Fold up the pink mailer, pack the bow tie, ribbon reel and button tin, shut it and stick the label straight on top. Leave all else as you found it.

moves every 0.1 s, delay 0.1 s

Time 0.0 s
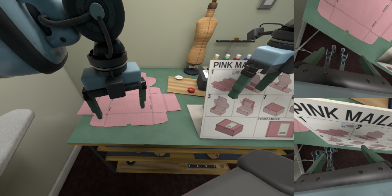C542 R579552313500600500595500532110e636507261 L483559300500600500594500533110e415516265

hold
R500498500 L500498500
R500494500e500495499 L500494500e500502502
R500488500e500489499 L500488499e501501503
R500483500e500483498 L500483499e502496503
R500479499e500480498 L500478500e503491502
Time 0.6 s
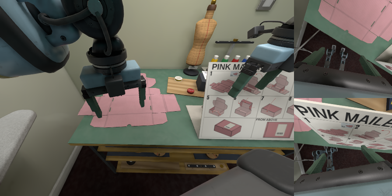C542 R579551313500600500595500532110e635506261 L483558300500600500594500533110e415519266

R500476499501500500500e499478497 L501475500501500500500e503488501
R500477500e499478497 L500478500e503486500
R500480500e499479499 L500481500e502486499
R500479500e499478499 L500479500e503484499
R500478500e499477498 L500478500e503483499
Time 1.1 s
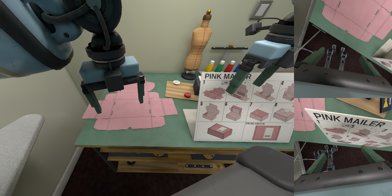C542 R578550316500600501595499532110e634507263 L482556303500600501594500534110e416524270

R500480500e499478498 L500479500e502483498
R500482500e500479498 L500481500e502483498
R500480500e500478498 L500480500e502482498
R500478500e499477498 L500479500e503481498
R500479500e499478497 L500480500e503482497
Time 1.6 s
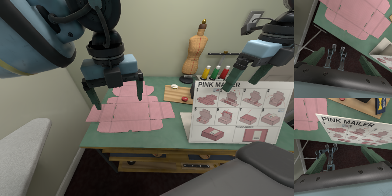C542 R577550319500600501595499532110e632506266 L481556306500600501594500533110e416526272

R500481500e500479497 L500481500e502483497
R500481500501500500500e500478497 L500480500501500500500e503482497
R501480500e500477497 L500480500e503481496
R501481499e500476497 L500481499e503480495
R500480500e499474497 L500480499e504479495
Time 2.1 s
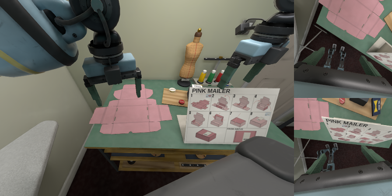C542 R576551323500600502595499532110e630506269 L479557310500600502594500533110e415528275

R500479500e498473498 L500479500e504479494
R500480500e498473498 L500481501e505480493
R500484501e498473498 L500484501e505481492
R499490501499500500500e497475500 L500491501499500500500e504486492
R499496501e497485502
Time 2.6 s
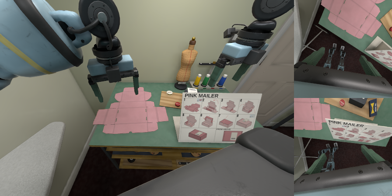C542 R573555332500600501595499532110e626506276 L476561319500600502594500533110e414531279

R500501502499500500500 L500502501499500500500
L500502501
R500498500
hold
hold
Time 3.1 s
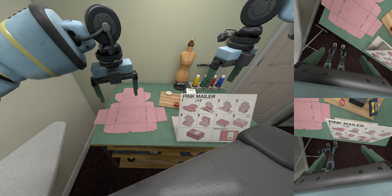C542 R572558334500600500595500532110e625504278 L475565321500600500594500534110e415532280

B501501497
B507503486
B516507469
B525511453
B531513442
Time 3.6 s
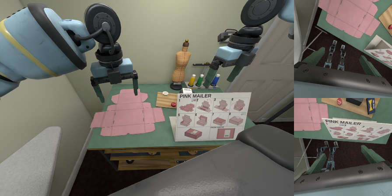C542 R572557334500600500595500532110e624504280 L475564321499600501594500534110e414532278

B533514437
B532514440
B527512449
B519508462
B509504480
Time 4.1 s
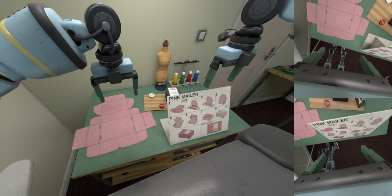C542 R572557334500600500595500532110e625504278 L476564321500600500594500534110e415532280

hold
hold
hold
hold
hold
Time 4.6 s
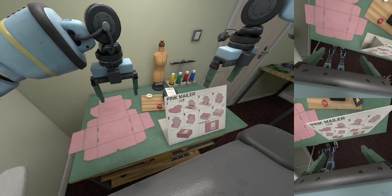C542 R572557334500600500595500532110e625504279 L475564321499600501594500533110e414532280

hold
hold
hold
R500500500 L500500500
L502502499499499498500
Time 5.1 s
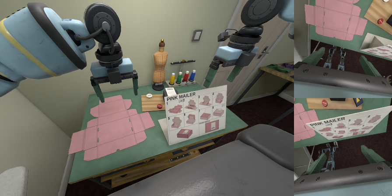C542 R572557334500600500595500532110e625504278 L475564321500600501594500534110e415532280

L504504497498497495500
L507505495497495491500
L510506492495493488500e489509497
L512507490493491485500e486510496
L515506488491489483500e485515496
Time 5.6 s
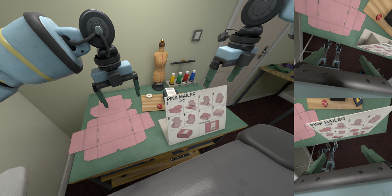C542 R572557334500600500595500532110e625504278 L479567319515599495590488542110e412536280

L517504486488487480500e483520495
L518499484485484477500e480521492
L518495483481482475500e478524490
L517491483478480474500e477526488
L514485485474478474500e476528485
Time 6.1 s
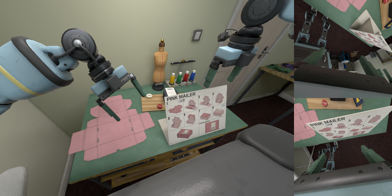C542 R572557334500600500595500532110e625504278 L488568311552584482568472567110e402546276

L510478487469476473500e476529482
L505474491465476473500e476531479
L499470497462476473500e476531477
L491469503458476473500e476530473
L483470509454477473500e477529470
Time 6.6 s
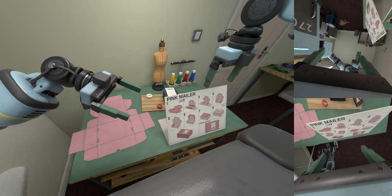C542 R572557334500600500595500532110e625504278 L492554306595527483516507598110e389561266

L475473514452478472500e478527467
L468481520449480472500
L462488524448482472500
L457498526448483473500
L454509525447484473500
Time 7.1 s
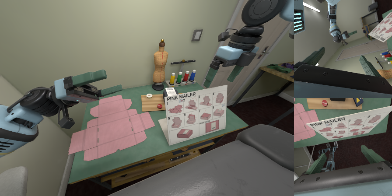C542 R572557334500600500595500532110e625504278 L475543315594476522508583556110e377575247

L453519523448485472500
L453529520450486473500
L455538515452486474500
L459544508454486475500
L463548501457487476500
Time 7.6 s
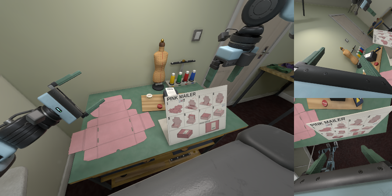C542 R572557334500600500595500532110e625504278 L450557326567479571551583476110e370581226

L467550495459487478500
L472549490462487480500
L476547485466488483500
L481544482469489485500
L484539480473489487500
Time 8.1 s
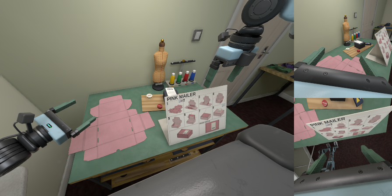C542 R572557334500600500595500532110e625504278 L434584321546516587583527451110e367580210

L488534480476490489500
L491528481480492492500
L493521484485494494500
L495515488489495496500
L497510493493497497500
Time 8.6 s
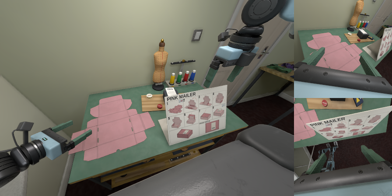C542 R572557334500600500595500532110e625504278 L428599311538541583592494461110e365577201

L499504497497499499500
L500501499499500500500
hold
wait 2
R501500500
R503501499500501501500
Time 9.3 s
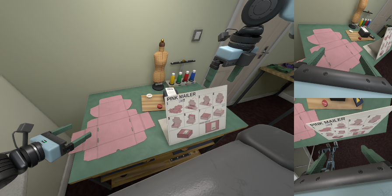C542 R572557334500600500595500532110e625504278 L428601309537544582593491463110e365576200

R505502497501502502500
R506503495501502503500
R507504494501503504500
R507506493501503505500
R506508492502502506500
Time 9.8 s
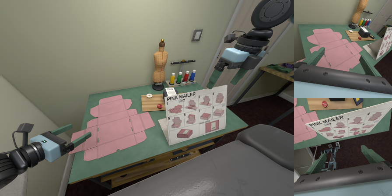C542 R575559332496600502596504529110e630509276 L428601309537544582593491463110e365576200

R503509492502502507500
R499510492502502508500
R494511492502501508500
R489511492502499508500e512537502
R485510493502497508500e509540507
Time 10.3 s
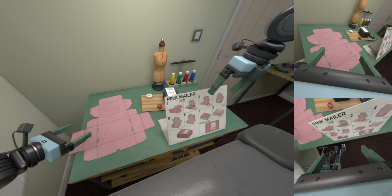C542 R575564327481598506595517526110e639525272 L428601309537544582593491463110e365576200

R480509493503496508500e505539510
R476508493503495508500e501536513
R474505493503494507500e497532517
R473503493504494506500e493528519
R473502493504493505500e492526520
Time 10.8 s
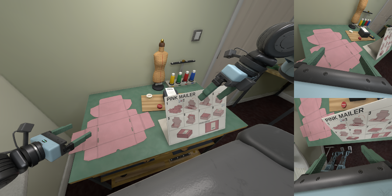C542 R563569324467594509589528536110e640546278 L428601310537544582593491463110e365576201

R474499494504493504500e491520520
R476498494504494504500e490515518
R479497494504495503500e490510516
R483498494503495502500e491508514
R487498496502496501500e494506511
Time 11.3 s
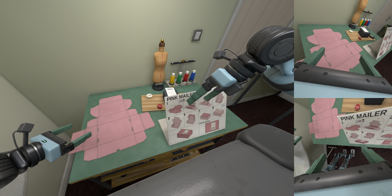C542 R550568320459590512582530548110e635556289 L428601310537544582593491463110e365576201

R492499498502497501500e495504507
R496499499e498502503
hold
hold
hold
R483514505499501498465 L494511497493496501460
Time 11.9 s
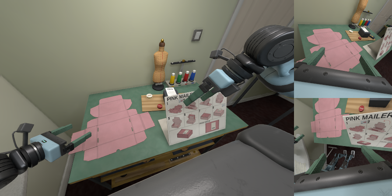C542 R547567319458590513580530552110e633558292 L428601309537544582593491463110e365576200

R466528510498502496500 L489522495486493501460
R458534513498502495500 L487527495483491501460
R459533514498502495500 L487526495483491502460
R460533512498501495500 L487525493483491502460
R461533511498502495500 L488525493483491502460
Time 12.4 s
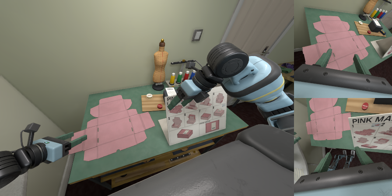C542 R531581324464593511584526548075e616570308 L423611307526563574596486478061e366577203

R461533512499502495500 L488526494483491502460
R460534513499502495500 L487526495484491502468
R460534513498502495500 L487525494484492501500
R461533513498502495500 L488525494483492501500
R461533513499502495500 L487525494483491502500
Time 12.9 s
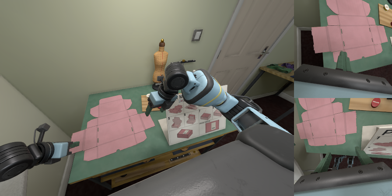C542 R509599331474596508588520544075e592581319 L416626304514583554599484499000e367581209

R460533513499502496500 L488526494483491502500
R460533513498502496500 L489526495484491502500
R460533514498502495500 L491526496484491502500
R461534514499502495500 L493528496483491502500
R461534514499502496500e457501498 L495528498483491502500e511510524
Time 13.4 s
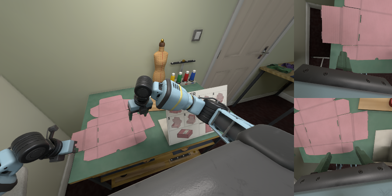C542 R487617338484599505591512540075e568587322 L410640301504596527598490520000e371587219

R461534514498502496500 L498528499484492502500e513510525
R462533514498502496500 L499527499485492502500e514511523
R464538513499502496500 L500524499490495501500
R468540512499502496500 L500517500
R477542509499502496500 L500509499
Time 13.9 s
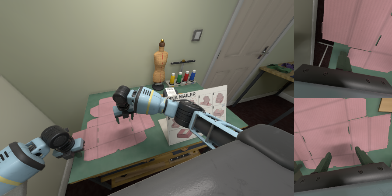C542 R466636344494600502593505537075e542587318 L408655300500600500594500535000e377593230

R485544507499501496500
R492537505499501497500
R497524503
R500516502
R501514501
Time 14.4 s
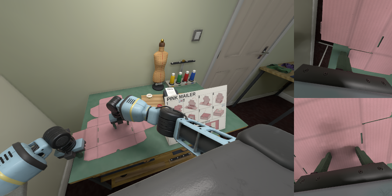C542 R458655347501600500594500535075e524588310 L408656301500600500594500535000e378593231

R501515501
hold
hold
R502513500 L503503500
R503511500 L507502501
R503510500 L510501502
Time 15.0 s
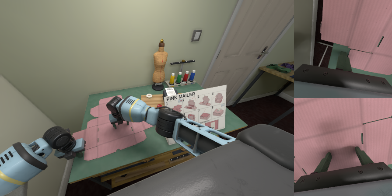C542 R457656348500600500594500535075e523588310 L408656301499600501593500536000e377594231

L512500503
L509497503
L506492503
L506485504
L508480505
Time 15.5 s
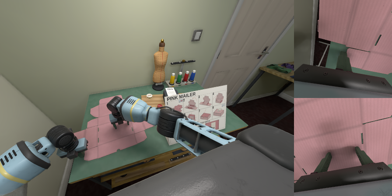C542 R458655347500600500594500535074e525588310 L411655301499600499593501536000e379594233

L512477506
L516476508
L521479510
L525483511
L529489513502500496500
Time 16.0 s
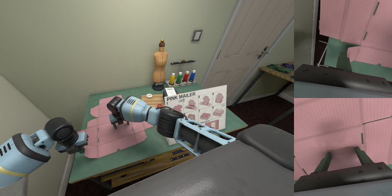C542 R458656348500600501594500535074e525588311 L416643303499600499593501535000e379592237

L530496513503500493500
L529502512504500492500
L527508511503500492500e509507505
L523515509503500492500e508508503
L518518507503500493500
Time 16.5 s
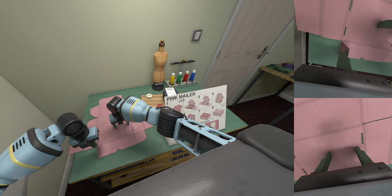C542 R458656347500600500594500535074e524588310 L432642309510599504593490535000e385595243

L510513504
L500501504
L485485508500499501500
L471473515500498503500
L462479524500498504500
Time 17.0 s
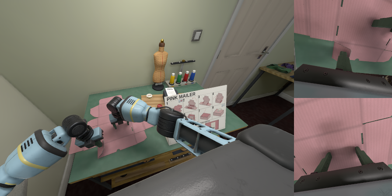C542 R458655347500600500594500535074e524588310 L434644312515599506592484535000e386596243

L460494531500498505500
L460505535501498505500
L460511536501498504500
L460513536501498504500
L461514536501498505500
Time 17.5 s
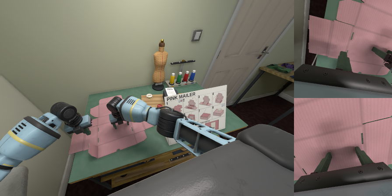C542 R458656347500600500594500535074e524588310 L413640328507599508592490539000e386590250

L462514535501498505500
L464514534501498505500
L471518529501498505500
L479523523501499504500
L485525517501499504500
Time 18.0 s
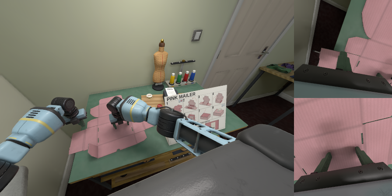C542 R458656347500600500594500535074e524588310 L393648345499600508591497542000e397585264

L491521510
L497515504
L500508501
L500505500
hold
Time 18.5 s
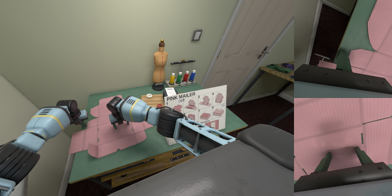C542 R458656347500600500594500535074e524588310 L389656350496599509590500543000e405584271

hold
R503511500 L504503501
R502512500 L508502502
L510501503
L509500504
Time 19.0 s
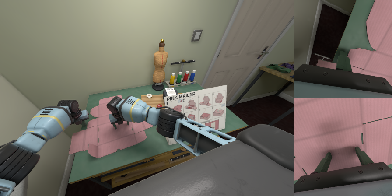C542 R458656347500600500594500535074e524588310 L391656350495599509590500543000e405585271

L505497503
L505492503
L506486504
L508482505
L512479506e493492500
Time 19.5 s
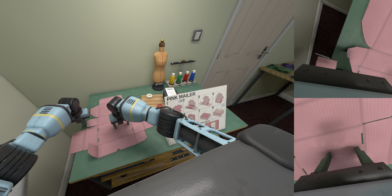C542 R458656347500600500594500535074e524588310 L392652350495599509590501543000e404584270

L516478507e495491502
L521480509
L525484511
L529490512502500496500
L530496513503499494500
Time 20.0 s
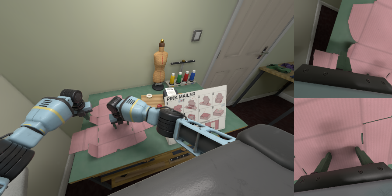C542 R458656347500600500594500535074e524588310 L402640354496599509590500543000e403580272

L528503512503499493500
L527510511504500492500
L522516509504500492500
L517518508503500493500
L510513505
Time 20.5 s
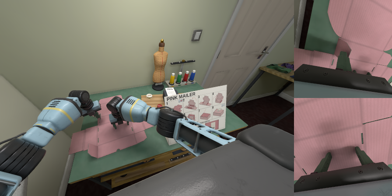C542 R458655347500600500594500535074e524588310 L416644359509598516589485543000e409583274

L502503500
L493487488499501501500
L484475474497502502500
L474480466496502502500e460499474
L468493463496502502500
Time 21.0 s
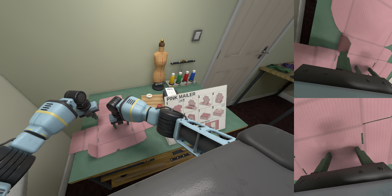C542 R458655347500600500594500535074e524588310 L414639352509599515590486542000e403585269

L464505463495502502500
L463512465495502502500
L463514466496503502500
L463514466496503503500
L463514466496502503500
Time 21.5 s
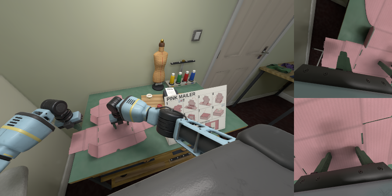C542 R458656347500600500594500535074e524588310 L394642332505600507592493539000e386587253

L465516467496502502500
L470524472496502502500
L478530479496502502500e495504488
L488530489e500505496
L496525497499500501500
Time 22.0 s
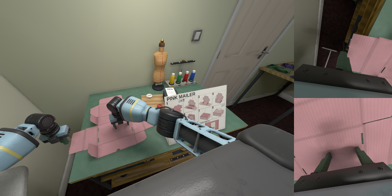C542 R458656347500600500594500535074e524588310 L379654317501600500593499536000e379589241

L500515501
hold
hold
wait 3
L499502501
L499502502
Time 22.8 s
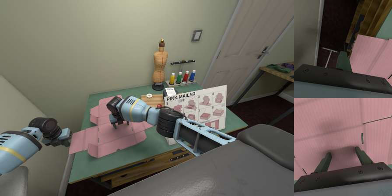C542 R458656347500600500594500535074e524588310 L379659317500600500593500536000e380590241

hold
hold
hold
R503513500 L503501502
L506501504
L508501505
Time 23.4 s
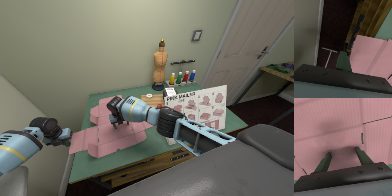C542 R458656347500600500594500535074e524588310 L380659317500600500593500536000e381591242

L508498505
L507486504
L508473504
R503513499 L512465506
L515464507
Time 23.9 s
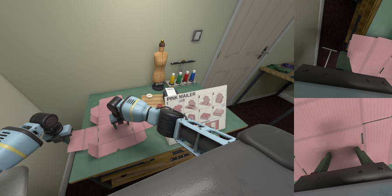C542 R458656347500600500594500535074e525588310 L383653319499600500593501536000e380589243

L520463509
L524463511
L529465513
L533469514e507489519
L536476515
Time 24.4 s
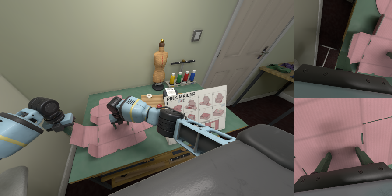C542 R458656347500600501594500535074e524588310 L395631323500600500593500536000e380584247

L539482516
L540492516501501496500
L539501516503500493500
L533512514504500490500
L528520511503500489500
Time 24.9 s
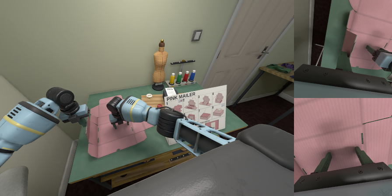C542 R458656347500600501594500535074e524588310 L416625331507600503593493535000e387583257

L522521509503500490500
L517517507503500493500
L509510504
L502503502500501499500
L498491501500508500500
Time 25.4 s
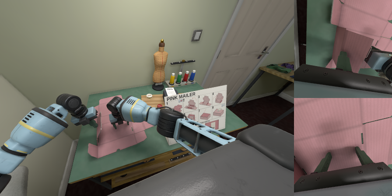C542 R458656347500600501594500535074e524588310 L425633334519598507592480535000e392589257

L496480500501515501500
L494475500501519502500
L493476499501519503500
L491477498501518503500
L492479498501519502540
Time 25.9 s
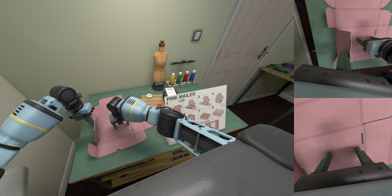C542 R458656347500600501594500535074e524588310 L422622333517598504598483506000e390584259

L498487501501519502540
L507496504501519502540
L513507506500518502540e508496510
R504510499499501500460 L515516507501518502540
R508494494499505500460 L515521507501519503540
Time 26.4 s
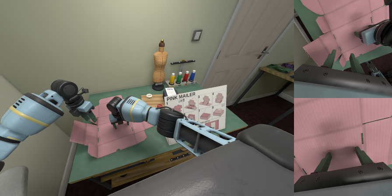C542 R458655347500600501594500535074e524588310 L425619334513599500595487471051e391579263

R512478486499509501460e530503513 L513522506501519503539
R513470476500510501460e534504513 L512521504501518502500
R514477463499510500460e530510506 L509523502501518502500
R514490454498510500500e526517499 L507528501501519502500
R513495454499510500500 L505525503502519502500
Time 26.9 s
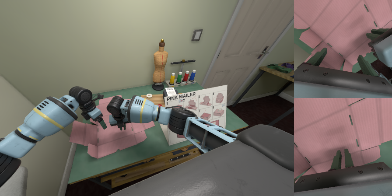C542 R463646337500600501598500522011e538592314 L430630336509600498581492442097e397581266

R514500452499510500500 L505527502501518502500
R514501451498510500500 L505528500501518502500
R513499452498509500500 L504526500501519502500
R513499453499509500500e510510495 L503526500501519503500
R513499453499510500500e509503500 L503526501502518503500
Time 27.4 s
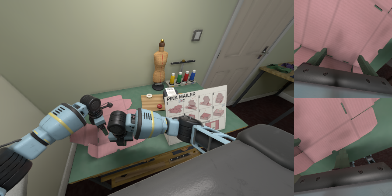C542 R471644309499600500600501502000e547602310 L433645337503600499553497415097e401585267

R512499456499509499500e506498503 L503526501501517502500
R508500472499506499500e502497503 L502521501501511501500
L501515500
L500513499
L500511500
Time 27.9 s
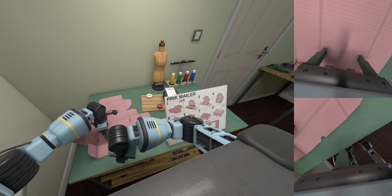C542 R475643295500600501600500491000e550602311 L434655338500600500535501406097e405589267

L500511499
hold
hold
hold
hold
hold
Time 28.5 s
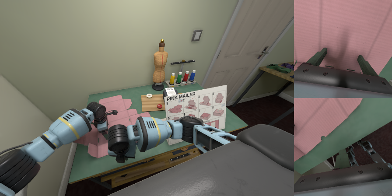C542 R475644295500600500600500491000e550602311 L434655338500600501535501406097e405589268

R499500502
hold
R499500502
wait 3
L498511498499500500500
L493511495499503500500
L486511491499507500500
L478511488499511500500
R499504501 L472511485499513501500
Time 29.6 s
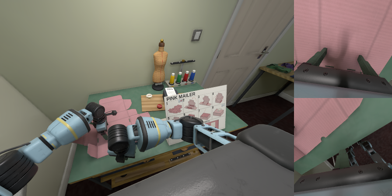C542 R475643295500600500600500491000e549602311 L433655337501600501531501405097e403589266

R500521503 L469511483498514501500
R501537506 L468511483498515501500
R501534505 L468511483499515501500
R500520502 L470511484499513501500
R499508501 L474511486499511501500
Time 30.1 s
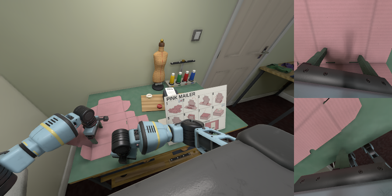C542 R476655297500600500600500491000e551606308 L421655331501600501505501400097e393588259

L479511488499509501500e490497491
L485511492499505501500e493498494
L490511495499502501500
hold
hold
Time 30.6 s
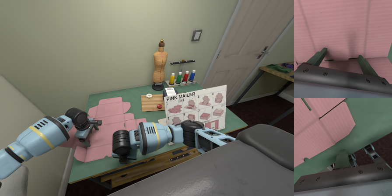C542 R476656297500600500600500491000e552606309 L414655328501600501492501400097e388586256

hold
R507493510500496500500
R515482521500491500500
R520481530500489501500
R523489533500490500500e526482515
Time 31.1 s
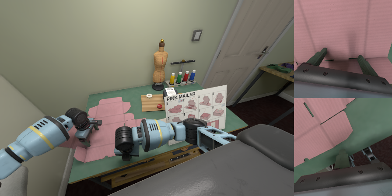C542 R479652301500600500600500497000e555603311 L415655328501600501491501400097e388586256

R523495535500490500500
R522499535500490500500
R518509530500490499500
R512518523500491499500
R506520513500494500500
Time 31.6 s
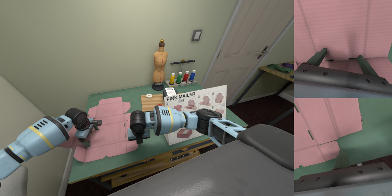C542 R491651319500600500599500517000e568596316 L414655328501600501491501400097e388586256

R501515504
R499508500
R498504500
R494503499
R490502498
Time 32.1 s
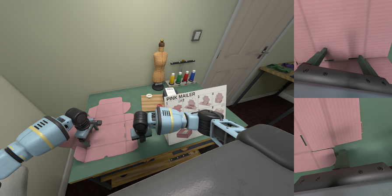C542 R493656322500600500597500522000e570597316 L414655328501600501491501400097e388586256

R487501497
R488500498
R492497499
R495492500
R496486500
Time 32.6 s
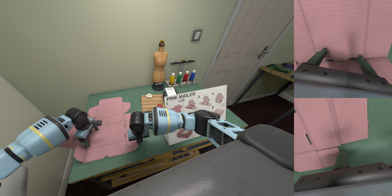C542 R489656321500600500597500522000e566598316 L414655328501600501491501400097e388586256

R494481499
R490479499
R486479498e487490506
R481481497e482490506
R476483496
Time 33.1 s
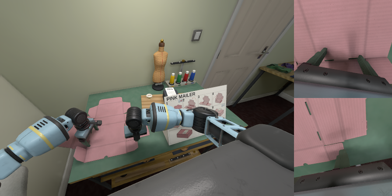C542 R486645320499600500598501522000e563594318 L414655328501600501491501400097e388586256

R473489495499500502500
R470494494498500505500
R470502494498500508500
R471509494498500509500
R475516495498500508500
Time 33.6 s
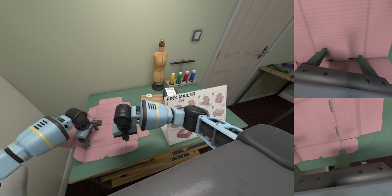C542 R473640317494600498597506522000e552593318 L414655328501600501491501400097e388586256

R480518497499500507500
R488512498
R497501500500500500524
R509483503501500496500
R521469505502500491500e505480513
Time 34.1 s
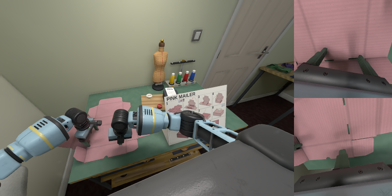C542 R463646315484599496596517522000e549597315 L414655328501600501491501400097e388586256

R533472504502500489500
R539485501502500489500
R527495500501500492500
hold
hold
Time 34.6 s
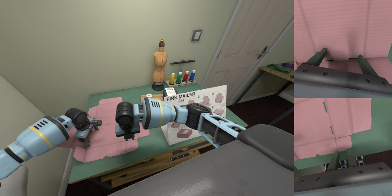C542 R479635316499600500597501522024e555591320 L414655328501600501491501400097e388586256

hold
R499501501
hold
hold
R498502500
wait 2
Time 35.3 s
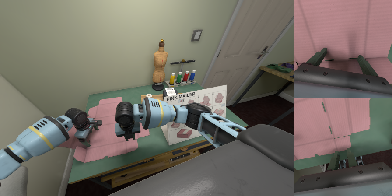C542 R479635316500600500597500522024e555590320 L414655328501600501491501400097e388586256

hold
R510511505500500500476
R521522509
R526528511500501500500
R523528510
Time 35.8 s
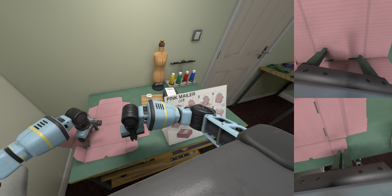C542 R484640317500600500598500522008e560592319 L414655328501600501491501400097e388586256

R517530507
R510532504
R504526503
R500517502
R498508501e499500500
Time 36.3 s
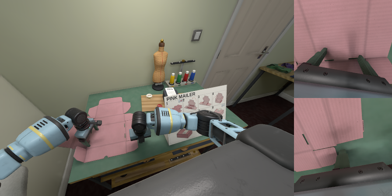C542 R492656321500600500598500521000e569598316 L414655328501600501491501400097e388586256

hold
hold
R494504499
R489502498
R486502497
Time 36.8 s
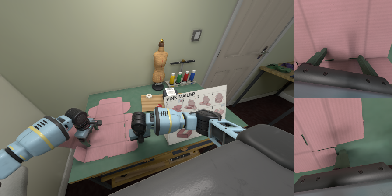C542 R491656321501600500598499521000e568597316 L414655328501600501491501400097e388586256

R487501498
R490497498
R493492499
R493485500
R491481500
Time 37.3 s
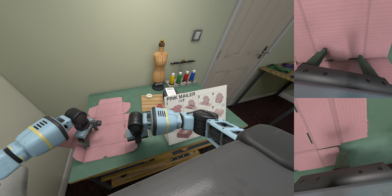C542 R488654320501600500598499521000e565597316 L414655328500600501491501400097e388586256

R488478499
R483477498
R478479497
R473482496
R468489495499500504500e477495501
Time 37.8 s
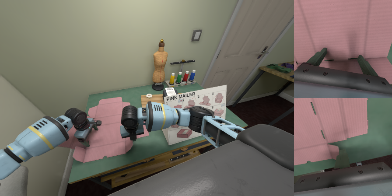C542 R481642318501600500598499521000e559594318 L413655328500600501491501400097e388586256

R467495494498500506500
R469502494498500508500
R471508495498500509500
R475515496499500508500
R480517496499500507500
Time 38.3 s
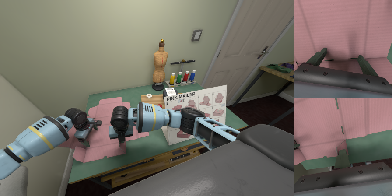C542 R466643315488599497597512521000e550595317 L414655328500600501491501400097e388586256

R489513498499500504500
R497502500500500501524
R509483503501500496500
R521468505502500491500
R533472503502500489500e511482513
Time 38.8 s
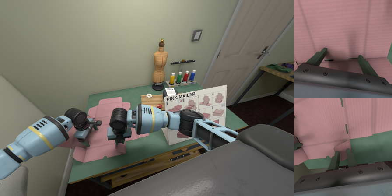C542 R465641315487599498597513521024e548596315 L414655328500600501491501400097e388586256

R539485501502500489500e518487510
R527494501501500493500
R509498501500500497500
hold
hold
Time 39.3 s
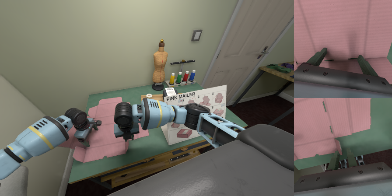C542 R477635315499600500598501521024e554591320 L413655328500600501491501400097e388586256

hold
R497507500
R493513499500501500500
R492518498
R491519499500500500497
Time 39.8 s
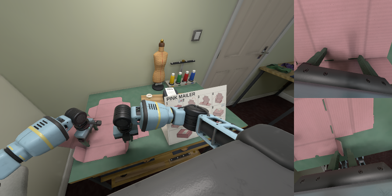C542 R476639315500600500598500521024e553592319 L413655328500600501491501400097e388586256

R486517498
R482512497500500500497
R486506498
R495502500500500500497 L497510497
R499501501 L499506497
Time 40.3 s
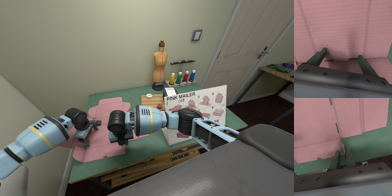C542 R470645313500600500598500521018e547595316 L414655328501600501491501400097e388586256

R500501501500500500497 L501501498
L503495498
R499500499500501500497 L505491499
R496500494500503500500 L503492499
R492501487499504500497 L502498496499499500500
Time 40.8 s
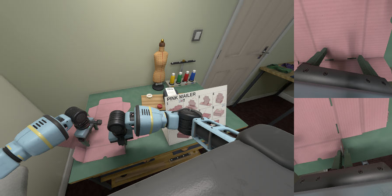C542 R470645313500600500598500520008e547595315 L415653327500600501491501400097e388585256

R489501481499506500500 L500501494
R486501477500507500500 L500501495500499500500
R485501475500508500500 L500501495
R483501474500509500497e481504491 L500501495
R483501476500509500500 L500501495500499500500
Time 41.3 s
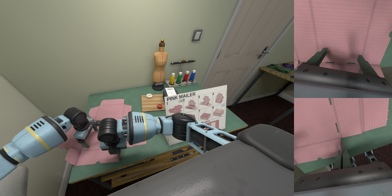C542 R463645302500600500600500506002e540598312 L415652324500600500493500400097e387585254

R485501478499508500500 L501501495
R487501481499506500506 L501501495
R490501485500504500500 L500502495499499500500
R494501492500502500500 L500506497
L500511499
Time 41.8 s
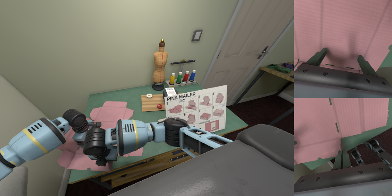C542 R456645292500600500600500494002e532599306 L416652322500600500494500400097e386586252

R500501500 L500514500
L500513500
L500512499
R499501500499500500500
hold
hold
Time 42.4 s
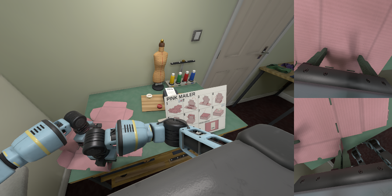C542 R455645292500600501600500494002e531600306 L415655323500600501494501400096e386587253

R501496500499500500518 L499511498499500500500
R504489500 L499511497
R509476504e506490511
R515470512501500499500e510478521
R518484529505501499500e517479522
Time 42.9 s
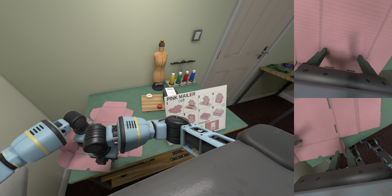C542 R457640292499600500600501494020e532598308 L415655322500600501494501400096e386587252

R520504546508502499480e523487517
R520513553510502499500
R520513554511502499500
R520514553511502498500
R520514553511502498500
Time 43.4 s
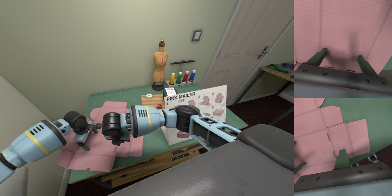C542 R469640317502599517600500490000e544591317 L415655322500600501494501400096e386587252

R519513553511502499500
R519515551512502499500e517494506
R516523545512502499500
R510528535510501499500
R505525519506501499500
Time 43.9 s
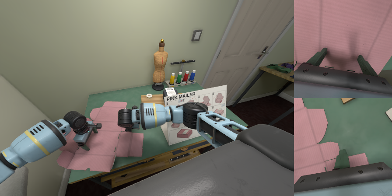C542 R479650344505593537599500486000e553589320 L415655322500600501494501400096e386587252

R501517506
R499508501
R499505500
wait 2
R495503499
R491502499 L499512498
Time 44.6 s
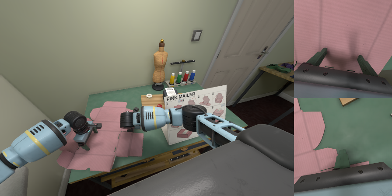C542 R480655347506591541599500486000e552592319 L415655323500600501494501400096e386587252

R488501499
R488500500
R492497500
R493492500
R491485500
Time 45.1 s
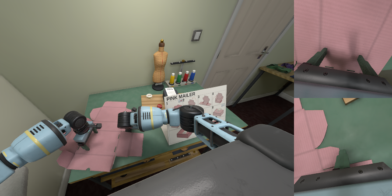C542 R477655347507591540599499485000e549592318 L415655323500600501494501400096e386587252

R489480500e496489505
R485478500
R482478501
R477480501
R472484502500499502500
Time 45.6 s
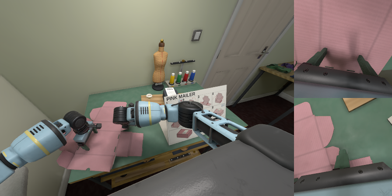C542 R473644347507591540599499485000e546587320 L415655323500600501494501400097e385587252

R468490502500499504500
R467497502501500506500
R468502502501500508500
R470508502501500509500e486502493
R474515502501500509500
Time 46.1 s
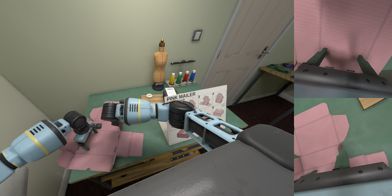C542 R460639347501591541599506486000e535585318 L415655322500600501494501400097e386587252

R480518502501500507500
R489513501500500504500
R497502499
R509487488496498500500
R521477477492497498500
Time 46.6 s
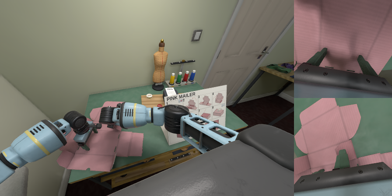C542 R450645347490590542597517485000e532588315 L415655323500600501494501400097e386587252

R532482474490497497500e531497513
R540494473490498496500e536502510
R545505475490498496500e540507506
R546512476490497497500e541509503
R546515477489497497500
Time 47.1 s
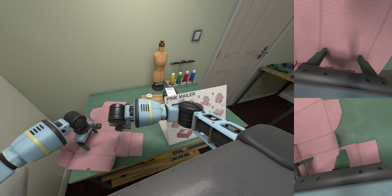C542 R468639334492596527599511488000e549588320 L415655323500600501494501400097e386587252

R546515477489498496500
R546514477489498496500
R544516478490497496500
R537524482490497496500
R527530486491498497500
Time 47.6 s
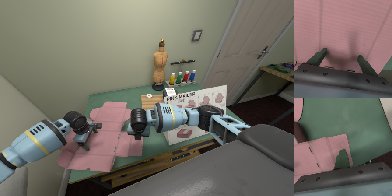C542 R490645323496599511600505491000e571593319 L415655323500600501494501400097e386587252

R514525492494499498500
R504516498
R499509501
R499504501e500498502
hold
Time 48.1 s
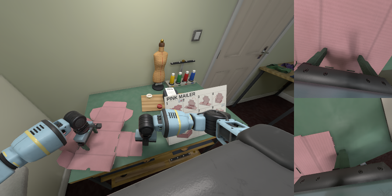C542 R500656318500600500600500494000e577597315 L415655323500600501494501400097e386587252

hold
R495503503500499500500
R491502505 L499511497
R488502506
R488500505
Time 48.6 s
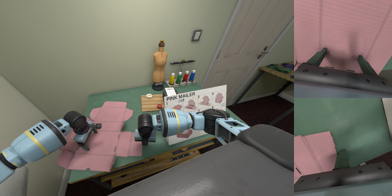C542 R499656318501600500600499495000e575596316 L415655323500600501494501400097e385587252

R491496503
R494489501
R491481502
R488477502
R483476502
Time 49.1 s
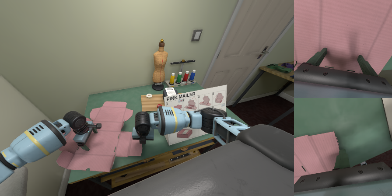C542 R496652318501600500600499495000e572594317 L415655322500600501494501400097e385587252

R481478502
R485487502
R495499502
R508511501
R518519500500500501500
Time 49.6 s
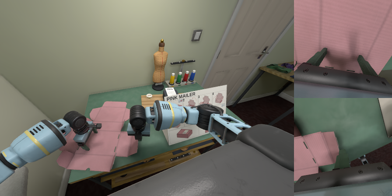C542 R492643319501600500600499495000e569592319 L415655322500600501494501400097e386587252

R519523500
R514524500e515505494
R505520500e505504496
R497514501e497504498
R491508500
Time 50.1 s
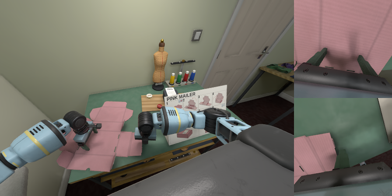C542 R499654319500600500600500495000e576595316 L415655322500600501494501400097e386587252

R490501501
R491490502
R492481502
R489471502
R486465502
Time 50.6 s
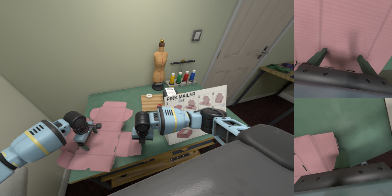C542 R495652319500600500600500495000e572594317 L415655322500600501494501400097e386587252

R480462503
R474462503
R469464503e468482509
R465468503
R461476504
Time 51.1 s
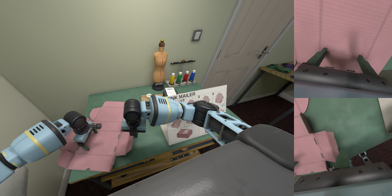C542 R484632319500600500600500495000e561587322 L415655322500600501494501400097e386587252

R458483504500500501500
R457493504501500504500
R459503503501500508500
R464514503501500510500
R470521503501500511500
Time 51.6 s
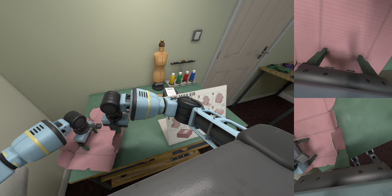C542 R463625320494600500600506495000e542583321 L415655323500600501494501400097e386587252

R476522502500500510500e498511494
R482518501500500508500
R490511501
R498502500
R504482501500500499500
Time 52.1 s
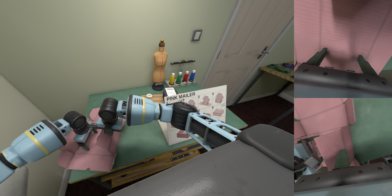C542 R451633321480598501598520495000e539588318 L415655322500600501494501400097e386587252

R508464500500500497524
R513457497500500495500
R516462491499500495500
R515477477499500495500
R511494463499500495500e497500500
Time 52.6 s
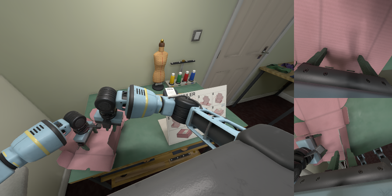C542 R457616319485599501599515495024e540581321 L415655323500600501494501400097e386587252

R507507456499500495500e493499499
R505515457499500495500e491498498
R503524462499500495500e490506494
R502533467499500495500e490515490
R501539473499500495500
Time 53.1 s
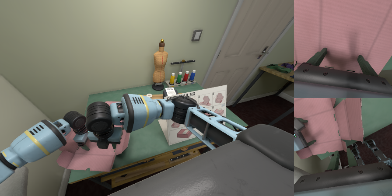C542 R461619299493600501600507495024e537581320 L415655322500600501494501400097e386587252

R501538478500500496500
R500524488500500497500
R499509497
R499501501
hold
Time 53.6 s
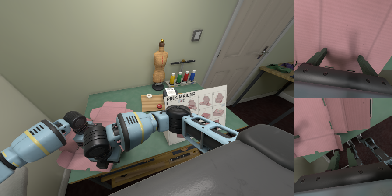C542 R462635288500600500600500495024e533588315 L415655322500600501494501400097e386587252

hold
hold
R496514502 L499514497
R492527502 L499517497
R486523502
R481512503 L499518497
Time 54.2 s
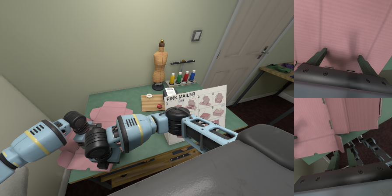C542 R460640288500600500600500495024e533591314 L415655323500600501494501400097e386587253

R485504503
hold
hold
R499500502500500501497
hold
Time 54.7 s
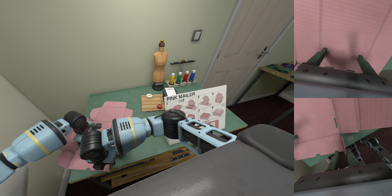C542 R455643288500600500600500495024e529591311 L415655323500600501494501400097e386587253

R499501502500500500497
hold
R499501501500500499497
R499500501
R499500502500500500497
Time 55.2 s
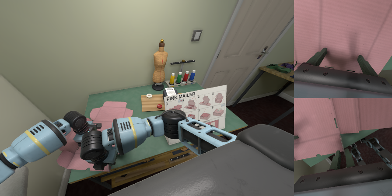C542 R455643289500600500600500495015e529592311 L415655323500600501494501400097e386587253

hold
R499501502499500500497
hold
R499501501500500500497
hold
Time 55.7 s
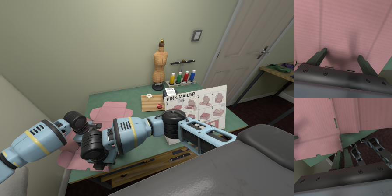C542 R455643289500600500600500495009e529592311 L415655323500600501494501400097e386587253

R499500502500500500497
R499496507
R500491513
R500486522e502486509
R499483530
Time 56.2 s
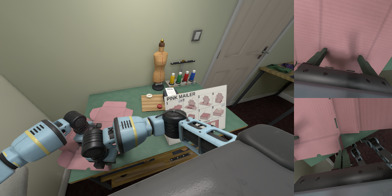C542 R455643290499600498600501495002e530591312 L415655323500600501495501400097e386587253

R499486536503500500507 L498518496
R499491540
R499499540
R499506538
R499514535
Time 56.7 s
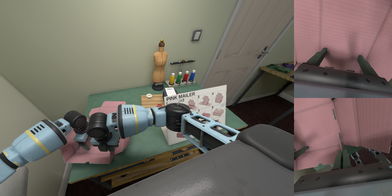C542 R456638305500600498600500497003e532586316 L415655323500600501497501400097e386587253

R499519531
R499520522
R499519514
R499515508502501500500
R499509503502500500515
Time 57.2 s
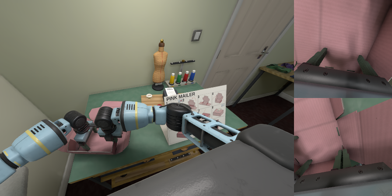C542 R456644316500600498600500495003e533587316 L415655323500600501497501400097e386587253

R499503501501500500500
R499496502
R500480513503500501500e503486508
R502469524505500500506
R506475535505500499500
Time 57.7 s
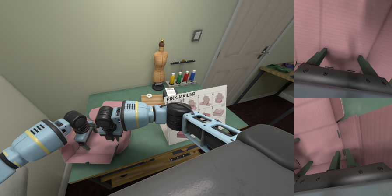C542 R457642319500600501600500495018e534584317 L415655323500600501497501400097e386587253

R508487543505500499500
R510496548505500500500
R510500548505500500500
R510502549505500500500
R509503545505500500500e501492504
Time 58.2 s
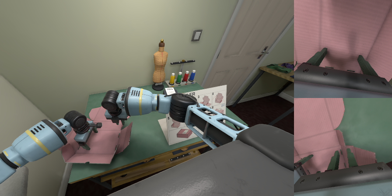C542 R461634341500599511600500495024e537578321 L415655323500600501497501400097e386587253

R505502528504500499500
R501501510
hold
hold
hold
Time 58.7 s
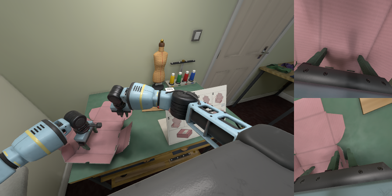C542 R464634354501599516600500495024e537575322 L415655323500600501497501400097e386587253

hold
R498502500
hold
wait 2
R497506503 L498518495
R495512505500498500500 L499518495
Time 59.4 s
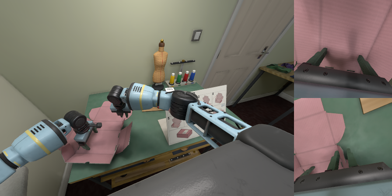C542 R464635353501599516600500495024e537575322 L415655323500600501497501400097e386587253

R494518504
R492519503
R485515502
R481509501
R485505501 L499518496498503500500
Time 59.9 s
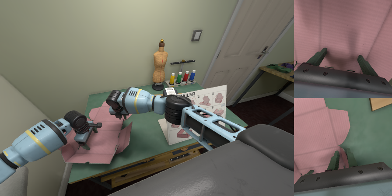C542 R459643354500599516600500497024e531578319 L415655323500600501497501400097e386587253

hold
hold
R500501502500500500497
hold
R499501501500500500497
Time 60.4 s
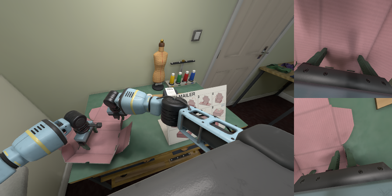C542 R457643354500599516600500497021e527578317 L415655323500600501497501400097e386587253

hold
R499502502499500500497
hold
R498501501500500500497
hold
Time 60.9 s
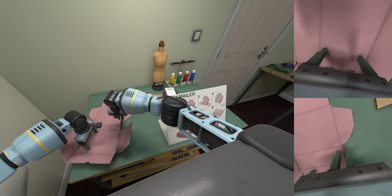C542 R457643355500599516600500497012e527578317 L415655323500600501497501400097e386587253

R499501501500500500497
hold
R499502502500500500497
hold
R498501501
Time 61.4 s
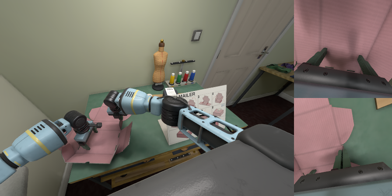C542 R457643354500599516600501497002e527578317 L415655323500600501497501400097e386587253

R498497496
R498493490499500500497
R498489482
R496486474
R494487467498499500507e507497504
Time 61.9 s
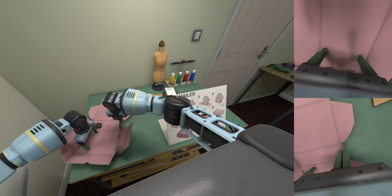C542 R458641351501598517600500496002e530578318 L415655323500600501495501400096e386587252

R494492463496499501500e505499503
R493500461
R493509464496498501507
R494517466
R495522472
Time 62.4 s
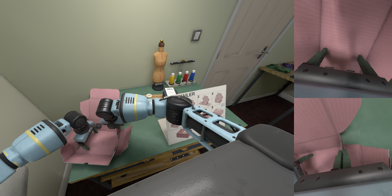C542 R456638334502598518600499495003e532579319 L415655323500600501494501400096e386587253

R495524480
R496522490
R497516497
R498512502 L498518497
hold
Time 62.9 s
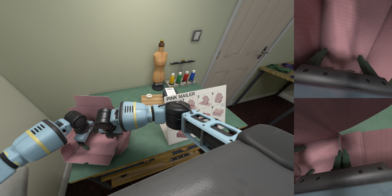C542 R456644326501599517600500496003e532584317 L415655323500600501494501400096e386587253

hold
R499510503499499501490 L495498495498499500484
R499511502500500501500 L492479492498497500500
R500511500500501500500 L489460493500497500500
R501512499 L487456491500497500500
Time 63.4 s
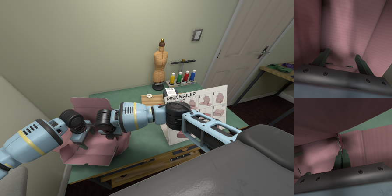C542 R456645324501599517600500495001e533585316 L414649320500600500496500400080e384586251

L478466484499497500500e480480483
R501512499 L470475478499498500500e477482475
L465480475499498500500e478485470
L466486476500497500500e481488469
L474505481500497500500
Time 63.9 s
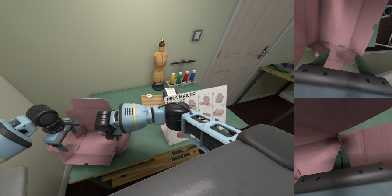C542 R456645325501598519600500494001e532585316 L400632309500600500501500400080e373576240

L483523489499497499500
L491524502499494500500
L497513514500491500500
L503504518500494500500
L507503519
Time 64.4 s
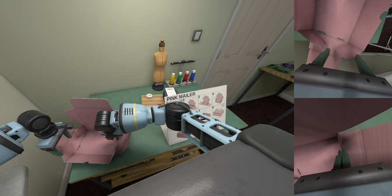C542 R456646325501598519600500495001e532585317 L393637308500600500512500401080e371577235

R501511499 L508504519
L508505519
L508506518
L507507517
L505508516
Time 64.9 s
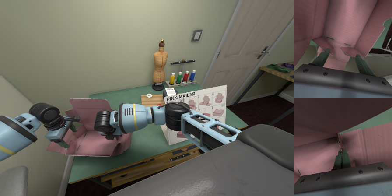C542 R456646325501598519600500495001e532585316 L397636317500600499512499401080e375577243

L503509516
L501510515
L501510514
L503511510500504500500
L505513505500509500500
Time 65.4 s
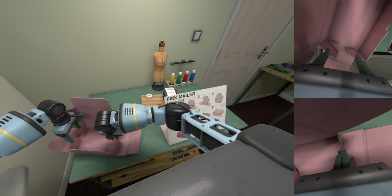C542 R456646325501598519600500495001e532585317 L397638324500600500512500401079e379578250

L507514503499512499500
L509516502499513498500
L509516502499510498500
L507516502
hold
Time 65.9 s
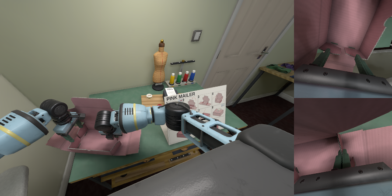C542 R456646325501598519600500495001e532585317 L398638325499600500497500400078e380578251

hold
hold
R502506499497501501524
R504503499499502501536
R509505498504502500500e508500503
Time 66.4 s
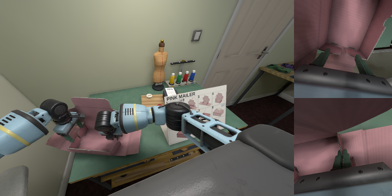C542 R457646324501598519600500494011e533585317 L399638325499600500496500400079e380578251

R511506497509501500500
R508510491512500499500
R503511486512500499500
R498507489507500499500
R495504497
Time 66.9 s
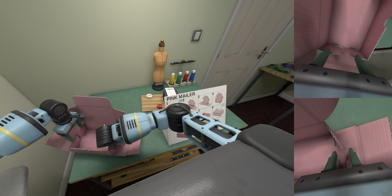C542 R460650319502593537600501493037e534587316 L399638325499600502496502400080e380578251

R491503504500500500500
R489502507
R486501508
R484501508
R482501507
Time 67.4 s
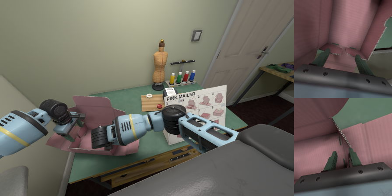C542 R455650321502593537600501492037e530588314 L399638325499600502496502400079e380578250

R481501505499500500500
R487501504
hold
hold
hold
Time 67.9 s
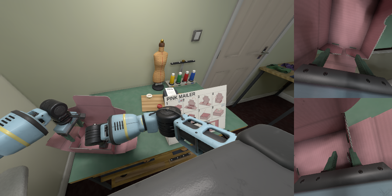C542 R449650322503593536600500492037e524587311 L399638325499600502496502400080e380578251

R504485495e504491507
R508468490499500500500e509485513
R512460494496499500500e513483515
R517461501494499500500e519484516
R527467504493500500500e528488518
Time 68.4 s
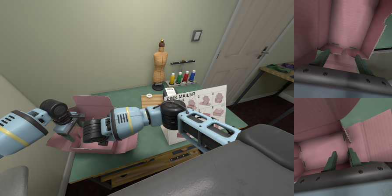C542 R453636319501594534600501493037e527582316 L399638326499600502496502400080e380579251

R538479501492500499500e537495517
R544492499492500499500e543502514
R547501498492500500532e547505510
R548506498492500500500
R548506499493499500500
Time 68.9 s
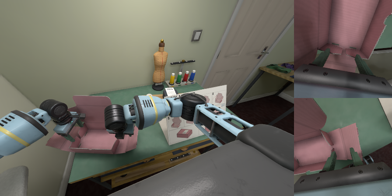C542 R476628319501598521600501493050e548580324 L399638325499600502496502400079e380578250

R548507500492499500500
R547508502492500500500
R543515504492500500500
R537524506493500499500
R524536506493499499500e527508491
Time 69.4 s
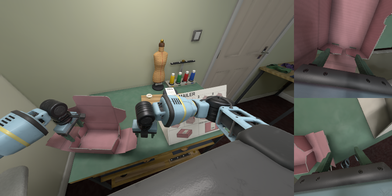C542 R501634319500600508600501495069e575582323 L399638325499600502496502400079e380578251

R510539505493499500500e512510493
R490511505
R472480504
R465465505
R466468504
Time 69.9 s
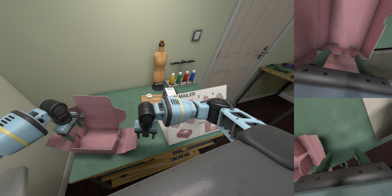C542 R498637321500600500600500496069e577584322 L399638325499600502496502400080e380578250

R465473504
R462478504
R461487504
R461495504e463493500
R465499504
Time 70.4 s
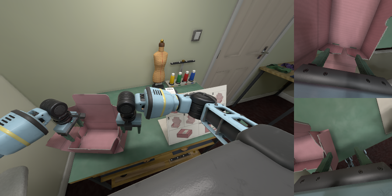C542 R479626321500600500600500496069e558580325 L399638326499600502496502400081e380578251

R469500504
R471503504
R472505503
R475509503
R479513503
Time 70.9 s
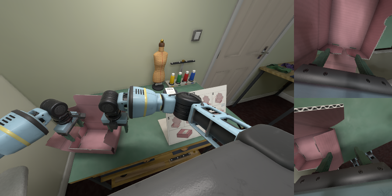C542 R463626322500600500600500495069e541578323 L399638326500600502495502400079e380578251

R483517502
R486520502
R490522502
R494523502
R495521502
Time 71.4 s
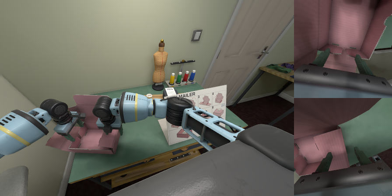C542 R455635322499600500600500495069e533580319 L399638326500600502495502400079e380578251

R495516502
R496510502
hold
hold
hold
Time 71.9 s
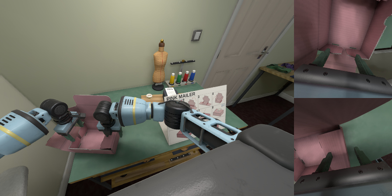C542 R454640323500600500600500495069e531583317 L399638326500600502495501400079e380578251

R498509502500500500490e498499499
R496515502500500500480e496502497
R495517501
R497517501500500499486
R497516502
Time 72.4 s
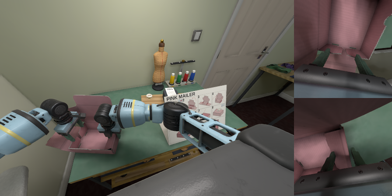C542 R453646323499600500600501495042e530584316 L399638326500600501495501400079e380578251

R498516502500500499495
R499515501
R499514501
R500509501500500501497
R502503501500500501486
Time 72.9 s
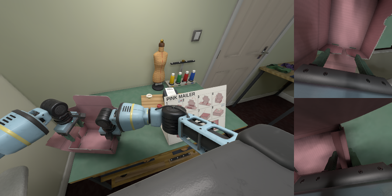C542 R453652323500600500600500495035e528587314 L399638326500600501495501400079e380578251

R504500501
R503499501500500500490
R504499500500500499490
R504500500499500499490
R502500501499500499492
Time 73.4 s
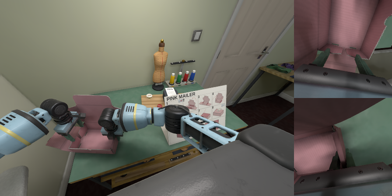C542 R455652323499600501600501495015e532588315 L399638326500600501495501400079e380578251

R501501501499500499493
R499506501500500499500
R500512501
R500516501
R500520501
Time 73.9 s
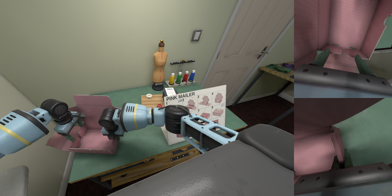C542 R455652323500600500600500495009e532588315 L399638326499600501495501400079e380579252

hold
R500520501
hold
hold
hold
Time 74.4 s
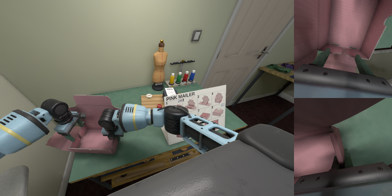C542 R456653323501600501600499495009e531588315 L399638326499600501495501400079e380578252

R499506501499500501497
R499498501499500501497e504497504
R498496501499500501497
R498497501499500501497
R499505501499500501497
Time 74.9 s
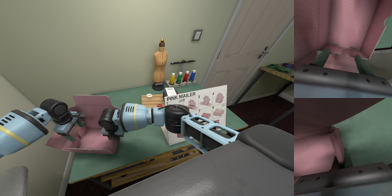C542 R456652322501600500600499495009e532587315 L399637325500600501495501400079e380578251

R499513501
R499519501
R499523501499500501506
R499525501
hold
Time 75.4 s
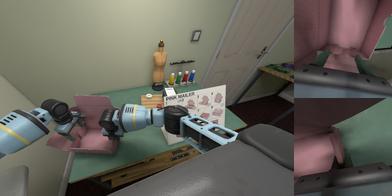C542 R455654323501600500600500495009e530588315 L399638326499600501496501400079e380579252

hold
hold
hold
R499512501 L500505497
R499508501 L499493495
R499504501 L497479493
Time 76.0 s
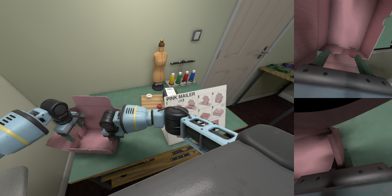C542 R456655322500600500600500495009e531589314 L399637324500600500495500400080e380578251

R499501502 L496468492499499500500e490482494
R503500506500496500500 L502472492499492500500
R507500512500492500500 L510479494499485500500
R510501519500489500500 L515482495500482500500
R511502522500486501500 L514483495500482500500
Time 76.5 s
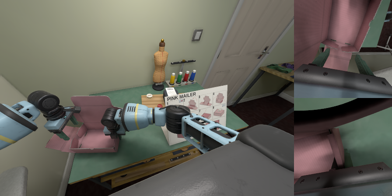C542 R458654326500600500600500503009e533588314 L402623320500600499510499401080e377572248

R510502523500485501500 L508486491499482500500
R509502523500486500500 L500490488499482500500
R508502520500488500500 L491500488500482500500
R506502515500491500500 L483509489500482500500
R503504508500495500500 L480513491499482500500
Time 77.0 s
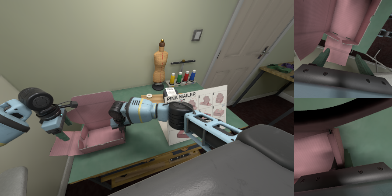C542 R463655338500600500596500529009e536586317 L402618315500600500543500410080e375571245

R501507502 L480514492499482500500
R500509498 L480515492500482500500
R500510498e498501498 L480515492500482500490
R500511498 L480514493500482501500
L479513494500482501500
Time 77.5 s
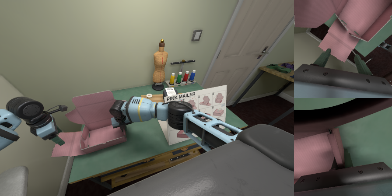C542 R463655340500600500595500532009e535585317 L391624311500600499571499430070e371574238

L478512493500481500500
L478510494500482500500
L477509494500482500500
L477508495500482500500
L477507495500482500500
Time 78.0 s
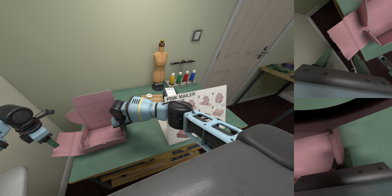C542 R463655340500600500595500531009e535585317 L380629308500600500590500455070e369575232

L476506496500482500500
L476506496500482501500e497497495
L477508497500482501500
L480513498500482500500
L483517498500482500500
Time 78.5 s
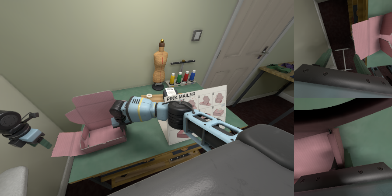C542 R463655340500600500595500531009e535585317 L366633305500600500600500492070e368574228

L488521499500482500500
L492523501500482501500
L495525502500482501500
L496523502500483500500
L498515501500489500500
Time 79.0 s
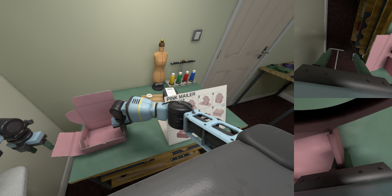C542 R463655340500600500595500531009e535585317 L362644304500600500597500523070e369579229

hold
hold
hold
hold
L509488506
L518476512
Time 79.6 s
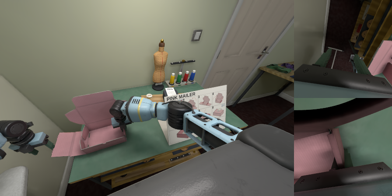C542 R463655340500600500595500531009e535585317 L362647304500600500595500533070e370580229

L521471512
L520473509
L522475509e499491508
L524477509
L526480510
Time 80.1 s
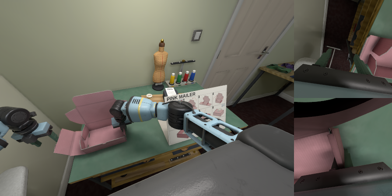C542 R463655340500600500595500531009e535585318 L372633309500600500595500532070e370576233

L528483511
L531489511
L533495512
L532499512
L527501510
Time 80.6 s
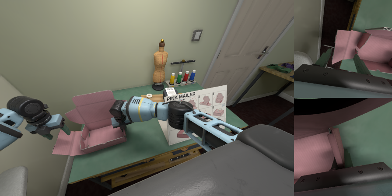C542 R463655340500600500595500531009e535585317 L390625315500600500595500532070e373576240

L525502509500500500500
L525504509
L522508508
L519512507e508504509
L515516505
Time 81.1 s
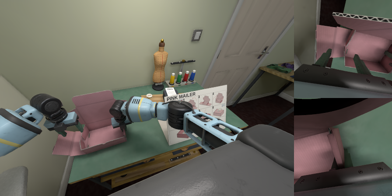C542 R463655340500600500595500531009e535585317 L403626319500600500595500532070e378579247

L512519505
L508522503
L505521503
L504519502
L504516502500500500490
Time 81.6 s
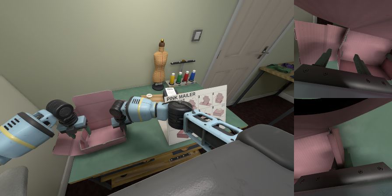C542 R463655340500600500595500531009e535585317 L409638322500600500595500532070e382583250

L504515502
L503517502500500500488
L502516502
L502515501500500500490
L502515501
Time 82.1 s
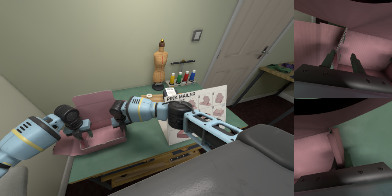C542 R463655340500600500595500531009e535585317 L411646322500600500595500532043e384587250

L502515501500500500495
L500513501
L499512500
L497507500
L496501500500500500487
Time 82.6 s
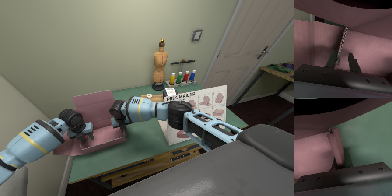C542 R463655340500600500595500531009e535585317 L411652322500600500595500532035e386590250

L494498499
L493498499500500500485
L494499499
L496499499
L498499500
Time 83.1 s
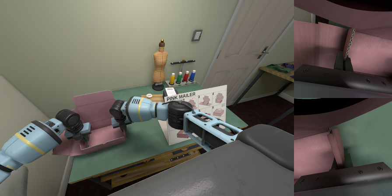C542 R463655340500600500595500531009e535585317 L409652322500600500595500532003e385589249

L499501500
L499507501
L499512501500500500505
L499514500
L500512501
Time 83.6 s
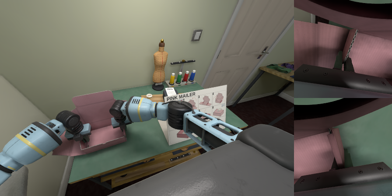C542 R463655340500600500595500531009e535585317 L408654321500600500595500532007e385590249

L501509501
hold
hold
hold
L501502501499500499513e499497501
L501497501
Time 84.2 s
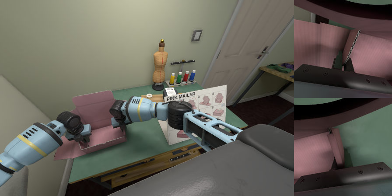C542 R463655340500600500595500531009e535585318 L408655322499600500595500532007e385591249

L500492501
L499488501500500500487
L499490501
L500494501
L500497501
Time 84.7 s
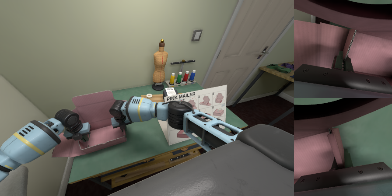C542 R463655340500600500595500531009e535585317 L408651321500600500595500532004e384588249

L500501501
L499509500
L499516500500500500504
L500518500
L500516501
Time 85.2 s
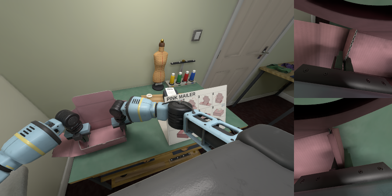C542 R463655340500600500595500531009e535585317 L408652321500600500595500533005e385589249

L501511501
hold
hold
L501501501500501500511
L500491501
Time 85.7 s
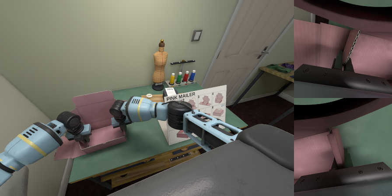C542 R463655340500600500595500531009e534585318 L408655322500600500595500533006e385590249

L499479500
L498471500
L498471500
L497473500500499500540
L489475498506500501540e485487488
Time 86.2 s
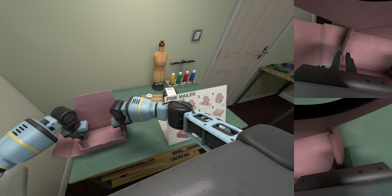C542 R463655340500600500595500531009e535585317 L408646321500600501595500532017e383586248

L479480496512500503540e479488476
L473490495514500505540e479492469
L471500495515500505540
L471504495515500505536
L471504495515500505500
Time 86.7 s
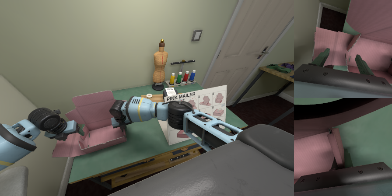C542 R463655340500600500595500531009e535585317 L397636319493598521595500532088e373582236

L471504494515500505500
L472503494514500504500
L483502497509500502500
L494502500
hold
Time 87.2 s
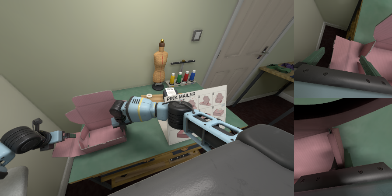C542 R463655340500600500595500531009e535585317 L384637315485589543595500532110e367580219

hold
hold
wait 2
L499502500
hold
hold
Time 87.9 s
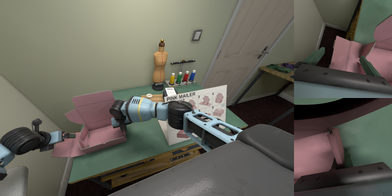C542 R463655340500600500595500531009e535585317 L383637315485588544595500532110e367580219

hold
L499517501502500501500
L499532502503500501500
L501533502502500501500
L503523502
L507514503
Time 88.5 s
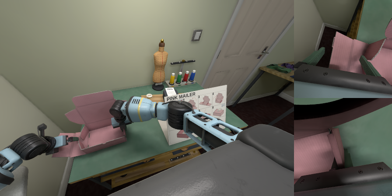C542 R463655340500600500595500531009e535585317 L383646316484587546595500532110e369584218

L510507504
L511502504499499503500
L512498504498500508500
L510493504496500513500e506502519
L509490504494500515500
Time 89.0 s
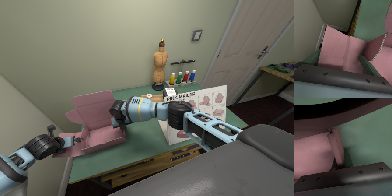C542 R463655340500600500595500531009e535585317 L388651317481587546594504533110e372588222

L508487504494500517500
L508485503495500517500
L507487502496500514500
L504491501496500510500
L502495501498500505500
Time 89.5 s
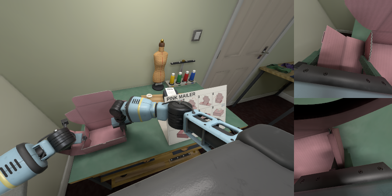C542 R463655340500600500595500531009e535585317 L393643318454581537588536531110e376590234

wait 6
L500500501
hold
hold
hold
L508492504497499494490
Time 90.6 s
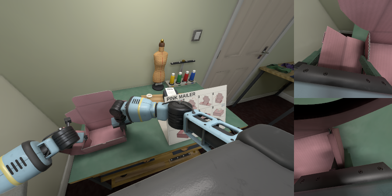C542 R463655340500600500595500531009e535585317 L393642318451579536586540530110e377590236

L519484508494497488490
L528481511492496485465
L534484511491496483470
L537486512491497482500e514497525
L537490511491497483500e515498524
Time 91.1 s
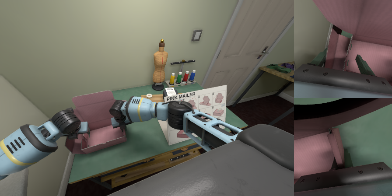C542 R463655340500600500595500531009e535585317 L407634323470593523592522531077e381588244

L532494510491498484500e515499521
L526498508490499485500
L521502506489499487500
L518507504488499490500
L513513503492500494500
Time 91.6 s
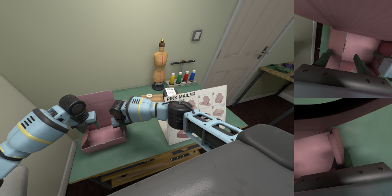C542 R463655340500600500595500531009e535585317 L421631327495600507595503532070e389588255

L509517503
L505518502
L502516501
L500510501
hold
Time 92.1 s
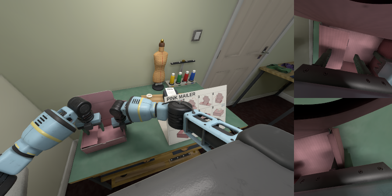C542 R463655340500600500595500531009e535585317 L425639328499600500595501532070e394590258

hold
L496503499500499499485
L492503498500499499460
L490503497
L489502496500500501500
L488502496498500507500
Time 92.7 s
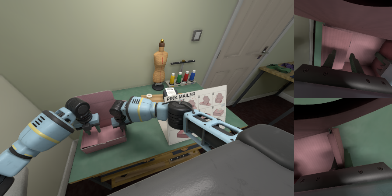C542 R463655340500600500595500531009e535585317 L423639327500600500594500533036e392591257

L486501496495500513500
L484499496494500516500
L483497496495500516525
L484498496497500510500
L485499496499500503532
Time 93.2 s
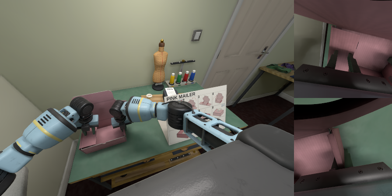C542 R463655340500600500595500531009e535585317 L416638324479597492592523531038e393588260

L489503497502500494500
L494507499504499487500
L496510499505499484500
L497510500505500485500e486505481
L498507500503500491500e491502489
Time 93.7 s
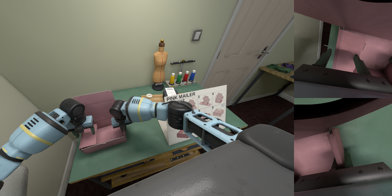C542 R463655340500600500595500531009e535585317 L412639323492600497594509533070e388589253

hold
L499502501500500499500
L499502501500500500500
L499504500500500500490
L498509500
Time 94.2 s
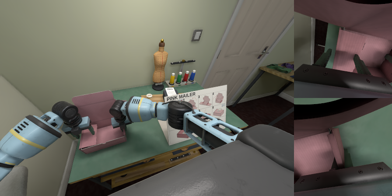C542 R463655340500600500595500531009e535585317 L412640323501600500595499533070e386589250

L498515499499500501483
L499517499
L501517500500500500490
L502517501500500500500
L501517501500500500493
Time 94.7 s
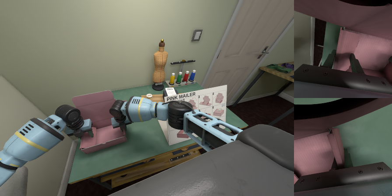C542 R463655340500600500595500531009e535585317 L412645323500600500595500533044e387592250

L500515501
L501514500
L499509500
L497504499499500500490
L495501499500500500488
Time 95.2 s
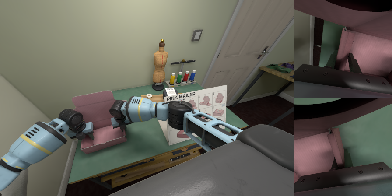C542 R463655340500600500595500531009e535585317 L412652322500600500594500533034e388594249

L495500499500500500490
L494499499499500501490
L493499499499500502490
L494501499499500503490
L495502499499500503490
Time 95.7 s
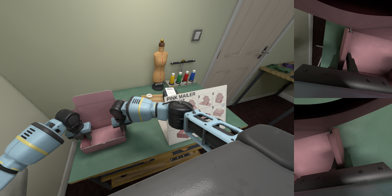C542 R463655340499600500595501532009e535585317 L410651322502600501594497533022e387594248

L496507499499501502491
L496513500
L497517500499500503500
L497521499
L497522499
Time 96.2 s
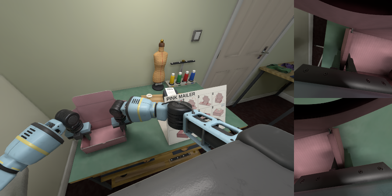C542 R462655340500600500595500531009e534585318 L409652322503600501594497533015e387594249

L497522499499501502490
hold
L497521499499500502493
hold
hold
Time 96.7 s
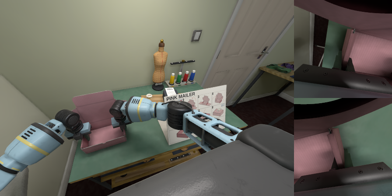C542 R462655341500600500595500531009e534585318 L409652322501600501594499533009e387594249

L500517500499501500500
L500515500
hold
hold
hold
R500507499500500500517 L500511500499500499517
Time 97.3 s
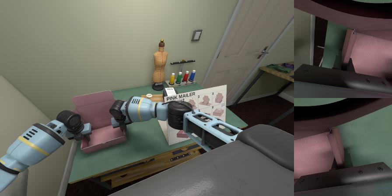C542 R463655340500600500595500531009e535585318 L409653322499600501594500533009e387594248

R500501499 L500504500
R499482498 L500481501
R499459499 L501458501e492482503
R500447499 L500448500e491477504
R503451498500500500540 L501453499500500500500e492481503
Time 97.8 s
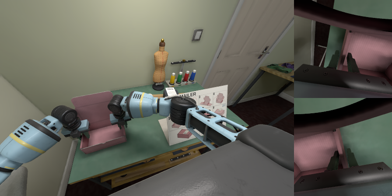C542 R463646339500600500595500532026e538581319 L409645321500600500594500533026e386591247

R513459495503501502540 L500466499506500501500
R526466491507501504534 L500477497511501501500
R538476487509500504500e550492511 L504483488507501501500
R544484485509500504500e553494507 L507484480501500500500
R547490486507501504500e554497503 L507493480493500499500
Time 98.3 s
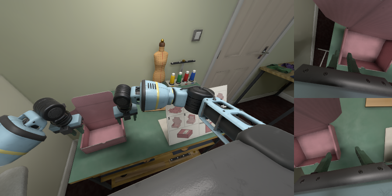C542 R476623336494599513595502531074e554573326 L410626318498599511595498532026e380585244

R547492490505501504500e553498499 L504502484488500499500
R542488504504501503500e547494497 L502504492491499499500
R534483519503502502500e538489496 L501502497
R517482533501502501500
R501484543499502500500
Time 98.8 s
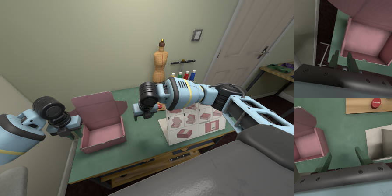C542 R497615338488597523596505529074e580569326 L412625313500600500594500533026e379585244

R495486549498503500500
R498487549496503499500
R512489544494503498500
R526493537493504498500
R539498528491505497500e513493499
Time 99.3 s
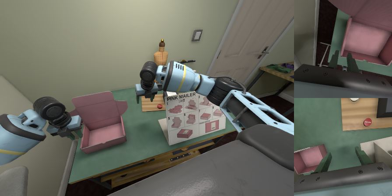C542 R500607362491598515597506524074e577564328 L412625313500600500594500533026e380585244

R547502518489505496500e518494497
R551504511488505495500e519497496 L500501500
R552504507487505495500e518498496
R552507506489504495500
R548505506492503496500
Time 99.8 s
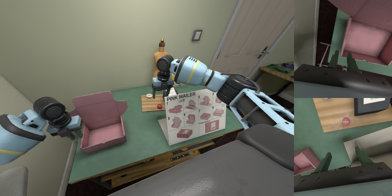C542 R526608370498600494599502514074e586561326 L412625312500600500594500533026e379585244

R530503503
hold
hold
hold
hold
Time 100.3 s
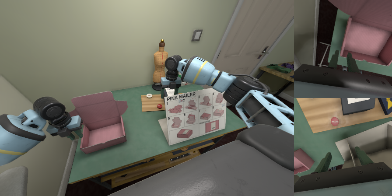C542 R536609372501599489599501512074e591561324 L412625312500600500594500533026e379585244

hold
R501500500
L501501499
R501500500
hold
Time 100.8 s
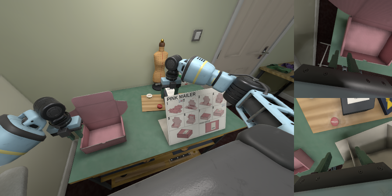C542 R536609372501599489599500512074e591561324 L412625312500600500594500533026e379585244

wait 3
B499498502
B498495504
B497491506
B496489507
B495487509
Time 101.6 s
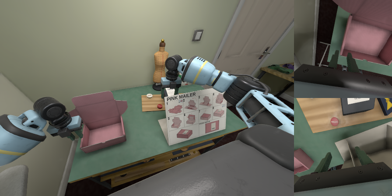C542 R536609372501599489599500512074e592561324 L412625312500600500594500533026e380585244

B494484511
B493482513
B492480515
B492477517
B491474518
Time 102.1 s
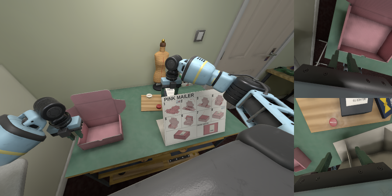C542 R536609372501599489599500512074e591561324 L412625312500600500594500533026e380585244

B490473519
B489471521
L500500500 B489469522
B488468523
B488466524
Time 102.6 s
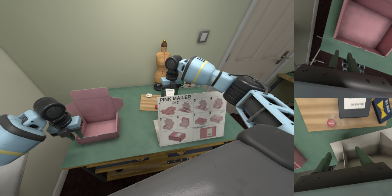C542 R536609372501599489599500512074e592561325 L412625312500600500594500533026e381585243

B487464525
B487463526
B487462527
B486462528
B486461528
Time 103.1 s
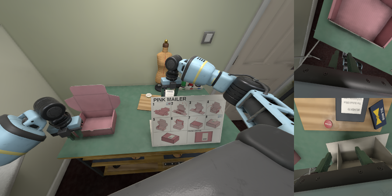C542 R536609372501599489599500512074e591561324 L412625312500600500594500533026e379585244

R500500500 B486460528
B486460529
B485460529
B485460528
B486460528
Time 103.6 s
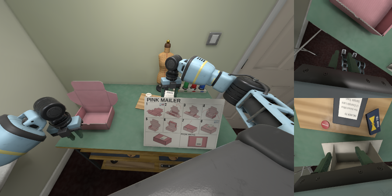C542 R536609372501599489599500512074e592561325 L412625312500600500594500533026e381585243

B486460528
B486461528
B487462527
B487463527
B487464526
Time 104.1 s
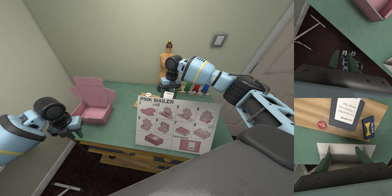C542 R536609372501599489599500512074e591561324 L412625312500600500594500533026e379585244

B487465525
B488467523
B489469522
B489470521
B490472520
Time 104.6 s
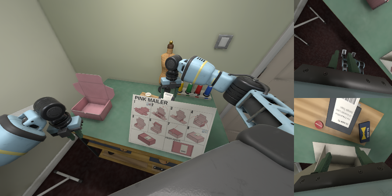C542 R536609372501599489599501512074e592561325 L412625312500600500594500533026e381585243

B491474519
B491476517
B492479515
B493481514
B494484512
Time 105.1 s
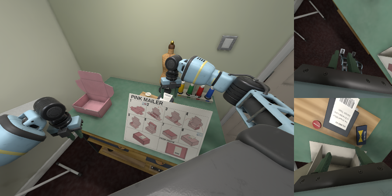C542 R536609372501599489599501512074e591561324 L412625312500600500594500533026e379585244

B494486510
B495488508
B497491506
B498494504
B499497503
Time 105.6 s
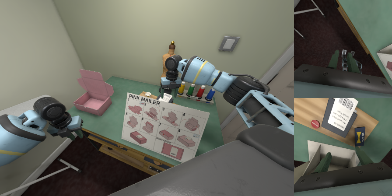C542 R536609372501599489599501512074e591561325 L412625312500600500594500533026e380585244

hold
hold
hold
hold
R519511496499502500500
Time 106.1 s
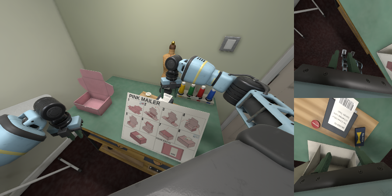C542 R536609372501599489599500512074e591561324 L412625312500600500594500533026e380585244

R537522493498503500500
R546526492498503500500
R545525491498504500500
R544526491498504499500
R540529492498503499500
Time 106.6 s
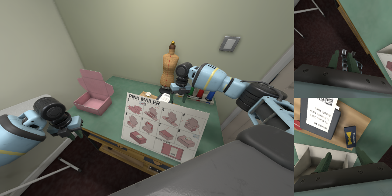C542 R554619368500599486600501507074e604565318 L412625312500600500594500533026e379585244

R529537495498503500500
R518542497498503500500e504510494
R508528498
hold
R499501500
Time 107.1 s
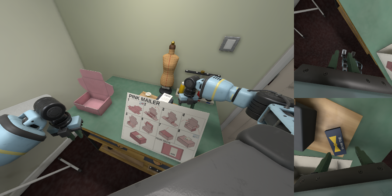C542 R567636366500598482600500502074e610570313 L412625312500600500594500533026e379585244

hold
R498500500
R491502502
R484507503500500500494
R487519502
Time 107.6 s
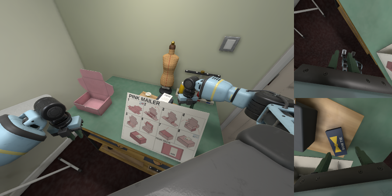C542 R567637366500598483600500502074e609570313 L412626312500600500594500533026e379585244

R495531500
R500532500
R501525500
R501516500
R500509500
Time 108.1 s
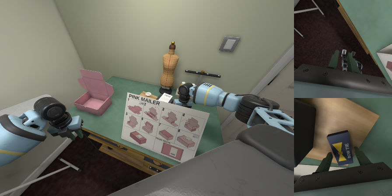C542 R562651367500598482600500502068e604576315 L412626312500600500594500533026e379585244

R500504500
R500501500
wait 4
R500499500
hold
hold
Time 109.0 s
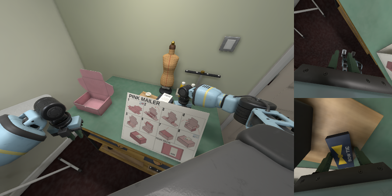C542 R562653367500598482600500502068e604577315 L412626312500600500594500533026e380585244

hold
R500500500500500500497
R500500500500500500496
hold
R500500500500500500497
hold
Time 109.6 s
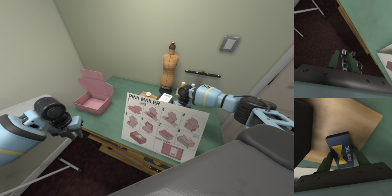C542 R562653367500598483600500502061e604577315 L412626312500600500594500533026e380585244

R500500500500500500497
hold
R500500500500500500497
hold
R500500500500500500497
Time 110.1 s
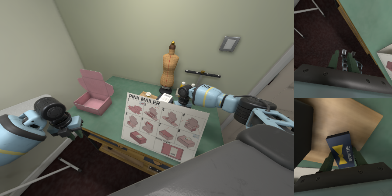C542 R562653367500598483600500502055e604577315 L412626312500600500594500533026e380585244

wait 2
R500492500500500500496
R500478500500500500509
R497463500500497502500
R492453499500492506500e512480499
R488447499501489509500
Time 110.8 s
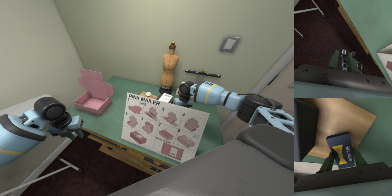C542 R562644367499599483600501504055e606574314 L412626312500600500594500533026e379585244

R485445499501488510500
R483445499501487510500
R482447499502487509500
R481447499502488508500
R481447499502489507500e495482506
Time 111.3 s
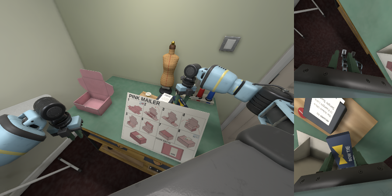C542 R554614366486598484595518527055e610564314 L412625312500600500594500533026e379585244

R478448497503488506500
R476450493503488505500
R472454488503489504500
R468458483503489503500
R465467477503489501500
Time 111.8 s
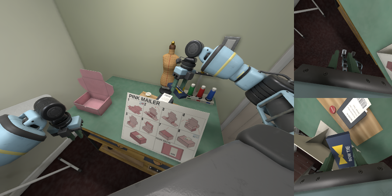C542 R543589364479597485585525546055e606556318 L412626312500600500594500533026e380585244

R461477470503489500500e483489509
R460488465503489498500
R461497462503489497500
R462505461502490496500
R462510462502490496500e473498511
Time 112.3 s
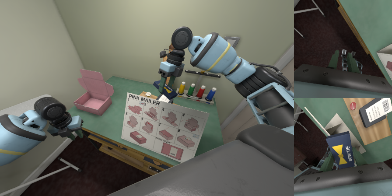C542 R523576348483598488574521564055e596552323 L412626313500600500594500533026e380585244

R462514464502489495500e470491510
R462517466501489493500e463491510
R460519472501489492500
R459527480501490492500
R460531492501490492500e448501504
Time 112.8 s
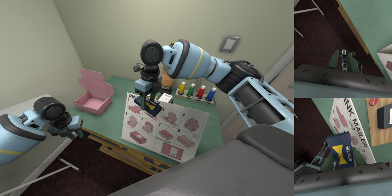C542 R500584328498599490560510580055e576549329 L412626312500600500594500533026e379585244

R463534506501489491500e449496501
R466535518501491492500e452502498
R468538523501494495500e456512495
R476529520501496497500
R489514511
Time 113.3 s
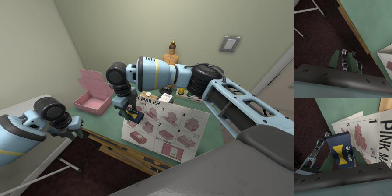C542 R480603331515599491546501589055e549552328 L412625312500600500594500533026e380585244

R498504503
hold
hold
hold
hold
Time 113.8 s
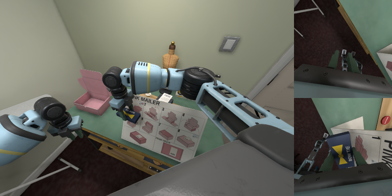C542 R477607333516598492545500589055e545554328 L412626313500600500594500533026e379585244

L499500500
L499499500
hold
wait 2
B501501500
B504504501
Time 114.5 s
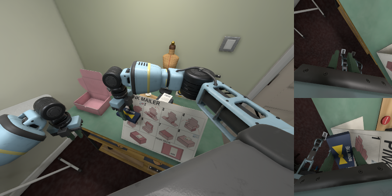C542 R477607333516598492545500589055e546554328 L412625313500600500594500533026e379585244

B508509502
B512514502
B516519503
B520523504
B523526504
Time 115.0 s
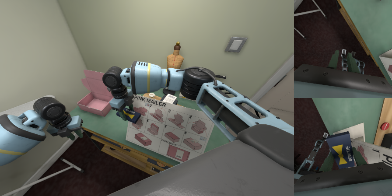C542 R477607333516598492545500589055e547554327 L412625313500600500594500533026e381585244

B526529504
B529532505
B530534506
B532535506
B533537506
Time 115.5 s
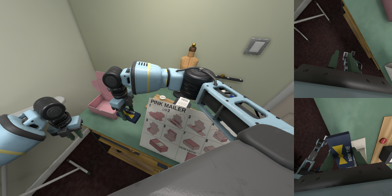C542 R477607333516598492545500589055e548554326 L412626313500600500594500533026e382585243

B533538506
B533537506
B532536506
B531535506
B529533506
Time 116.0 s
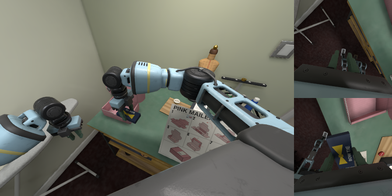C542 R477607333516598492545500589055e548554326 L412626313500600500594500533026e382585243

B527531505
B525528504
B522524504
L501500500 B518520504
B514516503
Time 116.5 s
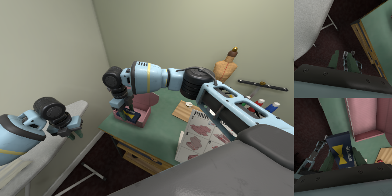C542 R478607333516598492545500589055e548554327 L412626312500600500594500533026e381585244

B510512502
B506507501
hold
hold
hold
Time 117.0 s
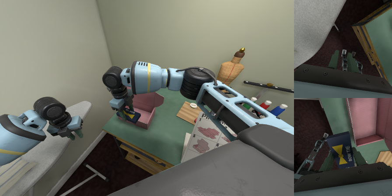C542 R477607333516598492545500589055e546554327 L412626313500600500594500533026e380585244

hold
hold
R506510518500495500500
R513519535500490500500
R516523541500489500500
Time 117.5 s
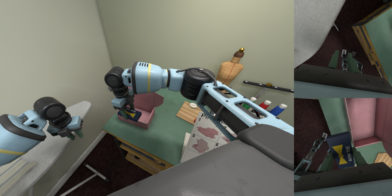C542 R479610339516598492540500591055e546554328 L412626313500600500594500533026e380585245

R514522541501489500500
R514522541501489500500
R514523539501489500500
R511531530501489500500
R507536521501491500500
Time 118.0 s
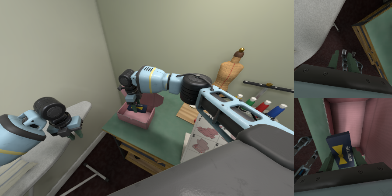C542 R487622360517598496521501598055e546560327 L412626313500600500594500533026e379585244

R503525510501495500500e495509498
R500508503501498500500
hold
R500500499
hold
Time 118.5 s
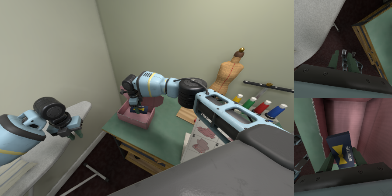C542 R488631364517598498514500599055e544564326 L412625313500600500594500533026e379585244

hold
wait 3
R500520499
R500541498
R499550498
R499544500
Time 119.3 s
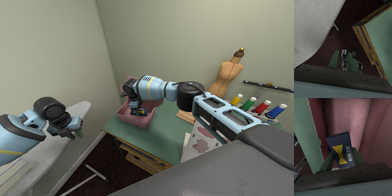C542 R488640363518598497514500599055e542569325 L412626312500600500594500533026e379585244

R499532499
R500519500501500500513
R500507501
hold
R500500500
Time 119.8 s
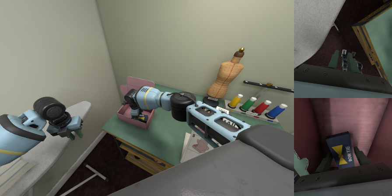C542 R488655363518598498515500599067e538577321 L412625313500600500594500533026e379585244

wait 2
R500480500e507486506
R500460500e513476511
R500451501e514473511
R502455497499499500511e514476509
R513459491501495498500
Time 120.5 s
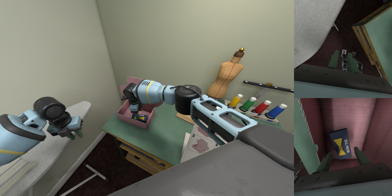C542 R488644363517598498514499599068e542569325 L412626313500600500594500533026e379585244

R527466483502491495500
R539479475503490493500
R545489472503489493500
R549495475502489493500
R551496482502490493500e545489499
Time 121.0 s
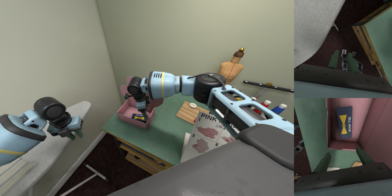C542 R503626354525597507499494600079e562560329 L412626313500600500594500533026e379585244

R553495491502490494500e544488496
R555494499502490494500e544490492
R555493506502490493500e542490490
R553494511502491493500e540491488
R552494516502491494500e538493487
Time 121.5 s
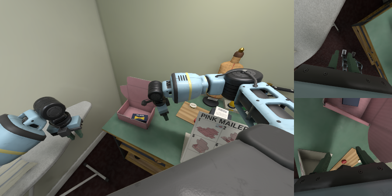C542 R529623350533593516481490598079e587554326 L412625313500600500594500533026e379585244

R551492520502492495500e538492484
R551495520501492495500e534495483
R550494521501492495500e532495482
R550497519501493495500e531497481
R551499517501493495500e529499480
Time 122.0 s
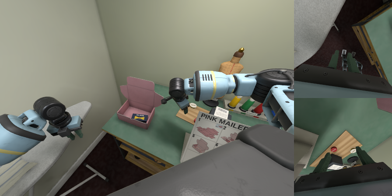C542 R557619360539589525464489593079e607551318 L412625313500600500594500533026e379585244

R552499517501493495500
R553502515500494495500
R552505513499495496500
R551507512499495497500
R552508511500494497500
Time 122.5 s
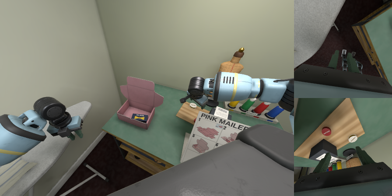C542 R588620370544585530451494587079e622551306 L412626313500600500594500533026e379585244

R552509510500494496500
R552510509499495496500
R552511509499496497500
R552511509499496498500
R548510508e507499490
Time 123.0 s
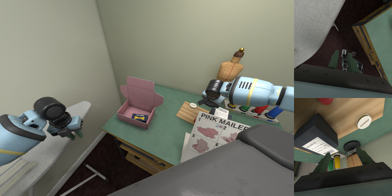C542 R617625375546583533443499582079e631554296 L412626313500600500594500533026e379585244

R530506505
hold
R500500500
hold
hold
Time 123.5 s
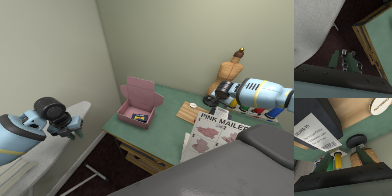C542 R630628378545583533441500581079e633553293 L412626313500600500594500533026e380585244

B505504501
B513512503
B521520505
B528527507
B531530508
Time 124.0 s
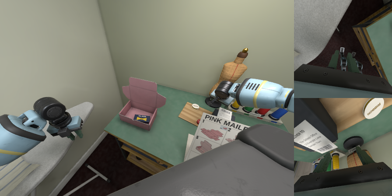C542 R630628378545583533441499581079e632554294 L411625313500600500594500533026e378585245

B530529507
B526525506
B520519505
B512510503
hold
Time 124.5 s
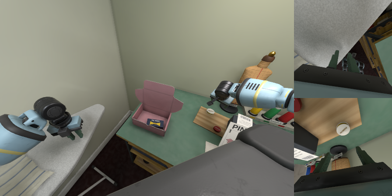C542 R630628378546582533441500581079e633553293 L412626313500600500594500533026e380585244

hold
hold
hold
hold
hold
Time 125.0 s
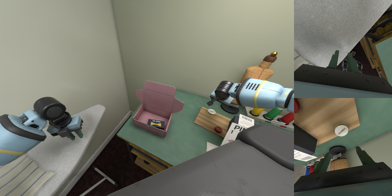C542 R630628378545583533441500581079e632553293 L412626313500600500594500533026e379585245

hold
hold
R499517501500499500493
R499535502
R499543502500499499500
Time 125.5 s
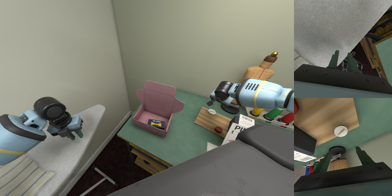C542 R630628378545583534441499581077e632554294 L412626313500600500594500533026e379585244

R499540502
R499533500
R500524499
R500515500
R500509500
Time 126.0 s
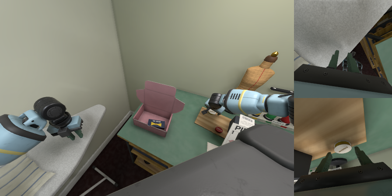C542 R629649379546582534440500580072e626560301 L412626313500600500594500533026e379585244

hold
R500501500
hold
hold
R500500500500499500497
hold
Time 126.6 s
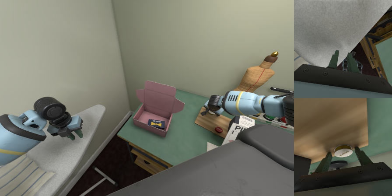C542 R629652379546582534440500580072e625561302 L412626313500600500594500533026e379585244

R500500500500500500497
hold
R500500500500500500497
hold
R500500500500500500497
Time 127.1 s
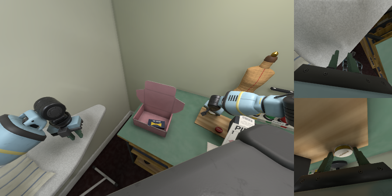C542 R630652379546582534440500580063e625561302 L412626313500600500594500533026e379585244

hold
R500500500500500500497
hold
R500500500500500500497
hold
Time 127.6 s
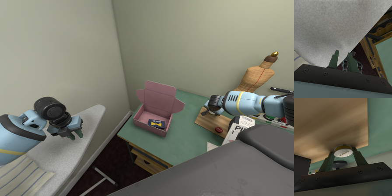C542 R629652379546582534440500580057e625561302 L412626313500600500594500533026e379585244

R500500500500500500497
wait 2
R500500500500500500496
R500497500500500500509
R500485500
R498472499
R491462494497500501500
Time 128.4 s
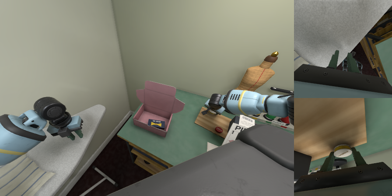C542 R629648379546582535440500580053e627560300 L412626313500600500594500533026e379585244

R483458487494501503500
R474460481493501504500e511486486
R468466476493500504500e507488491
R464473473493500503500
R460478471493500504500
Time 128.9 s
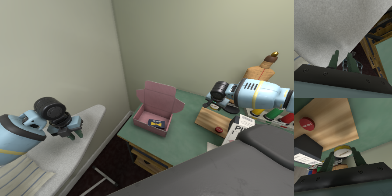C542 R619629371541587527440504580053e633553293 L412626313500600500594500533026e379585244

R458484470494500504500
R456488470494500503500
R455492469494500503500
R454494469495500503500
R454496469495500503500
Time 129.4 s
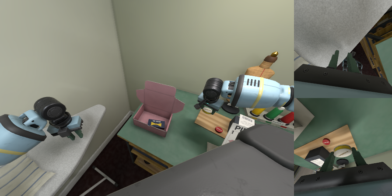C542 R594620353535592517439509579053e632552294 L412626313500600500594500533026e379585244

R454497469496499503500e487495517
R454498470497499503500e485494519
R455498470497499502500e480497522
R456499470e477498524
R455500470499499501500e473498526
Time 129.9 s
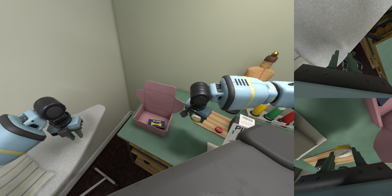C542 R569618336531594513437511577053e625550303 L412626313500600500594500533026e379585245

R455501470499498501500e468499528
R455501471e465501528
R455501473501498500500e458501529
R455501475502498500500e451500528
R454502477502498499500e445502526
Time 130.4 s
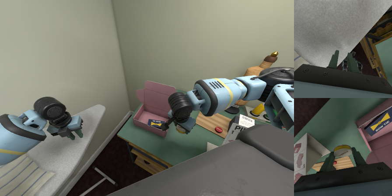C542 R545619321530594515434509575053e606549318 L412626313500600500594500533026e379585244

R452501482502497499500e440503522
R450502490503497499500
R450504500504497499500
R457503518505497498500
R467503535506497498500
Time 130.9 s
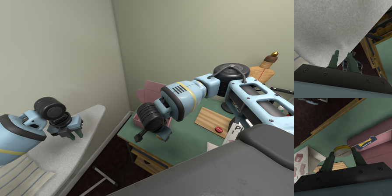C542 R518620315532592522431507572053e574551329 L412626313500600500594500533026e380585244

R481504547507496498500
R493504554507496498500e495494500
R501503557507496497500
R503503557508495497500
R504506556508495496500
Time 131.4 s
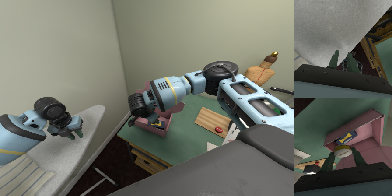C542 R511622342535587534427503568053e565550330 L412626313500600500594500533026e379585244

R504510555507496496500
R504517551505497498500
R504522544503498499500e494510500
R504516526502499500500
R502506509
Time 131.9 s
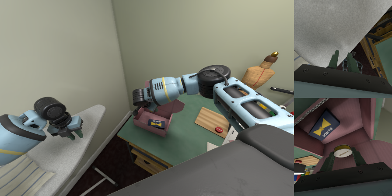C542 R512629367537582543424501565053e562553330 L412626313500600500594500533026e379585244

hold
hold
hold
hold
R497502501500492500500
R493504502500485500500
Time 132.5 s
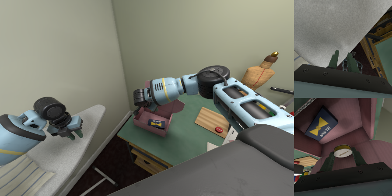C542 R512630368537582544423500564053e562554330 L412626313500600500594500533026e379585244

R492505503500482500500
R492509503500483500500
R495521502500489500500
R498535500
R500541499e490523498
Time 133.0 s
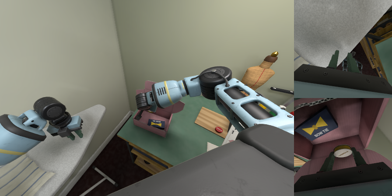C542 R509635370524582552409500541053e564556330 L412626313500600500594500533026e379585244

R500540500e489522497
R500529500
R500518499500500500513
R500508500
hold
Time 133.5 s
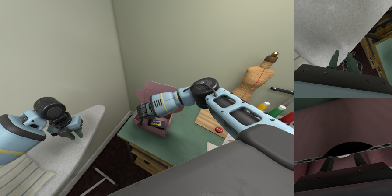C542 R509652369524582552409500541053e560566328 L412626313500600500594500533026e379585244

hold
hold
hold
R500500500
hold
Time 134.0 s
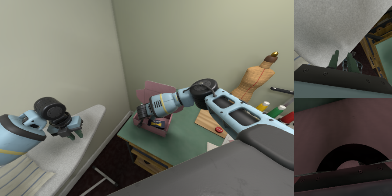C542 R509654369524582552409500541066e559567328 L412626313500600500594500533026e379585244

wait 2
R500480500
R500460500
R500450501
R501454498500501500500e510471502
R506462488502508501500e509476501
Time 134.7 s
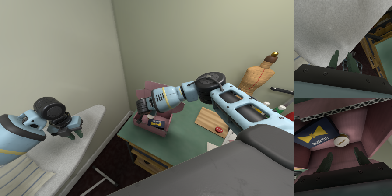C542 R509640369523582552409500541066e563559329 L412626313500600500594500533026e379585244

R513472475503515503500e510484500
R517483464504517504500
R519490460504518504500
R520497457504518504500
R521499457504518504500
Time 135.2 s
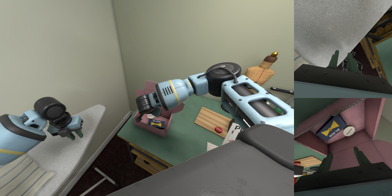C542 R515626355531580551421492561066e570552330 L412626313500600500594500533026e379585245

R523500459503518505500
R526500462503518505500e515506498
R531500467502517505500e521503497
R536498474502517506500
R540497483502518506500
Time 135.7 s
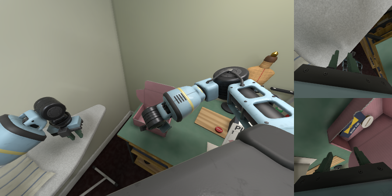C542 R527625336538580546443481580066e578555328 L412626313500600500594500533026e379585244

R542496492501518506500
R542495501501517507500
R541494508501517507500
R539495513500517507500
R538495516500516507500
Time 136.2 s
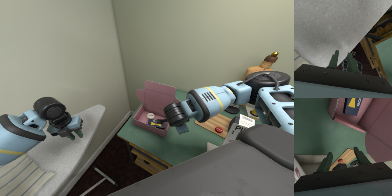C542 R552623332541585535478472594066e603554320 L412626313500600500594500533026e379585244

R537495517500516507500e537492473
R537495516499517507500
R537496515499517507500
R537498514498516507500
R537499512498516507500
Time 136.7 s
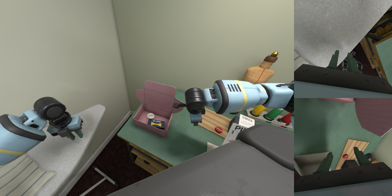C542 R571621340538590522509473596066e623552305 L412626313500600500594500533026e379585244

R538500509498517507500
R538501506498517507500
R538502504497516506500
R537504501497516506500
R536506497497517506500
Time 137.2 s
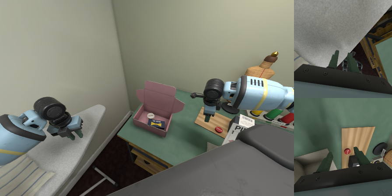C542 R591621344530595507541481589066e634552291 L412626313500600500594500533026e379585244

R535508494497517506500
R535510492496517506500
R533513492496516506500
R531517492496516506500
R528527493497513504500
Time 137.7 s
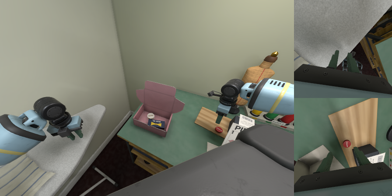C542 R611625342518598492569493572066e640553281 L412626313500600500594500533026e379585244

R523533494498508502500
R513523496
R504508499500501500500
hold
hold
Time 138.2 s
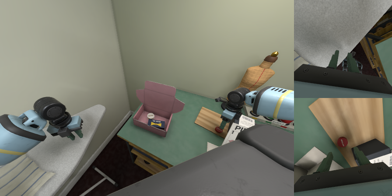C542 R622637339510598486580500560066e640554279 L412626313500600500594500533026e379585244

R500518502500500500491
R500536503
R500536502
R500526501
R500516500
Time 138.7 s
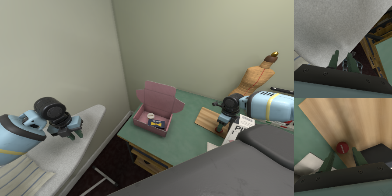C542 R622647340511598486580500560057e638556284 L412626313500600500594500533026e379585244

R500508500
R500503500
hold
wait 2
R500500500500500500497
R500500500500500500496
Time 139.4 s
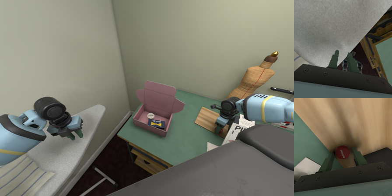C542 R622653340510598486580500560057e637557286 L412626313500600500594500533026e379585244

hold
R499500500500500500497
hold
R500500500500500500497
hold
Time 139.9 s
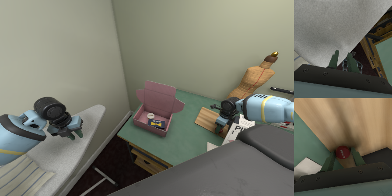C542 R622653340510598486580500560050e637557286 L412626313500600500594500533026e379585244

R500500500500500500497
hold
R500500500500500500497
hold
hold
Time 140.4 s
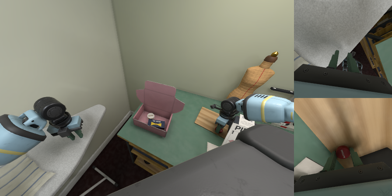C542 R622653340510598486580500560042e637557286 L412626313500600500594500533026e379585244

R500493500
R500479500
R492466500500496500500
R479460500501490500500
R467462500501486500500
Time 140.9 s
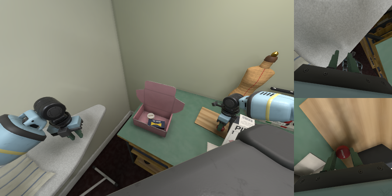C542 R620645340511598486579500562042e638555283 L412626313500600500594500533026e379585244

R459467501501486500500
R454472501500486500500
R451476500500486500500e492496518
R450479500501486500500e488494522
R449479499501486500500
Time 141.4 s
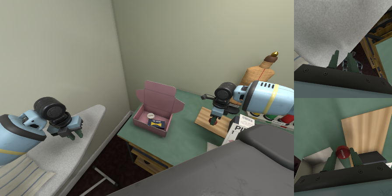C542 R598628340514599491560498580042e637553286 L412626313500600500594500533026e379585244

R449483497500486500500
R448486496500487500500
R447490495499488500500e474494533
R447494493499488500500e471493533
R447498493500488500500e467495533
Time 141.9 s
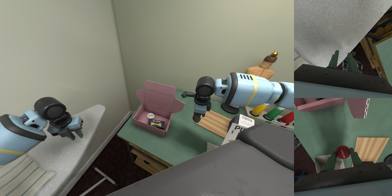C542 R570619338516599496538497593042e626551301 L412626313500600500594500533026e379585244

R446502493500489501500
R447505497499490500500
R447505505500490500500
R448506512500490500500
R449505518500490500500e450500524
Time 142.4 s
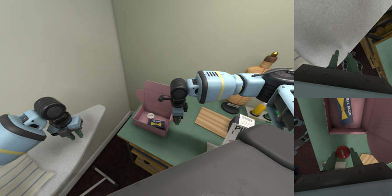C542 R544619336517598499520498598042e605550319 L412626313500600500594500533026e379585244

R451504523499491500500e450499520
R453504527499491500500e451502515
R454505529500491501500e451505511
R455507530500491501500
R458514528500493500500
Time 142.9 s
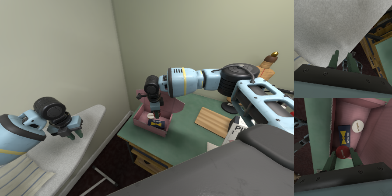C542 R514622349518598501500499600042e577551329 L412626313500600500594500533026e379585244

R462524525500495500500
R473523519501497500500
R489512509
hold
hold
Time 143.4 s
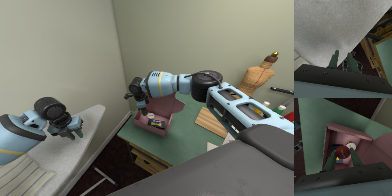C542 R497631359518598501492500600042e557558329 L412626313500600500594500533026e380585244

hold
hold
R500520501500499500500
R501540501e493520497
R501549499e491525496
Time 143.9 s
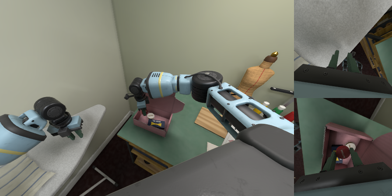C542 R497634360517598502492500600042e557560329 L412626313500600500594500533026e379585245

R500544501e491523495
R500533500
R501519500500500500513
R500507500
hold
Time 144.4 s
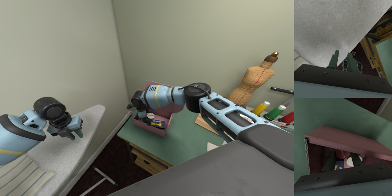C542 R498653359518598501492500600042e552570327 L412626313500600500594500533026e379585244

hold
R500500500
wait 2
R500480500 L502492507502507499514
R500460500 L503484514505515497500
R500451501e511471506 L504480517506518497500
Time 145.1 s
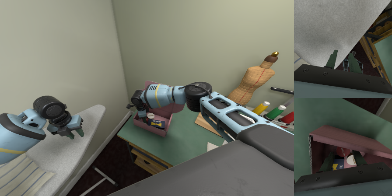C542 R498649359517598501491500600055e553569327 L413623315501600502597498526040e380585245

R500454499500500501490e511473505 L504482516506518497500
R497455499498499507500e519476504 L504481517506518497500
R495457498497498513500 L503480517506517497500
R491460496496497516500 L504481517506517497500
R486461494496496517500 L505481517506517496500
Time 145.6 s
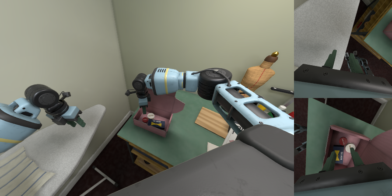C542 R496624359504600500489501599045e563556330 L414613324509599512599492492040e380580249

R482462493496496517500 L504481517506518496500
R482463492496496517500 L503481516506518497500
R482463492496497517500e514493498 L503481516506517497500
R482463493497497516500e511492498 L505481517506517497500
R482461493497497515500e507494499 L504481517506517497500
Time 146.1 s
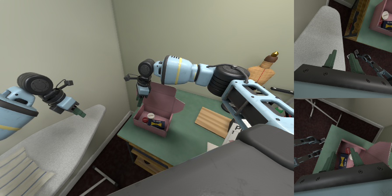C542 R487603355473596492481503598045e573552329 L416602333520596518590489459040e382576254

R483465492497497513500e505497500 L504482516505517497500
R489478495498498508500e502497500 L504481517506518497500
R496493499 L504481517506518497500
L504481517506517497500
R500501500 L504482516506517497500
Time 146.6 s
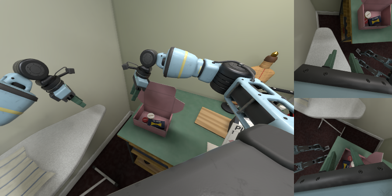C542 R481591352459590487477503597045e575550329 L419592342532593519571490430040e386570261

L504481516506518497500
L504480517506518497500
L504481517506517497500
L504481517506517497500
L504478519505515497500
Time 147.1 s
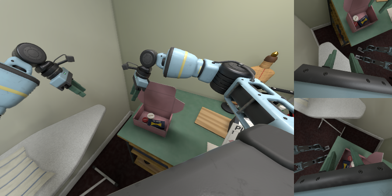C542 R481591352459590487477503597045e575550329 L421581351543589517544496410040e393563269

L504477520504512498500
L504485512503507499500
hold
L498501500500500500500
hold
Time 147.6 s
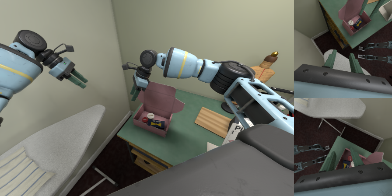C542 R481592352459590487477504597045e575550329 L422574357548587515530500405040e402552277

hold
hold
hold
L500500500 B500501497
B500503489
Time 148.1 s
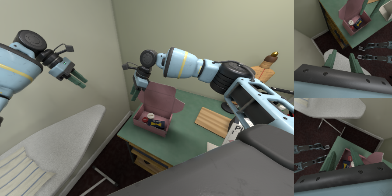C542 R481591352459590487477504597045e575550329 L422574357548587515530500405040e402552277

B500506478
B500509466
B500512455
B501515445
B501517437
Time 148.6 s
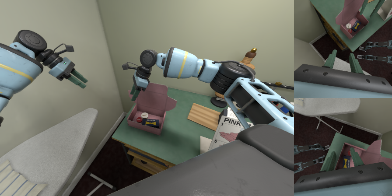C542 R481591352459590487477503597045e573550331 L422574357548587515530500405040e402552275

B501518431
R500500500 B501520427
B501521424
B501521423
B501520424
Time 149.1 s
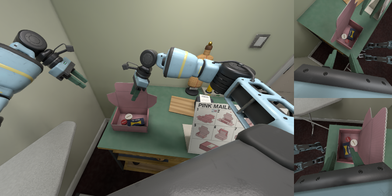C542 R481591352459590487477503597045e573550331 L422574357548587515530500405040e402552274

B501519427
B501518432
B501516439
B501514447
B501512456
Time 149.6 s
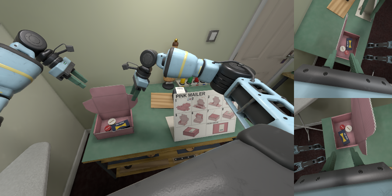C542 R481591352459590487477503597045e573550331 L422574357548587515530500405040e402552275

B500509467
B500506478
B500503490
hold
hold
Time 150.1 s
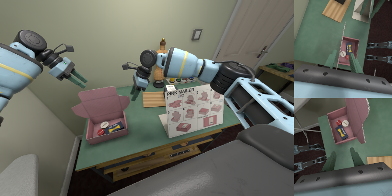C542 R481591352459590487477503597045e575550329 L422574357548587515530500405040e403552277

R489503514499499505500 L504509498500499500500 B500500500
R478506529498497511500 L508518496
R473508535497496513500 L509523499500499500500
R473507534498497513500 L511521503
R473512527498497512500 L513521504
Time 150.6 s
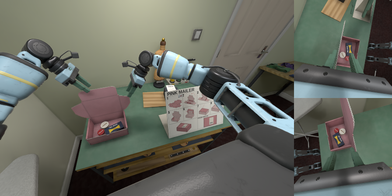C542 R472594363447582481472504596045e567555329 L426581357547587516531500405040e401558275

R472518518499497511500 L513521503
R469527505500499507500 L508513502
R468533495500500503471e472514494
R473531491 L499500500
R480523493
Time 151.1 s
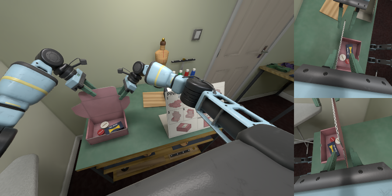C542 R456607368437574477468502595033e549564327 L430588358547587516531500405040e402563276

R490513497
R497504499
hold
hold
hold
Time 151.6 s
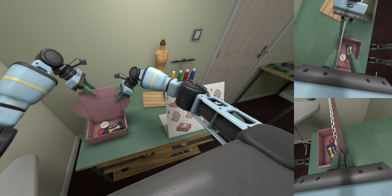C542 R452612366437574478468502595016e544567326 L429588358547587516531500405040e402563276

hold
R501500500500500500484 L504500499
R502500499 L507500497
L507500493
L505500489
L505503484
L506508479
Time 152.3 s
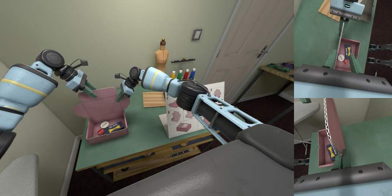C542 R453612366437574478469502595002e545567326 L432588355547587516531500405040e400566274

L507514478
L506520480
L505525484
L504527488e493515488
L502527492
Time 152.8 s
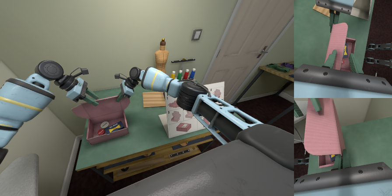C542 R453612366437574478468501595002e545567326 L435595346547587517531501405040e393575266

L501526496
L500524501
L499522505
L499516505
L499508503
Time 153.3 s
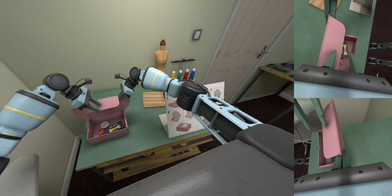C542 R453612366437574478468501595002e545567326 L435605345547586517531502405040e393580264

L497487501
R501500501499501499533 L492466500498500501500
R508501503501501496500 L480456500498500501500
R515503505503501492500 L468464499498500502500
R517503506503500490500 L457481501
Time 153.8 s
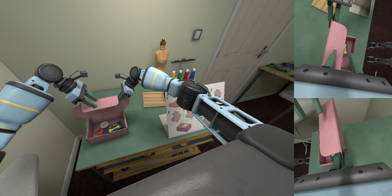C542 R454612366438576478469502595016e545567326 L431595345546587515531500405040e392574266

R518503506503500490500 L450497502499500501500
R518503506503500491500 L447505502499500502500
R519504506503500491500 L447505503
R518503506503500490500 L447506503499500502500
R517503505503499491500 L451512503
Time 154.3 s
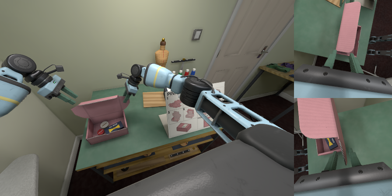C542 R464614370453586483469502595035e548563327 L405591346544589514531499405040e389565265

R510502503 L470527504499500502500
R504502501500500498500 L491542506
L509549507499500502500
L516545506500500502500
L513528504
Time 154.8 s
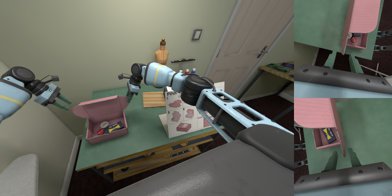C542 R469615371460591485469502595035e548561328 L391605348542590512531498405040e393566269

L505510501500500501500
hold
R500500500
hold
hold
hold
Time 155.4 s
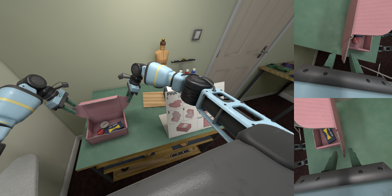C542 R469614371460591485469502595035e548561328 L396615349540591512531498405040e394570269

L500500500
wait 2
R498500500500500500465 L500500500500500500460
R497500500 L499500500
R496500500500499500500 L498500499500499500500
R496500499500500500500 L498500498500497500500e493500496
R498500495500507500500e511497503 L499500496500491500500e486506487
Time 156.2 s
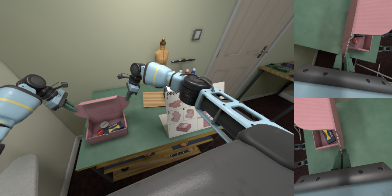C542 R467614371460591485468502595002e547561327 L395614349540591512532499405003e394570268

R500500492500515500500e524496505 L502500493500485500500e481514479
R501500490500518500500e526496504 L505500492499482500500e481516476
R501500490500519500500 L506500492499481500500
R500500491500519500500 L506500493499481500500
R499500491500518500500 L506501494499481500500
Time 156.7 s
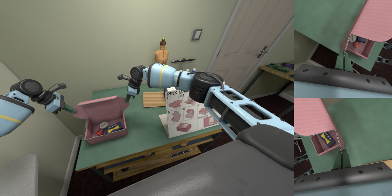C542 R468614368459591495494502600002e556559329 L396614346535591523556499417002e385576257

R498500491500518500500 L507501494499481500500
R497500491500518501500 L508501494499481500500
R496500491500519500500 L508501495499481500500
R495500491500519500500e500490500 L509501495499482500500
R495500491500518500500 L509500496499482500500
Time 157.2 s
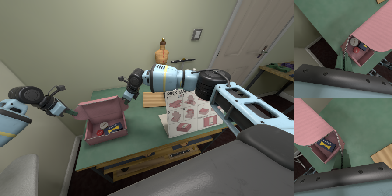C542 R467614363461591513533501594002e561556330 L399614342523591535584500445002e380581248

R494500491500517500500 L510500497498482500500
R493500491500517500500 L510500498499482500500
R493500491500517500500 L511501498499482500500
R492500492500517500500 L511501498499482500500
R491500492499517500500e484495499 L511500499499483500500
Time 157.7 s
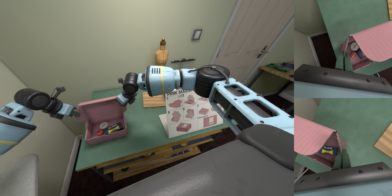C542 R466614359468591526564500577002e559553330 L403614340509591541598499479002e379584245

R490500493499517500500 L512500500499483500500
R490501493500517500500 L512500501499483500500
R490501494500517500500 L513500502499483500500
R489501494500517500500 L513501502499484500500
R489502493502516501500 L513502502501485501500
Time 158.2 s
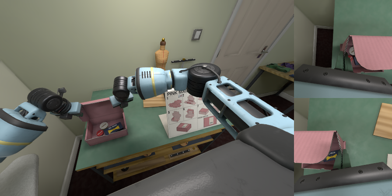C542 R462614356480591536587500549002e550551329 L408614340494591541599500515002e382586248

R490503491504515502500e482499496 L514503500504486501500e507505505
R492505489507512504500 L514505497508488502500
R494508487510509505500 L514507494511491503500
R496511485513504505500 L512510492514496504500
R499513484515499505500 L510512490516501505500
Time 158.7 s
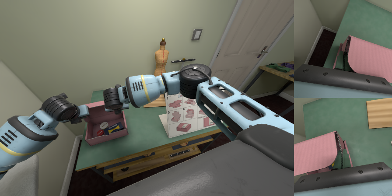C542 R460616352487583554598501522002e543551327 L412616337478583551591499542002e385590248

R500515484516496505500e497509499 L509514490517503506500
R500516485516495504500e495511498 L508515491516504507500
R500517487516495504500e493514497 L507516492516505508500
R500518487516495503500 L507517492516505508500
R500518488515495503500 L506518493515504508500
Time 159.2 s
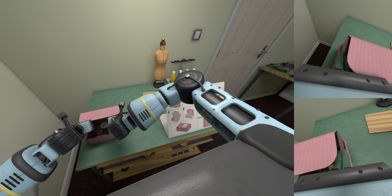C542 R462622347479561577597504524002e541557327 L414622332471561573592496540002e382599232

R499517490514495502500 L506517494514504508520
R497512493508496501500 L506511496508504506500
L505503495
L506492484497503501500e492492494
R499502499 L510486471495505501500e486487489
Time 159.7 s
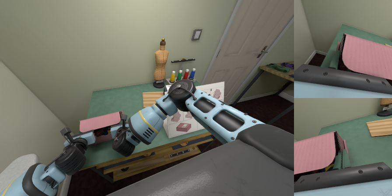C542 R462628343473541587596503529002e537565324 L416627327470542586594497535022e383605222

L509486472493509503500
L507490480490512504500
L505491485488514504500
L505492487488515503500
L505490488488515503500
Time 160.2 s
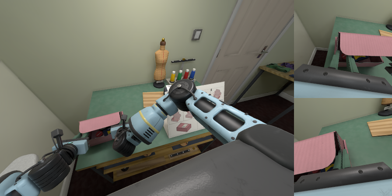C542 R462628342472541587595503530002e537565324 L421621316482553583598506518022e375596217

L506488490489514503500
L507487493489514503500
L508486497488514503500
L507484502488514504500
L508484505489515503500
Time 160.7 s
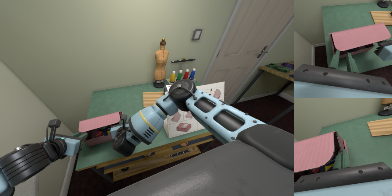C542 R463628343472541587596503529002e537565324 L425614311501571570598513486022e369584219

L508485508489515503500
L507485509488515503500
L508485510488515503500
L507485511489515503540
L507486512489515503540e507486529
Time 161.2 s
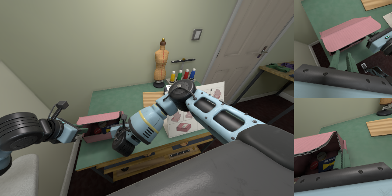C542 R463628343473541587596503528002e537565324 L428606314511584553591513460022e369576230

Re499496500 L507486512489514503540e509486530
L507488514489514503531e512488531
R499503498499496499500 L507490515489515503500
L507493516488515503500
L508495517488514504500
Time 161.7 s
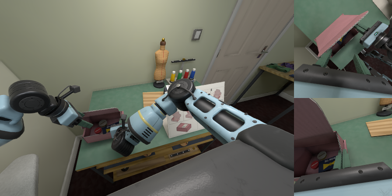C542 R462628343474541587596503528002e536565324 L432598320518594528574505433068e374568246

L507501517489514504500
L506505517489515503500
L504509516489514503500
L504512516489514504500
L504514516489514504500
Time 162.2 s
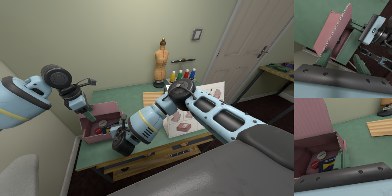C542 R463628343473541587596502528002e537564324 L435599328516599502554493416068e386565262

L505515515488515503500
L505515514488515503500e532493525
L504514513490514503500e531488522
L503510509494509502500e521491514
hold
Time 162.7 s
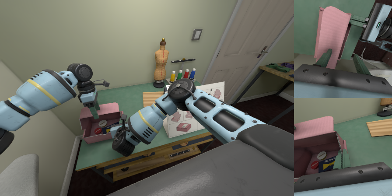C542 R463628343473541587596502529002e536565324 L436605335508598480534479408068e401560276

hold
hold
R500502499
L500500501
L498488503503500499500
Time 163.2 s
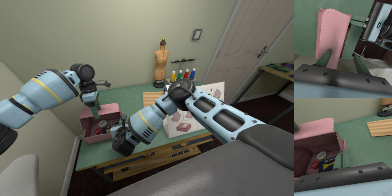C542 R462628343473541587596502529002e536565324 L437605336507597478531477408068e403559277

L496475505507501499500
L494470508508501499500
L493472513508501499500
L490481523508501499500
L488491531509501499500
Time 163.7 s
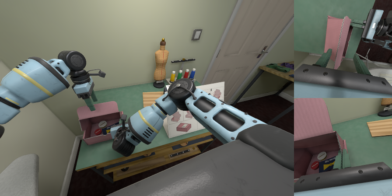C542 R462628343472541587596502530002e536564324 L434592340509599491529488405068e401554276

L488498534509501499500
L489500532508501499500
L493500520505501500500
hold
L500501501
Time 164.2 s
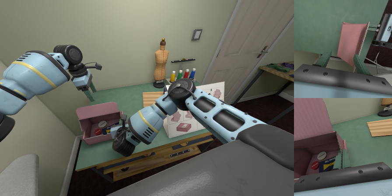C542 R462628342472541587596502530002e536564324 L429591354510599502527500404068e407551279

hold
L500502500
L500509498500500502500
L501518495499499503500e496505498
L501521492498499504500e494507497
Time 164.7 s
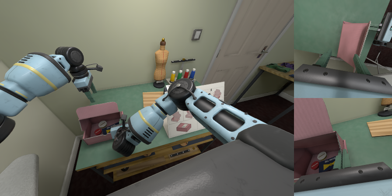C542 R462628343472541587596502530002e536564324 L429594354508600503527500404068e406552279

L502518489499500505500
L504513484499500505500
R500502501498500500520 L505504482499499504500
R501502501 L503501488
R502502501500500500500
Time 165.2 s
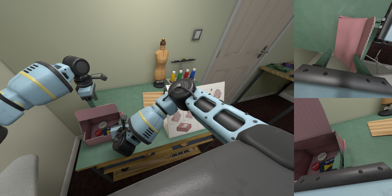C542 R462628342472541587595503530006e537564324 L430600347500600501528501404068e401555276

R501503501504500500500
R501505500509501501500
R501506500511501502500
R501506500511501502500
R501506500511501502500
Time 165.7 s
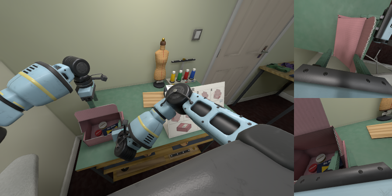C542 R463630342472532591596501529022e535569323 L431600346500600500528500404068e401555276

R500506499510500502500e498521493
R500504499507500502500
R501502500503500501478
hold
R499500500e504505499
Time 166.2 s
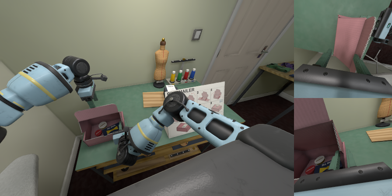C542 R463632342472517594596500528012e533576320 L431600346500600500528500404068e401555276

R498500500e506508499
R498500500e505508499
hold
hold
hold
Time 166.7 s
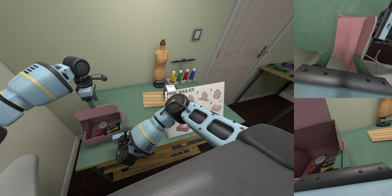C542 R463632342472518594596500529001e535579320 L431600346500600500528500404068e401555276

L503500490500499500500
L507500480500497500500
L508505476498498500500
L508511476496499499500
L507518480495500498500
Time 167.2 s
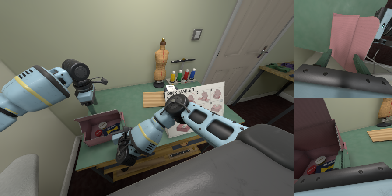C542 R463632342471517594596501529001e535579320 L433602338500600499531499405068e397557273

L505521484495500498500
L503525489495500498500
L502525493495500498500
L501523496494500498500
L501518498495500499500e505505502
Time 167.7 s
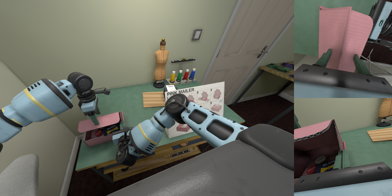C542 R463632342471517594596501529001e535579320 L435612332503600491531490405068e395564271

L500513500503500502500
R500500501 L499510501511500504493
L499510502514500504500
L499509502514501504488
L499508503514501505500
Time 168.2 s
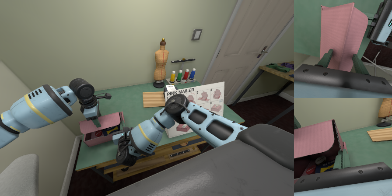C542 R463633342471517594596501529001e535579320 L435618333499600504531504405056e392566268

L500507501512500504500
L499506501507500502500
hold
hold
R501499501499501499518
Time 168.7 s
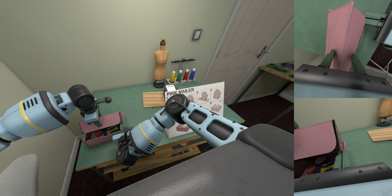C542 R463633342471517594596501529001e535579320 L435619333494598519531520407053e388567265

R501499499
R501499494
R503498487
R508493473499499499500e500499501
R515488461497497499500e503496503 L499503501501500501500
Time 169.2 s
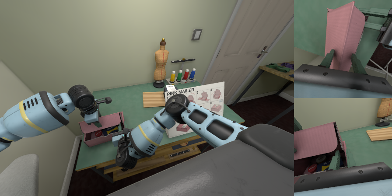C542 R464631338472518594596500529019e535579320 L435619333494598518530519407053e388567264

R526482465495495498500e516488510 L499505499506499502500
R536478478493493497500e531478516 L499508497510498504497
R542477493492492497500e545469520 L499509497512499505500
R542478503492492498500e555471517 L499509497513500504493
R527486504495495499500e540483509 L499509497513500504500
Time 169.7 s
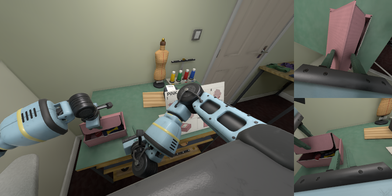C542 R481621326461530587591500540019e547570326 L435622332489594533530535411045e386569262

Re515495502 L499508497512500504500
L499505499507500503500
hold
L499501501
L500500500500500500500
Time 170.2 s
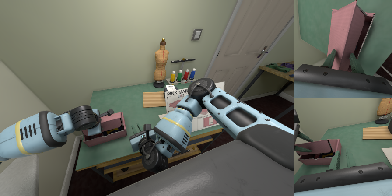C542 R486618327459533585590501543019e558566328 L436624331485588545529547417044e384572258

hold
hold
L500500501
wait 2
L500503502503500501500
L500507503508501502500
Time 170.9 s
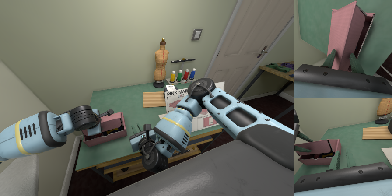C542 R485618327459533585590501543019e558566328 L435624331484588545529548417044e384572258

L499510503510501503500
L498511504510500504500
L499512501509500503500
L501514497507500502500
L501513496498500500500
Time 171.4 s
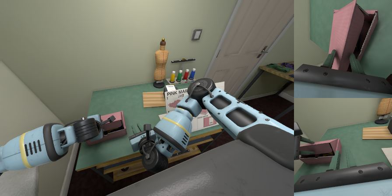C542 R485618327459533585590501543019e558566328 L435628331480578560525563426045e383577256

L501511496488500497504
L501508496483500495500
L501509495481500494513
L502510494481500493500
L502509494481500494500
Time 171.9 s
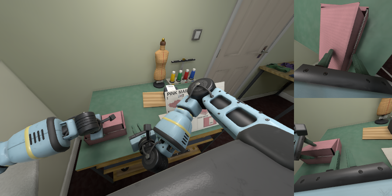C542 R485618327459533585590501543019e558566328 L436633329487591540529542414060e385576257

L502511494482500495500
L502512494485500495500e507499508
L501512494489500496500
L501511496493500498500
L500508498496500499500
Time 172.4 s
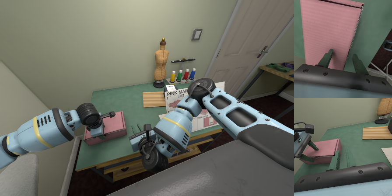C542 R485618326459533585590501543019e558566328 L437638326495599516531516406061e388576261

L500505498
hold
hold
R498491504497494495509 L499481499498500500500
R496481508495489490500 L497460498497501501500
R495476510494487489500 L486452498495504503500
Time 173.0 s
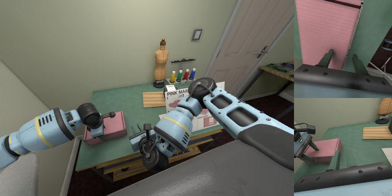C542 R485617327457535583589499546026e560563329 L437637325496599513531513406060e389575261

R495479509494487488500e521453501 L472463493491507504500
R494478510494486488500e521452497 L459474491489508504500
R495477511494486489500e521455493 L452484489488508504500
R496478511493487489500 L450488487489508504500
R497478511493486489500 L450489487489508505500
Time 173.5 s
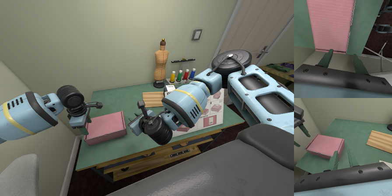C542 R482605333448554567573487567028e571539329 L421619322490599498519500402060e383564259

R498476512494486490500 L449488488489508505500
R500477513494486490500 L450489488489508505500e491487491
R500478513493486490500e512468485 L449489488489508505500e492486491
R500478514494486491500e511479489 L450489488489508505500e493484492
R500479514495486491500e508485491 L452489488490508504500e494482494
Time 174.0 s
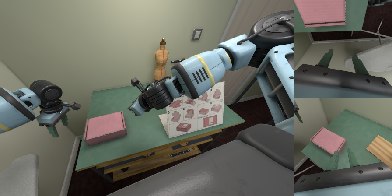C542 R482592340447572545549483585028e580518321 L393613315480596480505481402060e377558254

R501480515495486491500e503488493 L453489488490508504500e495485494
R500479515495486492500e503498498 L453488489490508505500e497484496
R500480515495486492500e502510504 L452490489490508505500e499486498
R502482516495485491500 L451489488489508504500e499490497
R502480517495485491500 L451488488489508504500e499493498
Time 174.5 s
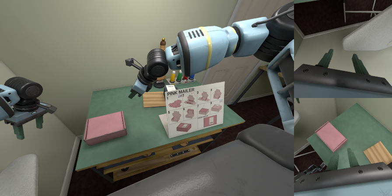C542 R482581347451584523523487596028e582515319 L367607308469589466493462408060e375549251

R501481518495485491500 L465493491492506504500
R500477519496487492500 L485496497
R501483514498491495500
R501493506
hold
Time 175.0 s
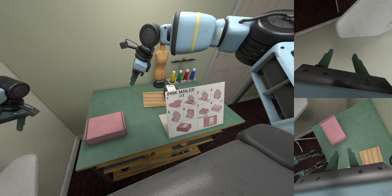C542 R483569356459591504497494600028e576519322 L352603304462583460487452413060e375547250

hold
hold
hold
hold
B500497498
B501493494
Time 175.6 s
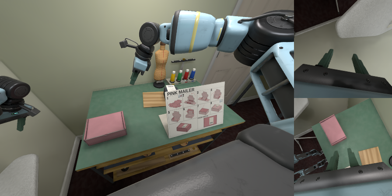C542 R483569356460591505496493600028e576519322 L352603304461583460487452413060e375547250

L501500500 B502489491
B503486488
B503482484
B503478481
B504474479
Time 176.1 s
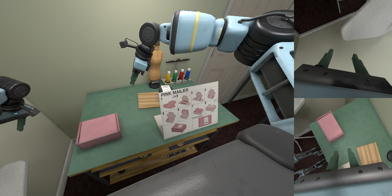C542 R483569356460591505497493600028e576519322 L353603304461583460487452413060e375547250

B504471476
B505469474
B505467472
B505465470
B505464469
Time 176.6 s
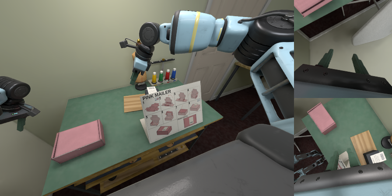C542 R483569356460591505497493600028e578519322 L352603304461583460487452413060e377547252

B505463468
B506462468
B506462468
B506462468
B505463468
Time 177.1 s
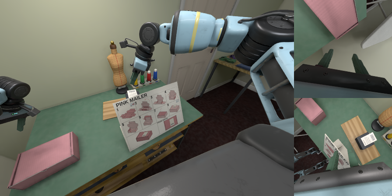C542 R483569356460591505497493600028e576519322 L352603304461583460487452413060e375547250

B505464470
B505466471
B505468473
B504470475
B504473477
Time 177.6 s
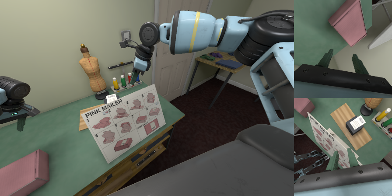C542 R482569356459591505496493600028e575519322 L352603304461583460488452413060e375547250

B504476479
B503480482
B503483486
B502487489
B501491493
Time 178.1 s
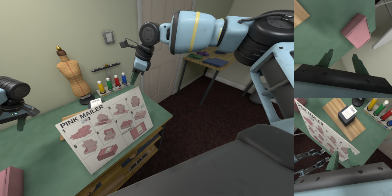C542 R482569356459591504496494600028e576519322 L352603304461583460488452413060e375547251

B501495496
B501498498
B504496495
B508491490
B513486485
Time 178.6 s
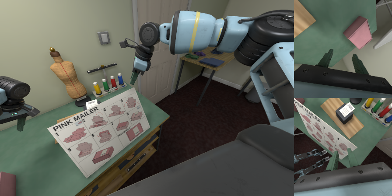C542 R483569356460591505496493600028e576519323 L353603304461583460487452413060e375547251

B517481479
B520476474
B523472470
B526469467
B529466464
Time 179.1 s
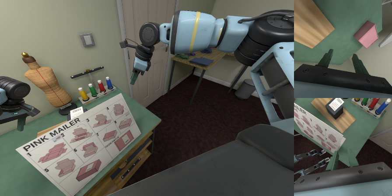C542 R483569356460591505497493600028e576519322 L353603304462583460487452413060e375547250

B531464461
B532463460
B532462459
B531462459
B531462460
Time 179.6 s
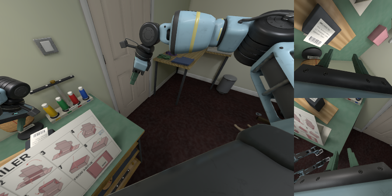C542 R483569356460591505497493600028e579519323 L353603304461583460487452413060e377547254

B530464462
B528467464
B526470466
B523473470
B520476475
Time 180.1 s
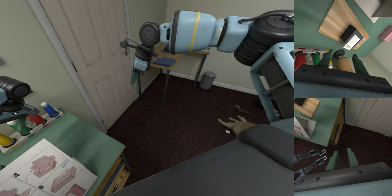C542 R483569356459591504496494600028e578519323 L352603304461583459487452413060e376547253

B516481480
B512486484
B508491490
B504496496
hold
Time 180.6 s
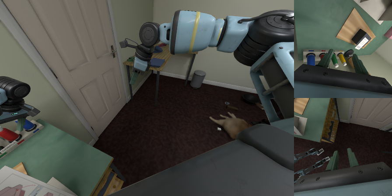C542 R482569356459591504496494600028e575519322 L352603304461583459488452413060e374547250

hold
hold
hold
hold
L487507487496503502500
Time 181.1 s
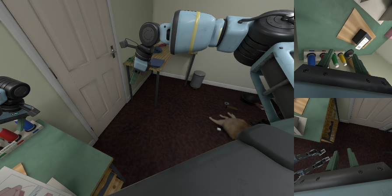C542 R483569356460591505496493600028e576519322 L352603304461583460487452413060e375547250

L473515473491507504500
L468519466489508504500
L469518467489508504500
L469517468490508504500
L469517469490508504500
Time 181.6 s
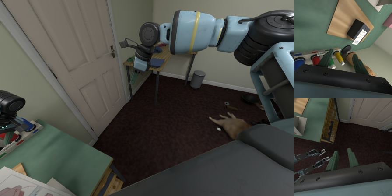C542 R483569356460591505496493600028e576519322 L340610291452574453482439423060e370550243

L469517469490508505500e493505485
L469518469490508505500e494504486
L470517469490507504500
L471519468490507504500
L474522469491507504500
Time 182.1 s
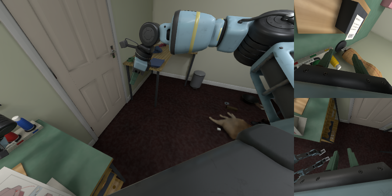C542 R483569356460591505496493600028e576519322 L323620274439560448477424439060e367554234

L478524471493506503500
L487515483496503502500
L496505495
L501500501
hold
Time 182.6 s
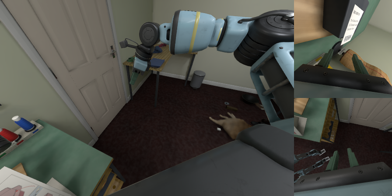C542 R483569356460591505497493600028e576519322 L314629262432551447477417450060e365558229

L500501499
L497509495
L495517490
L492517485
L490513482
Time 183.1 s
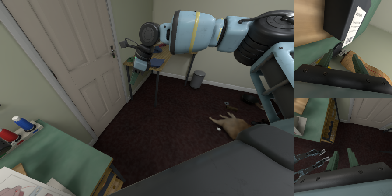C542 R483569356460591505496493600028e576519322 L313632260432551447477417450060e365560228

L489507480e496504483
L489502480
L491500484
L495499491
L502500503
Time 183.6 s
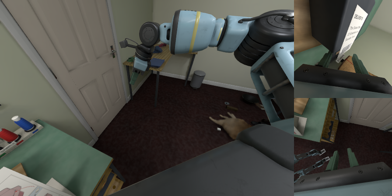C542 R483569356460591505496493600028e576519322 L308636250432551447477417450060e363561221

L506499512
L505499510
hold
L500500500
L500500500500500500460
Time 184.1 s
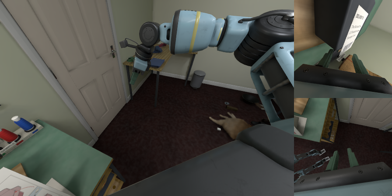C542 R483569356460591505497493600028e576519322 L309635252432551447477417450060e364561222

L500500500500500500460
L500500500500500500460
L500500500500500500461
hold
hold
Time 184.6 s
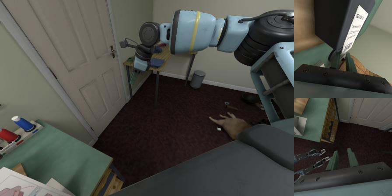C542 R483569356460591505496493600028e576519322 L309635253432551447477417450010e364562223

hold
hold
hold
hold
L500502501
L499496499
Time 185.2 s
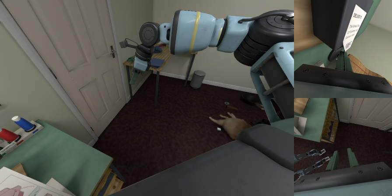C542 R483569356460591505497493600028e575519322 L309635253431550447476416451000e363561223

L498489498
L496482495
L495480494
L496477498
L499473503
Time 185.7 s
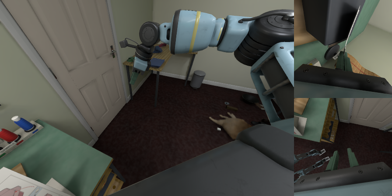C542 R483569356460591505496493600028e576519322 L308628251432551447476417450000e363558218

L502467505
L503465506
L502477504
hold
hold
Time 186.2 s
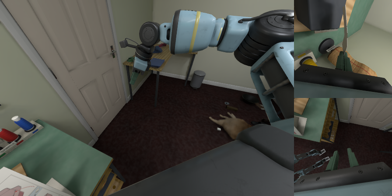C542 R483569356460591505496493600028e576519322 L308613253432551447476417450000e362553214

hold
L500500500
hold
L500500499
hold
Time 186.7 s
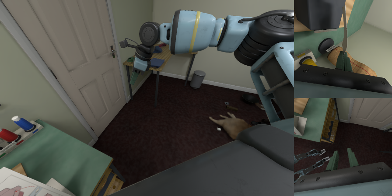C542 R483569356460591505497493600028e576519322 L308613253432551447477417450000e362553214

hold
hold
L513492515507497499500
L526483531514494498500
L532480538517493497500e502488515
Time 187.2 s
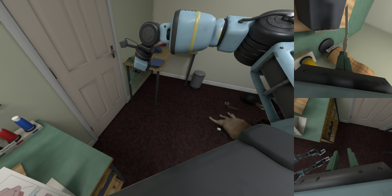C542 R483569356460591505496493600028e576519322 L310612255433553448477419446000e362553214

L532482538516492496500
L531483538515491495500
L531486537515490495500
L531488537515489495500
L531490538514488494500
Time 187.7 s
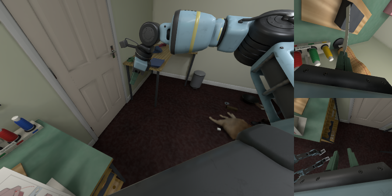C542 R483569356460591505496493600028e576519322 L325602274444571457482438423000e364548224

L531493538512488494500
L531496537512487494500e511495528
L531499537511487493500
L531500537511487493500
L531505536509486493500
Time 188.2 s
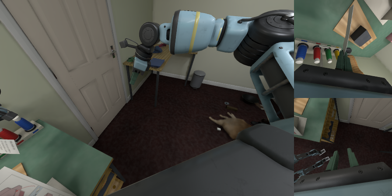C542 R482569356459591505496493600028e575519322 L344598297464587466498463407000e369546239

L530504536509485492500
L531505536508485492500
L528505533506486493500
L518504521504491495500
hold
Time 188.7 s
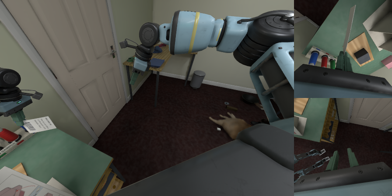C542 R482570356460591505497493600028e575519322 L359600315484595473517475405000e378549255

hold
L499500499
hold
hold
B499501501
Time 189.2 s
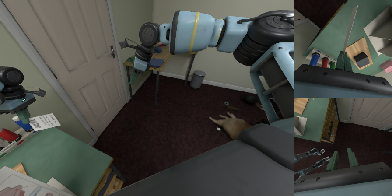C542 R482570356460591505496493600028e575519322 L362601318488596474522477405000e379550256

B497504505
B494509510
B490514515
B486518520
B483521524
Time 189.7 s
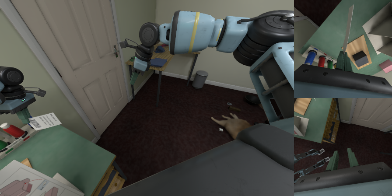C542 R482570356459591504496494600028e574519321 L362601318488596474522477405000e378550254

B481525528
B479528532
B477530535
B475532538
B473535540
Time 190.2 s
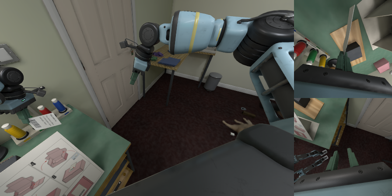C542 R482570356460591504496494600028e575519322 L362601318488596474522477405000e379550256

B471536541
B471536542
B471536543
B472536542
B473535540
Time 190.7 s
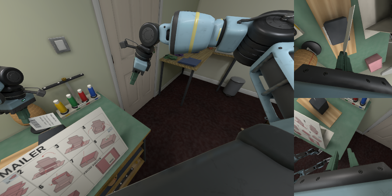C542 R482570356460591505496493600028e576519322 L362601318488596474522477405000e379550256

B474534538
B475532537
B477529534
B480526530
B483522526
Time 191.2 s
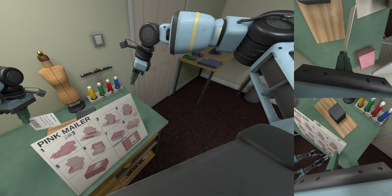C542 R483570356460591505496493600028e576519323 L362601318488596474522477405000e379550256

B486519522
B489515517
B492511512
B495506507
B498503503
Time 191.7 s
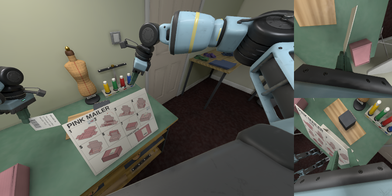C542 R483570356460591505497493600028e576519323 L362601318488596475521477405000e379550257

B500503503
B501506505
B501510509
B500514513
B500518516
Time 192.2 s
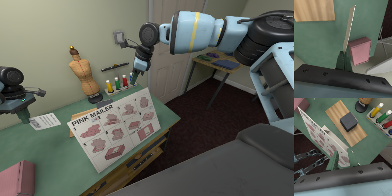C542 R482570356459591505496494600028e574519322 L362601318488596474522477405000e378550255

B500521519
B500524522
B501527524
B501530526
B501532529
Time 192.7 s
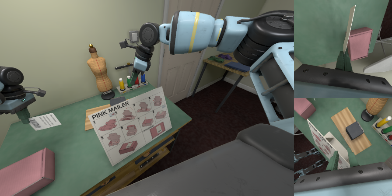C542 R482570356460591505496494600028e575519322 L362601318488596474522477405000e379550256

B500534531
B500535532
B500537533
B501538535
B501538535
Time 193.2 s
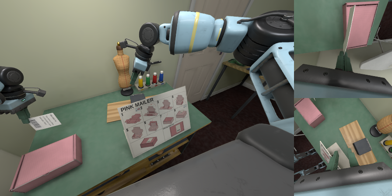C542 R482570356460591505496493600028e575519322 L362601318488596474522477405000e379550256

B500538535
B500538534
B500538534
B501537533
B501535532
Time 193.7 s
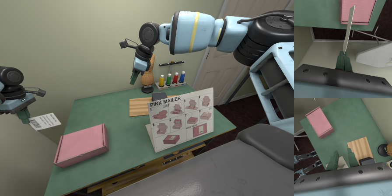C542 R482570356460591505496493600028e575519322 L362601318488596474522477405000e379550256

B500533530
B500531528
B501528526
B501525523
B500523520
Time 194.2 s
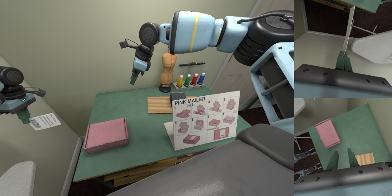C542 R482569356460591505496493600028e576519323 L362601318488596474522477405000e379550256

B500520517
B501516515
B501512512
B500508508
B500504504
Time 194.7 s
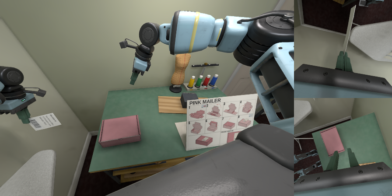C542 R483570356460591505497493600028e576519323 L362601318488596474522477405000e379550256

hold
hold
hold
hold
hold
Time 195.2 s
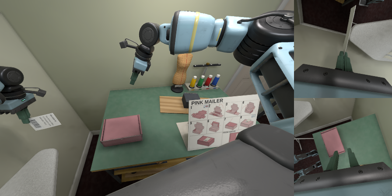C542 R482570356460591505497493600028e575519322 L362601318488596474522477405000e379550256

hold
hold
L518499500502493496500
L535499500504487493500
L542499500504484492500
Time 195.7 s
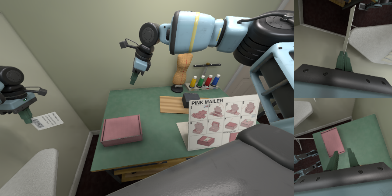C542 R482570356460591505496493600028e575519322 L367601318493597476527478406000e378550256

L542499501503484491500
L541500501501484490500
L540501501500484490500e499505499
L540501501500484490500e498504497
L540501500499484490500
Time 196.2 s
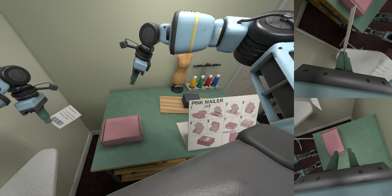C542 R482570356460591505497494600028e575519322 L389601319516597481550475417000e377553253

L540502500498484491500
L539503501497484491500
L539504500496484490500
L539504501495485490500
L538505501494485490500
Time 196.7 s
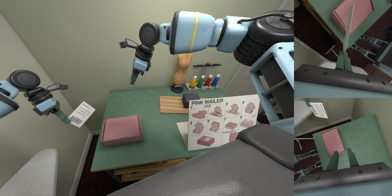C542 R482570356460591505496493600028e575519322 L409602319537592484565462434000e377558252

R500502500 L538506500494485490500e502509501
R499512497499499499500 L537507500493486490500
R498523493499498499500 L537507501492486490500
R497529492499497499500 L537508501491486490500
R498528493499497499500 L536508501491487491500
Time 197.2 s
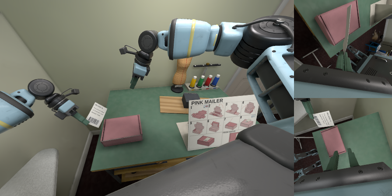C542 R482575355461592503495494600028e575521323 L430605320557581486571443460000e378565254

R498528493499497498500e495509504 L536509500490488491500
R498528492499497498500e493508504 L536509500490488491500
R497528492498497498500e494510504 L535510500489488491500
R497528493498497499500e495512504 L535510500488488491500e508513504
R498528493499497499500e495511504 L534510500488489491500
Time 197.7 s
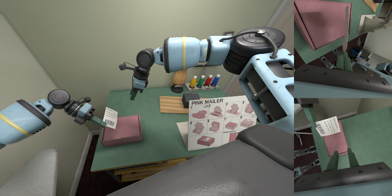C542 R481590351463593499489497599028e573527326 L449610320573567487566426489000e382573256

R498528492499497498500 L534510501488490491500
R498528492499497498500 L538513500489492492500
R498525494499497499500 L538511501492493494500
R499516496 L524508500495496497500
L508503500
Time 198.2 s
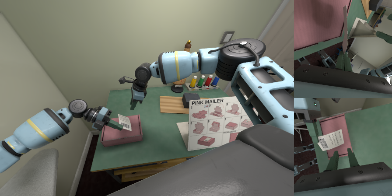C542 R479606347466594494483500599028e570533327 L471617321585552488553417517000e389582258

hold
hold
hold
hold
hold
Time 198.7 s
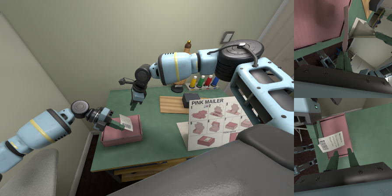C542 R479606347466594494483500599028e569534328 L471617321585551488553417518000e390583259

L500500500
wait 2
L498510507500498500500
L495520512500496500500e506505502
L493522509
L493517504
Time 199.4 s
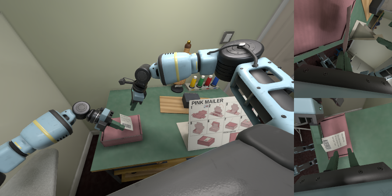C542 R479606347466594494483500599028e569534328 L470621324585551491552417519000e391584260

L495515500
L496511499
R500500500 L497507499
L498504500
L499503500
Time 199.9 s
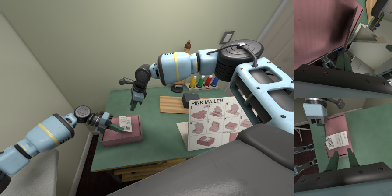C542 R479607347466594494483500599028e569534328 L467629324585551491552417520000e392587259

L500502500500500500517
L499504500
L497508500
L496510499
L497509499
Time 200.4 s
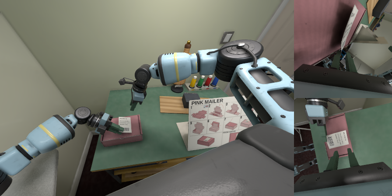C542 R479607347466594494483500599028e569534328 L466631324585551491552417520017e393588259

L498505500
hold
hold
R490519497501500495500
R479538493501500490500e457510502
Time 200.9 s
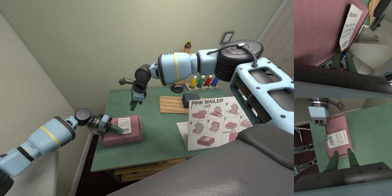C542 R479607347466594494483500599028e569534328 L465633324585551491552417520017e393589258

R474547491501500488500e447515500
R475545493502500489500e448518497
R479547493503499489500
R483544494503499490500
R490529497502500494500 L500499501
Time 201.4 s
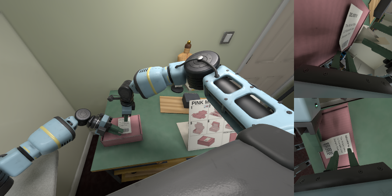C542 R467630343486599497483500599028e544543327 L465633324585551491552417520017e393589258

R497514500 L500500502
R501506501
R501507500500500500500
R501508500
L497500501
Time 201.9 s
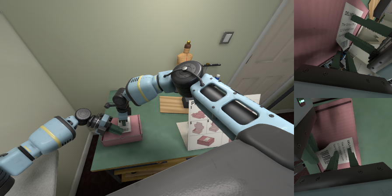C542 R464637343491600499483499599028e536549326 L465633325585552491552417519017e393589259

L488494498
L479489496
L474487494
R501506500 L473488493e483489489
R502497497 L473489493
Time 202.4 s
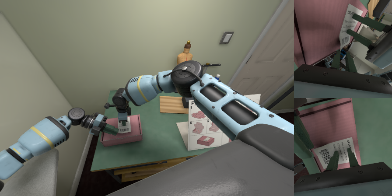C542 R464637343491600500483499599028e536549326 L458630323585552491552417520017e388587255

R502489492499500499500e502488500 L473490493500500500523
R504493479500500495500e495485497 L473490491
R505504468500500492500e487490494 L473490490
R504510476500500494500 L473493490
R501508492 L475493492
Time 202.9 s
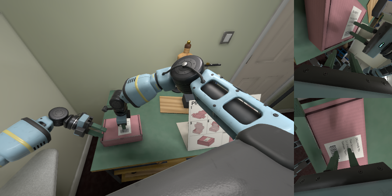C542 R466636334498600500483500599028e534544324 L443624317585552492552417520040e380583248

R501507500 L485496495
R501507500
R501508500
hold
hold
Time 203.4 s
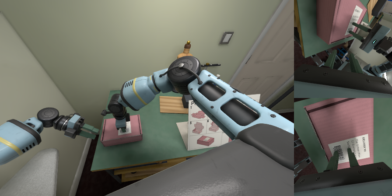C542 R466638332500600501483499599028e533545324 L436622315585552492552417519040e378581245

hold
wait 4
L499500502
hold
L500500502
hold
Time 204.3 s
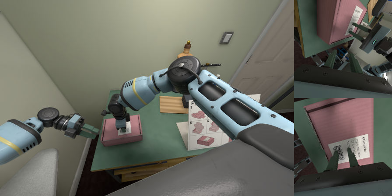C542 R466638332500600501483499599028e533545324 L436622315585552491552417519040e378581245

hold
R502484500 L490485497500500500540
R506461499499500500540e513474502 L481471493
R513447497499500501540e522462501 L477464491500500500500
R522451493499500500540e528464501 L480469490
R527453494499500500536e533467500 L488480494
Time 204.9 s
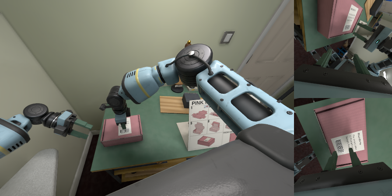C542 R470624331500600501483499599044e539535324 L430612313585552492552417519074e374576241

R528459494e531471498
R517473497
R506492498
R500500500
hold
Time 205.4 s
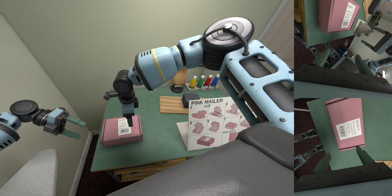C542 R480607329500600500483500599080e551522324 L427607311585552491552417520080e372574240

hold
hold
hold
L500501499
hold
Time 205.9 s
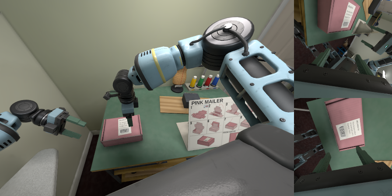C542 R480607329500600500483500599080e551522324 L427607311585551491552417520080e372574239

hold
hold
hold
hold
hold
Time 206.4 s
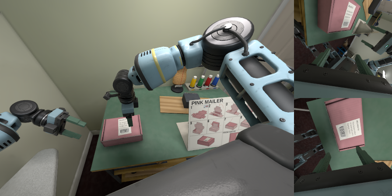C542 R480607329500600500483500599080e551522324 L427607311585551491552417520080e372574239

hold
hold
hold
hold
hold
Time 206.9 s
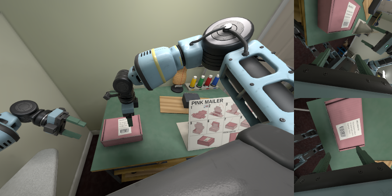C542 R480607329500600500483500599080e551522324 L427607311585551491552417520080e372574239

done
